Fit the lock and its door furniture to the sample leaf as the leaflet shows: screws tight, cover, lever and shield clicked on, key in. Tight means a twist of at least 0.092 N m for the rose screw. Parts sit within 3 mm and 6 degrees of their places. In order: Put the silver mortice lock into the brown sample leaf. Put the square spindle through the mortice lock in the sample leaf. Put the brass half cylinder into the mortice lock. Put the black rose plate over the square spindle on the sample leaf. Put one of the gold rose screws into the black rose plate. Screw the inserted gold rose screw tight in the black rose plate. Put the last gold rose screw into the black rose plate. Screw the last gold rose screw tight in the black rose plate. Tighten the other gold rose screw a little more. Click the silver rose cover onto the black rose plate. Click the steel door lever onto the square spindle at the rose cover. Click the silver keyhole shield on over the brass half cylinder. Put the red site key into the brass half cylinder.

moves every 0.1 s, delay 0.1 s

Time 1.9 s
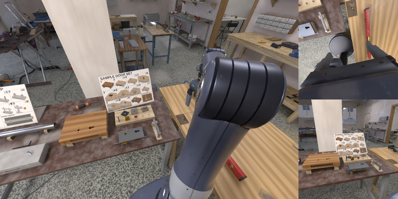C542 R562607365500600500594500533110e532530289

hold
B505502500
B515507500
B525512500
B526513500
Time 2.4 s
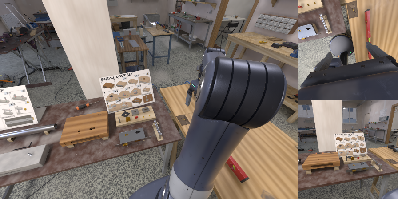C542 R562607365500600500594500533110e533530289

B516509500
hold
hold
hold
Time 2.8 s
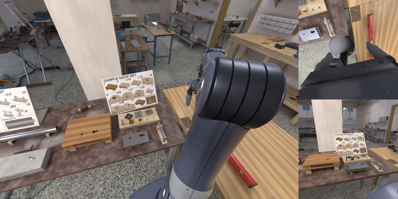C542 R562607365500600500594500533110e532530289

hold
hold
hold
R499501499500500500460
R491505497500500500460
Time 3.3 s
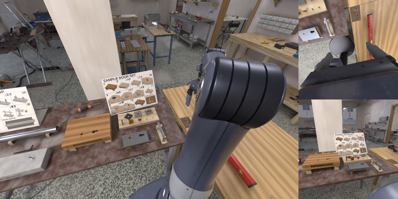C542 R562607365500600500594500533110e532530289

R481510495500501500460
R469516493500501500460
R459522490500501500460
R455525488500501500467
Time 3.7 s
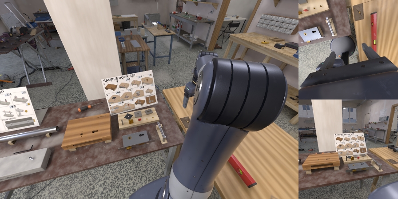C542 R556610364500600500595500532086e530529287

R454525488
R454526489500501501500
R455526489
R455526489500501501500
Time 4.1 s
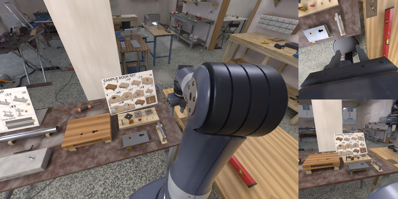C542 R534623359501600500595499531048e526528284

R454526489500502500500
R455526489
R455527489500501501500
R455527489
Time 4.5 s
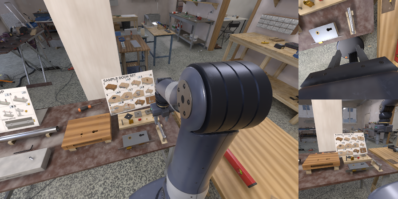C542 R514635354501600500596499529048e523529286

R455527489500501501500
R455527489500502501500
R455528489
R456529489500501501500
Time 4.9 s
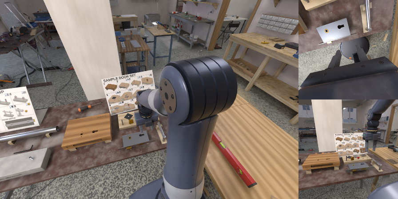C542 R495646350501600500596499527048e517531293

R456529489
R458528490500501501500
R461528491
R470524493500501501500
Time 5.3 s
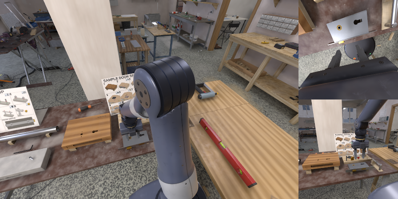C542 R476659345501600500597499526048e505535301

R481518496
R491509499
R498503500
hold
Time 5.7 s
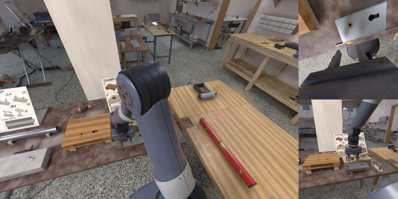C542 R466667343501600500597500525048e497540306

hold
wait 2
R501499499
hold
R501499500
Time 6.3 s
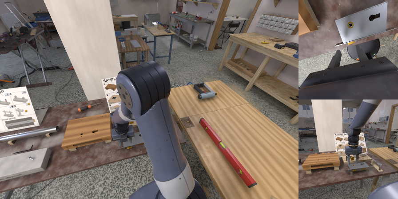C542 R466667343500600500597500525048e497540306

hold
R501499500
hold
R503505499
R505514499
R507522499501500500500
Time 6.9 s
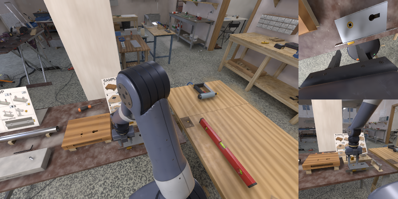C542 R467669343500600500597500525048e496540306

R509528498
R508527498
R504521500
R502517500
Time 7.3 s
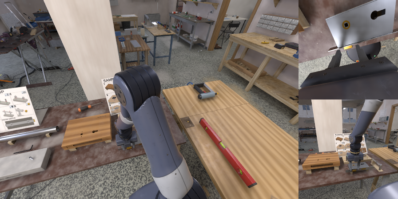C542 R470680343500600501597500525048e492545313

R501515500
R501511500
R501505500
hold
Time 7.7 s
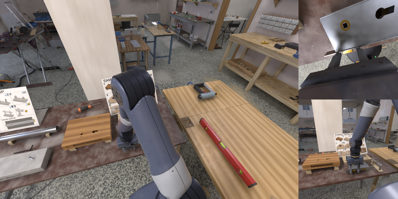C542 R470686343500600501597500525048e489549317

hold
R500499500500500500460
R500499500500500500460
R501500500500500500460
R501500500500500500462
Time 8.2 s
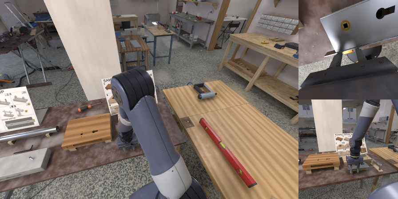C542 R470686343500600501597500525038e489549318

hold
hold
hold
hold
R501493499
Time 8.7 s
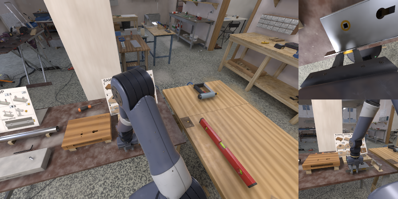C542 R470686343500600501597500525030e489549318

R501487497
R499483493
R496481488
R489481484
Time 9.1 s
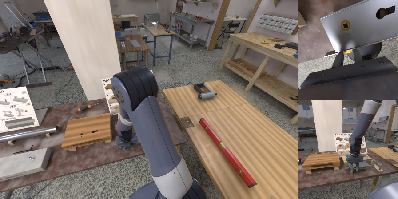C542 R469681341500600500597500525029e491547314

R481484481
R471490482
R463495485
R459498488
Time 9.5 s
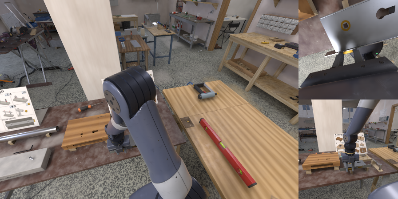C542 R459676333500600500597500525029e489543307

R458499489
R459499490
R461499490
R467499492
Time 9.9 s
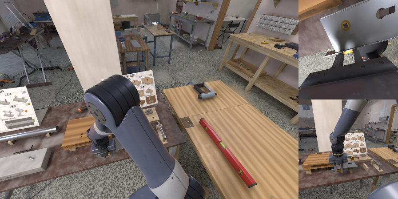C542 R443676329500600500597500525029e480547303

R477498494
R489498497
R497498499
hold
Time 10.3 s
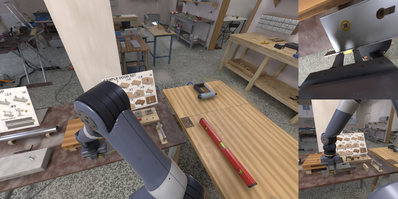C542 R432676327500600500597500525029e474550301

hold
R493498499
R483499497
R473500494502500500500
R467500492
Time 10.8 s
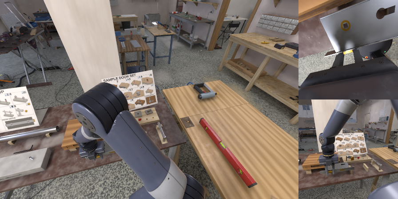C542 R428677326500600500597500525029e472551301

R465499492502500500500
R464499493
R466500494
R470500495502499500500
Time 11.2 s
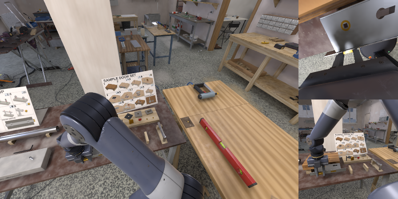C542 R412677323500600501597500525029e464557298

R477500497
R484499500501500500500
R492498501
hold
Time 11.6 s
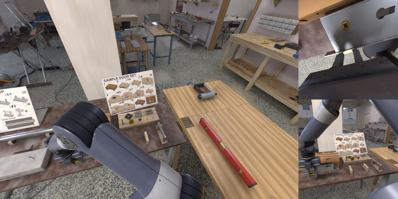C542 R401678322499600502597500525029e459563298

hold
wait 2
R501498501
R501498503
R501497504
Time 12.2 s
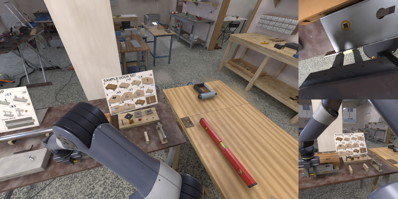C542 R401678322499600501597500525029e459563298

R500497505
R500497505
R500498504
R500498504
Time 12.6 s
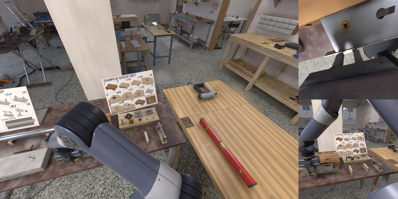C542 R400678324499600501597500525029e459564299

R500497504
R500497504
hold
hold
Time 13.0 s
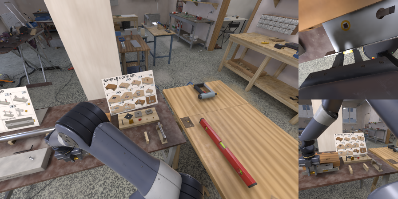C542 R400678326499600501597500525029e458564300

hold
R499498508
R497498518
R495498523
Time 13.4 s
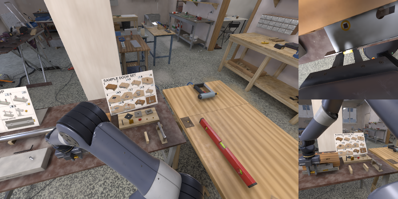C542 R399678329499600502597500525029e458565300

R494497524
R495498524
R495498523
R497498517
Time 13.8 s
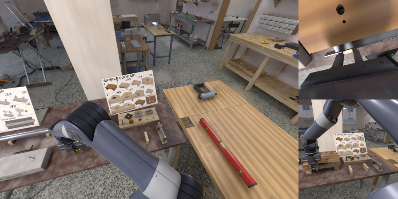C542 R397678338500600501597500525029e457570306

R498497510
R499497507
R499498507
R500498505
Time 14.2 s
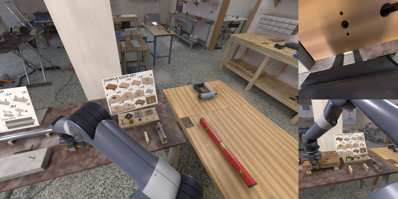C542 R395678344500600501597500525030e457573309

hold
hold
R501499502500500500514
R501499500500500500512
hold
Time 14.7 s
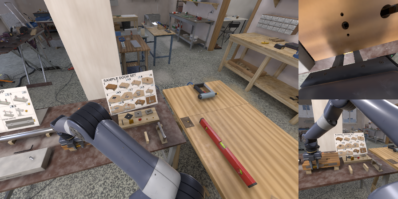C542 R395678344500600501597500525030e456573309

R501498499
R502493496
R503486493
R503477494
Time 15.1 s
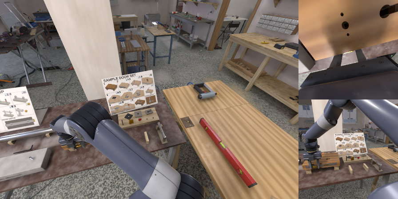C542 R395677343500600501597500525042e457572308

R504469499500500500490
R515471511
R527478523
R534487530
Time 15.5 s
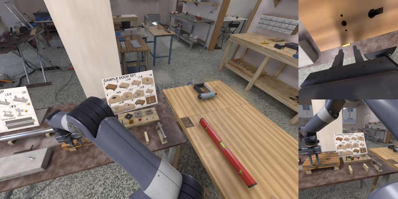C542 R398666344500600502597500525032e461565307

R537494532
R537498533
R537498533
R538500532
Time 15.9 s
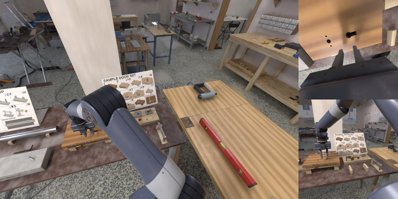C542 R413663358499600501597500525032e470560313

R537501532
R537502532
R537502532
R538504533
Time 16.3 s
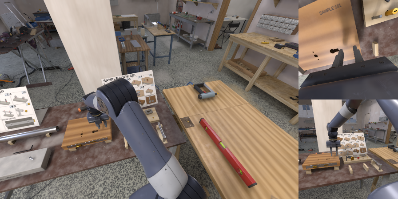C542 R429664372499600501597500525032e478559320

R537505533
R536507531
R533508527500501500500
R525509521
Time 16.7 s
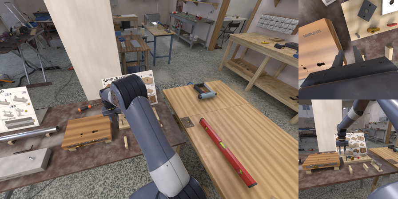C542 R445666386500600501597500525032e485560328

R516509514500500499500
R507505506
hold
R501499499
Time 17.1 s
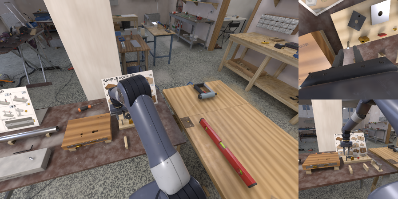C542 R452670392500600500597500525032e488563333

R501499499
R501500499
R501508499
R501516499
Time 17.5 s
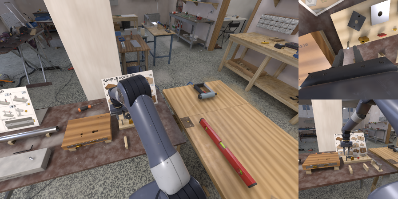C542 R452670392500600501597499525032e488563333

R501520499
R501518499
R501510499
R501503499
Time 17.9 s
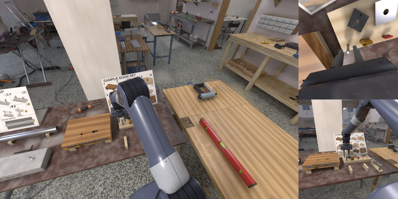C542 R452678392501600500597499525032e486567335

hold
R501499499500500501468
hold
hold
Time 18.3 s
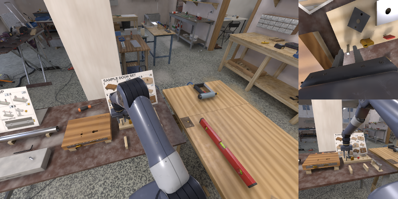C542 R452679392500600501597499525031e486568335

hold
hold
hold
hold
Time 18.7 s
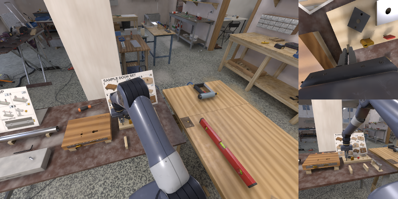C542 R452679392500600501597500525007e486568335

hold
R501495500
R501489500
R501483499
R500478499
R496467497
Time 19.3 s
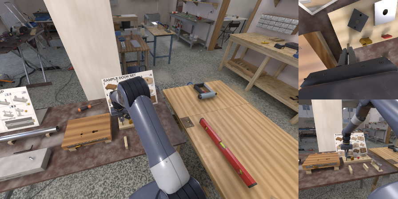C542 R452675392500600501597500525007e487566334

R490458494
R480459488499500499500
R471465484
R465473480499500500500
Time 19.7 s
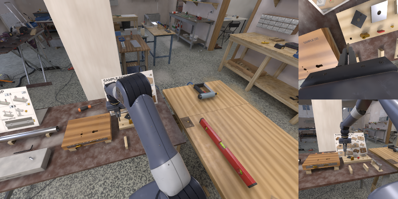C542 R447659390500600500597500525007e487559328

R462479478
R460486477499500500500
R459490476
R458494476
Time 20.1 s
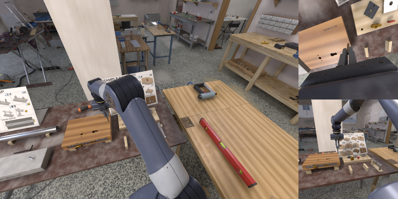C542 R431650381501600499597500525007e481558322

R458497476499500501500
R458501475
R459503476499500500500
R461506477
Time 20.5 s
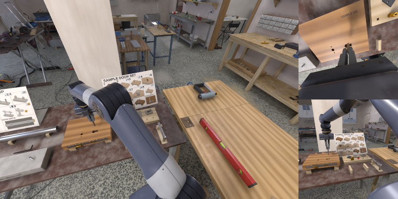C542 R412649371501600498597500525007e471564319

R465509479
R475511485
R485511490
R494506496
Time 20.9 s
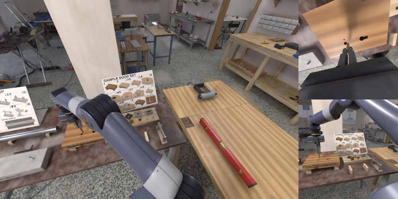C542 R397652363501600497597499525007e462572316

hold
hold
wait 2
R501500499
R501501499502500501500
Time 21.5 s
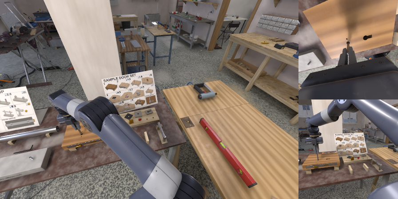C542 R394655361501600497597500525007e460574316

R501502499505500501500
R501502499
R501503499
R502505500
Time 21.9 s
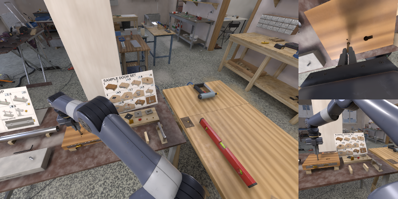C542 R394656361500600502597500525007e461572315

R502505500
R501504499
R501503499
R501504499
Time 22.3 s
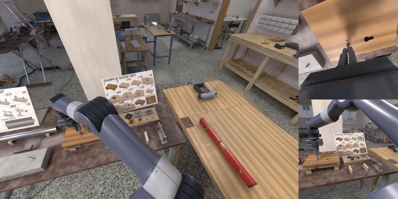C542 R394659361500600501597499525007e460573315

R502504500
R502504500
R501504500
R501505499
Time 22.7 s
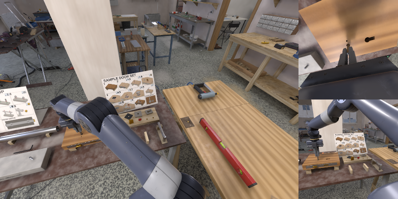C542 R394661361500600501597500525007e460574315

R501504499
R501504499
R501504500
R502504500
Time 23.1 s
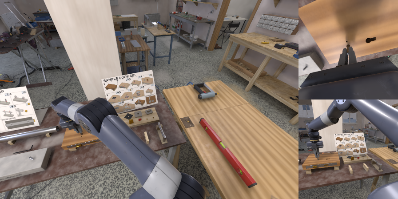C542 R394663361500600502597500525007e459575315

R502504499
R501504499
R501503499
R501501500
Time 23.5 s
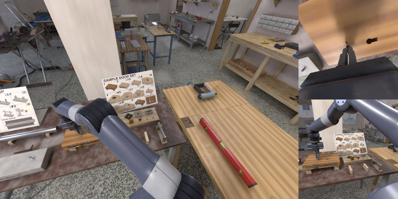C542 R394665361500600501597500525007e459576316

R501500500
hold
hold
R501500500501500500517
hold
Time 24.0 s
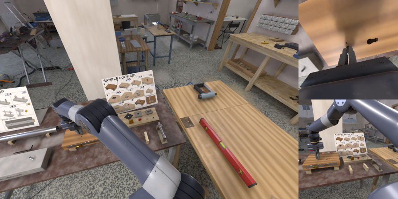C542 R394666361500600501597499525007e459576316

hold
hold
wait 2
R501496499
R501491499
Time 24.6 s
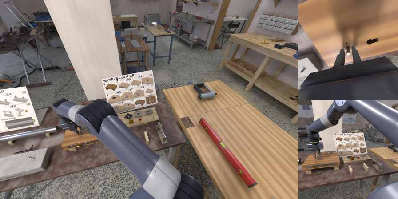C542 R394666361500600502597499525024e459576316

R501485499
R501479500
R512478505500500500524
R529483513
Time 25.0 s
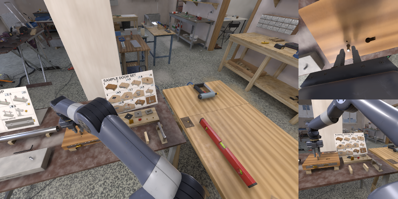C542 R394660361500600502597499525024e460574315

R542491520
R547499523499500501500
R548504523
R549507522
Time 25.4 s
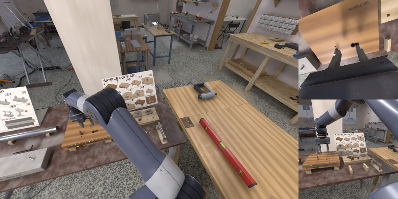C542 R410656369500600502597500525048e469565318

R548508522
R547509522500500499500
R547510522
R548511522
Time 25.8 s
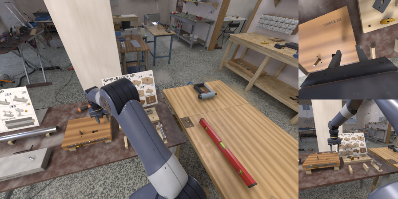C542 R430660378500600501597500525048e479560323

R547511522
R547512522500500500500
R545514521
R544516521
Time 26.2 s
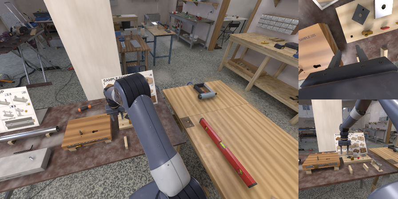C542 R451666388500600501597500525048e488559329

R537516517
R526514512
R515510506
hold
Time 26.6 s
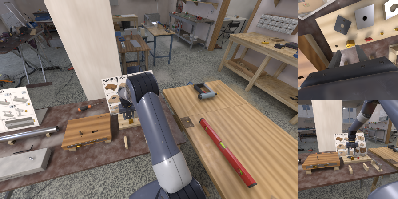C542 R465672395500600500597500525048e494562335

hold
hold
R501499499
R501500499
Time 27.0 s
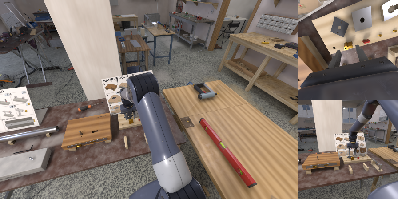C542 R467674396500600501597500525048e495563336

R501506499
R501513499
R501516499499501500500
R500515499
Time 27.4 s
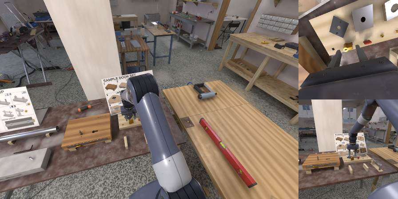C542 R468678396500600501597500525048e494564337

R500509499
hold
hold
R501499500501500500460
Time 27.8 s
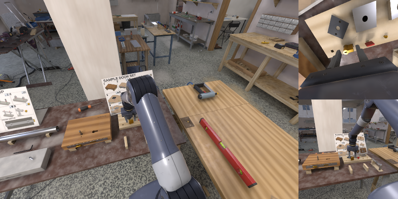C542 R467681396500600500597500524048e493567339

R501499500500500500460
R501499499500500500460
R501500499500500500465
hold
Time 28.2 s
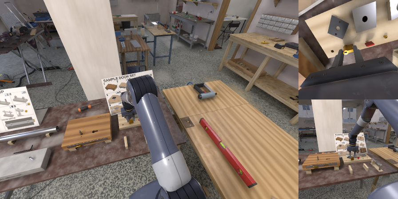C542 R467681396500600500597500524032e493567339

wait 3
R501495499
R501490499
R501484499
R499478499
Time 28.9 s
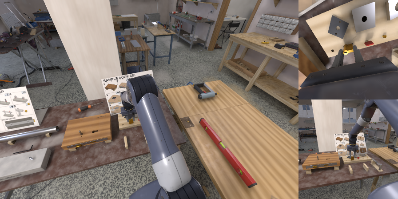C542 R467680396500600500597500524032e494566338

R493467496
R485459491
R474462484
R466471480
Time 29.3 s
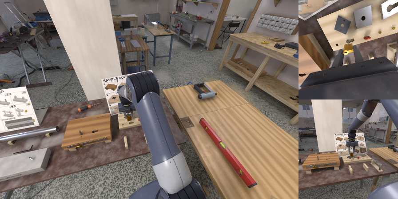C542 R464666394500600500597500524032e494559332

R460478477
R458483475
R458489475500499500500
R457492475
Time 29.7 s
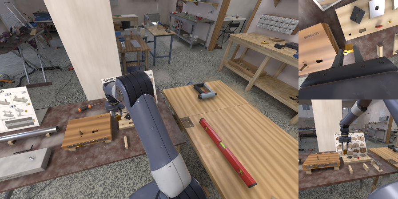C542 R447657385501600500597499524032e488556325

R456496474
R456499474
R458502475
R461504477
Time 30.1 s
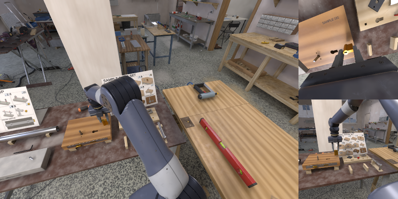C542 R428655374501600500597499525032e478558320

R471507482
R483508489
R493505495
hold
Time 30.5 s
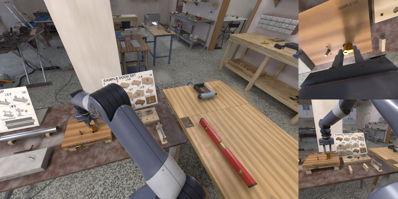C542 R414658367501600500597499525032e471562317

hold
hold
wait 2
R501501499500499500500
R501503498
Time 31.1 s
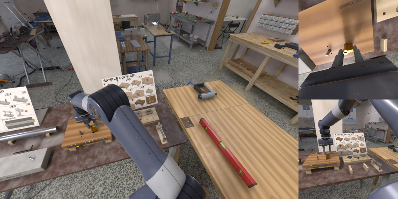C542 R414659367501600500597499525032e471563317

R502504498500499501500
R502504499
R501504500
R501504500
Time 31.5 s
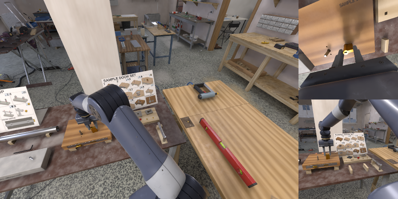C542 R414661366500600500596500526032e470563317

R501504499
R501504499
R501504499
R501504500
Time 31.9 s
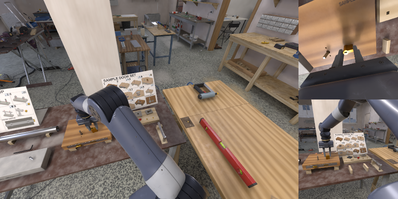C542 R414664366500600500596500526032e470564318

R502504500
R502504500
R501504499
R501504499
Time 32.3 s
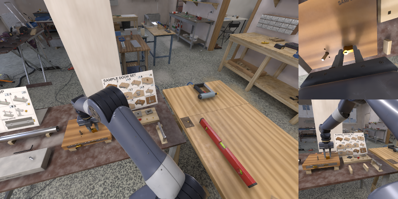C542 R414666366500600500596500526032e469565319

R501504499
R501504500
R501503500
R501503499
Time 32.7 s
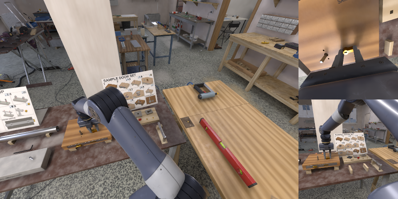C542 R414668366500600500596500526032e469566319

R501503499
hold
hold
R501499500
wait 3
R501499499500500500514
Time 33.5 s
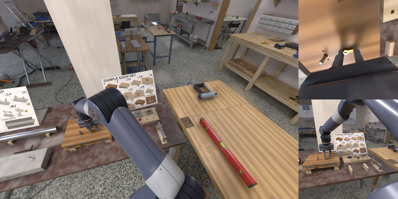C542 R414669366500600500596500526032e468567319

R501499499500500500512
hold
hold
R502495500
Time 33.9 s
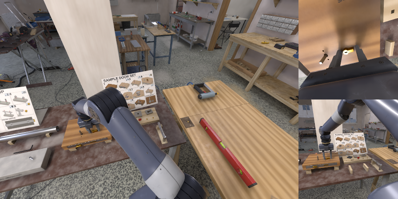C542 R413669366500600500596500526044e468567319

R502486500
R506480504500503500522
R518481516500508500500
R530487528500513500500
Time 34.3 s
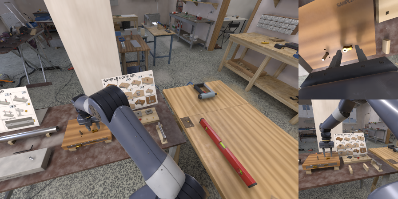C542 R414664367500600500597500525045e470565319

R536495535500515500500
R537501535500515500500
R538505535500515500500
R537507535500515500500
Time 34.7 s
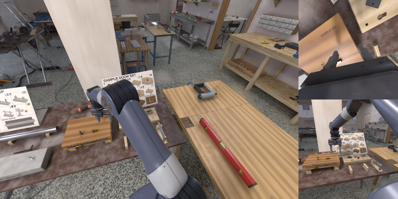C542 R430662382500600500600500501066e477563325

R537510535500515500500
R537512535501515500500
R536513534501515500500
R535516533500515500500
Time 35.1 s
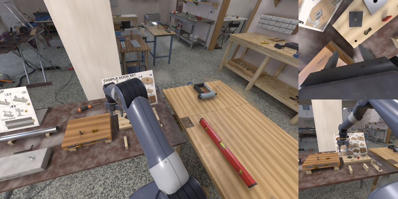C542 R446667398500600500598500478066e484567334

R533519530500514499500
R528521525501513499500
R518520517501510500500
R509515508501506500500
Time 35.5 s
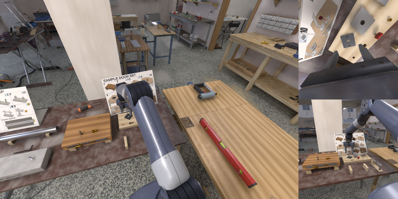C542 R459676410501600500591499458066e490575343

R504508502
hold
hold
hold
hold
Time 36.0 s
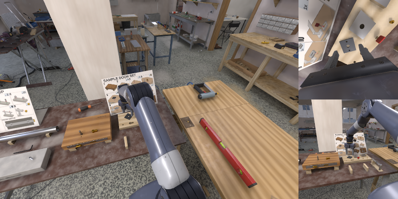C542 R461679411501600500589500455066e491578345

R501508500
R501516500
R501519500
R501517500
R501510499
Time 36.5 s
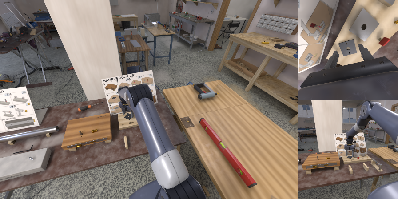C542 R461685412501600500589499455066e490582346

R501503499
R500499500500500501500
R500499500500500501460
R501499499500500500460
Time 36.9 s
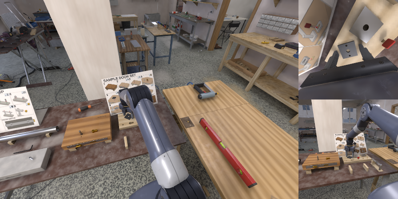C542 R461688412501600500590500455066e490584347

R501499499500500500460
R501499499500500500460
R501499500500500500490
R500499499500500500490
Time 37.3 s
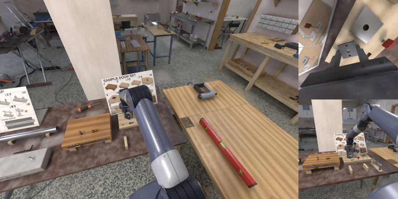C542 R461688412500600500589500455049e490583347

R500499499500500500490
hold
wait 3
R501494500
R500488499
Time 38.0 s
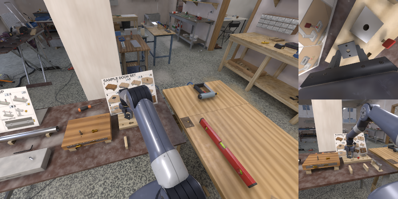C542 R460688412500600500590500455049e490584347

R495476494500496500500
R487467488500492500500
R478465482500490500500
R470468475500489500500
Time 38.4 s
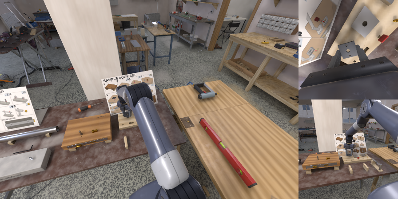C542 R459680410500600500591500459049e489577343

R465472472500488500500
R464477470499489500500
R463480469499489500500
R462482469500488500500
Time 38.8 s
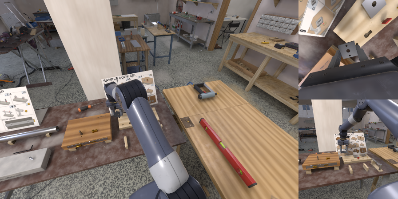C542 R443666398501600500597500477049e483570335

R461484468500488501500
R461486468500489501500
R461487468499489500500
R461489468499489500500
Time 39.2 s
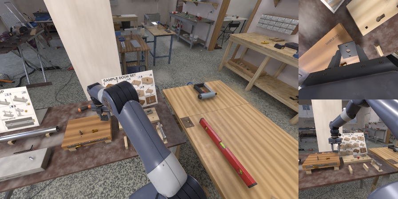C542 R425660385500600500600500494049e476566327

R461491467500488501500
R460493467500488501500
R461496468500489500500
R464500470500490500500
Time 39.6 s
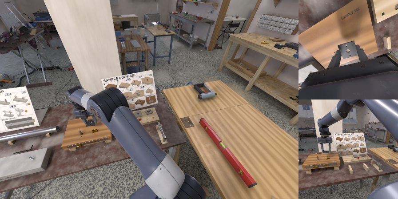C542 R407656371500600500599500512049e467568320

R473505477500492501500
R485508486500494501500
R494506494
R498501498
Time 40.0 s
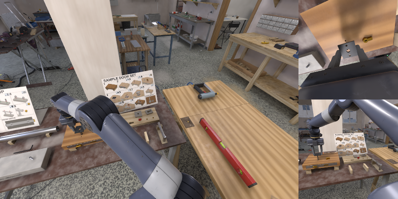C542 R395658361500600500597500524049e461573315

hold
hold
hold
R501501500
R501504500
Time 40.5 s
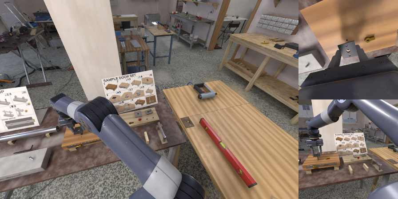C542 R394659361500600500597500525049e460573315

R501505500
R501505499
R501505499
R502504499
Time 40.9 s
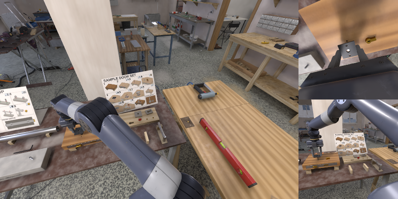C542 R394661361500600500597500525049e460574316

R502504500
R501504500
R501505500
R501504499
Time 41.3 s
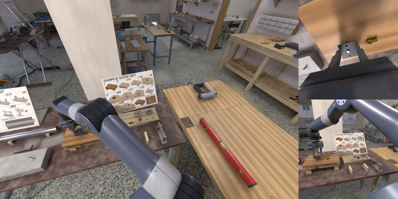C542 R394663361500600500597500525049e459575316

R501504499
R501504499
R501504500
R502504500
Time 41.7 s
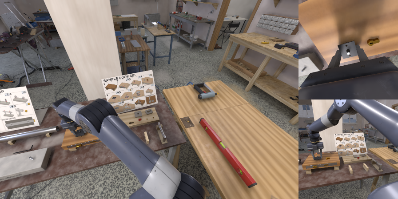C542 R394666361500600500597500525049e459576316

R502504500
R501505499
R501505499
R501504499
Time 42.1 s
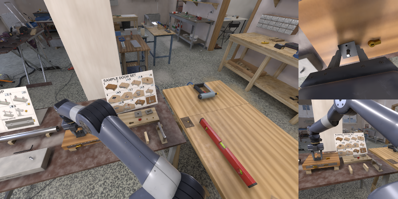C542 R394668361500600500597500525049e458578317

R501502499
R501501499
hold
hold
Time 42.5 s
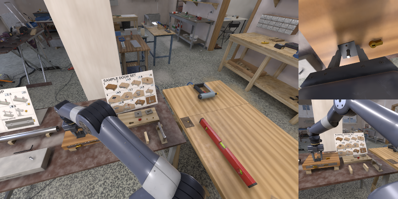C542 R394670361500600500597500525049e458578317

R501500500500499500514
R501500500500499500511
hold
hold
R502496499
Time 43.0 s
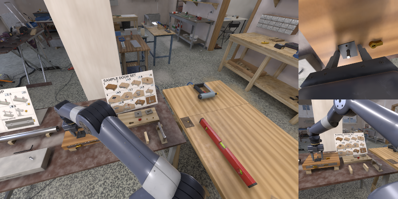C542 R394670361500600500597500526059e458578317

R502489499
R501478499
R501468500
R511468504500500500460
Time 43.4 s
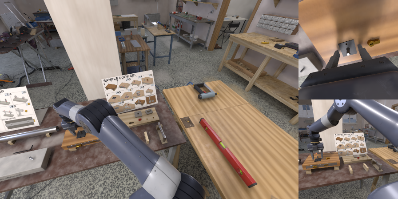C542 R394665361500600500597500526060e459576316

R529474512
R543484518
R549491521
R550496521
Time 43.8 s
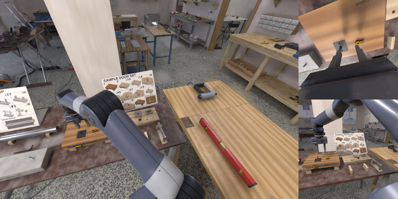C542 R405654366500600500597500526041e467566317

R550498521
R550500521
R550501521
R550503521
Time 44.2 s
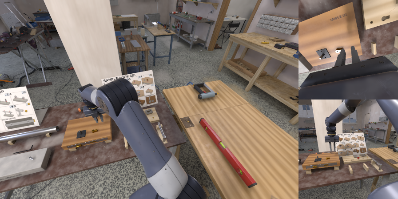C542 R426654375500600500597500526020e478558320

R551504521
R550505520500501500500
R550506521
R550508521
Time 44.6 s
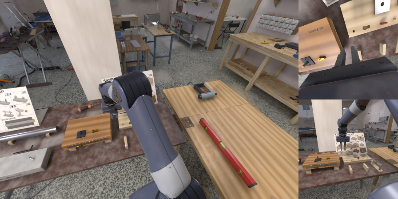C542 R448656384500600500597500525020e489554324

R549509520
R549511520
R548513520
R548517520
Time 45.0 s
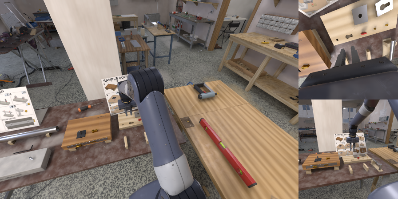C542 R469660393499600500597501525020e498554330

R546520519
R542525517
R537530515
R528531511
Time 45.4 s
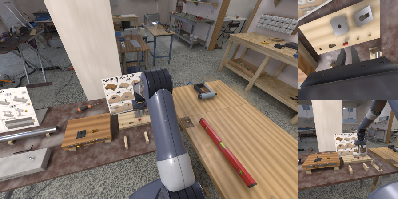C542 R489669401500600500597501525020e506559337

R515526506
R506517502
R502507499
R501500499
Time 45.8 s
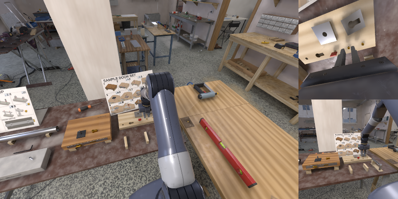C542 R497681404500600500597500525020e509566343

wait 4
R500499499
hold
hold
hold
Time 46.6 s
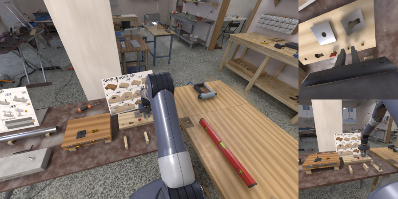C542 R497681404500600500597500525020e509566343

R500504498
R500509498
R501510498
R501509499
R501505499
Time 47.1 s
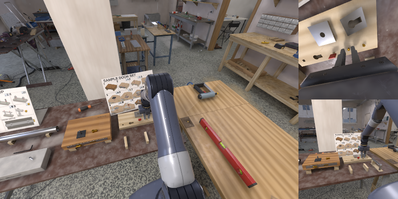C542 R496684404500600500597500525020e509568344

R500501499
hold
R500499499500500500480
hold
R501499499
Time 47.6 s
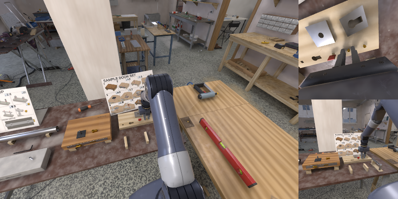C542 R496686404500600500597500525020e509568345

hold
hold
hold
hold
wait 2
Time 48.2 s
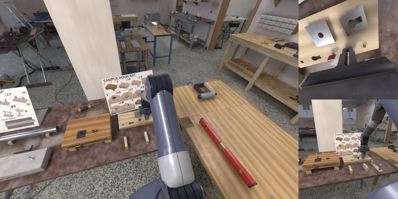C542 R497686404500600500597500525008e509568345

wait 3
R500490499
R499479499
R490468495
R479462491
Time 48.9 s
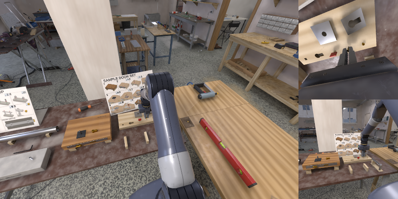C542 R496680404500600500597500525007e509566343

R467464487
R458470484
R453476482
R452480481
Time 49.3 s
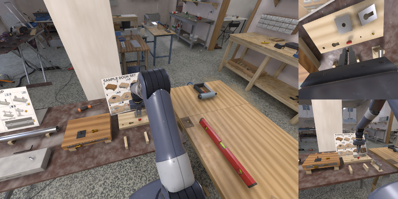C542 R480666398500600500597500525007e504558335

R451483480
R450485480
R450487480
R450488480501499501500
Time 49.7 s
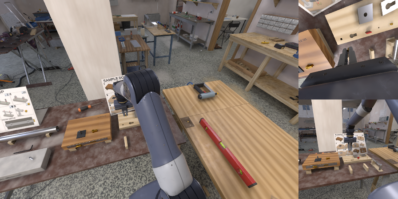C542 R458659390500600500597500525007e494555328

R450490480
R449491480
R449493480
R450493479
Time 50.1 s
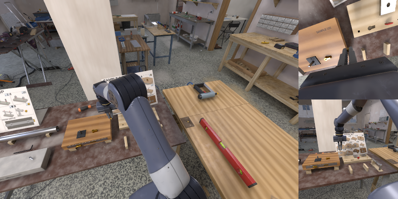C542 R436655382500600501597500526007e484557323

R450494479
R450495480
R450497480
R450498480
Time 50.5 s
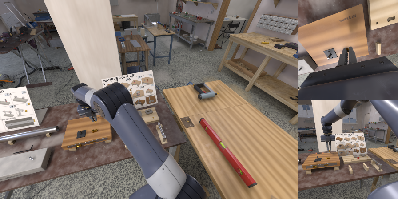C542 R413652373500600501597500526007e473563320

R453503482
R459507484
R476513490
R493517496
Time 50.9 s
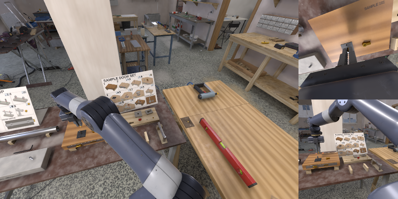C542 R393655366500600501597500526007e461575318

R501515500
R502511500
R502506499
hold
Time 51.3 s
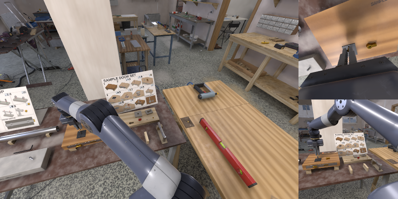C542 R393661366500600501597500526007e459579318

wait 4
R502498500
hold
hold
hold
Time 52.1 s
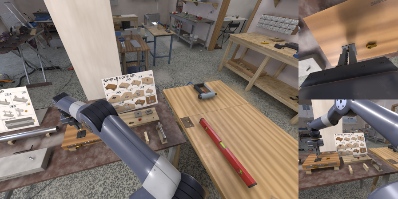C542 R393661366500600501597500526007e459578318

R501500499
R501502499
R502504499499500500500
R502505499
R502505499499501500500
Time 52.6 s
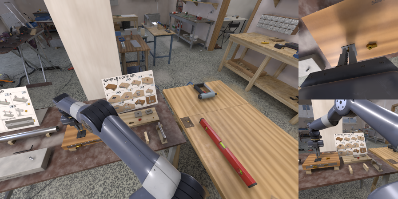C542 R393663366500600500597500526007e459579318

R502505499
R501504500
R501504500
R501503500
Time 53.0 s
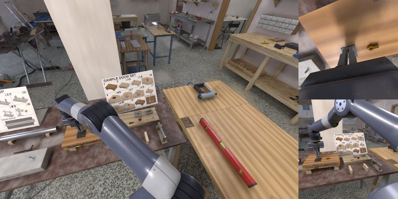C542 R393665366500600500597500525007e458580319

R502503499
hold
hold
R502500500500516500500
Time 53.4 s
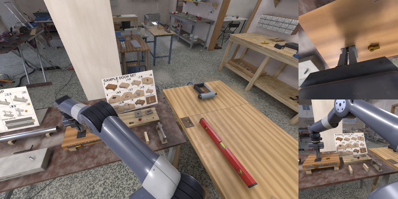C542 R393666366500600500597501525007e458581319

R502500500500532499500
R503500500500539499500
R503500500501537500515
R503500500501523500505
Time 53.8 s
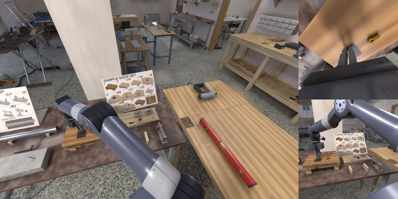C542 R393666366500600500599500487007e458581319

R502500500
hold
R501499500500496500500
R500500501500477500500
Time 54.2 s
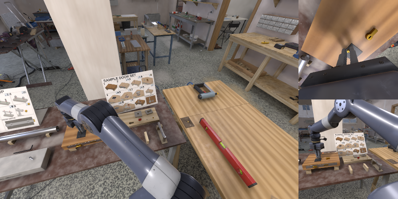C542 R394667366500600500595500468012e458581319

R500501501500456500500
R499501501500447500500
R498501500500444500500
R498501499500445500500
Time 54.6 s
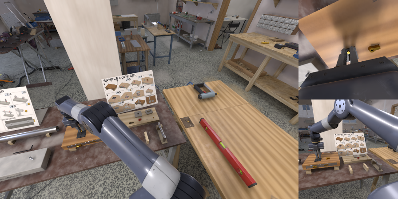C542 R393667367500600500595500531012e458582319

R498500498500445501500
R499500498500444501500
R499500497500448500500
R499499498500468500500
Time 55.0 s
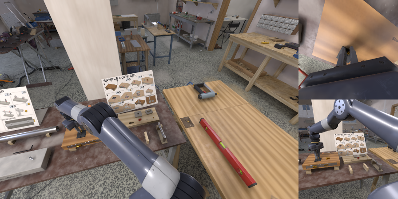C542 R392668367500600500541500591012e457583319

R500499499500489500500
R502499499500498500500
hold
hold
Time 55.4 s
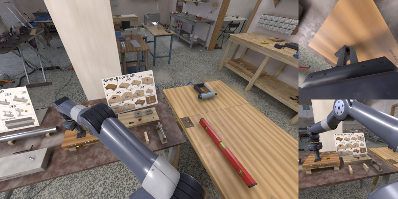C542 R391668366500600500523500597012e457584319

R502499501500524500487
R502499503500548500500
R503499503500557500500
R504499503500558500500
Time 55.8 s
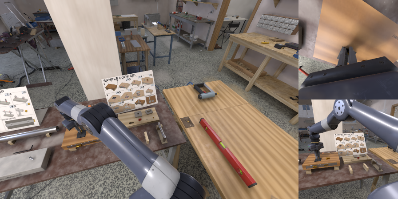C542 R392668367500600500563500577008e457584320

R505499502500558500500
R505498502501557500500
R506498501500558499500
R506498500500558499500
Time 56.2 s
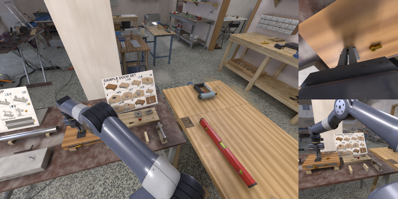C542 R393668368500600500600500502008e458583320

R506498499500558500500
R505498499501550500514
R503498500501509499504
R500498501500466500500
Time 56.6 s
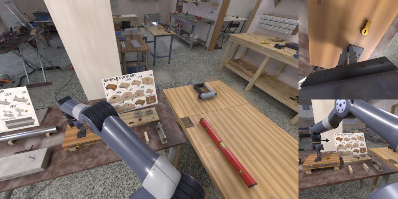C542 R394668367500600500575500434008e459581320

R499498502500446500500
R498498501500441500500
R497499499500441500500
R497500498500443500500
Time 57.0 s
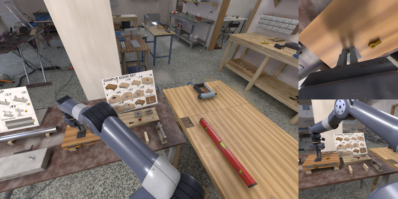C542 R393668368500600500600500506012e458583320

R498499498500442501500
R499499497500443501500
R499499496500442500500
R499499496500451500488
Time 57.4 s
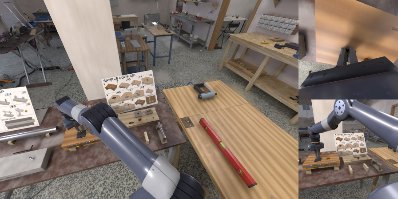C542 R392668367500600500560500580012e457583320

R501499499500490500500
R503498502500534500500
R504498503500554500500
R504498503501557500500
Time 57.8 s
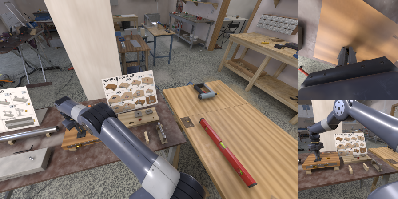C542 R392668367500600500563500577008e457584320

R505498502501558500500
R505498501500557500500
R506498500500557499500
R506498500500557499500
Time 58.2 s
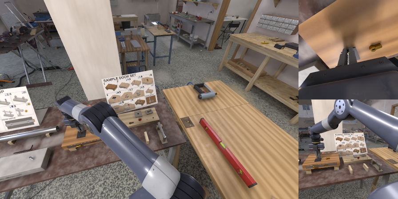C542 R393668368500600500599500512008e458583320

R506498499500558500500
R505498498500549500515
R503498500500509500504
R500498501500466500500
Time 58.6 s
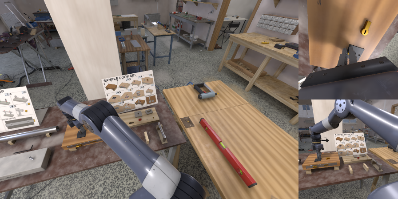C542 R395668367500600500576500435013e458581320

R498499500500447500500
R497499499500443500500
R497499499500443500500
R497500499500443500500
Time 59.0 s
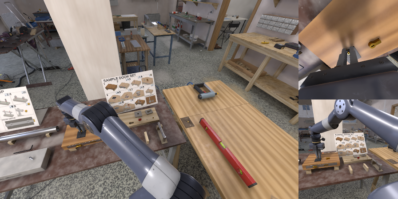C542 R393668368500600500600500506012e458583320

R497499498500442501500
R498499497500442501500
R499498496500442500500
R500499496500447500500
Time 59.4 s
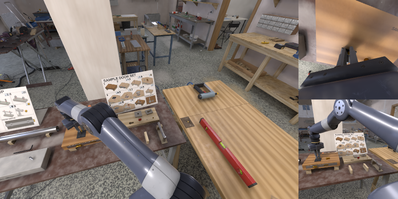C542 R392668367500600500568500574012e457584320

R500499498500468500500
R501499499500488500500
hold
hold
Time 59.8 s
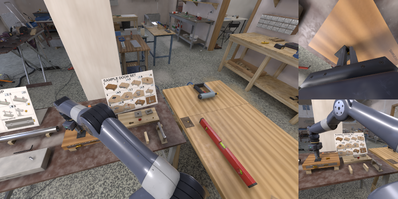C542 R391668366500600500522500597012e457584319

R502498501500525501488
R503499502501549500500
R504499503500556500500
R504499502500557500500
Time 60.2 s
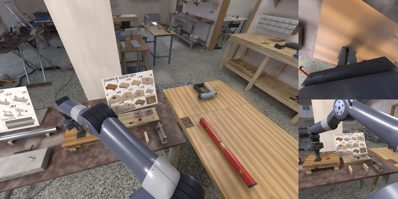C542 R392668367500600500564500577008e457584320

R505498502500557500500
R505498501500558500500
R506498500500558499500
R506498500500557499500
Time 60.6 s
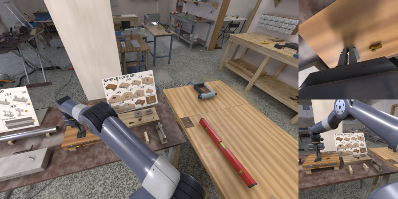C542 R393668367500600500600500501008e458583320

R506498499500557500500
R505498498500549500514
R503498500500509500504
R500498501500466500500
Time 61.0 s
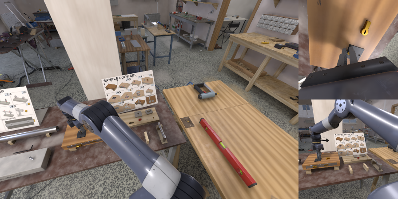C542 R395668367500600500576500435014e458581320

R498499500500447500500
R497499500500443500500
R497499499500442500500
R497500498500443500500
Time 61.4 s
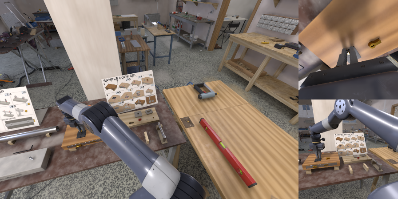C542 R393668368500600500600500507012e458583320

R497499498500443501500
R498499498500443501500
R499499497500442500500
R500499496500451500488
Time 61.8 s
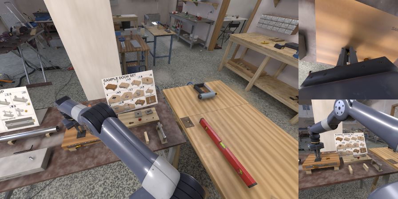C542 R392668367500600500559500580012e457584320

R501499498500491500500
R503498502501534500500
R504498503500554500500
R505498502500558500500
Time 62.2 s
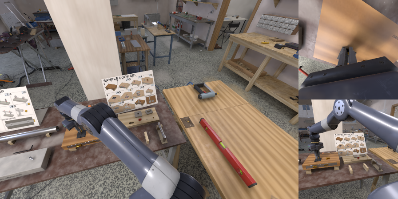C542 R392668367500600500564500577008e457584320

R505498502500557500500
R505498501500557500500
R506498500500558499500
R506498499500557499500
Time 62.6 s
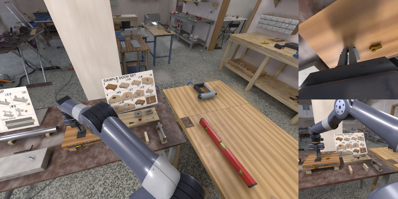C542 R393668368500600500600500501008e458583320

R506498499500557499500
R505498498500549500514
R503498499500509500504
R500498501500466500500
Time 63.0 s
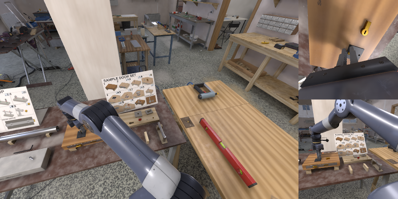C542 R395668367500600500576500436012e459581320

R497499501500446500500
R497499500500443500500
R497499499500443500500
R497499499500442500500
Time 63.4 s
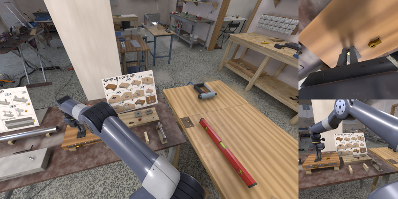C542 R393668368500600500600500507012e458583320

R498499498500443501500
R499499497500443501500
R499499496500442500500
R499499496500447500500
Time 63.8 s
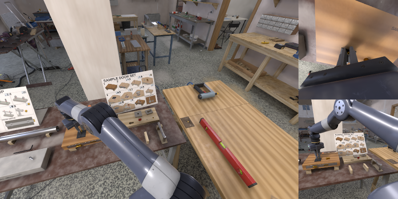C542 R392668367500600500560500580012e457584320

R500499497500467500500
R501499499500488501500
hold
hold
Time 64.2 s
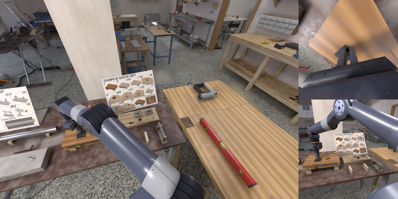C542 R391668366500600500523500597012e457584319

R502498501501525500488
R503498502500549499500
R503499502500556500500
R504499503500557500500
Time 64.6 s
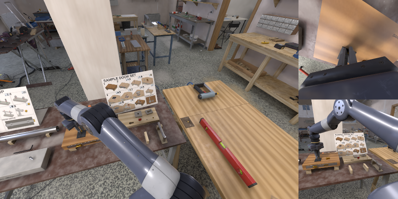C542 R392668367500600500564500577008e457584320

R505499502500558500500
R505498502500557500500
R505498501500557500500
R506498500501558499500
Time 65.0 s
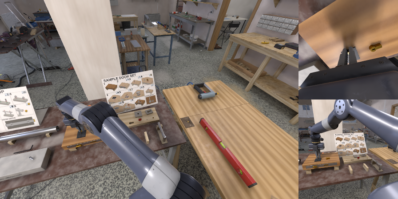C542 R393668367500600500600500501008e458583320

R506498499500557499500
R505498499500549500514
R503498500500509500504
R501498501500467500500
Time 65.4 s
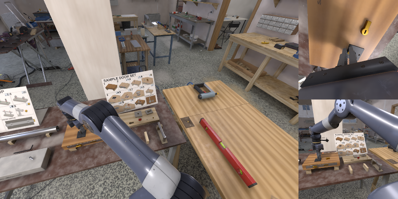C542 R395668367500600500575500434013e458581320

R498499501500446500500
R497499500501443500500
R497500499501443500500
R497500498500443500500
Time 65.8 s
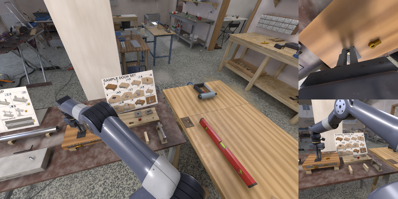C542 R393668368500600501600500506012e458582320

R498499498500442500500
R498498497500443500500
R499498496500444500500
R499499496500451500488
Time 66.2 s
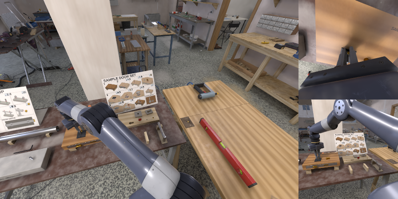C542 R392668367500600500568500574012e457584320

R501499499500490500500
R502499502500534500500
R503499503500554500500
R504499503500558500500
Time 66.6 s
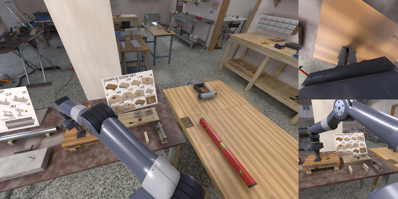C542 R392668367500600500564500577008e457584320

R505499502500558500500
R505499501500558500500
R505499501501556500500
R506499500501557500500
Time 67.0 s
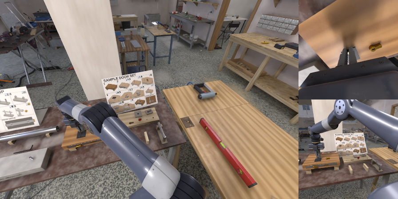C542 R393668368500600500600500501008e458583320

R506499499500557500500
R505499499500550500514
R503498500500510499504
R500498501500467500500
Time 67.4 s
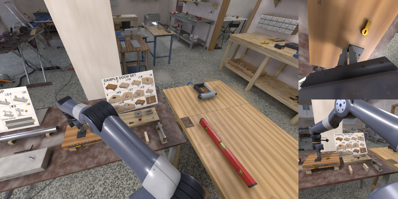C542 R395668367500600500576500434013e458581320

R498499500500446500500
R497499500500442500500
R497500499500443500500
R497500499500442501500
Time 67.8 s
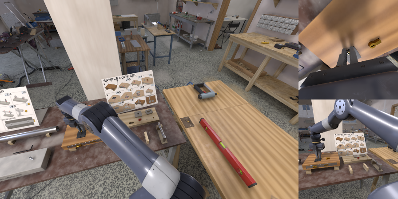C542 R393668368500600500600500506012e458583320

R498498498500442501500
R498498497500443500500
R499499496500443500500
R500500496500447500500
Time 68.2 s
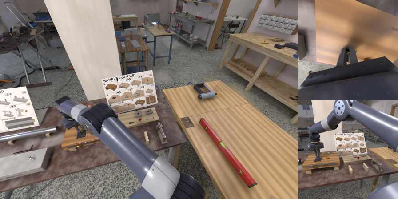C542 R392668367500600500560500580012e457584320

R500499497500466501500
hold
hold
hold
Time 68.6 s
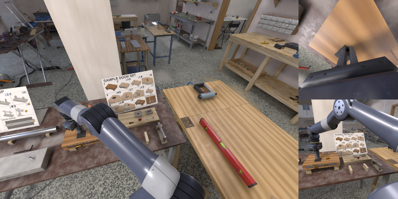C542 R391668366499600500523500597012e457583319

R502498501500524500488
R503498503500548500500
R504499503500557499500
R504499503500557499500
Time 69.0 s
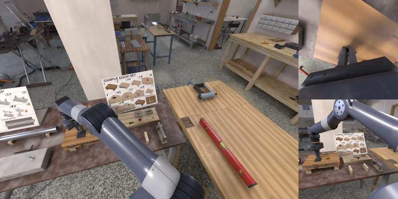C542 R392668367500600500564500577008e457583320

R505499502500557500500
R505499501501558500500
R506499500501558500500
R506499500500557500500
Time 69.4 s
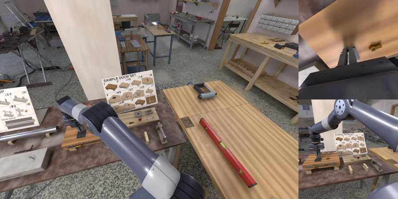C542 R393668368500600500600500501007e458583320

R506499499500557499500
R505498498500550499514
R503498500500509500504
R500499501500467500500
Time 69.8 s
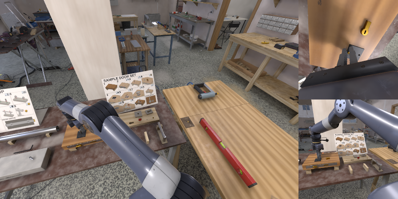C542 R395668367500600500576500435015e458581320

R498500500500447500500
R497499499500442500500
R497499499500442500500
R497499499500443500500
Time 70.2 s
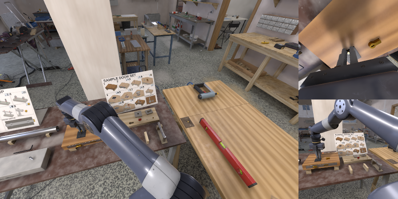C542 R393668368500600500600500507011e458583320

R497499498500443501500
R498499497500442501500
R499499496500442500500
R500498497500451500488
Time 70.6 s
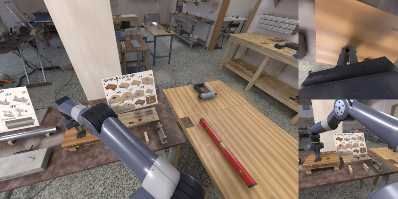C542 R392668367500600500568500574011e457584320

R501499499500491500500
R503499502500534500500
R504499503500554500500
R504499502500557500500
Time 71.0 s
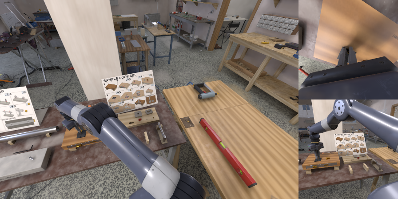C542 R392668367500600500564500577008e457584320

R505499502500558500500
R505498501500557499500
R506498500500557499500
R506498499501557500500
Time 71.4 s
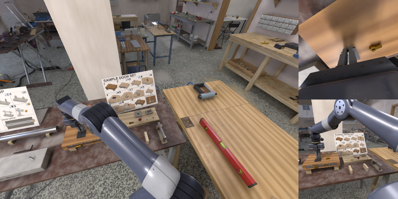C542 R393668368500600500599500511008e458583320

R506498499501557500500
R505498498500549499515
R503498499500509499504
R500498501500466500500
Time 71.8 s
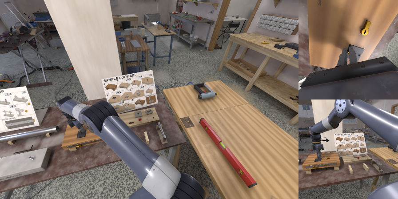C542 R395668367500600500576500434013e458581320

R497499501500446500500
R497500500500443500500
R497499499500443501500
R497499499500442501500
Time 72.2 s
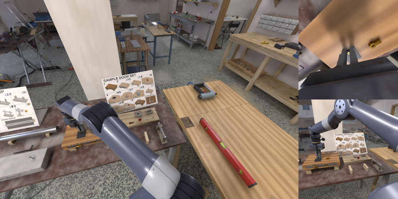C542 R393668368500600500600500507012e458583320

R498499498500443500500
R498499497500443500500
R499498496500443500500
R500499496500446500500
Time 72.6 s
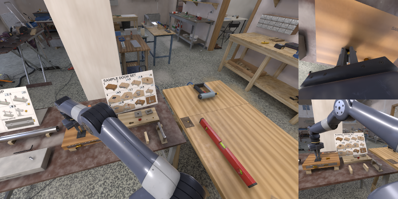C542 R392668367500600500559500581012e457584320

R500499497500467500500
hold
hold
hold
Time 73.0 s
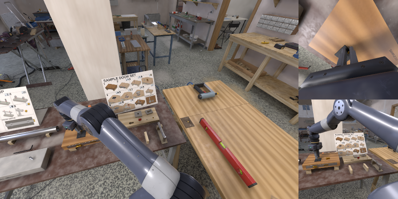C542 R391668366500600500523500597012e457584319

R502499501500524500488
R503499503500548500500
R504499503500556500500
R504499502500557500500
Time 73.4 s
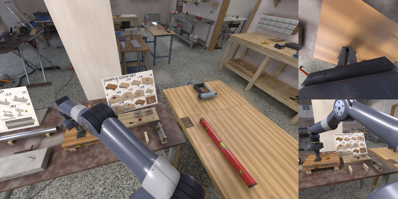C542 R392668367500600500564500577008e457584320

R505499502500558500500
R505499501500558500500
R506499500500557499500
R506499500500558499500
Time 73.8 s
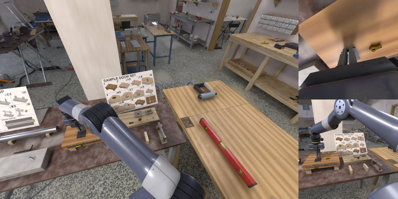C542 R393668368500600500599500513008e458583320

R506498499500558499500
R505498498501550499514
R503498500501509500504
R500498501500466500500
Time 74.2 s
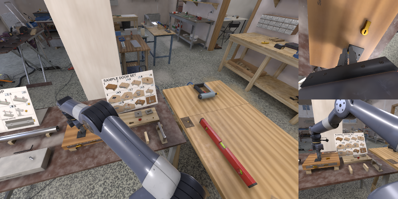C542 R395668367500600500575500434008e458581320

R499498501500446500500
R498498501500442500500
R497499500500441500500
R497500498500441500500
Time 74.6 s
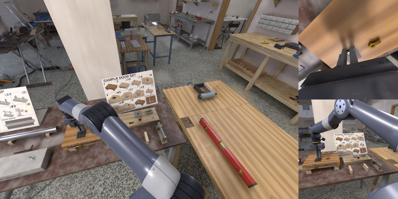C542 R393668368500600500600500506012e458583320

R498499497500442501500
R498499497500442501500
R498499497500443500500
R499499496500451500488
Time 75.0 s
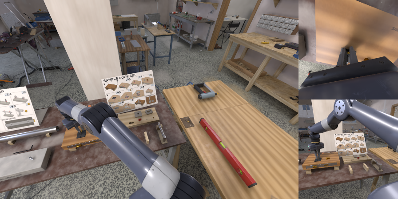C542 R392668367500600500560500580012e457584320

R501499498500490500500
R503498502501534500500
R504498503500554500500
R505498502500557500500
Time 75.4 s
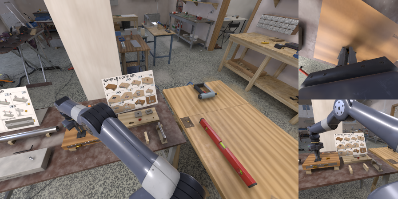C542 R392668367500600500564500577008e457584320

R505498502500557500500
R505498501500558499500
R506498500500558499500
R506498499500557500500
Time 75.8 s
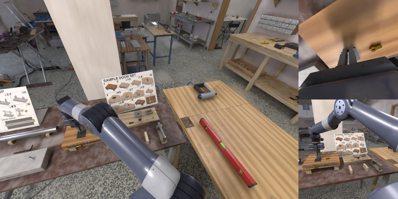C542 R393668368500600500600500501008e458583320

R506498499500557500500
R505498498500549499514
R503498499500509499504
R499498500500466500500
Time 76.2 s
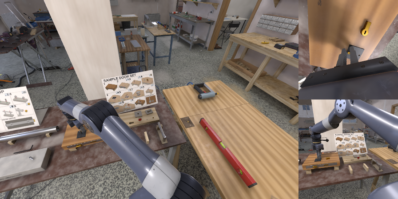C542 R395668367500600500575500434017e458581320

R497499501500446501500
R497499500500443501500
R498500499500443500500
R497500499501442500500
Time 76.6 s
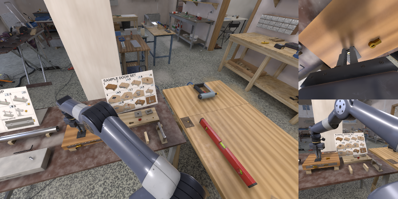C542 R393668368500600500600500506012e458583320

R497499498500442501500
R498498497500442500500
R499499496500443500500
R500499496500447500500
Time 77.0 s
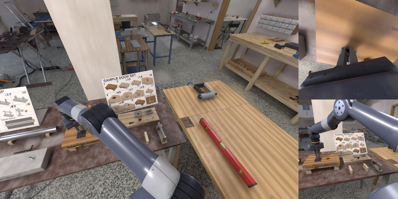C542 R392668367500600500560500580012e457584320

R501499497500466500500
R501498499500488501500
hold
hold
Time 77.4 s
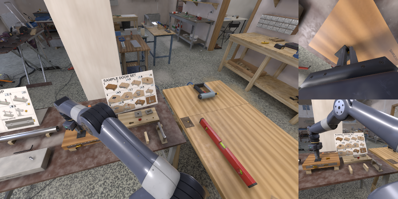C542 R392668366499600500523500597012e457583319

R502499501500524500488
R502499502500548499500
R503499503500557499500
R504499503500558500500
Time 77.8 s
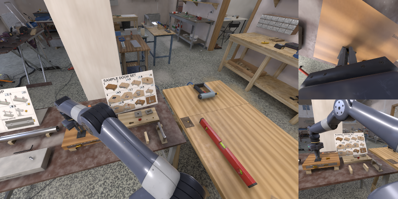C542 R392668367500600500564500577008e457584320

R505499502501557500500
R505499502501557500500
R505499501500557500500
R506499500500557500500
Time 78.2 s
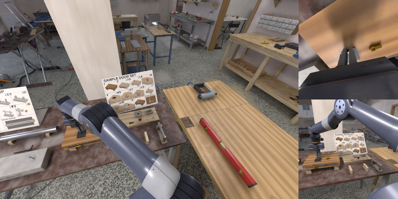C542 R393668368500600500600500501008e458583320

R506499499500557499500
R505499499500549499515
R503499500501510500504
R500498501501467500500
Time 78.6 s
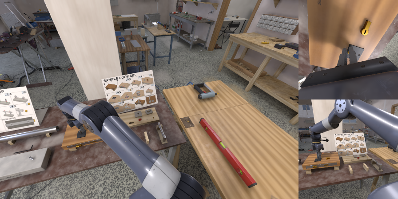C542 R394668367500600500577500436009e458581320

R498498500500446500500
R497499500500443500500
R497500499500443500500
R497500498500442500500
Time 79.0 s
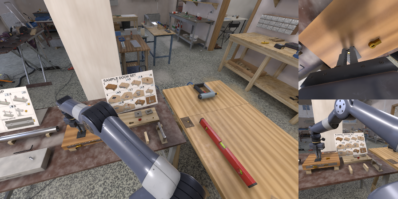C542 R393668368500600500600500506012e458582320

R498499498500442500500
R499498497500443500500
R499499496500443500500
R499499496500450501488
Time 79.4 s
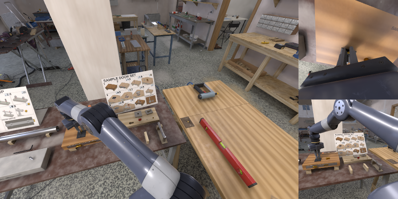C542 R392668367500600500559500580012e457584320

R501499499500491501500
R502498502500533500500
R504498503500554499500
R504498503500557500500
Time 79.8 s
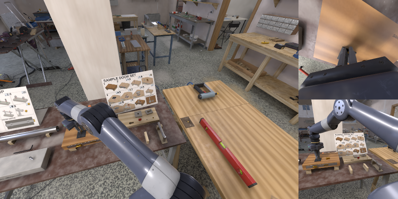C542 R392668367500600500564500577008e457584320

R505498502500557500500
R505498501500557500500
R506498500500558499500
R506498500500558499500
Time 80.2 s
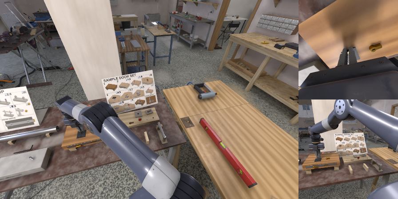C542 R393668368500600500600500501008e458583320

R506498499500557499500
R505498498501549499515
R503498500501510500504
R500498501500467500500
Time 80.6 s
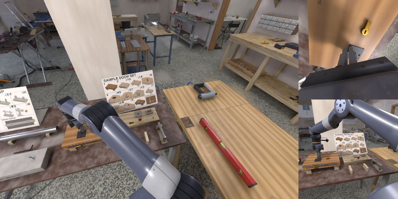C542 R395668367500600500577500436008e458581320

R498499501500446500500
R497499499500442500500
R497499499500442500500
R497500499500443500500
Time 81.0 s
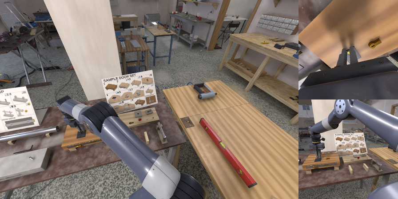C542 R393668368500600500600500506012e458582320

R498499498500442500500
R499498497500443500500
R499499496500443501500
R499499496500447501500
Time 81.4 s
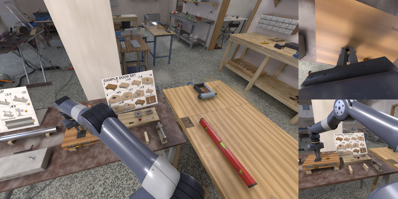C542 R392668367500600500560500580012e457584320

R500499497500467500500
R501499499500488500500
R501499499500498500500
hold
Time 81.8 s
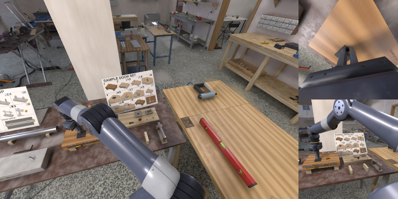C542 R391668366500600500523500597012e457584319

R501499500500504500488
R502499501500524500500
R503499502500546500500
R504499503500555500500
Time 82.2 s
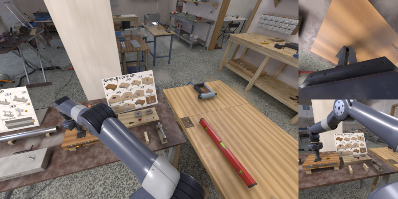C542 R392668367500600500546500589008e457584319

R505499502500557500500
R505499502500557499500
R506499501500558499500
R506499500500558500500
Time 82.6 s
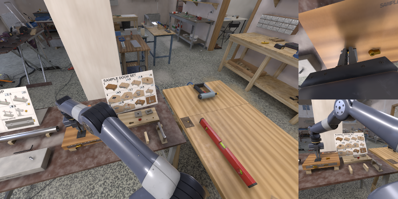C542 R393668368500600500594500534007e457583320

R506499499500557500500
R506499498500557499500
R505498498500553499500
R504498498500533499500
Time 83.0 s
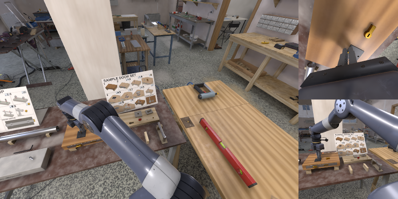C542 R394668367500600500581500442007e458582320

R503498499500512500500
hold
hold
R501499499500500500500
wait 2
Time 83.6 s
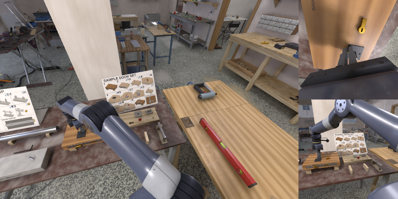C542 R395668367500600500567500426007e459581320

hold
R502499500500500500515
R502499500500500500506
hold
R501499499
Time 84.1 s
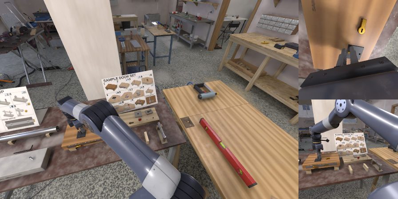C542 R395668367500600500567500426013e459581320

R501498499500499500500
R501495499500495500500
R501491500500490500500
R500486501501483500500
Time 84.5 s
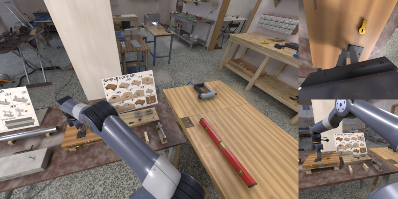C542 R395667367500600500571500430013e459581320

R500481501501478500500
R500480500500483500500
R502481500500493500506
R518484506500495500500
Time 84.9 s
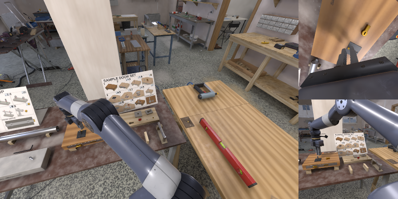C542 R394660367500600500586500450013e459579319

R538488512500493500500
R550494517500491500500
R553500518500490500500
R552505517500490500500
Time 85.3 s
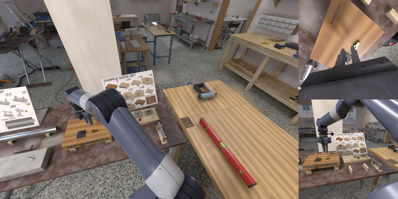C542 R411656373500600501591500460019e468568320

R552507517500490500500
R552507517500491500500
R553508518500491500500
R553509518500490500500
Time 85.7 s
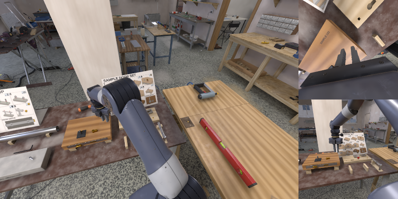C542 R433660380500600500596500473019e479561323

R553510517500490499500
R552509517500490499500
R552510517500490500500
R552511517500490500500
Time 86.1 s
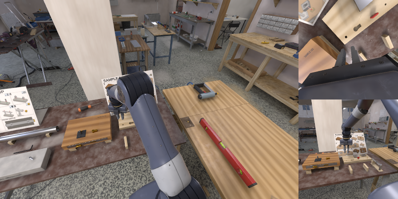C542 R456664388500600500599500489019e489558328

R552511518501490500500
R551512517501491500500
R551513516500491499500
R550513517500490499500
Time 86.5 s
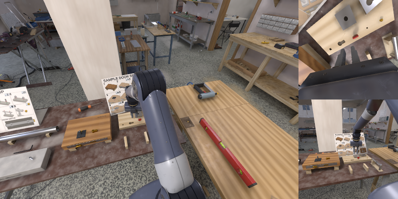C542 R478670395500600500600500503019e500558334

R550514517500490500500
R551515517500490500500
R548516516501491500500
R538515512501493500500
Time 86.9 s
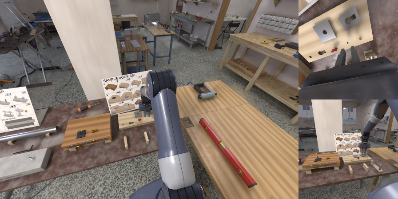C542 R500677403500600500598500519019e510562340

R525513508500495500500
R513507504500497499500
hold
hold
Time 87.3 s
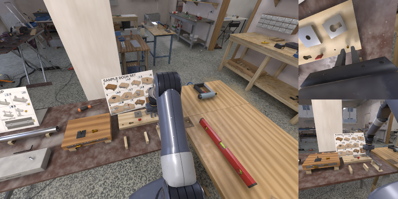C542 R509681406500600500597500525019e516566344

R500499499
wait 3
R499500499
hold
hold
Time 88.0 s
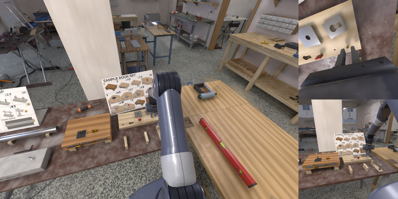C542 R509682406500600500597500525019e516566345

hold
R501503499
R500508499
R500510499
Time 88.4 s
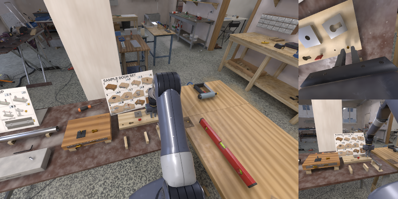C542 R509683406500600500597500525019e516566345

R500509499
R501505499
hold
hold
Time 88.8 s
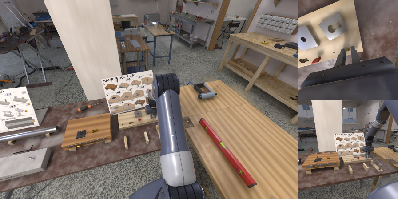C542 R509686406500600500597500525019e516569346

R500499499500500500481
hold
hold
hold
hold
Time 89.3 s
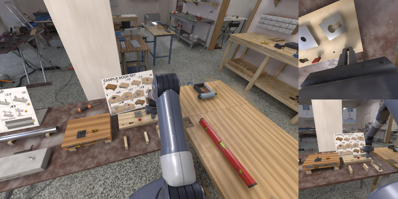C542 R509686406500600500597500525008e516569346

hold
R501490499
R498481498
R485474492
R470472486
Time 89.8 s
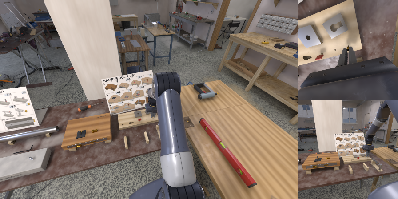C542 R508681405500600500597500525008e515566345

R460473481
R456478478
R454482478500500501500
R452484478
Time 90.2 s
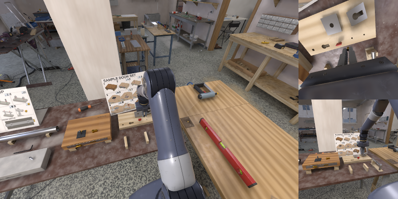C542 R490670398501600500597499525008e508558337

R452485478
R453486477
R453487477
R452488477
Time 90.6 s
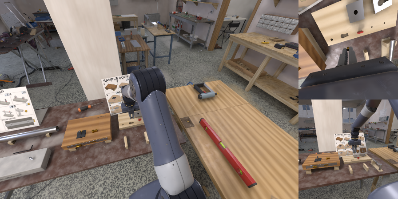C542 R469664388500600500597500525008e498554329

R451488477
R453488478
R452489477
R452490477
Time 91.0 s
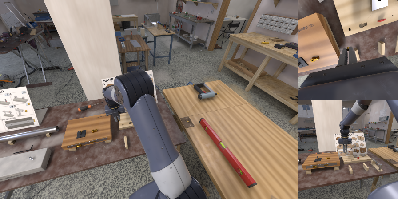C542 R447659379500600500597500525008e489553323

R452490477
R452491477
R452492477501499500500
R452492477
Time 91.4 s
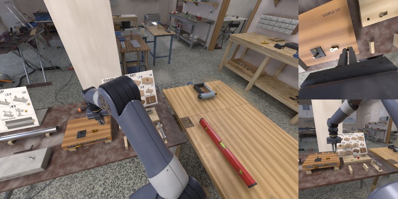C542 R426655369500600501597500525008e479556318

R452493477500500501500
R453495477
R456499479
R461505481
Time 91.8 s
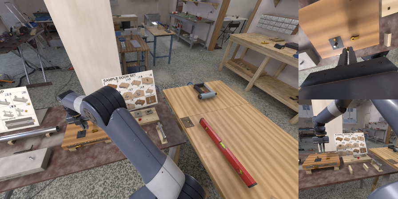C542 R407653361500600501597500525008e468562313

R477513489
R493520496
R501519500
R502514500
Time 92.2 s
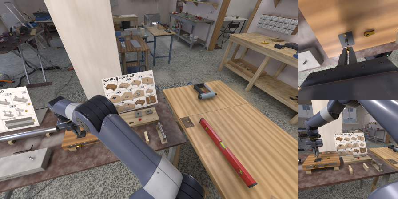C542 R396660356500600501597500525008e461569312

R502507499
hold
hold
R501499500
hold
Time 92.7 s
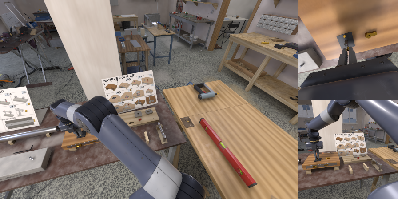C542 R396663356500600501597500525008e461571313

hold
hold
R502499500
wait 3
R501500500501500500500
R500502500502500501500
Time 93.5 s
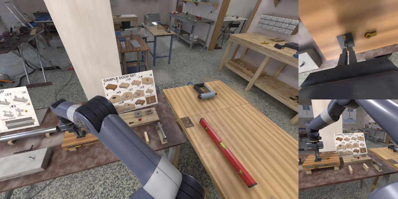C542 R396663356500600501597500525008e461571313

R500504499
R501503499
R502503500
R502503500
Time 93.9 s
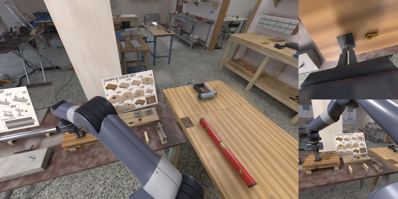C542 R396665356499600503597500526008e460571313

R501504500
R501503499
R501502499
hold
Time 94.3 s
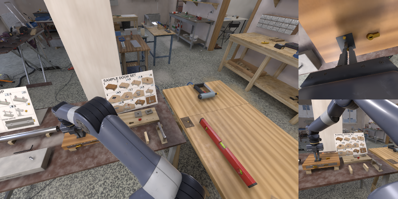C542 R396666356499600503597500525008e460572313

hold
R501501500499517500500
R501501500497533499500
R501501500498538499500
R501501500499537500514
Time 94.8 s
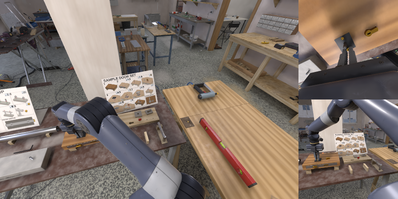C542 R395666356500600501600500502008e459573314

R501501500500524500505
hold
R501498500
R501498499500496500500
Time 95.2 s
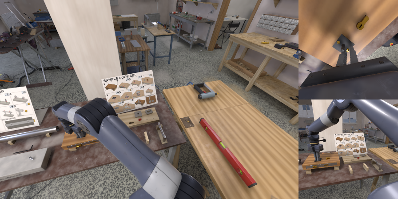C542 R395667356500600500594500467013e459573314

R502500498500477500500
R502501497500456501500
R503501498500447501500
R504500499500445500500
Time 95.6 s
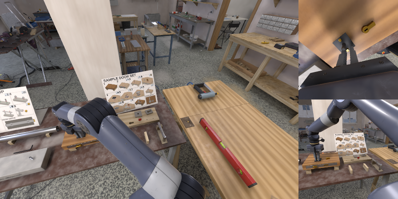C542 R396667356500600500600500501013e459573314

R504500500500444500500
R504500501500445500500
R504500501500445501500
R504500501500449501500
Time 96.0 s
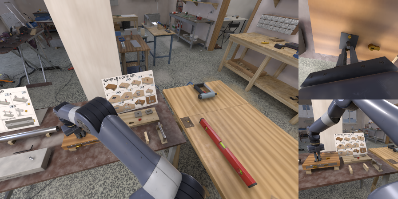C542 R397668356500600500566500575013e460572314

R503500501500468500500
hold
hold
R501499500500500500500
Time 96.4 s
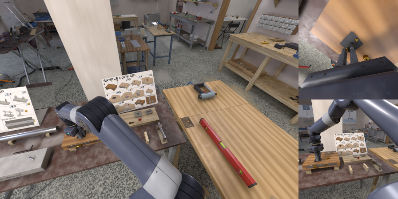C542 R398668357500600500523500597013e460572314

hold
hold
R501499498501524500487
R500499496501548500500
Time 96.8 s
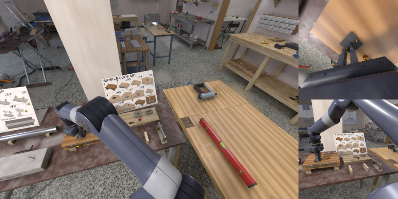C542 R397668357500600500527500596013e460572314

R499498496500557500500
R499498498500558500500
R498498498500557500500
R498498499500558500500
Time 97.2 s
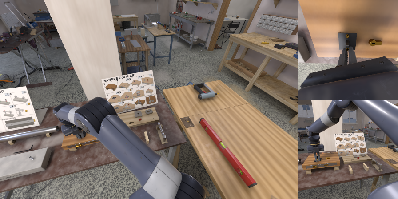C542 R397668355500600500590500543008e460572314

R498498500500557500500
R498498501500557500500
R498498502501559500500
R499498502501550499514
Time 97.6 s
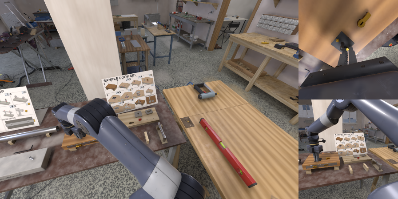C542 R395668355500600500595500470008e459574314

R502498501500510500504
R504498499500467500500
R505499498501447500500
R504499498500443500500
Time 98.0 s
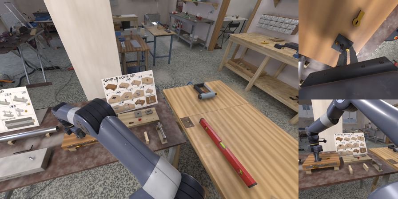C542 R395668355500600500593500463012e459574314

R505499500500442500500
R505499501500443501500
R504499501500443501500
R504499501500442500500
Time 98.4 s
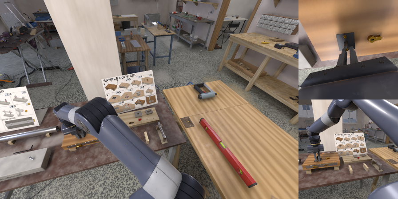C542 R397668356499600500588500548012e460572314

R504499502500442500500
R503499502500451500488
R502499500500491500500
R500499498500533500500
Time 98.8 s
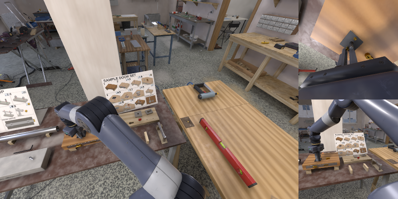C542 R397668356500600500534500594008e460572314

R499499497501553500500
R499499498500557500500
R498499498500558500500
R498499499500558500500
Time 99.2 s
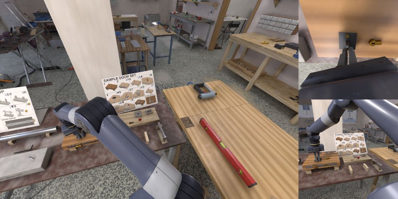C542 R396668355500600500590500543008e460572314

R498499500500557500500
R498499501500557500500
R498499502500558500500
R499499502500549500515
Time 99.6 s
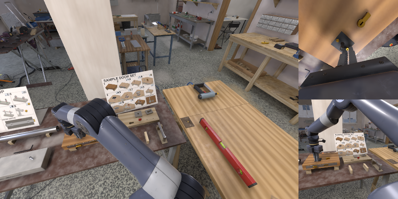C542 R395668355500600500592500460008e459573314

R502499501500510500504
R504498499500466500500
R504498498500446500500
R504499498500443500500
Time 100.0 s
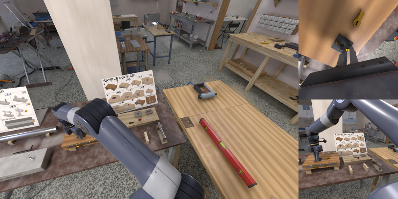C542 R395668356500600500589500455012e459574314

R505499499500443500500
R505499500500443501500
R504499501500443501500
R504499502500442500500
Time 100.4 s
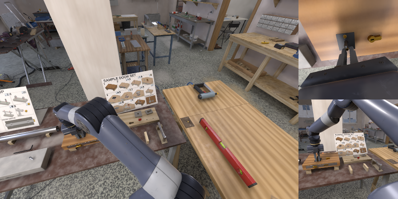C542 R397668355500600500588500548012e460572314

R504499502500443500500
R503499503500447500500
R502499502500467500500
hold
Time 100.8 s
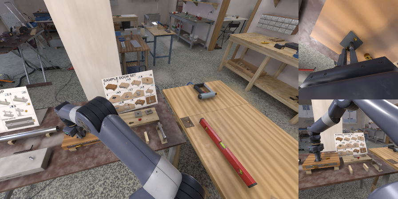C542 R397668357500600500527500596012e460572314

R501499499500498501500
hold
hold
R501499498500525500488
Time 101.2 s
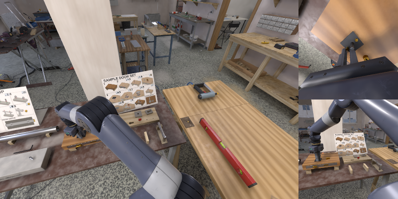C542 R397668357499600500523501597012e460572314

R500499497500549499500
R499499496500556499500
R498499498501557500500
R498499499501557500500
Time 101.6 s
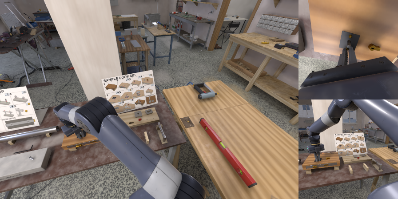C542 R397668356500600500572500569008e460572314

R498499499500557500500
R498499500500557500500
R498499501500558500500
R498499502500557500500
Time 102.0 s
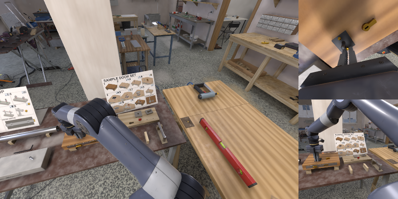C542 R395668355500600500598500480008e459573313

R499498502500550500515
R502498501501510500504
R504498499501466500500
R504499498500446500500
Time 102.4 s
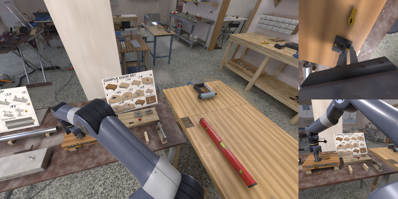C542 R395668356500600500584500445012e459574314

R505499498500443500500
R505499499500443500500
R505499500500442501500
R504499502500443500500
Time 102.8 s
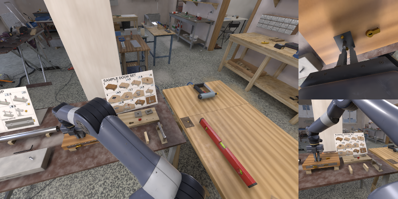C542 R396668355500600501596500528012e459573313

R504499502500443500500
R504499502500443500500
R503499502500450500488
R501499500500491500500
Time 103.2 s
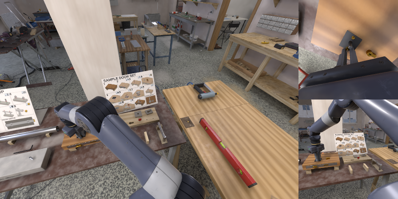C542 R397668356500600500542500591011e460572314

R500499498500534500500
R499499497500554500500
R499499498500557500500
R498499498500558500500
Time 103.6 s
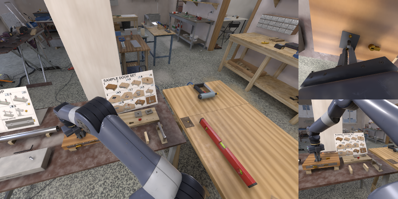C542 R397668355500600500578500562008e460572314

R498499499500558500500
R498499500500557500500
R498499501500557500500
R498499502500557500500
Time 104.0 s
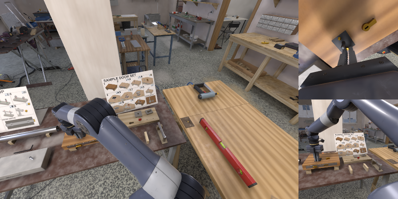C542 R395668355500600500598500480008e459573314

R499499502500549499514
R502499501501510500504
R504499499501467500500
R504498498500447500500
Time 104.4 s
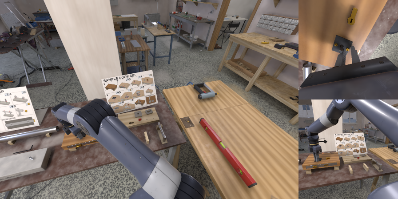C542 R395668356500600500584500445015e459574314

R504499498500442500500
R505499499500442500500
R505498500500443500500
R505499501500443501500
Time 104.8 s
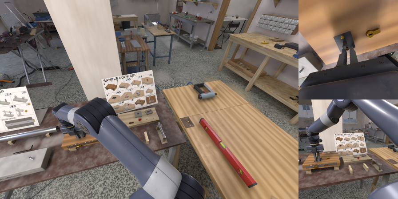C542 R396668355500600501598500518012e459573313

R504499502500443501500
R503499503500443500500
R503499503500447500500
R502499501500467500500
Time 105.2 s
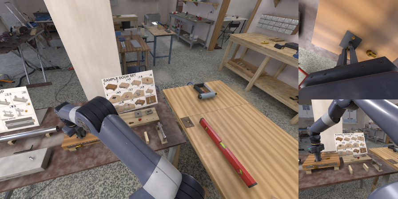C542 R397668356499600500542500591012e460572314

R502499500500488500500
hold
hold
R500499498500524500488
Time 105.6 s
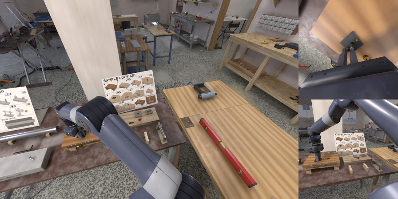C542 R398668357499600500523500597012e460572314

R499499496500548500500
R499499497500557500500
R499499498500558500500
R498499499500557500500
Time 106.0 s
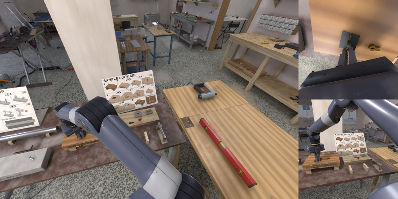C542 R397668355500600500579500561008e460572314

R498499499500557499500
R498499500500558499500
R498499501500557500500
R498499502501556500500
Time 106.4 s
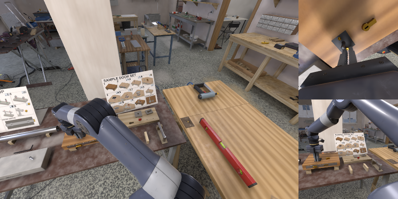C542 R395668355500600500598500479008e459573314

R499498502501549500514
R502498501500509500504
R504499499500467500500
R504499498500447500500
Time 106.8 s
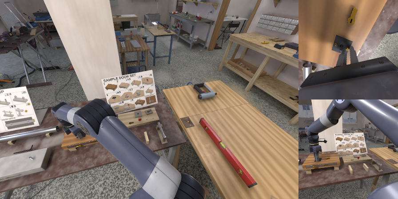C542 R395668356500600500584500445012e459574314

R504499498500442501500
R505499499500442501500
R505499500500443500500
R504499501500443500500
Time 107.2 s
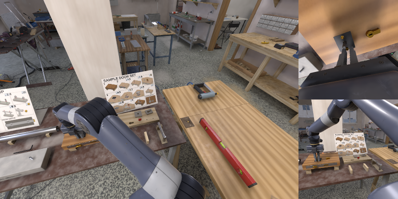C542 R396668355500600500596500528012e459573314

R504499502500443500500
R504499503500443501500
R503499502500451501488
R502499500500490500500
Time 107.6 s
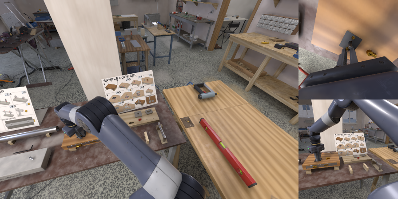C542 R397668356499600500543501590012e460572314

R500499498500533499500
R499499497501553499500
R499499497501557500500
R498499498500558500500
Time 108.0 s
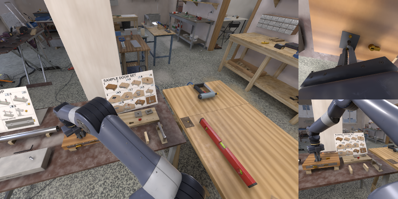C542 R397668356500600500578500562008e460572314

R498498499500558500500
R498498500500558500500
R498498501500558500500
R498498502501557500500
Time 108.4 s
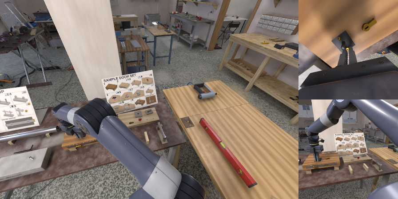C542 R395668355500600500598500480008e459573314

R499498502501549500515
R502498501500510500504
R504499499500467500500
R504499498500447500500
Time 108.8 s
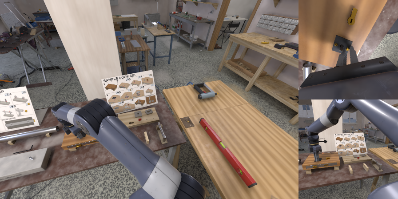C542 R395668356500600500579500439013e459574314

R504499498500442500500
R505499499500442501500
R505499500500443501500
R504498501500443500500
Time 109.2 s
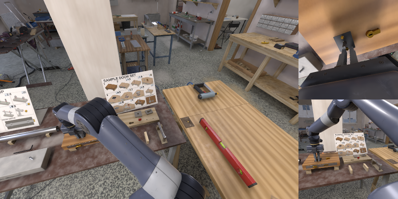C542 R396668355500600500598500518012e460573314

R504499502500442500500
R504499502500443500500
R503499502500447500500
R502499502500467501500
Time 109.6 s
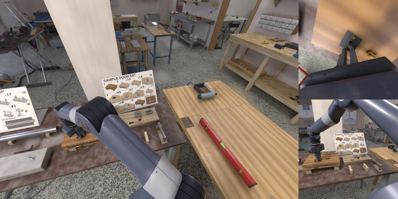C542 R397668356500600500550500586012e460572314

hold
R502499500501498500500
R501499499
hold
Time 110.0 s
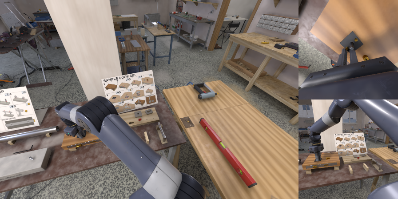C542 R398668357499600500523500597012e460572314

R501499499500505500488
R501499498500525500500
R500499497500545500500
R499499497500555500500
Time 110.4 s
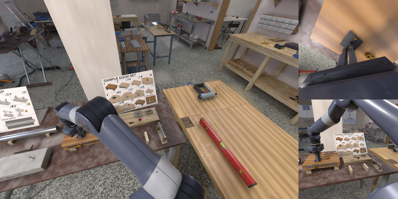C542 R397668356500600500546500589008e460572314

R498499498500558500500
R498499498500558500500
R498499499500557500500
R498499500500558500500
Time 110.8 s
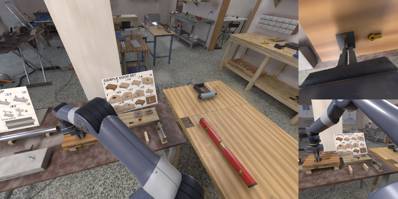C542 R396668355500600500597500522008e460573314

R498499501500557500500
R498499502500557500500
R499499502501549500514
R502498501501509500504
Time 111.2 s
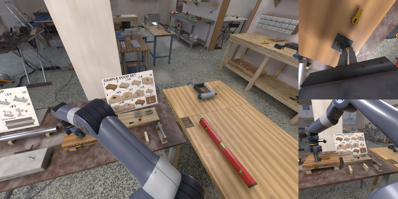C542 R395668355500600500586500450008e459574314

R504498499500467500500
R504499498500447500500
R505499498500443500500
R505499499500443500500
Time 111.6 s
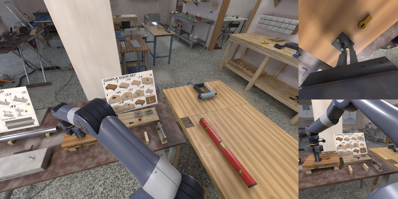C542 R395668355500600500599500485012e459574314

R505499501500443501500
R504499502500442501500
R504499502500442500500
R504499502500442500500
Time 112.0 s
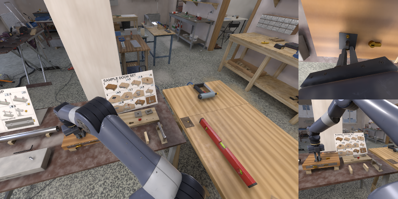C542 R397668356499600500582501557012e460572314

R503499502500450500488
R502499500500491500500
R501499498501534500500
R499499497501554500500
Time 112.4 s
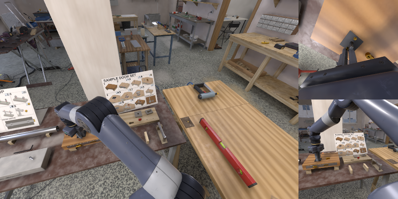C542 R397668356499600500546500589008e460572314

R499499497500558500500
R498498498500558500500
R498498499500557500500
R498498500500558500500
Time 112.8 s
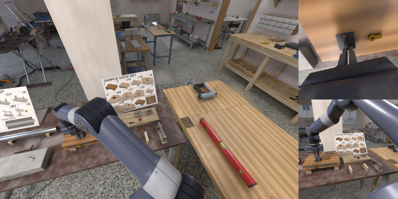C542 R396668355500600501597500523008e460572313

R498498501500558500500
R498498501500557500500
R499498502500550500514
R502498501500509500504
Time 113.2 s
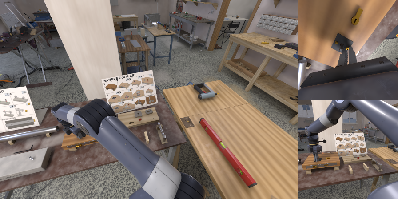C542 R394668355500600500581500442008e459574314

R504499499500467500500
R504499497500446500500
R504499498500443500500
R505499499500443501500
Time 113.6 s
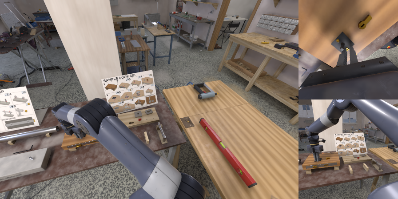C542 R395668355500600500599500485012e459574314

R505499501500442501500
R504498501500443500500
R504499501500443500500
R504499502500443501500
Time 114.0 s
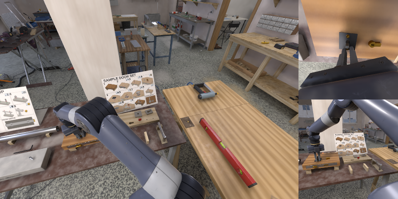C542 R397668356500600500575500566012e460572314

R503499503500447501500
R502499502501467500500
R501499500501488500500
R501499499500498500500
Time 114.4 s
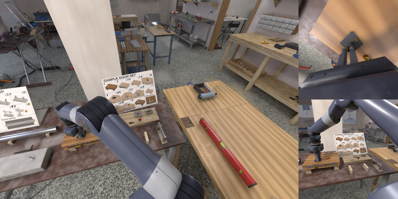C542 R398668357499600500525500597012e460572314

hold
R501499500500504500488
R501499498500524500500
R500499497500546500500
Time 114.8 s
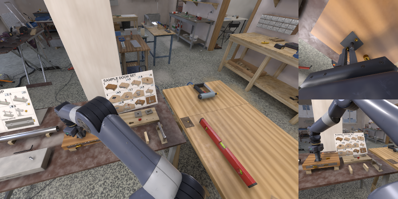C542 R397668357500600500525500597010e460572314

R499499497500555500500
R499499497500557500500
R498499498500557500500
R498499499500558500500
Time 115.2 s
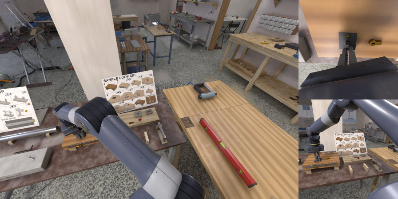C542 R396668355500600500590500543008e460572314

R498499500500557500500
R498499501500558500500
R498499501500557499500
R499499502500549499514
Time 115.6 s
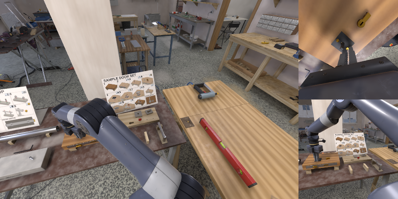C542 R395668355500600500591500459008e459573314

R502499501500509500504
R504499499500467501500
R504498497500447501500
R504498498500443500500
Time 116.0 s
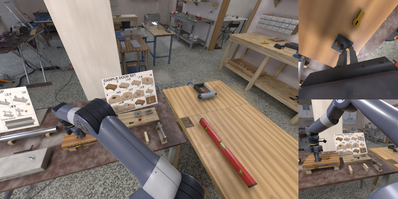C542 R395668355500600500593500464012e459574314

R504499499501442500500
R505499500500442501500
R505499501500442501500
R504499502500443500500
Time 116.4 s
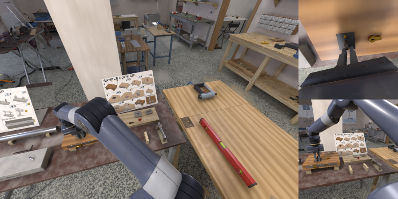C542 R397668355499600500588500548012e460572314

R503499502500443500500
R503499503500450500488
R502499500500491500500
R500499498500534500500
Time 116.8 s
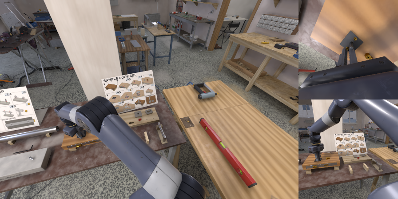C542 R397668356500600500533501594008e460572314

R500499497501554500500
R499499497501557499500
R498499498500557500500
R498499499500558500500
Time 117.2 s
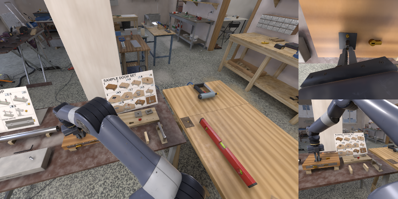C542 R396668355500600500590500544008e460572313

R498499500500558500500
R498499501500557500500
R498499501500558500500
R499499502500550500514
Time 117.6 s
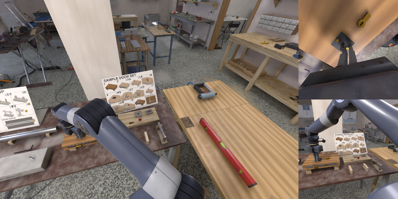C542 R395668355500600500591500459008e459574314

R502499500500509500504
R503499499500466500500
R504498498500446500500
R505499498500443501500
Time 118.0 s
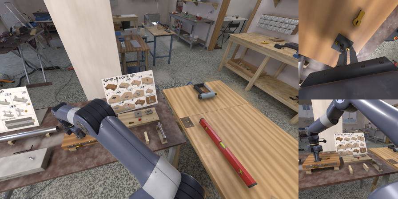C542 R395668355501600500594499465012e459574314

R505499499500443501500
R504498501500443500500
R504499501500443500500
R504499502500443501500
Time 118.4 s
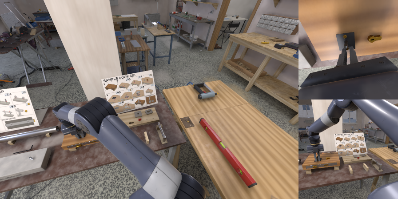C542 R397668356500600500588500548012e460573314

R504499502500443501500
R503499502500446500500
R502499501501466500500
hold
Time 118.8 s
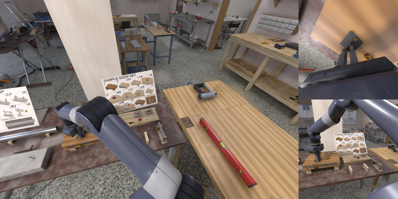C542 R397668356500600500527500596012e460572314

R502499500500498500500
R501499500
hold
R501499499500505500488
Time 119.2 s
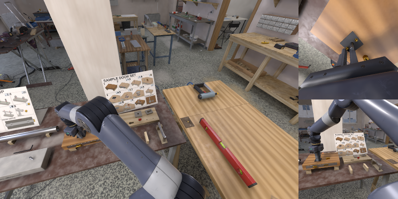C542 R398668357500600500523500597012e460572314

R501499498500525500500
R500499497500545500500
R499499497500555500500
R499499497500558500500
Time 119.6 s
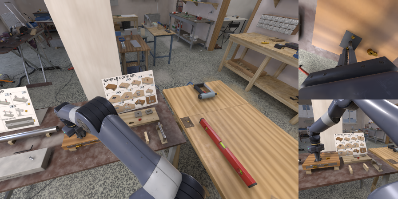C542 R397668356500600500563500577008e460572314

R498499498500558500500
R498499499500556500500
R498499500500557500500
R498499501500558500500
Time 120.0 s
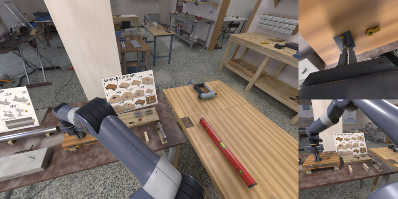C542 R396668355500600500600500502008e459573313

R498499502500558499500
R499498502500550499514
R502498501500510500504
R503499498500466501500
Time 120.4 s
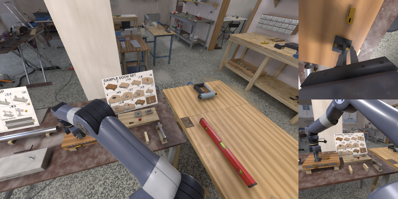C542 R394668356501600500576499434018e458575314

R504499498501446501500
R505499498501442500500
R505499499500442500500
R504499500500443500500
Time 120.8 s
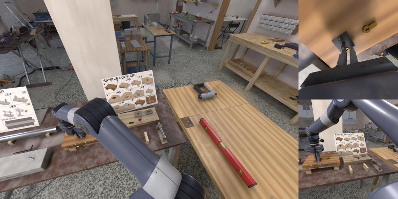C542 R396668355500600501600500507012e459573313

R505499502500443500500
R505499502500443500500
R504499502500442500500
R503499502500451500488
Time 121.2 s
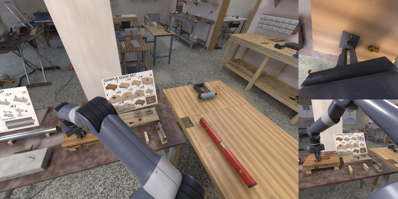C542 R397668356500600500559500580012e460572314

R501499500500491500500
R500499498500533500500
R499499497500553500500
R498499498500558500500
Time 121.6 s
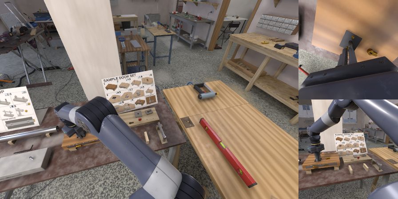C542 R397668356500600500555500584008e460572314

R498499498500558500500
R498499499500558500500
R498499500500558500500
R498499501500557500500
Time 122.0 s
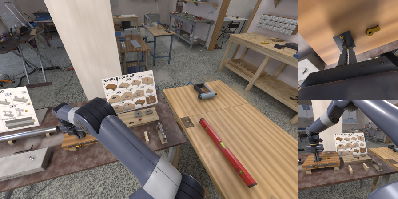C542 R396668355500600500599500512008e459573313

R498499502500558499500
R499499502500550499514
R502498501501510500504
R504499499501467501500
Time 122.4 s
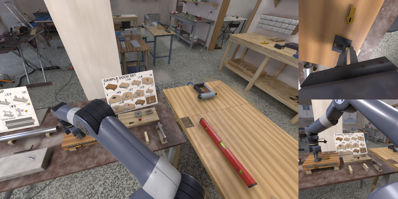C542 R394668356500600500576499435016e458575314

R504499498500447500500
R504499498500443500500
R505499499500442500500
R505498500500442501500
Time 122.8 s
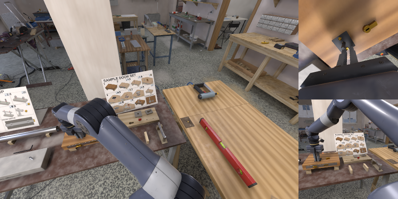C542 R396668355500600500600500506012e459573313

R504498502500442501500
R504499502500443500500
R504500502500442500500
R503499502500447500500
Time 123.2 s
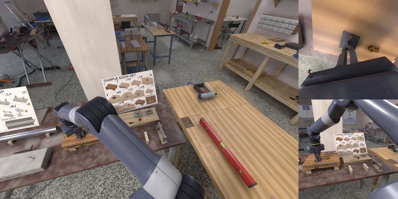C542 R397668356500600500559500581012e460572314

R502499502500468500500
R502499501500489500500
hold
R501499499
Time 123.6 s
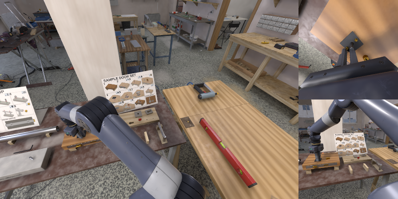C542 R398668357500600500523500597012e460572314

hold
hold
R501499498500524500488
R500499497500548500500
R499498496501557500500
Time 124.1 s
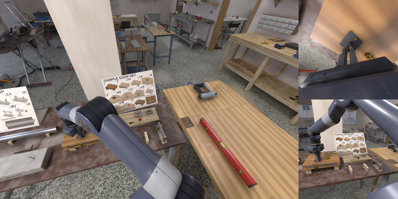C542 R397668356500600500546501589008e460572314

R498498498501557500500
R498498499500557500500
R498498499500557500500
R498498500500557500500
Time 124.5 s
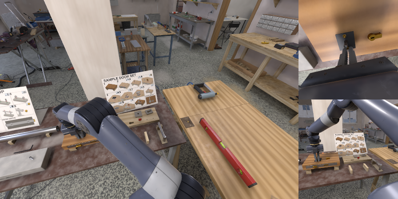C542 R396668355500600500597500523008e460573314

R498498501500558500500
R498498502500557500500
R499498502501550499514
R502498501501510499504
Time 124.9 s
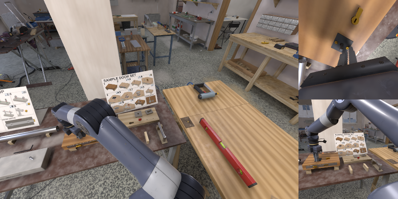C542 R394668355500600500581500442009e459574314

R504499499500466500500
R504499498500446501500
R504499498500443501500
R505499499500443500500
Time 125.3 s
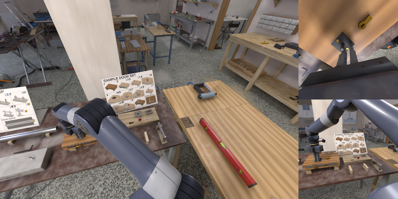C542 R395668355500600500599500485012e459573314

R505499501500443500500
R505499501500443500500
R504499501500443500500
R503499502500442500500
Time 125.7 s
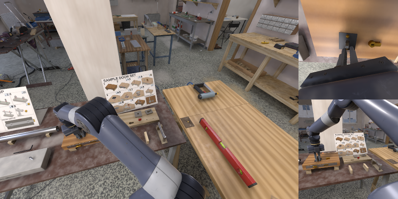C542 R397668356500600500575500566012e460572314

R503499503500450500488
R502499500500488500500
R500499498500528500500
R500499497500546500500
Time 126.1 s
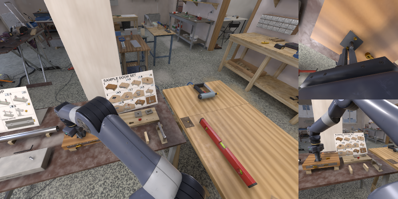C542 R397668356500600500544500590008e460572314

R499499498500549500500
R499499498500551500500
R498499499500550500500
R498499499500550500500
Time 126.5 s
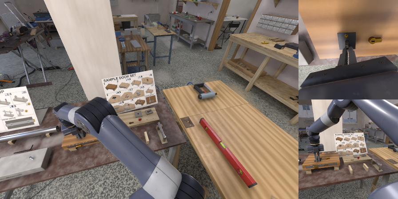C542 R397668355500600500589500545007e460572314

R499499500501542500515
R501499503501506500505
R502499506500467501500
R502500505500448501500
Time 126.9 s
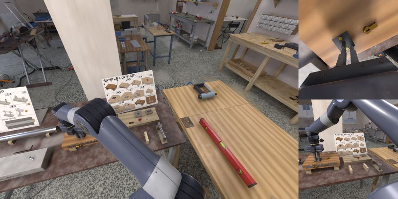C542 R396668355501600500600499500015e459573314

R501499502500449501500
R501499501500468500500
R501499500500488500500
hold
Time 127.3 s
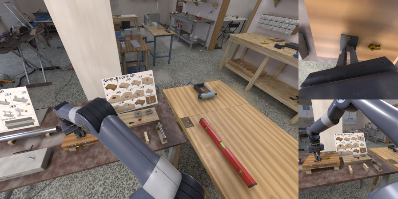C542 R396668357500600500578500562012e459574314

hold
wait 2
R501499500500500500487
hold
hold
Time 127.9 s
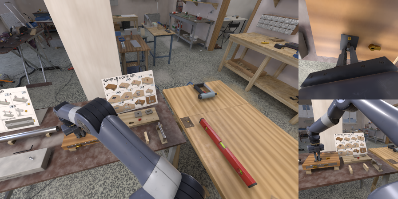C542 R396668357500600500578500563011e459574314

hold
R502499500501506500500
R502499500501515500500
R501499500500521500500
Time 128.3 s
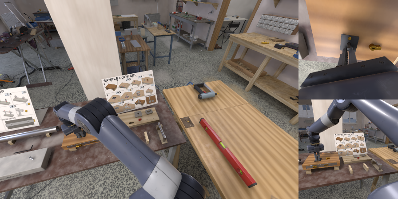C542 R396668357500600500579500562007e459574314

R501499500500523500500
R501499500500498500500
hold
hold
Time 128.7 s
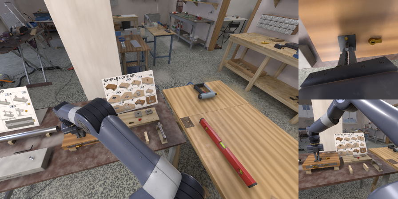C542 R396668357500600500592500540007e459574314

hold
hold
R502499499500510500500
R502499500500520500500
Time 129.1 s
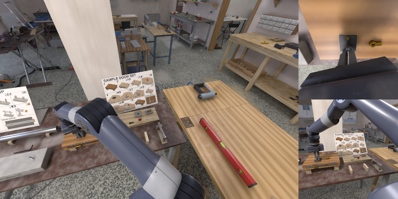C542 R396668357500600500588500548007e459574314

R502499500500524500500
R502499500501524500500
R502499500501524499500
R502499499500524499500
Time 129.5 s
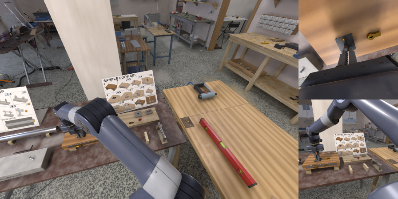C542 R396668357500600500598500519007e459574314

R502499500500524500500
R502499500500522500500
R502499500500514500500
hold
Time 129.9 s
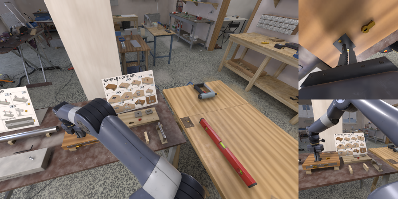C542 R396668357500600500598500483007e459574314

hold
R502499499500501500515
R502499499500501500512
hold
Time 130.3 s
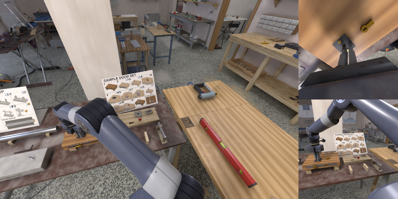C542 R396668357500600500598500480012e459574314

hold
R501499499500497500500
R501498499500483500500
R501498500500469500500
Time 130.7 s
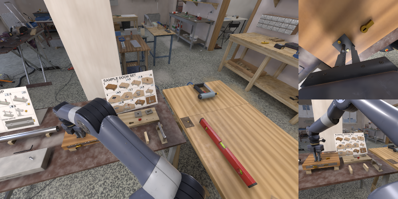C542 R396668357500600500599500485019e459574314

R501498502500470500500
R500499506500478500500
R497499515500488500500
R495499523
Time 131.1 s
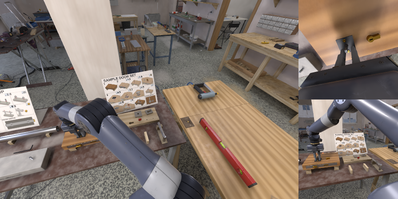C542 R395668358500600500598500522019e459575315

R496499521
R497500514500497501493
R497500507500480501500
R497499503501462500500
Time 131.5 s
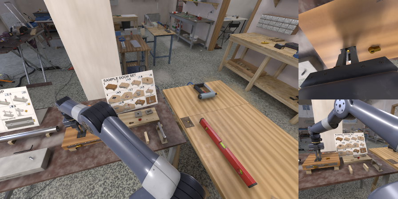C542 R393668367500600500595500531012e458582319

R498499499501454500500
R499499498500453501500
R500499497500452501500
R500499497500458500488
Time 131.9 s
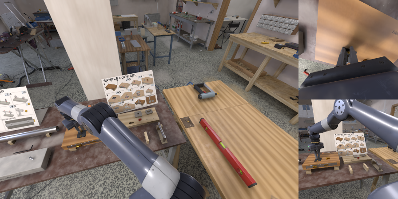C542 R392668367499600500554500584012e457583320

R500499499500493500500
R502499501500530500500
R503499503500547500500
R504499503500550500500
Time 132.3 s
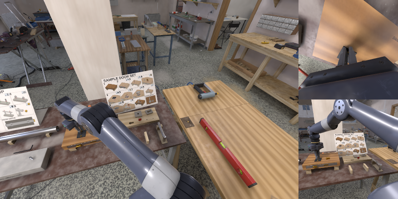C542 R392668367500600500559500581007e457583320

R504499502500550500500
R505499502500551500500
R505499501501549499500
R505499500501542499514
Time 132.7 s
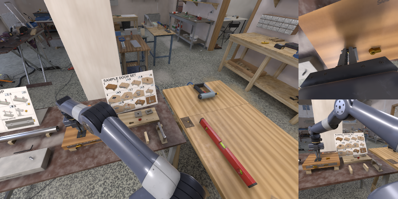C542 R393668368500600500598500519007e458583320

R503499498500506500505
R501499496500466500500
R500499495500448500500
R501499496500449500500
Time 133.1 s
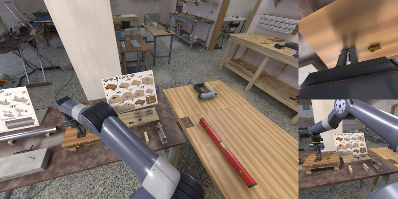C542 R393668367500600500598500518013e458582319

R501499498500468500500
R501499499500489500500
R501499499
hold
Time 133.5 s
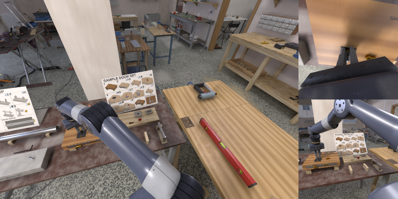C542 R393668366500600500578500562013e458582319

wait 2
R501499499500500500487
hold
R502499500
hold
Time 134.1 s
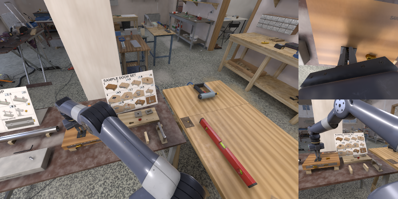C542 R393668366500600500578500562007e458582319

R502499500500505500500
R502499500500514500500
R502499500500521500500
R502499500500523500500
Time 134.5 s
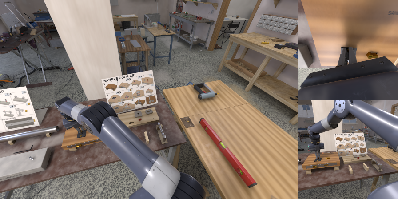C542 R393668366500600500586500551007e458582319

R501499499500499500500
hold
hold
hold
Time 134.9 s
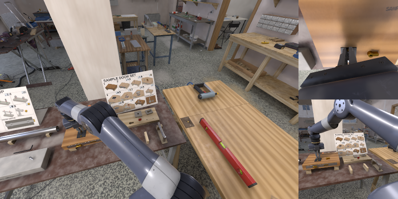C542 R393668366500600500588500548007e458582319

hold
R502499500500510500500
R502499500500519500500
R502499500500523500500
R502499500500524500500
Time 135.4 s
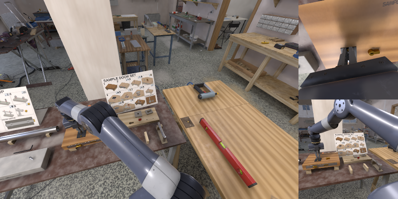C542 R393668366500600500593500536007e458582319

R502499500501524500500
R502499500501523500500
R502499500500523500500
R502499500500522500500
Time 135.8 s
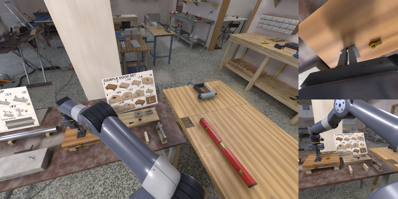C542 R393668366500600501600500501008e458581319

R502499500500513500500
R502499500500505500500
hold
hold
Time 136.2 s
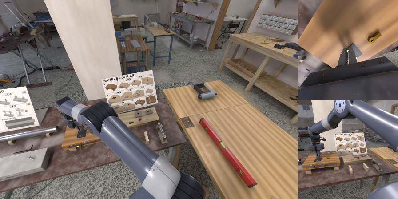C542 R393668366500600500598500480007e458581319

R502499499500500500515
R502499499500500500508
hold
R501499500
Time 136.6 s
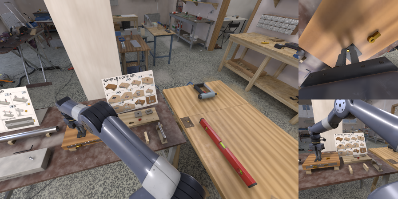C542 R394668366500600500598500480015e458581319

R501498500
R501493499
R501485499
R501476499
R504472502500499500540
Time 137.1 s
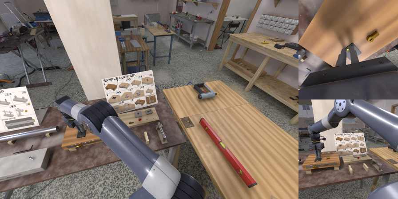C542 R394665366500600500598500480015e458580319

R518477510500497500540
R534485520500495500540
R542495524500494500540
R544501525500494500534
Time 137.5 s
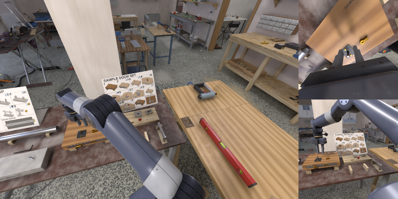C542 R401656370500600500599500484037e464573320

R545504525500494500500
R545505526500494500500
R544507525500494500500
R543508525501494500500
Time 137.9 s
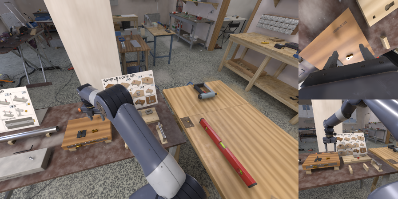C542 R420658381500600500600500493072e473567325

R544508525501494499500
R544508525500494499500
R544509525500494500500
R544510525500495500500
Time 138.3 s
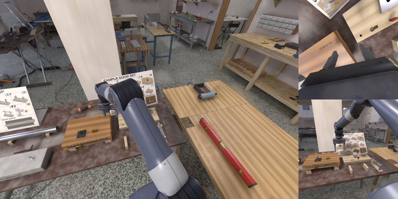C542 R436662391500600500600500501071e482566331

R543511525500495500500
R543511525501494500500
R543512524501494500500
R543513524500494500500
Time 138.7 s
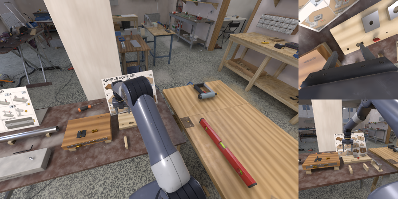C542 R457667403500600500599500511071e491568338

R540514524500494500500
R537515521500495500500
R529515515501496500500
R518513509501497500500
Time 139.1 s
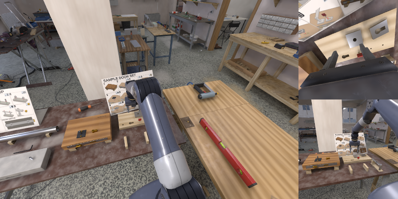C542 R474674413500600500598500520071e499573345

R508507504
hold
hold
hold
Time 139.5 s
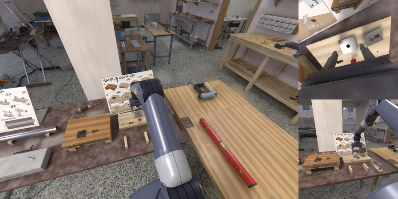C542 R479677416500600500597500522071e501575347

hold
hold
R500499499
hold
R500499499
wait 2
R501508499
R501518500
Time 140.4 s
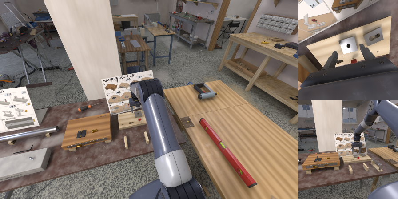C542 R479678416500600501597500522071e501575347

R501522500
R501518500500500499500
R501510499
hold
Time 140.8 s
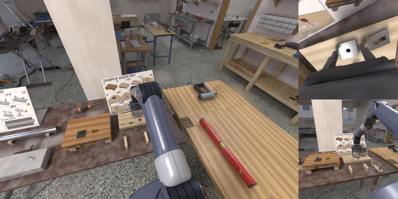C542 R479686416501600500597499522071e500580349

hold
R500499500500500500460
R500499500500500500460
R501499499500500501460
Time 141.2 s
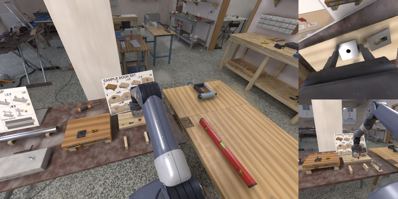C542 R479687416501600500597499522064e500581350

R501499499500500501460
R501499499500500500490
R500499499500500500490
R500499499500500500490
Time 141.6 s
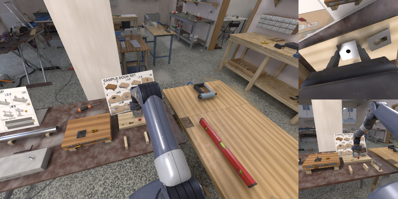C542 R479687416500600500597500522055e500581350

hold
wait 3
R501494500
R499488498
R490479492
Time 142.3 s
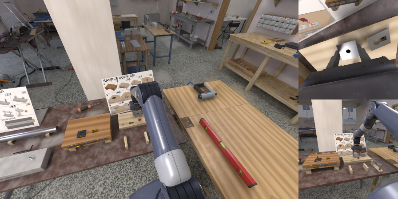C542 R479685416500600500597500522055e500580349

R479473485
R468472479
R462476474500499500500
R459478472
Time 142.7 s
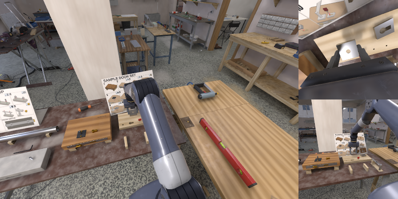C542 R470676411500600500597500522055e496573344

R459480471
R458482471
R458482471
R458484470499499500500
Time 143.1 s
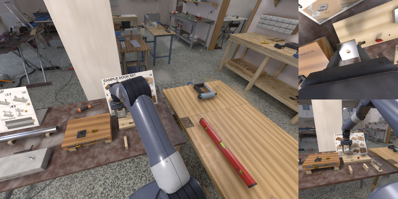C542 R450666397500600501597499523055e488566335

R458485470
R458486471
R457486471
R457488470
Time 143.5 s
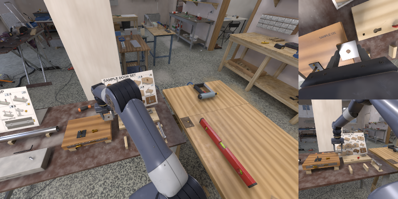C542 R431660385501600500597499524055e479564328

R457489470
R457490470500499501500
R458492470
R458495470
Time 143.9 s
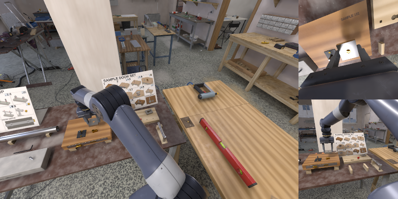C542 R411656372500600500597500525055e471566321

R461498472
R471504479
R482508487
R492505494
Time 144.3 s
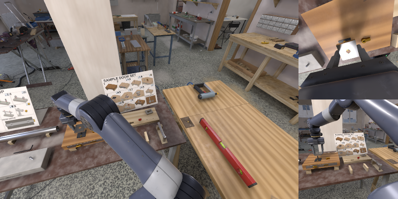C542 R396657362500600500597500525055e462572316

hold
hold
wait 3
R502499500
R503499500
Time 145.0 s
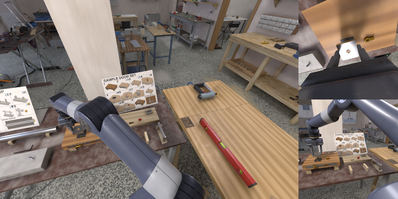C542 R394658361500600500597500525055e460573315

hold
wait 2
R501500499
R501503499
R501505499
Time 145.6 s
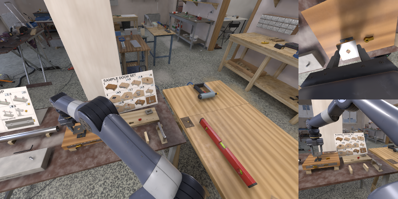C542 R395658361500600500597500525055e460573316

R501504499500499500500
R501504499
R501505499
R501505500
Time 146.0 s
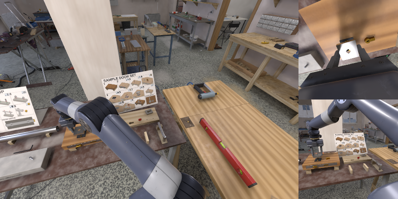C542 R395660361500600500597500526055e460574316

R501504500
R501504500
R501504499
R501504499
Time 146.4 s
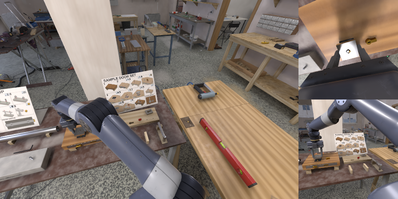C542 R395663361500600500597500526055e459575316

R501504499
R501504500
R501503500
R501503500
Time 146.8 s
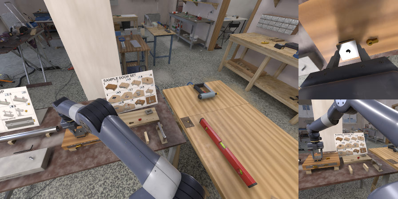C542 R394665361500600500597500526055e459576316

R502504499
R502505499
R501504499
R501504499
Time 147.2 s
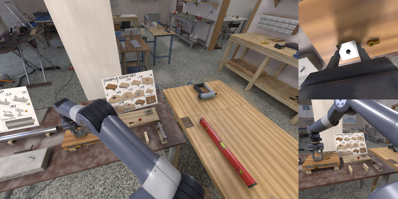C542 R395667361500600500597500526055e459577317

R501505499
R501507499
R501499500
hold
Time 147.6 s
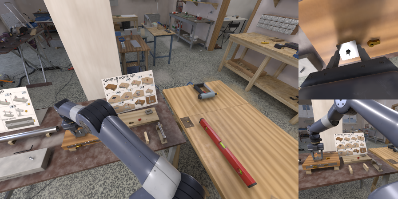C542 R394668362500600500597500526055e458577317

hold
hold
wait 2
R501493499
R501486499
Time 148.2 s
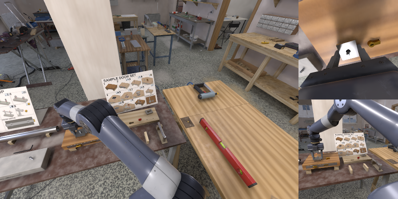C542 R394667362500600500597500526055e459577317

R501482499
R501484500
R501490500
hold
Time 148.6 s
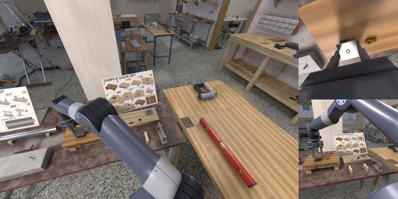C542 R394661361500600500597500526055e460575316

hold
hold
R501500499
R501502499
R501504499
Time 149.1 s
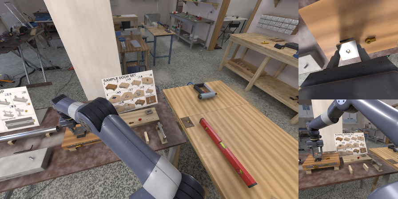C542 R394661361500600500597500526055e460575316

R501505499
R501504499
R501504499
R501504500
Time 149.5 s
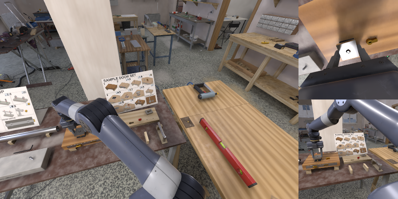C542 R394663361500600500597500526055e459576316

R501504500
R502503500
R502503499
R501504499
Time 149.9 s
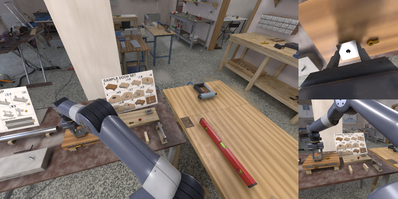C542 R394666361500600500597500526055e459576316

R501504499500500499500
R501504499
R501504500
R501505500
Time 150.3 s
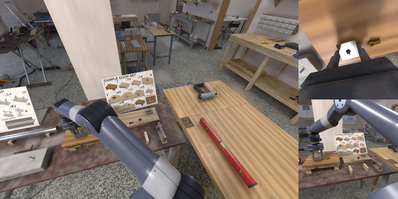C542 R394667361501600500597499526055e458578317

R501499500500500500500
hold
hold
hold
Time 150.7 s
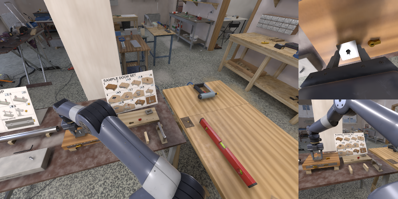C542 R394667361501600500597499526055e458578317

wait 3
R502500499
hold
R502501499
hold
hold
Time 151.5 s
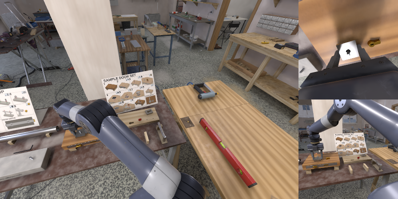C542 R394667361500600501597499526055e458577317

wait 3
R501502499
hold
R501501500
hold
R502501501
R503501500
hold
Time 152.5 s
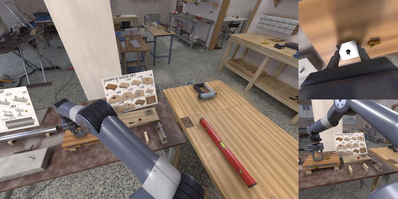C542 R394667362500600500597500526055e458578317

R502501498
hold
R502502497
R502502497
R501501496
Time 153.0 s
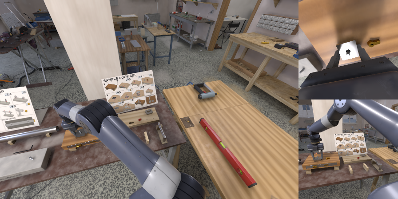C542 R394667361500600501597500525055e458577316

R500501496
R499502498
hold
R500502501
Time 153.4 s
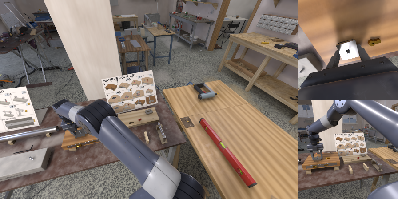C542 R394667361501600501597499525055e458577316

R500501502
R500501503
R502501503
R504501502
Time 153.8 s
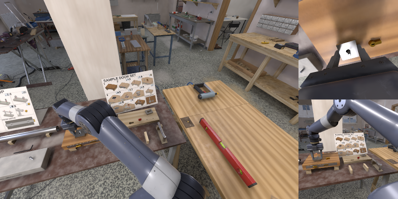C542 R393667362501600500597499526055e458578317

R504501501
hold
R504501500
hold
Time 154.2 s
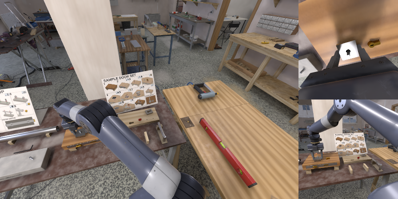C542 R394667362501600500597499526055e458578317

R503501499
R503501498
R502501497
R502501496
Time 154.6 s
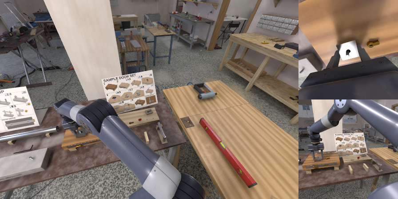C542 R395667362500600500597500525055e459577317

hold
R501502497
R500502497
R499501496
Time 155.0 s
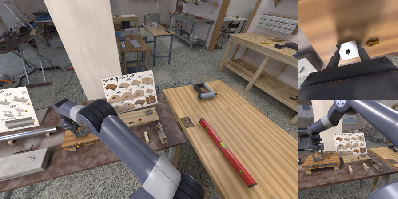C542 R395667361500600500597500525055e459577317

hold
R500502498
hold
R500501499
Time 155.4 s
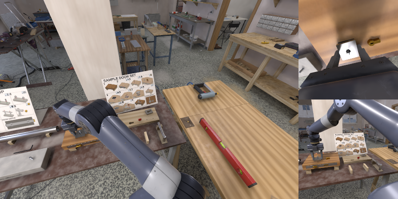C542 R394667361501600501597499525055e458577316

R500501500
R499501500
hold
R500502500
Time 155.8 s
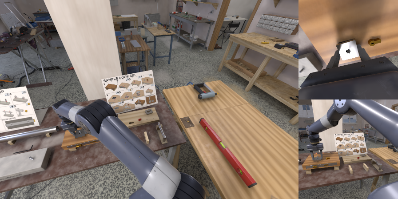C542 R394667361501600500597499525055e458577316

R500501501
hold
R501501502
hold
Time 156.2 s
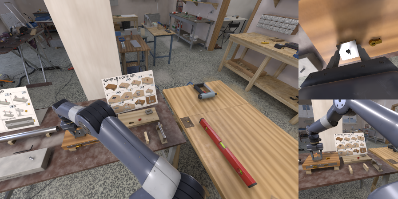C542 R393667361501600500597499526055e458578316

R501501502
R502501502
hold
R503501502
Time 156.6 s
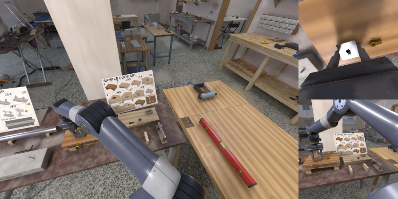C542 R393667362501600500597499526055e458579317

hold
hold
R502501501
R503501501
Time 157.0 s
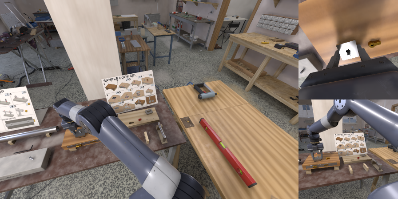C542 R394667362501600500597499526055e458579317

R503501501
R503501500
R504501500
hold
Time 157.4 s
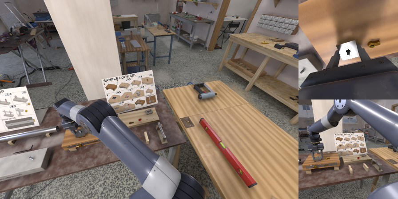C542 R394667362501600500597499526055e458578317

R503501499
R503501498
R503501498
R503501497
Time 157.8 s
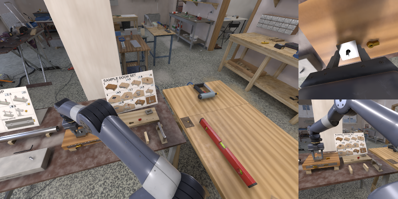C542 R395667362500600500597500525055e459577317

R502501497
R501501497
R501501496
hold
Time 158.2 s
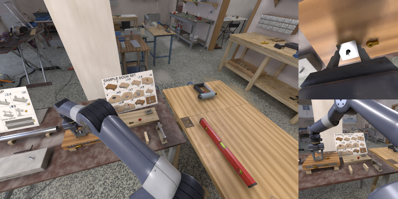C542 R395667362500600500597500525055e459577317

R501502497
hold
R501501498
R500501497
R500501496
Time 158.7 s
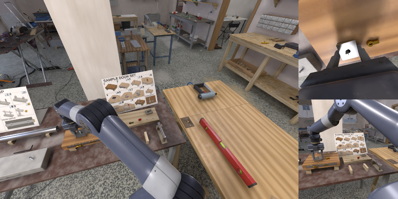C542 R395667361500600500597499525055e459577316

hold
R500501498
hold
R499501497
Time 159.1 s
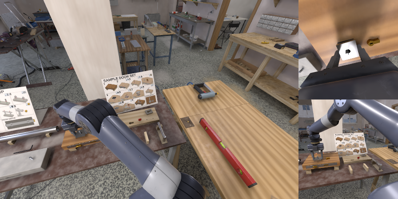C542 R395667361501600500597499525055e458577316

R499501497
R499501497
hold
R499501497
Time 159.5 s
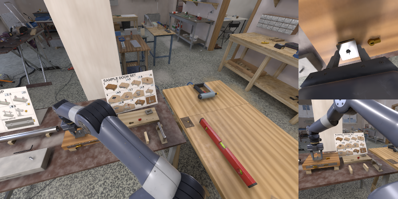C542 R394667360501600501597499525055e458577316

R499501498
hold
R500502499
hold
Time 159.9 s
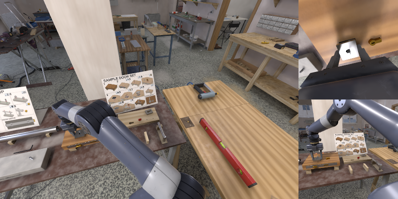C542 R394667360501600501597499525055e458577316

R500501500
R500501502
R500501502
R500501502
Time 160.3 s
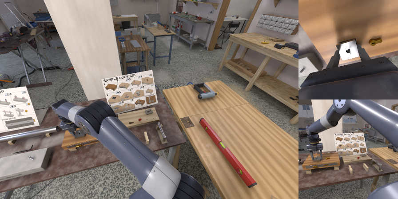C542 R393667361501600500597499526055e458578316

R501501502
R502501503
hold
R502501502
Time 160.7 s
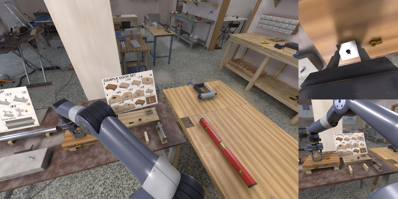C542 R393667362501600500597499526055e458579317

R502501502
hold
R502501502
R503501502
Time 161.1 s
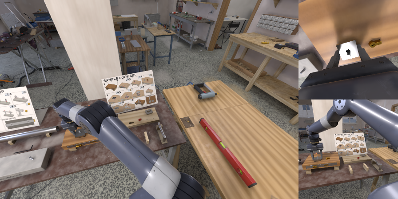C542 R393667362501600500597499526055e458579317

hold
hold
R503501502
R504501502
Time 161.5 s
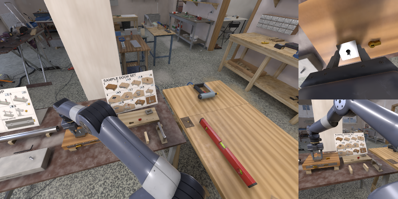C542 R394667362501600500597499526055e458579317

R504501502
R504501502
hold
R503500501
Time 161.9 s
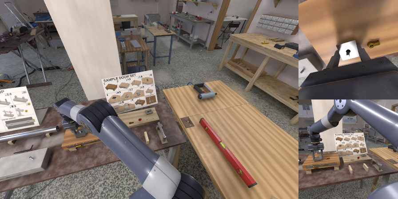C542 R395667363500600499597500525055e458578318

R504501500
hold
hold
R502501498
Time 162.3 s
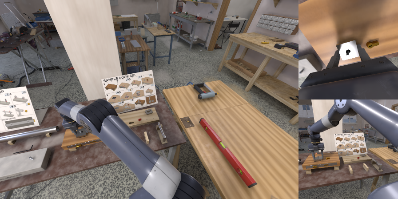C542 R395667363500600500597500526055e459577317

R502501497
R501501496
R501501496
R502501496
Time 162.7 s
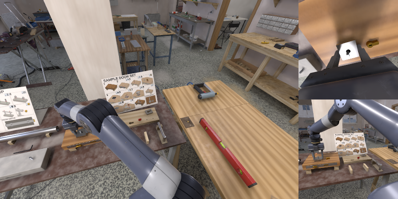C542 R395667362500600500597499525055e459577317

hold
R501502497
R500501497
hold
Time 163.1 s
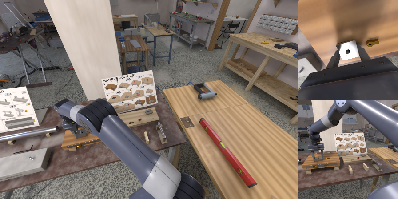C542 R395667361500600500597500525055e459576316

hold
R500501498
R500501497
R500501498
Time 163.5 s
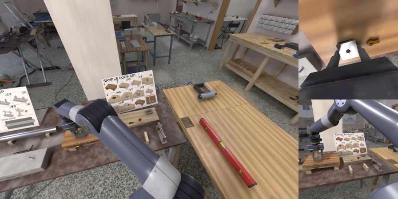C542 R395667361501600500597499525055e459577316

R500501498
R499501497
R498501497
hold
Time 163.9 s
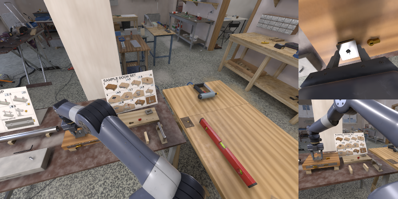C542 R395667360501600500597499525055e458577316

R500501497
hold
R500501498
R499501498
R499502499
hold
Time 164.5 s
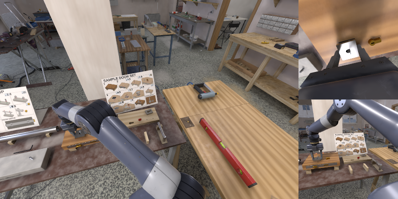C542 R394667360501600501597499525055e458577316

R501501501
R501501502
R501501503
R502501503
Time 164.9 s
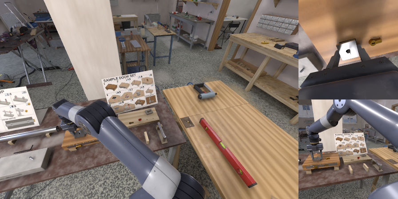C542 R393667361501600500597499526055e458578316

R503501503
R504501502
R504501501
hold
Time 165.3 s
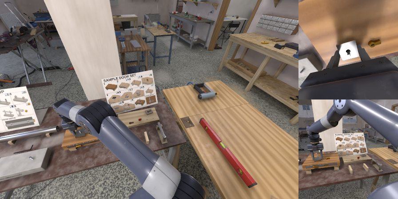C542 R394667362501600500597499526055e458578317

R503501499
R503501498500501500500
R502501498500502500500
hold
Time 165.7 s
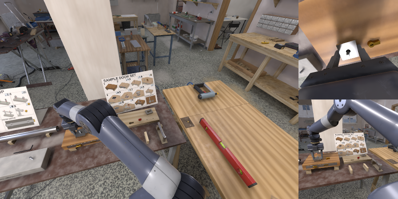C542 R394668362501600500597499525055e458578317

R502499499
R502500499
R501501500
hold
R501501500
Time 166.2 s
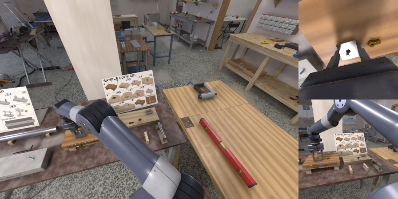C542 R394668362501600500597499524055e458578317

R501501500500501500500
R501502500
hold
hold
R501501499500500500500
R501501499500499500500
hold
R501499500500500500500
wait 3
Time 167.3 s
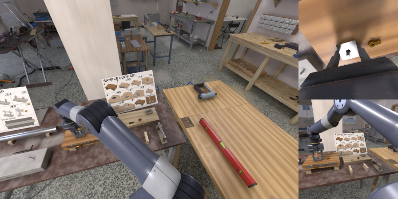C542 R394668362501600500597499524055e458578317

hold
hold
R501500499
R501502499
R501503499
R501503500
R501504500
hold
R501499500
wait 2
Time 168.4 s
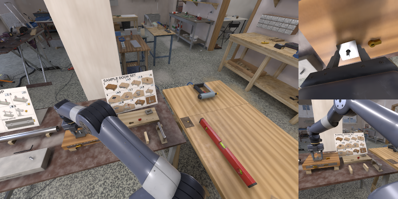C542 R394668362501600500597499524055e458578317

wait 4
R501498499
hold
hold
R501496499
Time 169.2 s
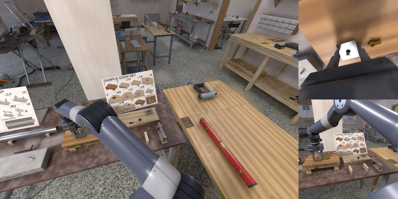C542 R394668361501600500597499524055e458578317

R501494499
R501495499
hold
hold
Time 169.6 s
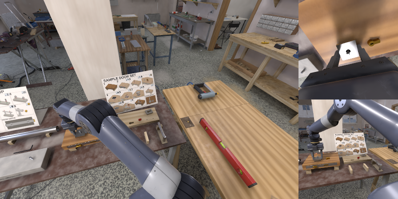C542 R394667361501600500597499524055e458577317

hold
R502501500
R502503500
R501504499
R501506499
R501508499
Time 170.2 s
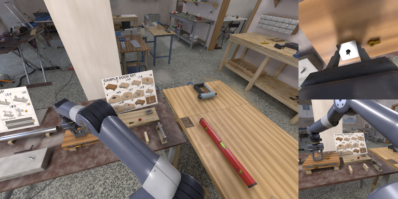C542 R394667362500600500597500524055e458577317

R501499500500500500500
hold
hold
R501499499
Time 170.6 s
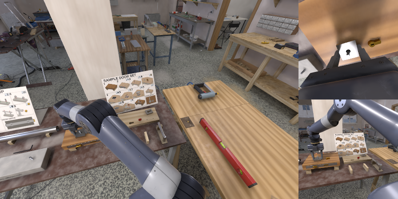C542 R394668361500600501597500524055e459577316

hold
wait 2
R501501499
R501502499
R501503499
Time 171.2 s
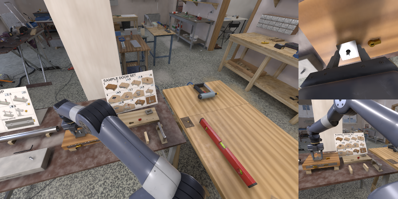C542 R394668361500600501597500524055e458577317

R501504500
R501505500
R501507500
hold
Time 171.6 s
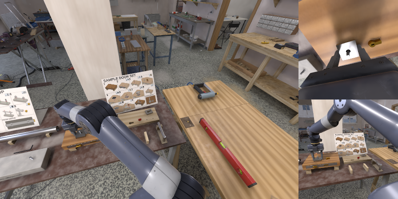C542 R394669362500600501597500523055e458578317

R501499500
hold
hold
hold
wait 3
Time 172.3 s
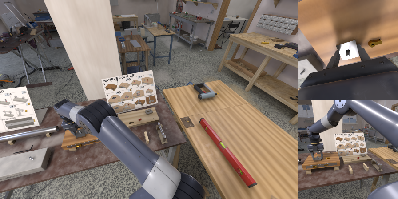C542 R394668362500600501597500524055e458578317

R501501499
R501503499
R501504499
R501505500
R501507500
R501509500
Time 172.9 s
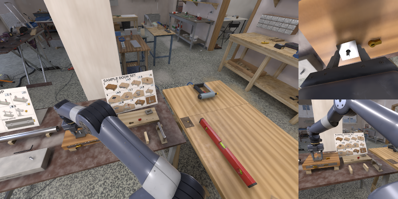C542 R394669362500600500597500523055e458578317

hold
R501500500
hold
hold
hold
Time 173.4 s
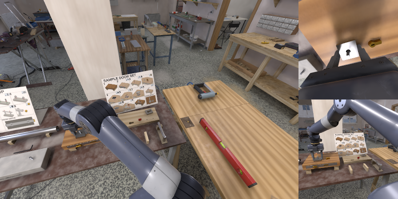C542 R394668362500600500597500524055e458578317

hold
hold
R501498499
R501498499501500501500
R501497500
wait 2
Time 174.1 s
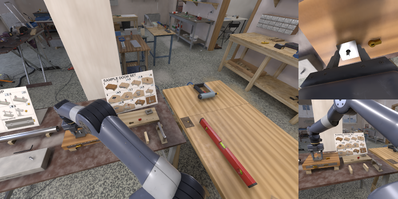C542 R394668361499600501597500524055e458577316

hold
R501492499
R501485499
R501482499
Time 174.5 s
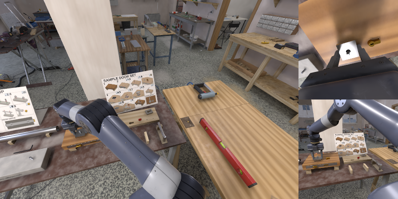C542 R394666361500600501597500524055e459577316

R501484500
R501490500
hold
hold
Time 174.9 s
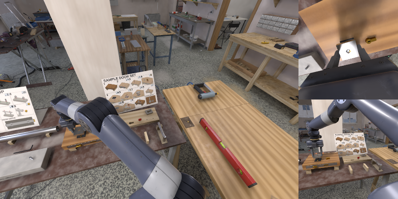C542 R394661362499600501597500524055e460574316

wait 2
R502501499499501499500
R502503500
R502504500
R502504499
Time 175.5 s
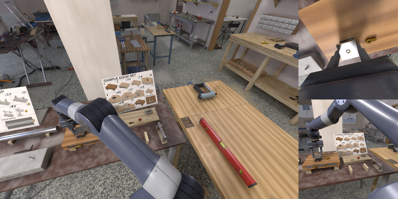C542 R394662362501600500597499523055e459575316

R501504499
R501504499
R501504500
R501504500
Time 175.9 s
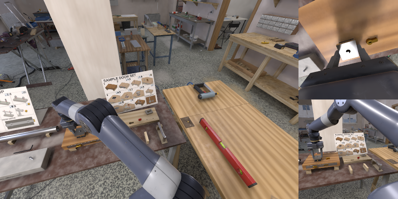C542 R394664362501600500597499523055e459576316

R501504500
R501504499
R501504499
R501504499
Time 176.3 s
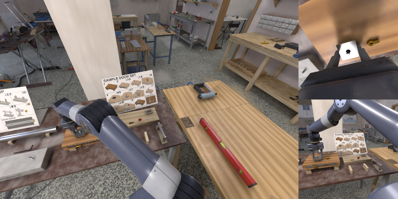C542 R394666362500600500597499523055e459577317

R501504499
R502504499
R502503500
R502503500
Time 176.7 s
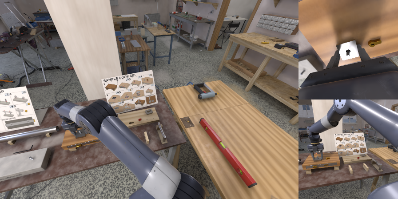C542 R394668361501600500597499523055e458578317

R501503500500500500500
hold
R501499500
hold
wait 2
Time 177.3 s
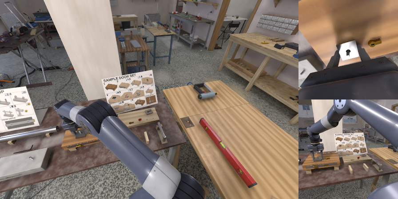C542 R394669361501600500597499523055e458578317

hold
hold
hold
R501498499
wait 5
R501498499500500500514
R501498499500500500511
hold
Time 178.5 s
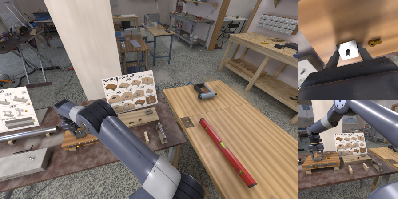C542 R394668361501600500597499523066e458578317

R502499500
R502496500
R501490500
R501481499
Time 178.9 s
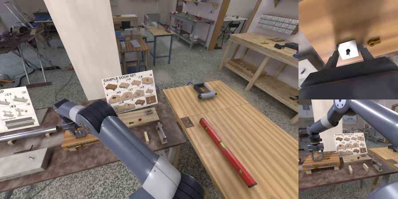C542 R394667361501600500597499523066e458578317

R501473499
R513472500500500500478
R533480500
R549489500
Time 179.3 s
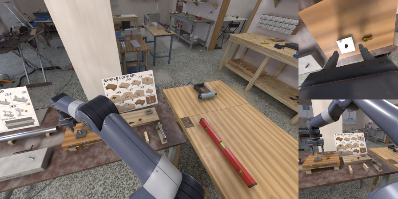C542 R398657361501600500597499523062e461572315

R554496500
R555499500
R555501500500500500500
R555503500
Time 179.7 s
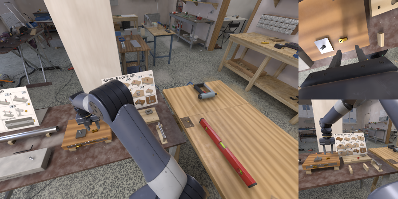C542 R421656361500600500597500523044e474557314

R555504500500499500500
R554504500
R555504500
R555504500
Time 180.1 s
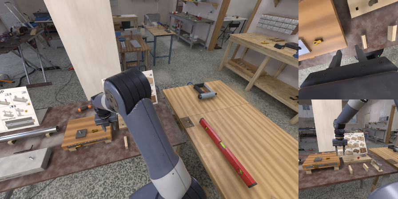C542 R442658361500600500597500524044e487547312

R555505500
R554506500
R554506500
R554506501
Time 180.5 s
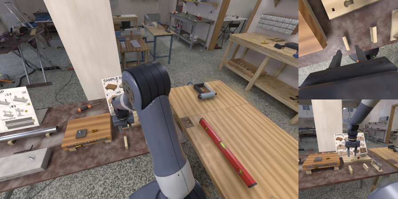C542 R468661361500600500597500524044e498542312

R554507500
R554508500500499500500
R553508500
R554508501
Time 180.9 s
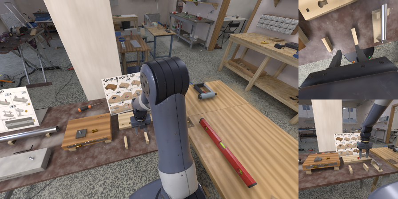C542 R491664361499600500597501525044e508539313

R554509500501500499500
R553510500
R552511500
R544512501
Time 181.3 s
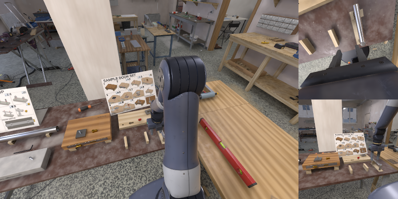C542 R514669361499600501597500525044e518539315

R531511500
R518508500
R507504500
R502501500
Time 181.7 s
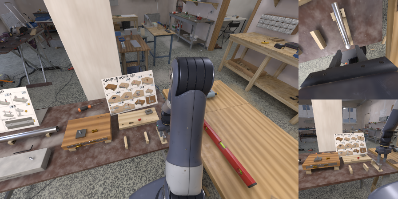C542 R526673360500600500597500525044e525541319

hold
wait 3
R499500500
hold
R499500500
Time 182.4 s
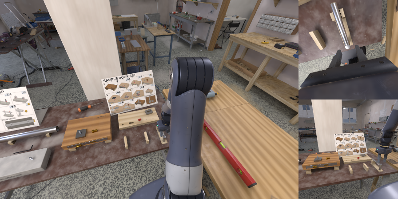C542 R526673361500600501597500525044e525541319

hold
hold
R500508499
R500517499
R500523499
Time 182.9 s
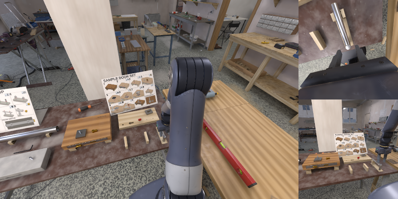C542 R526674361500600501597500525044e525542321

R500524499500499500500
R500522499
R499518499
R500510499
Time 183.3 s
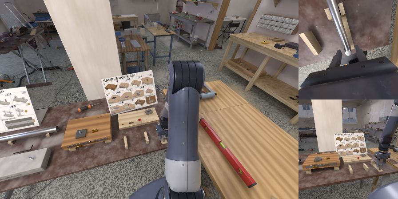C542 R526685360500600500597500526044e525548329

hold
hold
R500500500500500500460
R500500500500500500460
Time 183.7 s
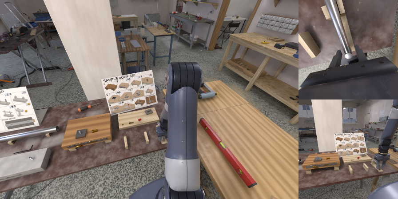C542 R525687360500600500597500526044e525550331

R500499499500500500460
R500499499500500500467
hold
hold
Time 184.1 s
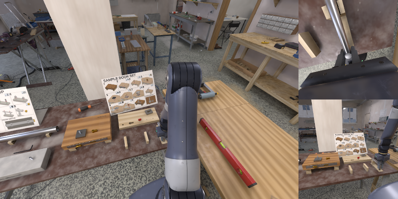C542 R525687360500600500597500526020e525550331

hold
hold
R500495500
R500489500
R500482500
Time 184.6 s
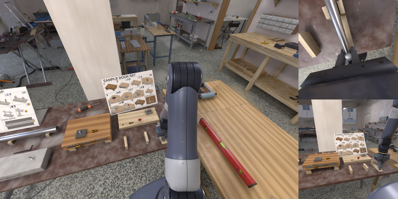C542 R525686360500600500597500526018e525550330

R497478499
R480475499
R462474500
R452477500
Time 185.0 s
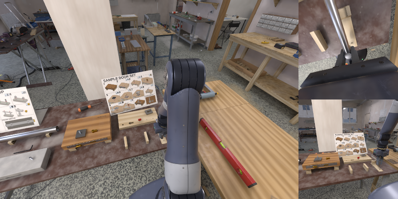C542 R522678360500600500597500526018e523544323

R449481499
R447483499
R447484500
R446485500
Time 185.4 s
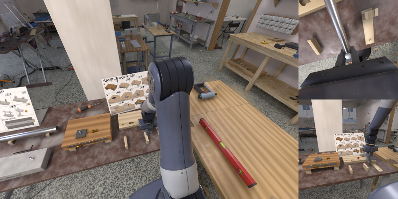C542 R497668361501600500597499526018e512541316

R447487499
R447488499
R447488500
R446487500
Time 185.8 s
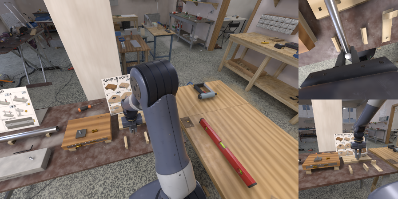C542 R474663361501600500597499526018e502541313

R447488499
R447489499
R447490499500500501500
R447490499
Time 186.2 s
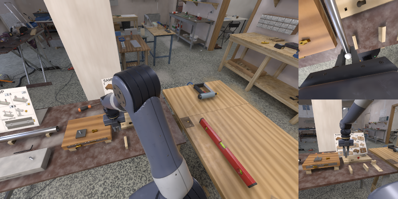C542 R450658361501600500597499526018e492544312

R447490499
R447491499
R447491499
R447492499
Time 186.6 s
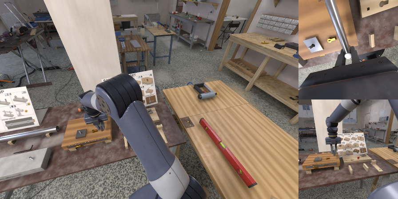C542 R427654361501600500597499525018e481551312

R448494499
R448497500
R451499500
R462503499
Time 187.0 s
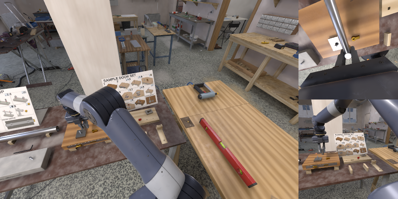C542 R403652361501600500597499525018e468563314

R476507499
R489505500
hold
hold
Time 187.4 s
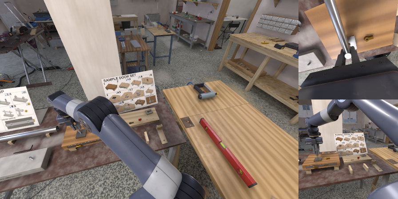C542 R394655361500600500597500525018e461573315

hold
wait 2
R502498499
R502497499
hold
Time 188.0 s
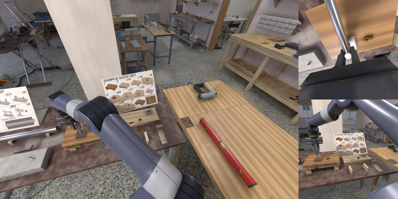C542 R394655361500600500597500525018e461573315

hold
hold
R502500500
R502502500
R502504499
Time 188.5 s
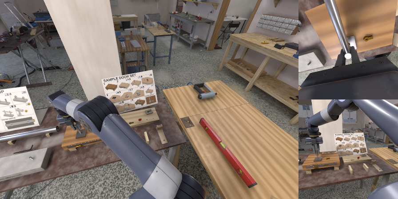C542 R394655361500600500597500525018e461572315

R502504499
R501504499
R501504500
R501504500
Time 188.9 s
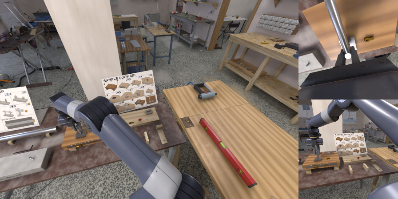C542 R394657361500600500597500525018e460573315

R502503500
R502504499
R501504499
R501504500
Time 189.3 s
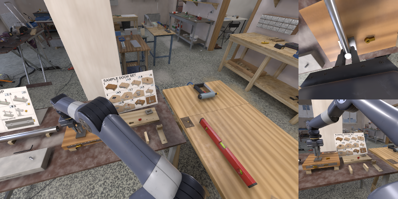C542 R395660361500600500597500525018e460574316

R501503500
R502503500
R501504500
R501504500
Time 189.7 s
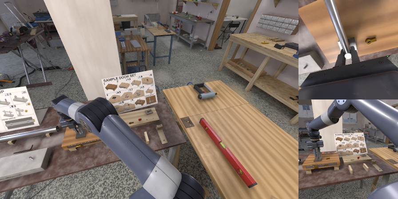C542 R394662361500600500597500525018e460575316

R501499500
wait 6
R501498500
hold
R501497500
hold
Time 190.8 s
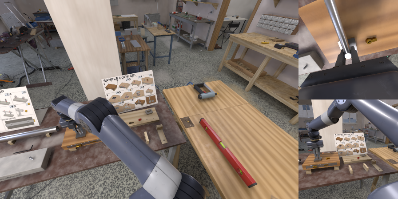C542 R394662361500600500597500525018e460575316

hold
R501498500500500500522
hold
hold
hold
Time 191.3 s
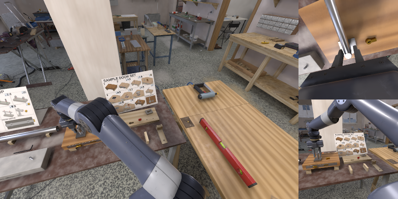C542 R394662361500600501597500525033e460575316

hold
hold
R502495499
R502489499
R501480499
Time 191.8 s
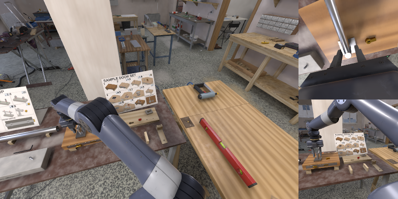C542 R395661361500600500597500525040e460574316

R501471500
R510471505500504501519
R527480515500510500500
R540491522500515500500
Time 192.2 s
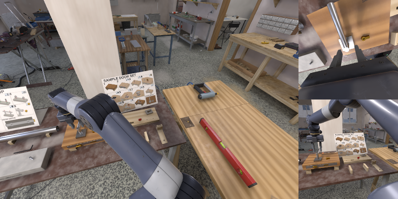C542 R398650363499600500598500521046e463570315

R544499525500516500500
R545503526500516500500
R545506526500516500500
R545507525500516500500
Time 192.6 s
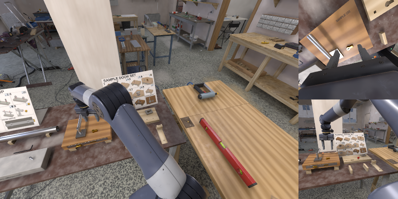C542 R416650374499600500600501497059e472562319

R544507525500516500500
R544508525500516500500
R545509525500517499500
R545509525500516499500
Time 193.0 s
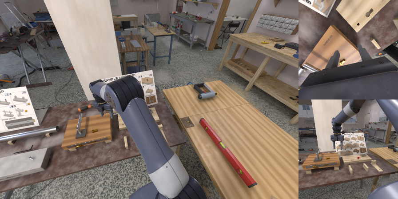C542 R436654385499600500596501472059e481559324

R544510525501516500500
R544510525501516500500
R544511525500516500500
R544511524500516500500
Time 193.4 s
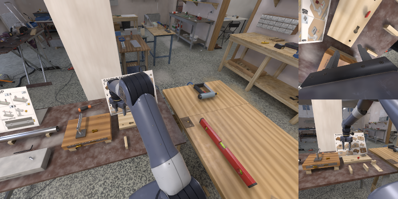C542 R455659396500600500586500449059e490560331

R544512525500516500500
R544512525500516500500
R543513525500516499500
R543513524501516499500
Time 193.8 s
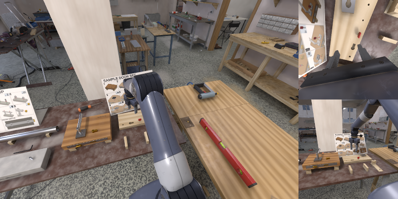C542 R474665407500600500571500430059e498563338

R544514524501516500500
R542515523500516500500
R540516523500516500500
R534516519501513500500
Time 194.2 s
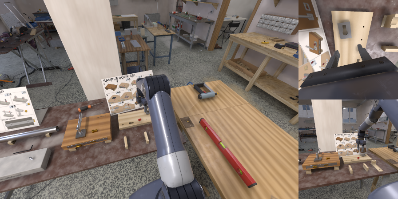C542 R492671417500600500552500415059e507570345

R524514513501510500500
R513510507500506500500
R505504502
hold
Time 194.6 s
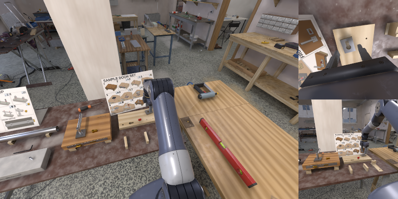C542 R501677422500600500541500409059e512576350

hold
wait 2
R499499499
hold
hold
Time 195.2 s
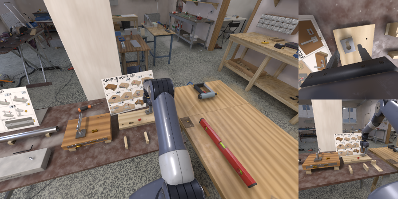C542 R501677423500600500541500409059e512576350

hold
R500509499
R500518498
R500522498
R500519499
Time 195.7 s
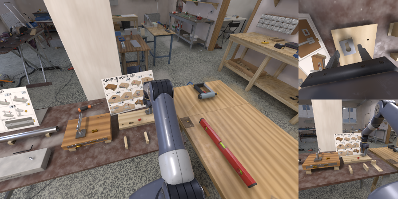C542 R500682422500600500541500409059e512579351

R501512499
hold
hold
R500499499501500500460
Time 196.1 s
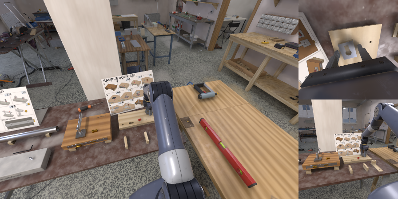C542 R501687422500600500541500409059e511582353

R500499499501500499460
R500499499500500500460
R500499499500500500460
R501499500500500500490
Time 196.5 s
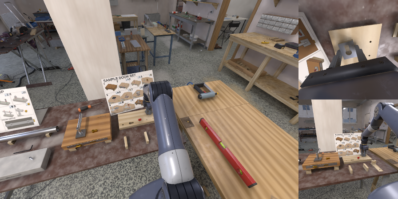C542 R500687422500600500541500409043e511581353

R500499500500500500490
R501499499500500500490
hold
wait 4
R500495499
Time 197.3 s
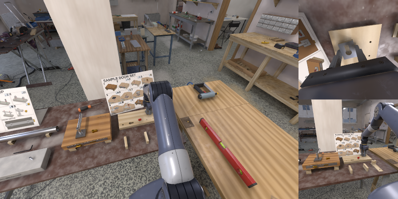C542 R501687422500600500541500409043e511581353

R498489498
R488480491500501500500
R475476483500502500500
R465476477500502500500
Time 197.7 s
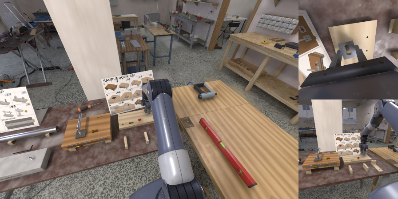C542 R497681420500600501540500408043e510578351

R460479473500502500500
R457482471500503500500
R457484471499503500500
R457485470499502500500
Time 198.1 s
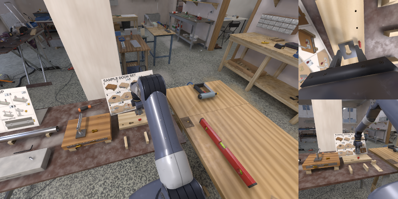C542 R479672409501600501536501407043e502568343

R457486470500502500500
R457487470500502501500
R457488471500502501500
R457489471499503500500
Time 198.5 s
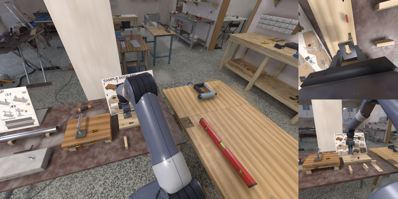C542 R460667396501600501534500406043e493562334

R457489470
R457490470500502500500
R456491470500503501500
R455492470
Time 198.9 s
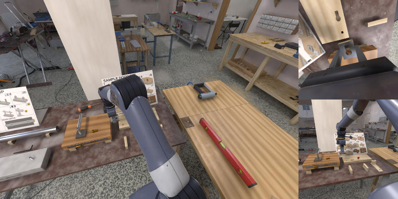C542 R440663384501600500530500405043e484560327

R456494469500502500500
R458497470500502500500
R460499472500502501500
R470503479500502501500
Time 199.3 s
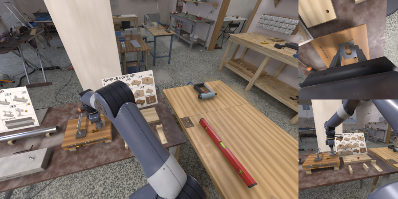C542 R420661371501600500527500404043e475562320

R482507486
R493505494
R498500498
hold
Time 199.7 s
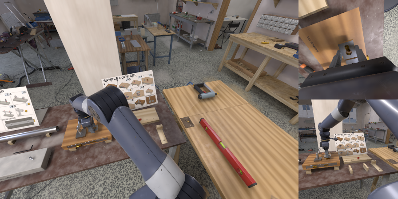C542 R413663366501600500525500403043e469565318

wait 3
R502499500
R503499500
hold
hold
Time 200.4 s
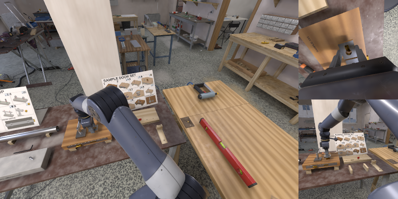C542 R413663366500600500525500403043e469564318

hold
R501500499
R501502499
R500504499
R500505498
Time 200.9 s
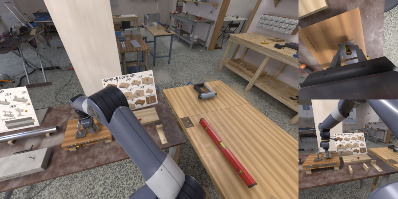C542 R413664366500600500525500403043e469565318

R501505499
R502504499
R501504500
R501504500
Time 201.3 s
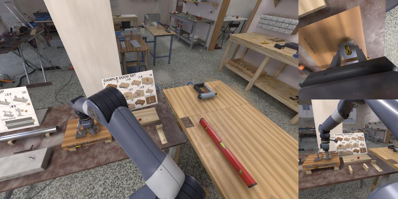C542 R413666366500600500525500403043e469566318

R501504499
R501504499
R501504499
R502504499
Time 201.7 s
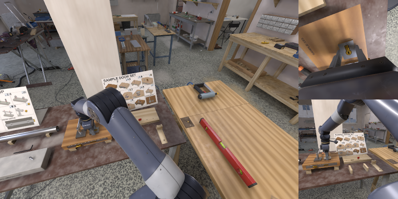C542 R413669366500600501525500403043e468567319

hold
R501499500
R501499499
hold
R501499499500500500500
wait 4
R501498499
hold
hold
R501498499500500500514
R501498499500500500511
hold
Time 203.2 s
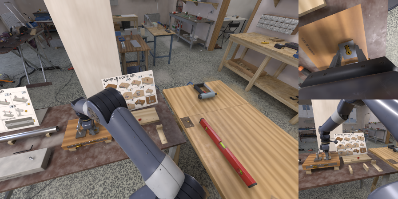C542 R413669366501600501525500403043e468567319

hold
R502494500
R502486500
R510482504500500500470
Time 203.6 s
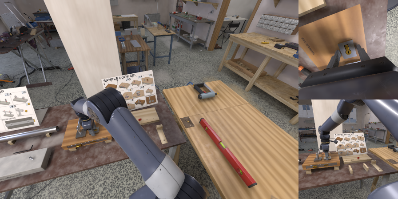C542 R413668366501600501525500403054e468566319

R525484512
R539489518
R545496522
R547501523
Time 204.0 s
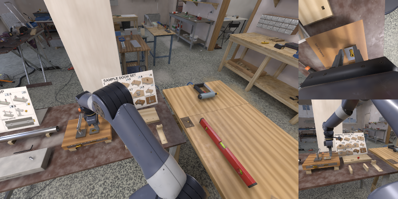C542 R422661370501600501525500403027e474561319

R547504522
R547505522
R546507522
R546508522
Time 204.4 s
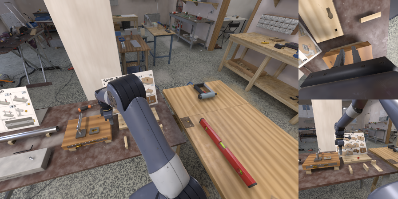C542 R440663379500600500526500403024e484558324

R546508522
R546509522
R546511522
R544512521500501500500
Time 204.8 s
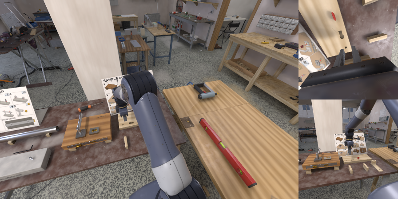C542 R462667390501600500526500403024e493558331

R544513520
R535513517
R525513512
R514509505
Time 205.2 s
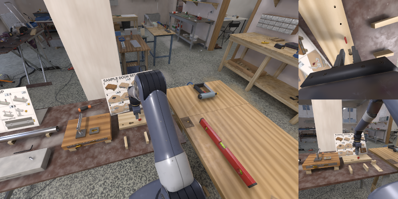C542 R480673398500600500525500403024e501561337

R506504501
hold
hold
hold
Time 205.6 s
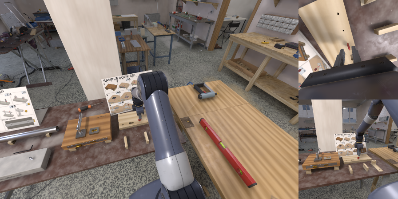C542 R484676400501600500525500403024e503563339

hold
hold
R500499499
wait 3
R501507499
R501515499
R501518498
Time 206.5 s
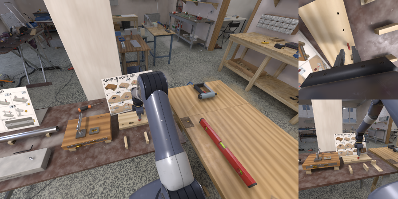C542 R483677400501600500525500403024e502563340

R501516499
R501510499
hold
hold
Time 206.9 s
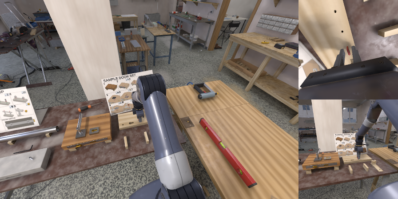C542 R483684400501600500525500403024e502567342

R500499499500500501476
hold
hold
hold
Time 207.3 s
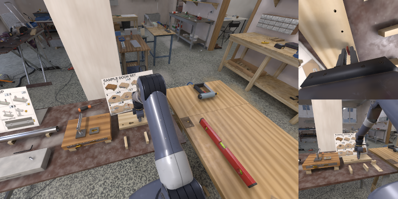C542 R483684400500600500525500403009e502567342

hold
hold
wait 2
R501495499
R501490499
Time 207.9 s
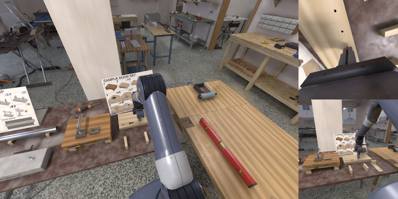C542 R483684400500600500525500403005e502567342

R501483499
R498478498
R486473492
R471469486
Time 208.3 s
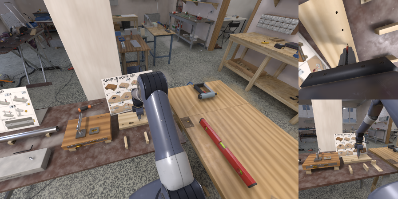C542 R482676399500600500525500403005e502563339

R461471480
R457476478
R455480477500500500500
R455482477
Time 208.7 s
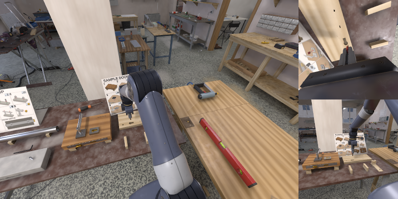C542 R465665391500600500525500403005e496557331

R456484477
R455485477500500500500
R455486476
R455487477
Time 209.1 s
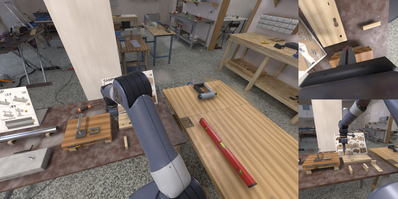C542 R447659383501600501525500403005e488555324

R454488477
R454490476
R455494476
R457497478
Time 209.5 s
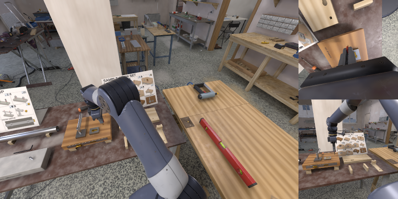C542 R424654372501600501525500403005e478557319

R468503483
R481507489
R492506495
hold
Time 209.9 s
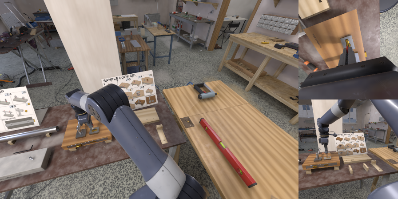C542 R412656366501600500525500403005e471562316

hold
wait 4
R502499500
hold
hold
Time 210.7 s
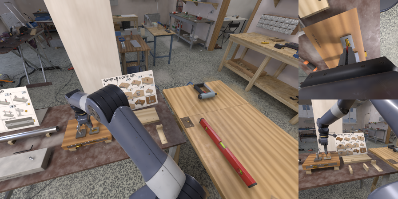C542 R412656366501600500525500403005e470562316

hold
R501499500500500501500
R501499500499500505500
R501499499498500507500
R501499499498500508500
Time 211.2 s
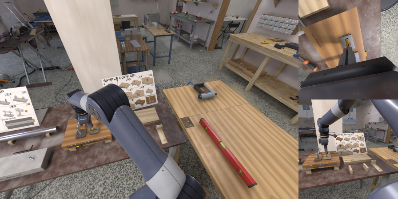C542 R412656366498600500525500403005e471562317

R500500499498499508500
R501500500497499508500
R501500500498500508500
R501500500498501507500
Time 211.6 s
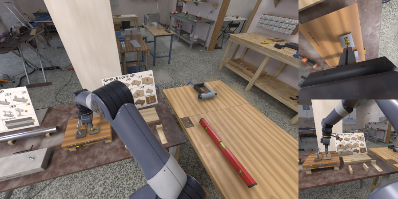C542 R412656366486599496526500403005e474559317

R502501499499500505500
R501503499
R501505499
R501505499
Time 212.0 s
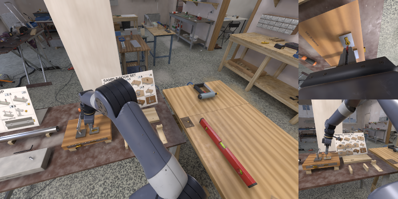C542 R411657366479598495525501403005e476558318

R501504499
R501499500
hold
hold
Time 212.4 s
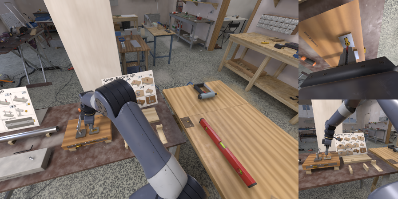C542 R411658366479598495525500403005e476559318

hold
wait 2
R502495499
R501492499
R501493500
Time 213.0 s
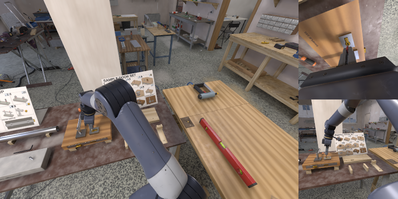C542 R411658366479598495525500403005e476558318

hold
hold
hold
R502499499500500501500
R503500499499500503500
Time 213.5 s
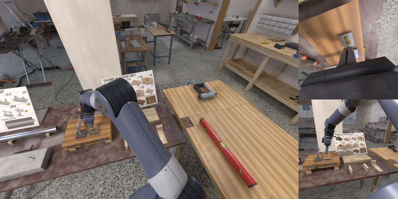C542 R411656366479598495525500403005e476558318

R503502500499500503500
R502503500499500502500
R501505499
R501505500
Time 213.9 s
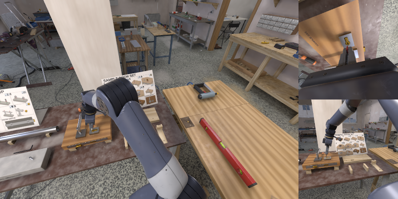C542 R412657366476597494526500403005e477558318

R501505500
R502499499
hold
hold
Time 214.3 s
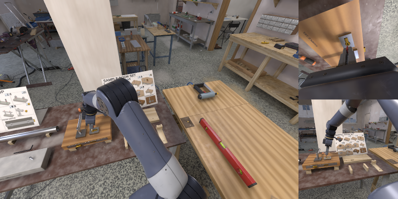C542 R412658366475597493526500403005e477558319

hold
R501499500
hold
hold
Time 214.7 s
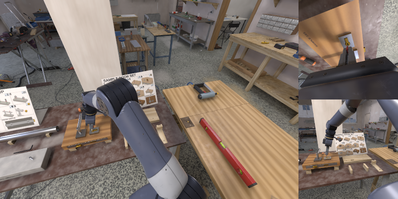C542 R412658366475597493526500403005e477558319

R501500500
R501501500
R502502499
hold
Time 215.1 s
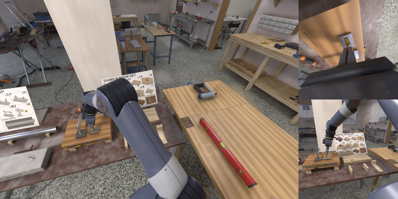C542 R412658366475597493526500403005e477558319

hold
R501501500
hold
R500501499
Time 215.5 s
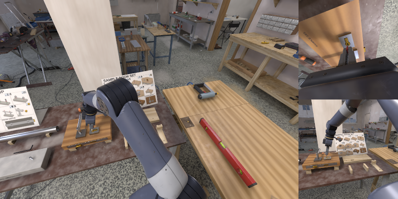C542 R412658366475597493526500403005e477558319

R500502500
hold
R502501501
R502501500
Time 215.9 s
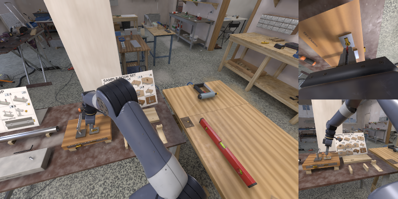C542 R411658366475597493526500403005e477559319

hold
R502501499
R502501498
R502501497
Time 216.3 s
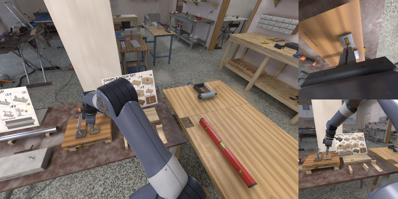C542 R412658366475597493526500403005e477558319

hold
R500502499
hold
R499501498
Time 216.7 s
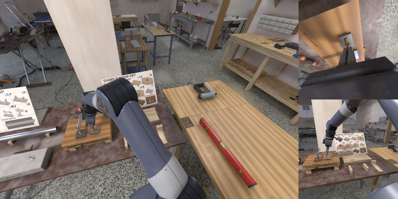C542 R412658366475597493526500403005e477558319

R499501499
R498501500
hold
R498502500
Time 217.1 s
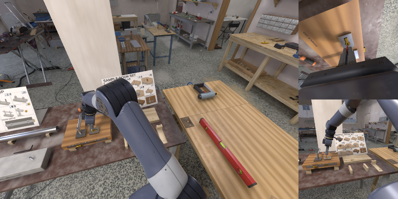C542 R411658366476597493526500403005e476558319

R499502501
R499501502
R499501502
R500501501
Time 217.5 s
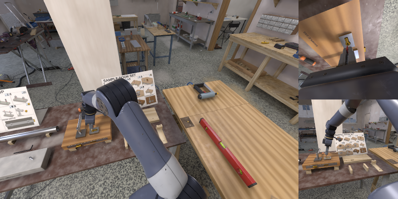C542 R411658366476597493526499403005e476559319

R501501501
R502501501
R503501501
R504501501
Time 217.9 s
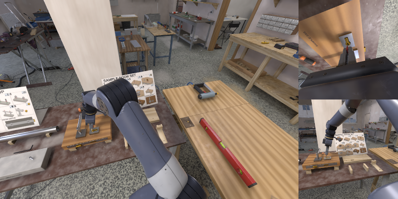C542 R411658366475597493526499403005e477559319

R504501501
R504501500
R502501499
R501501500
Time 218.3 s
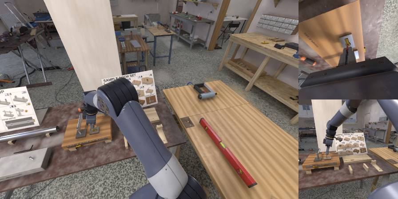C542 R412659366475597493526500403005e477558319

R500501500
R501502500
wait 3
R501501499
hold
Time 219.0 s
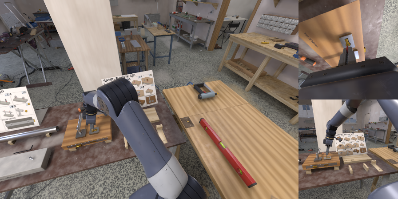C542 R412659366475597493526500403005e477558319

R501501499501499500500
R501501498
R501502497
R501501497
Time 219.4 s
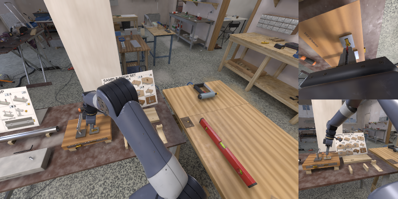C542 R412659366475597494526500404005e477558319

R500501497
R499501498
R498501497499500500500
hold
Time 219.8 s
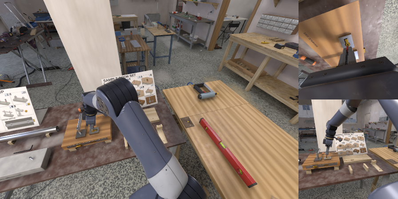C542 R412659366476597494526501404005e477558318

R498502497
R497502498
R497501498
R497502498
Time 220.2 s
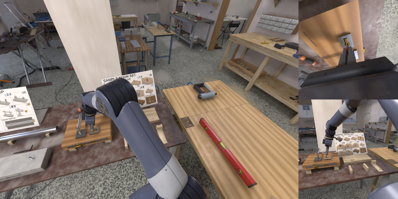C542 R411658365476597494526500403005e476558318

R497502498
R497501499
R499501501
R501501501
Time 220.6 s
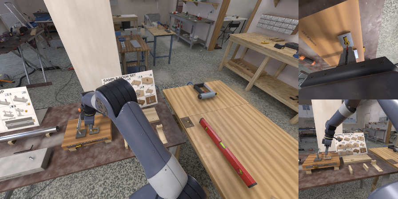C542 R410658365476597493526500403005e476558318

R501501501
R501501500
hold
hold
hold
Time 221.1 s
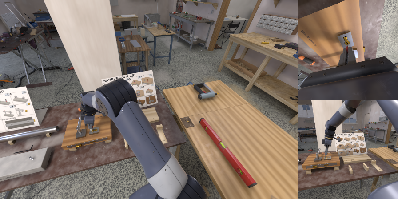C542 R410659365475597493526500404005e476559319

hold
R502501501
R502501503
R503501504
R504501504
R504501504
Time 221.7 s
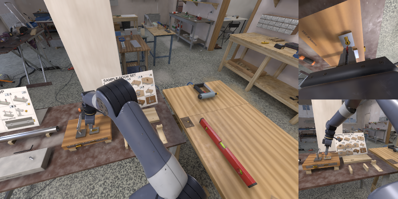C542 R411659366475597493526499404005e476559319

hold
R505501503
R505501502502499499500
R504501501
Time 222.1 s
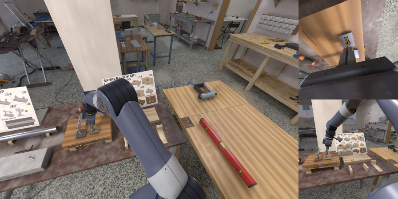C542 R411659367474596492526499404005e477559320

R503501500
R502501500
R501501499
R500501499
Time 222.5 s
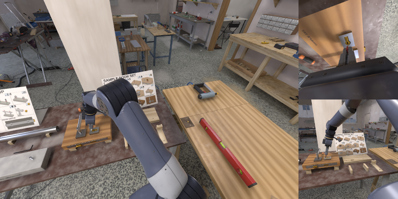C542 R411659366474596493527500404005e477559319

R500501499500499499500
R500501499
R501499500500501501500
hold
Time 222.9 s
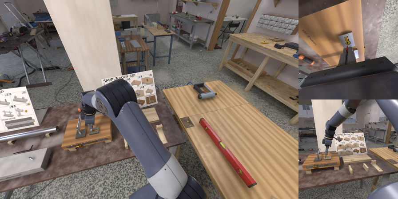C542 R410659366475597493528500404005e476559319

hold
hold
hold
R501495499
R501490499
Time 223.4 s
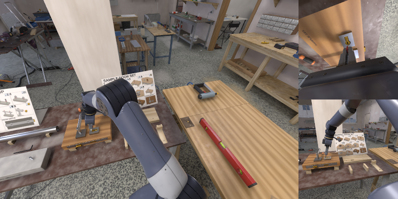C542 R411659366475597493527500404005e476559319

R501487499
R501488500
R501493500
hold
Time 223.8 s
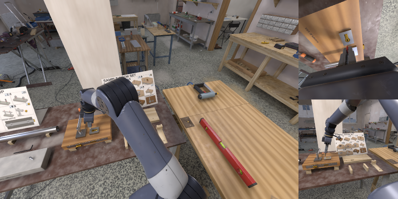C542 R410654366475596493527500404005e478557318

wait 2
R502501499501500499500
R503503499501501498500
R503505499501501498500
R503505499500501498500
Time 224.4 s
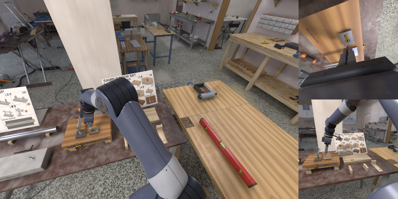C542 R411655366476597494526500404005e477557318

R503505499
R503505499501500499500
R502505499
R501504499
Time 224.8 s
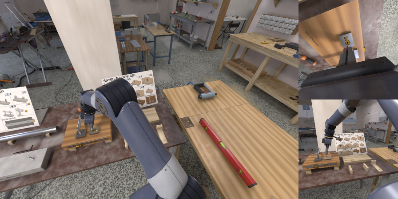C542 R412657366478597495526500403005e476558318

R501504500
R502499500
hold
hold
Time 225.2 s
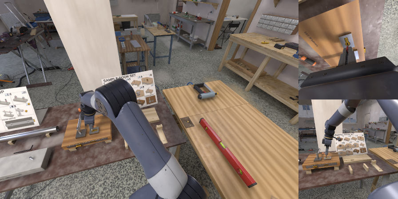C542 R412658366478597495526501403005e476558318

hold
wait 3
R501500499
R501501499500501500500
R501502499
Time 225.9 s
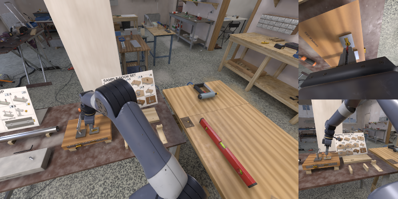C542 R412658366478598495526501403005e476558318

hold
hold
hold
R502501499
R501501499
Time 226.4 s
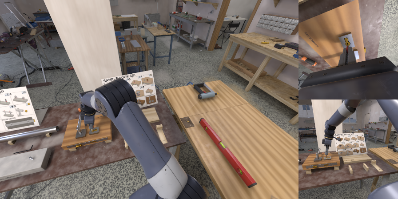C542 R411658366478598495525501403005e476558318

hold
R500501500
R502502501
R503501500
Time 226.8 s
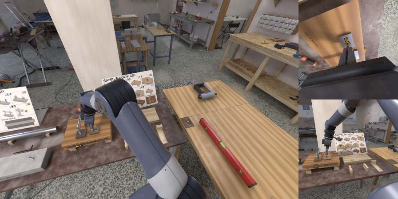C542 R411658366478598495525501403005e476559318

R504501499
hold
R502502499
R501501498
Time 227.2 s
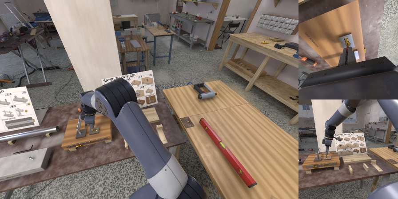C542 R412658366478597495525501403005e476558318

R501501497
R501502497
R501502498
R500502499
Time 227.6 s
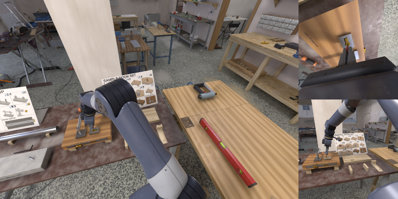C542 R412658366478598496525501403005e476558318

R499501499
R500502499
R500502500
R499501501
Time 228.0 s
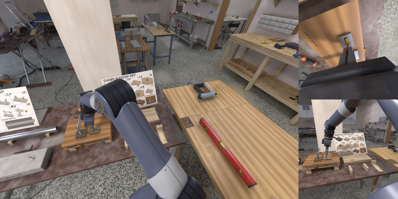C542 R411658366479598495525501403005e476558318

R500501501
R500502501
R501501501
R502501501
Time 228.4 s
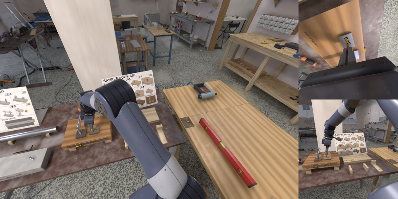C542 R411658366479598495525500403005e476559319

R503501501
R503501501
R504501501
hold
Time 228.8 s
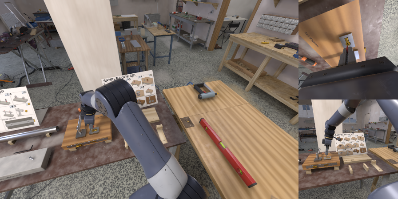C542 R411658366478597495525500403005e476559319

R504502500
R503501499
R503501498
R503501499
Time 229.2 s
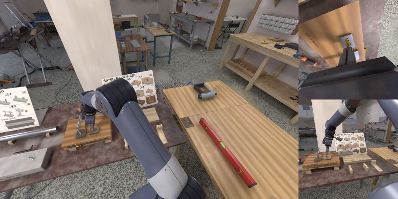C542 R412658366478597495525501403005e476558318

R502502501
hold
R502502500
hold
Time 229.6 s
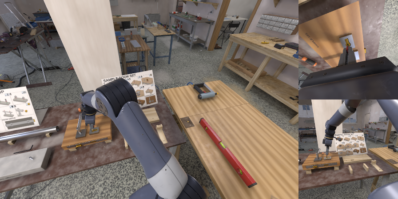C542 R412659366478597495525500403005e476558319

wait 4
R502501499
R501501498
R501501497
R500502496
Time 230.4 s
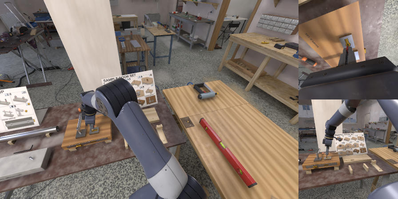C542 R412658366478597495525501403005e476558318

hold
R501501497
R500501496499499500500
R499502496
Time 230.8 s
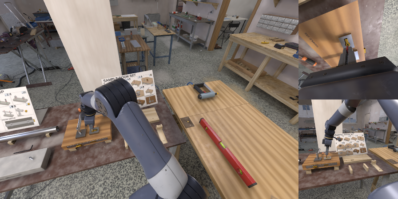C542 R412658365478598496525501403005e476558318

R499502497
R498502498
R497502498
R497502498
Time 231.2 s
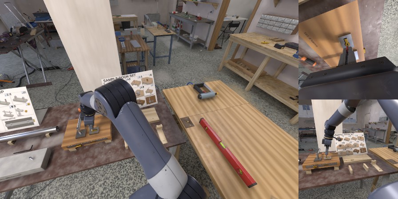C542 R411658365479598495525501403005e476558318

hold
R498502500
R500501502
R501501502
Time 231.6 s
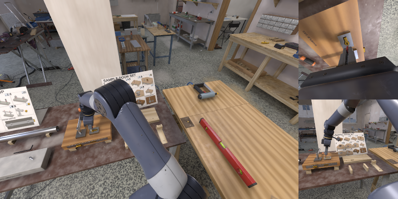C542 R410658365479598495526500403005e475559318

R502502502
R503501502
R503501503
R503501503
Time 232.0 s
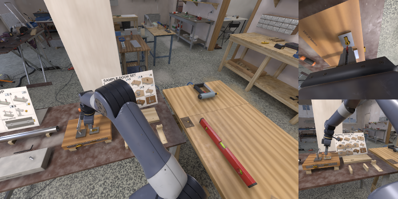C542 R411658366478597494526500403005e476559319

R504502502
hold
R503501501
R504501500
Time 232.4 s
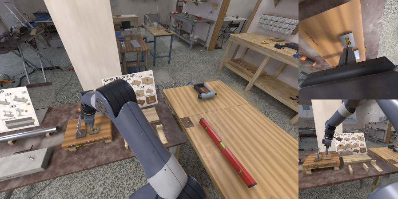C542 R411658367478597494526500403005e476559319

R504501500
R505501500
hold
hold
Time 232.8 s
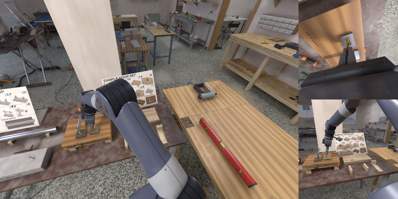C542 R412658367478597495526500403005e476559319

R504502499
R504502498
hold
R503501498
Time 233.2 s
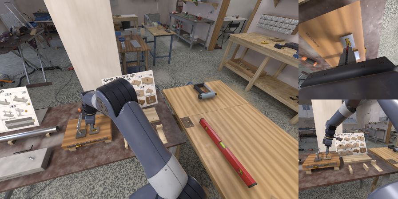C542 R412658367478597495525501403005e477558319

R504501497
R504502497
hold
R503502497
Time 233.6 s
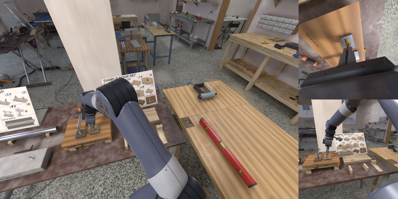C542 R412658366478597495525501403005e477558318

R502502496
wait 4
R502502499
hold
R502503499500501500500
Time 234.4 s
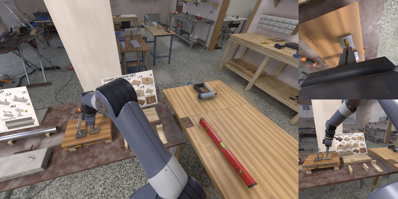C542 R412659365478597495525501403005e477558318

R502502499
hold
hold
hold
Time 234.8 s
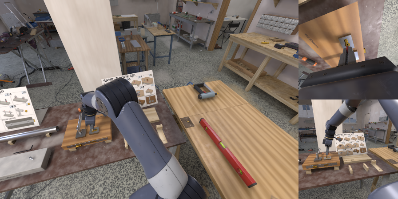C542 R413659366478597495525501403005e477558318

R502501499
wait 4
R501501498
R501501499
R501502500
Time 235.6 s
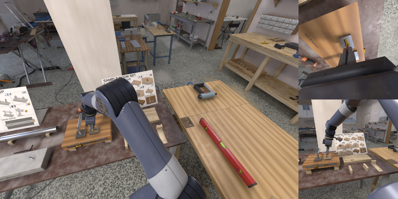C542 R413659365478597496524501403005e477557318

hold
R503501500
R504501499
R503501498
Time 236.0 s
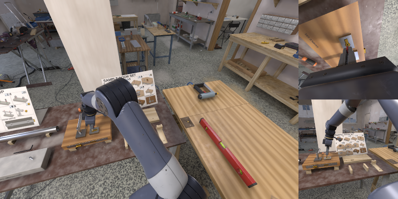C542 R413659366478597495525501403005e477558318

hold
R502502498
R502501497
R501501497
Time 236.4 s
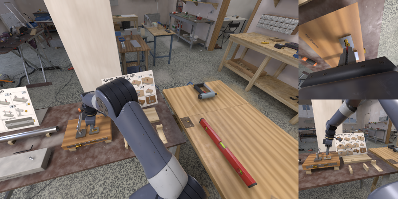C542 R413659365477597496524501403005e477557318

R500501497
R500502496
R500502497
R499501498
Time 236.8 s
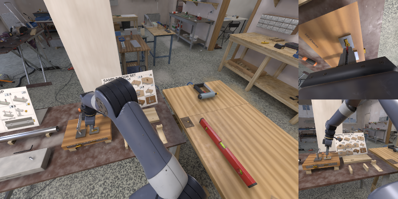C542 R412659365478597496524502403005e477557317

R500501498
hold
R500502500
hold
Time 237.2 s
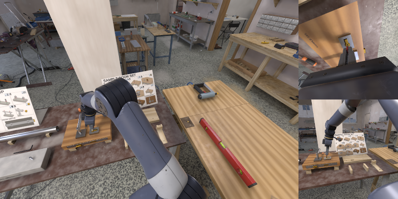C542 R412659365478598496524501403005e476558318

R501501501
hold
R502501501
R504501500
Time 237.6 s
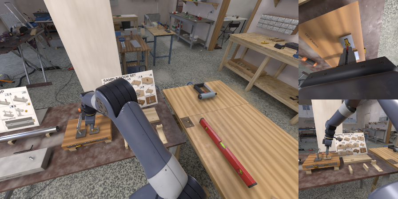C542 R412659366478597495525501403005e476558318

hold
R504502499
hold
R503501499
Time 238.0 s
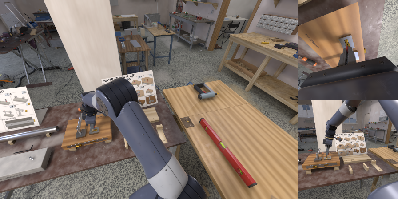C542 R413659366477597495525501403005e477558318

R503501499
hold
hold
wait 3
R502502498
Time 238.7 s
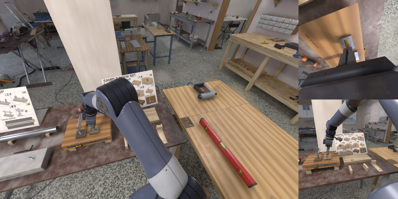C542 R413659366478597495525501403005e477557318

hold
R502501497
hold
R501501496
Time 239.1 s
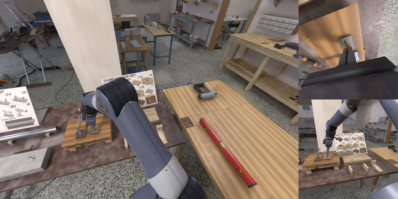C542 R413659365478597496524502403005e477557318

R501501495
R500502495
R500502495
R500501494
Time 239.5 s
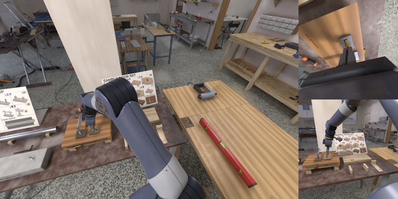C542 R413659365478597497524502403005e477557317

R499502495
hold
R500501497
R501501498498501501500
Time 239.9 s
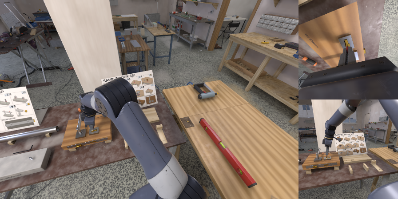C542 R412659365478598497524502403005e476557317

R501499499500500500500
hold
hold
hold
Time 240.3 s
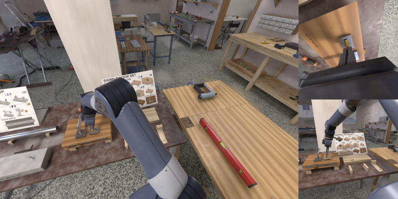C542 R412659365479598497524502403005e477557317

hold
R501495499
R501492499
R501493499
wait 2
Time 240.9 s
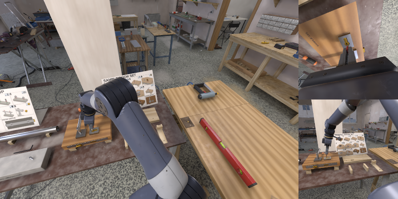C542 R412657365478598497524502403005e477556317

R501499501501500494500
R500499501502499488500
R499499501502499486500
R500499501502500487500
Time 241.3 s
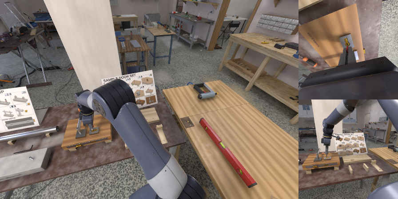C542 R412657365487599498525501403005e474559317

R501499501502500492500
hold
hold
R501500500500500500500
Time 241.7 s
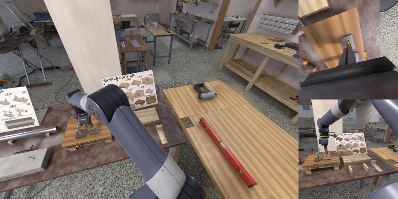C542 R412656366500600500525500403005e470562317

R501502500
R501504500
R501505499499500500500
R501504499
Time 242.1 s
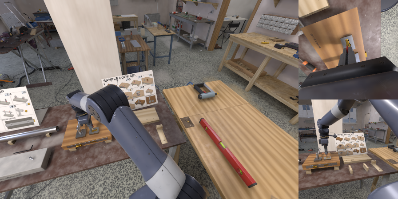C542 R412658366500600500525500403005e470563317

R502504500500500500500
R502504500
R502504499
R501504500
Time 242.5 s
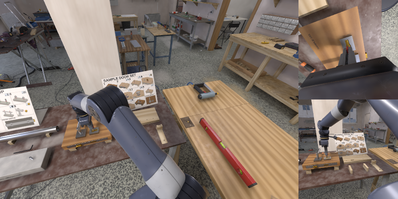C542 R412660366500600499525499403005e469564318

R501504500
R502504499
R502504499
R502504500
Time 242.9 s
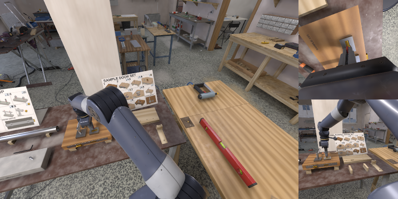C542 R412662366500600499525499403005e469565318

R502505500
R502505499
hold
hold
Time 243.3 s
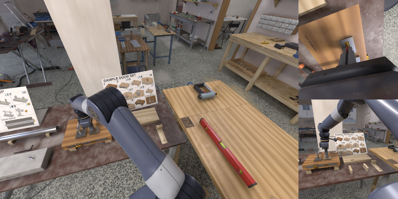C542 R412664366500600499525499403005e469566318

R501500500500500500520
hold
hold
hold
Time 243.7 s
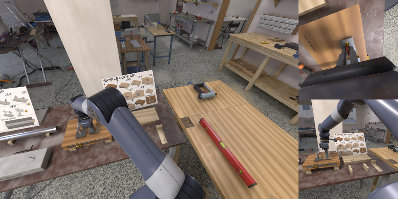C542 R412665366500600499525499403017e468566319

hold
R501492499
R501480499
R504466498
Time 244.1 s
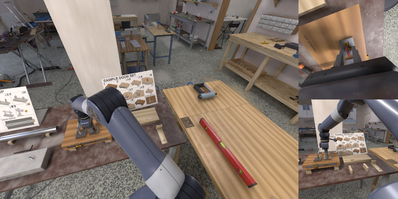C542 R412664366500600499525499403025e469566318

R509455495500500500535
R515450492
R519451489
R518458490
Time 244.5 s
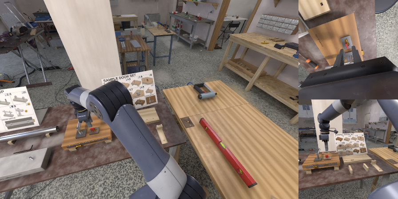C542 R415646364500600499525499403025e475556314

R514469492
R509481495
R505493498
hold
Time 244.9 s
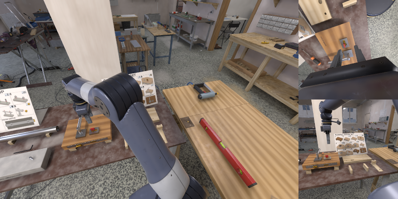C542 R421632361500600499525499403043e481548309

hold
hold
hold
hold
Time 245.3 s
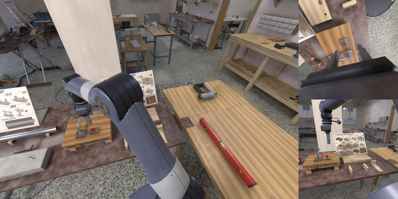C542 R421632361500600499525499403060e482548309

hold
hold
hold
hold
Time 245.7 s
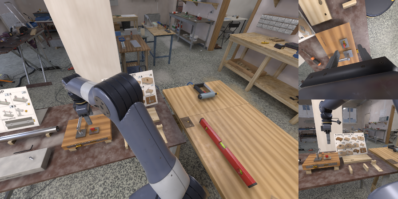C542 R421632361500600499525499403060e481548309

hold
hold
hold
hold
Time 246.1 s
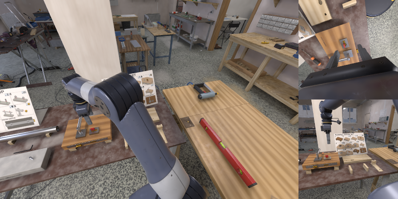C542 R421632361500600499525499403060e481548309

done
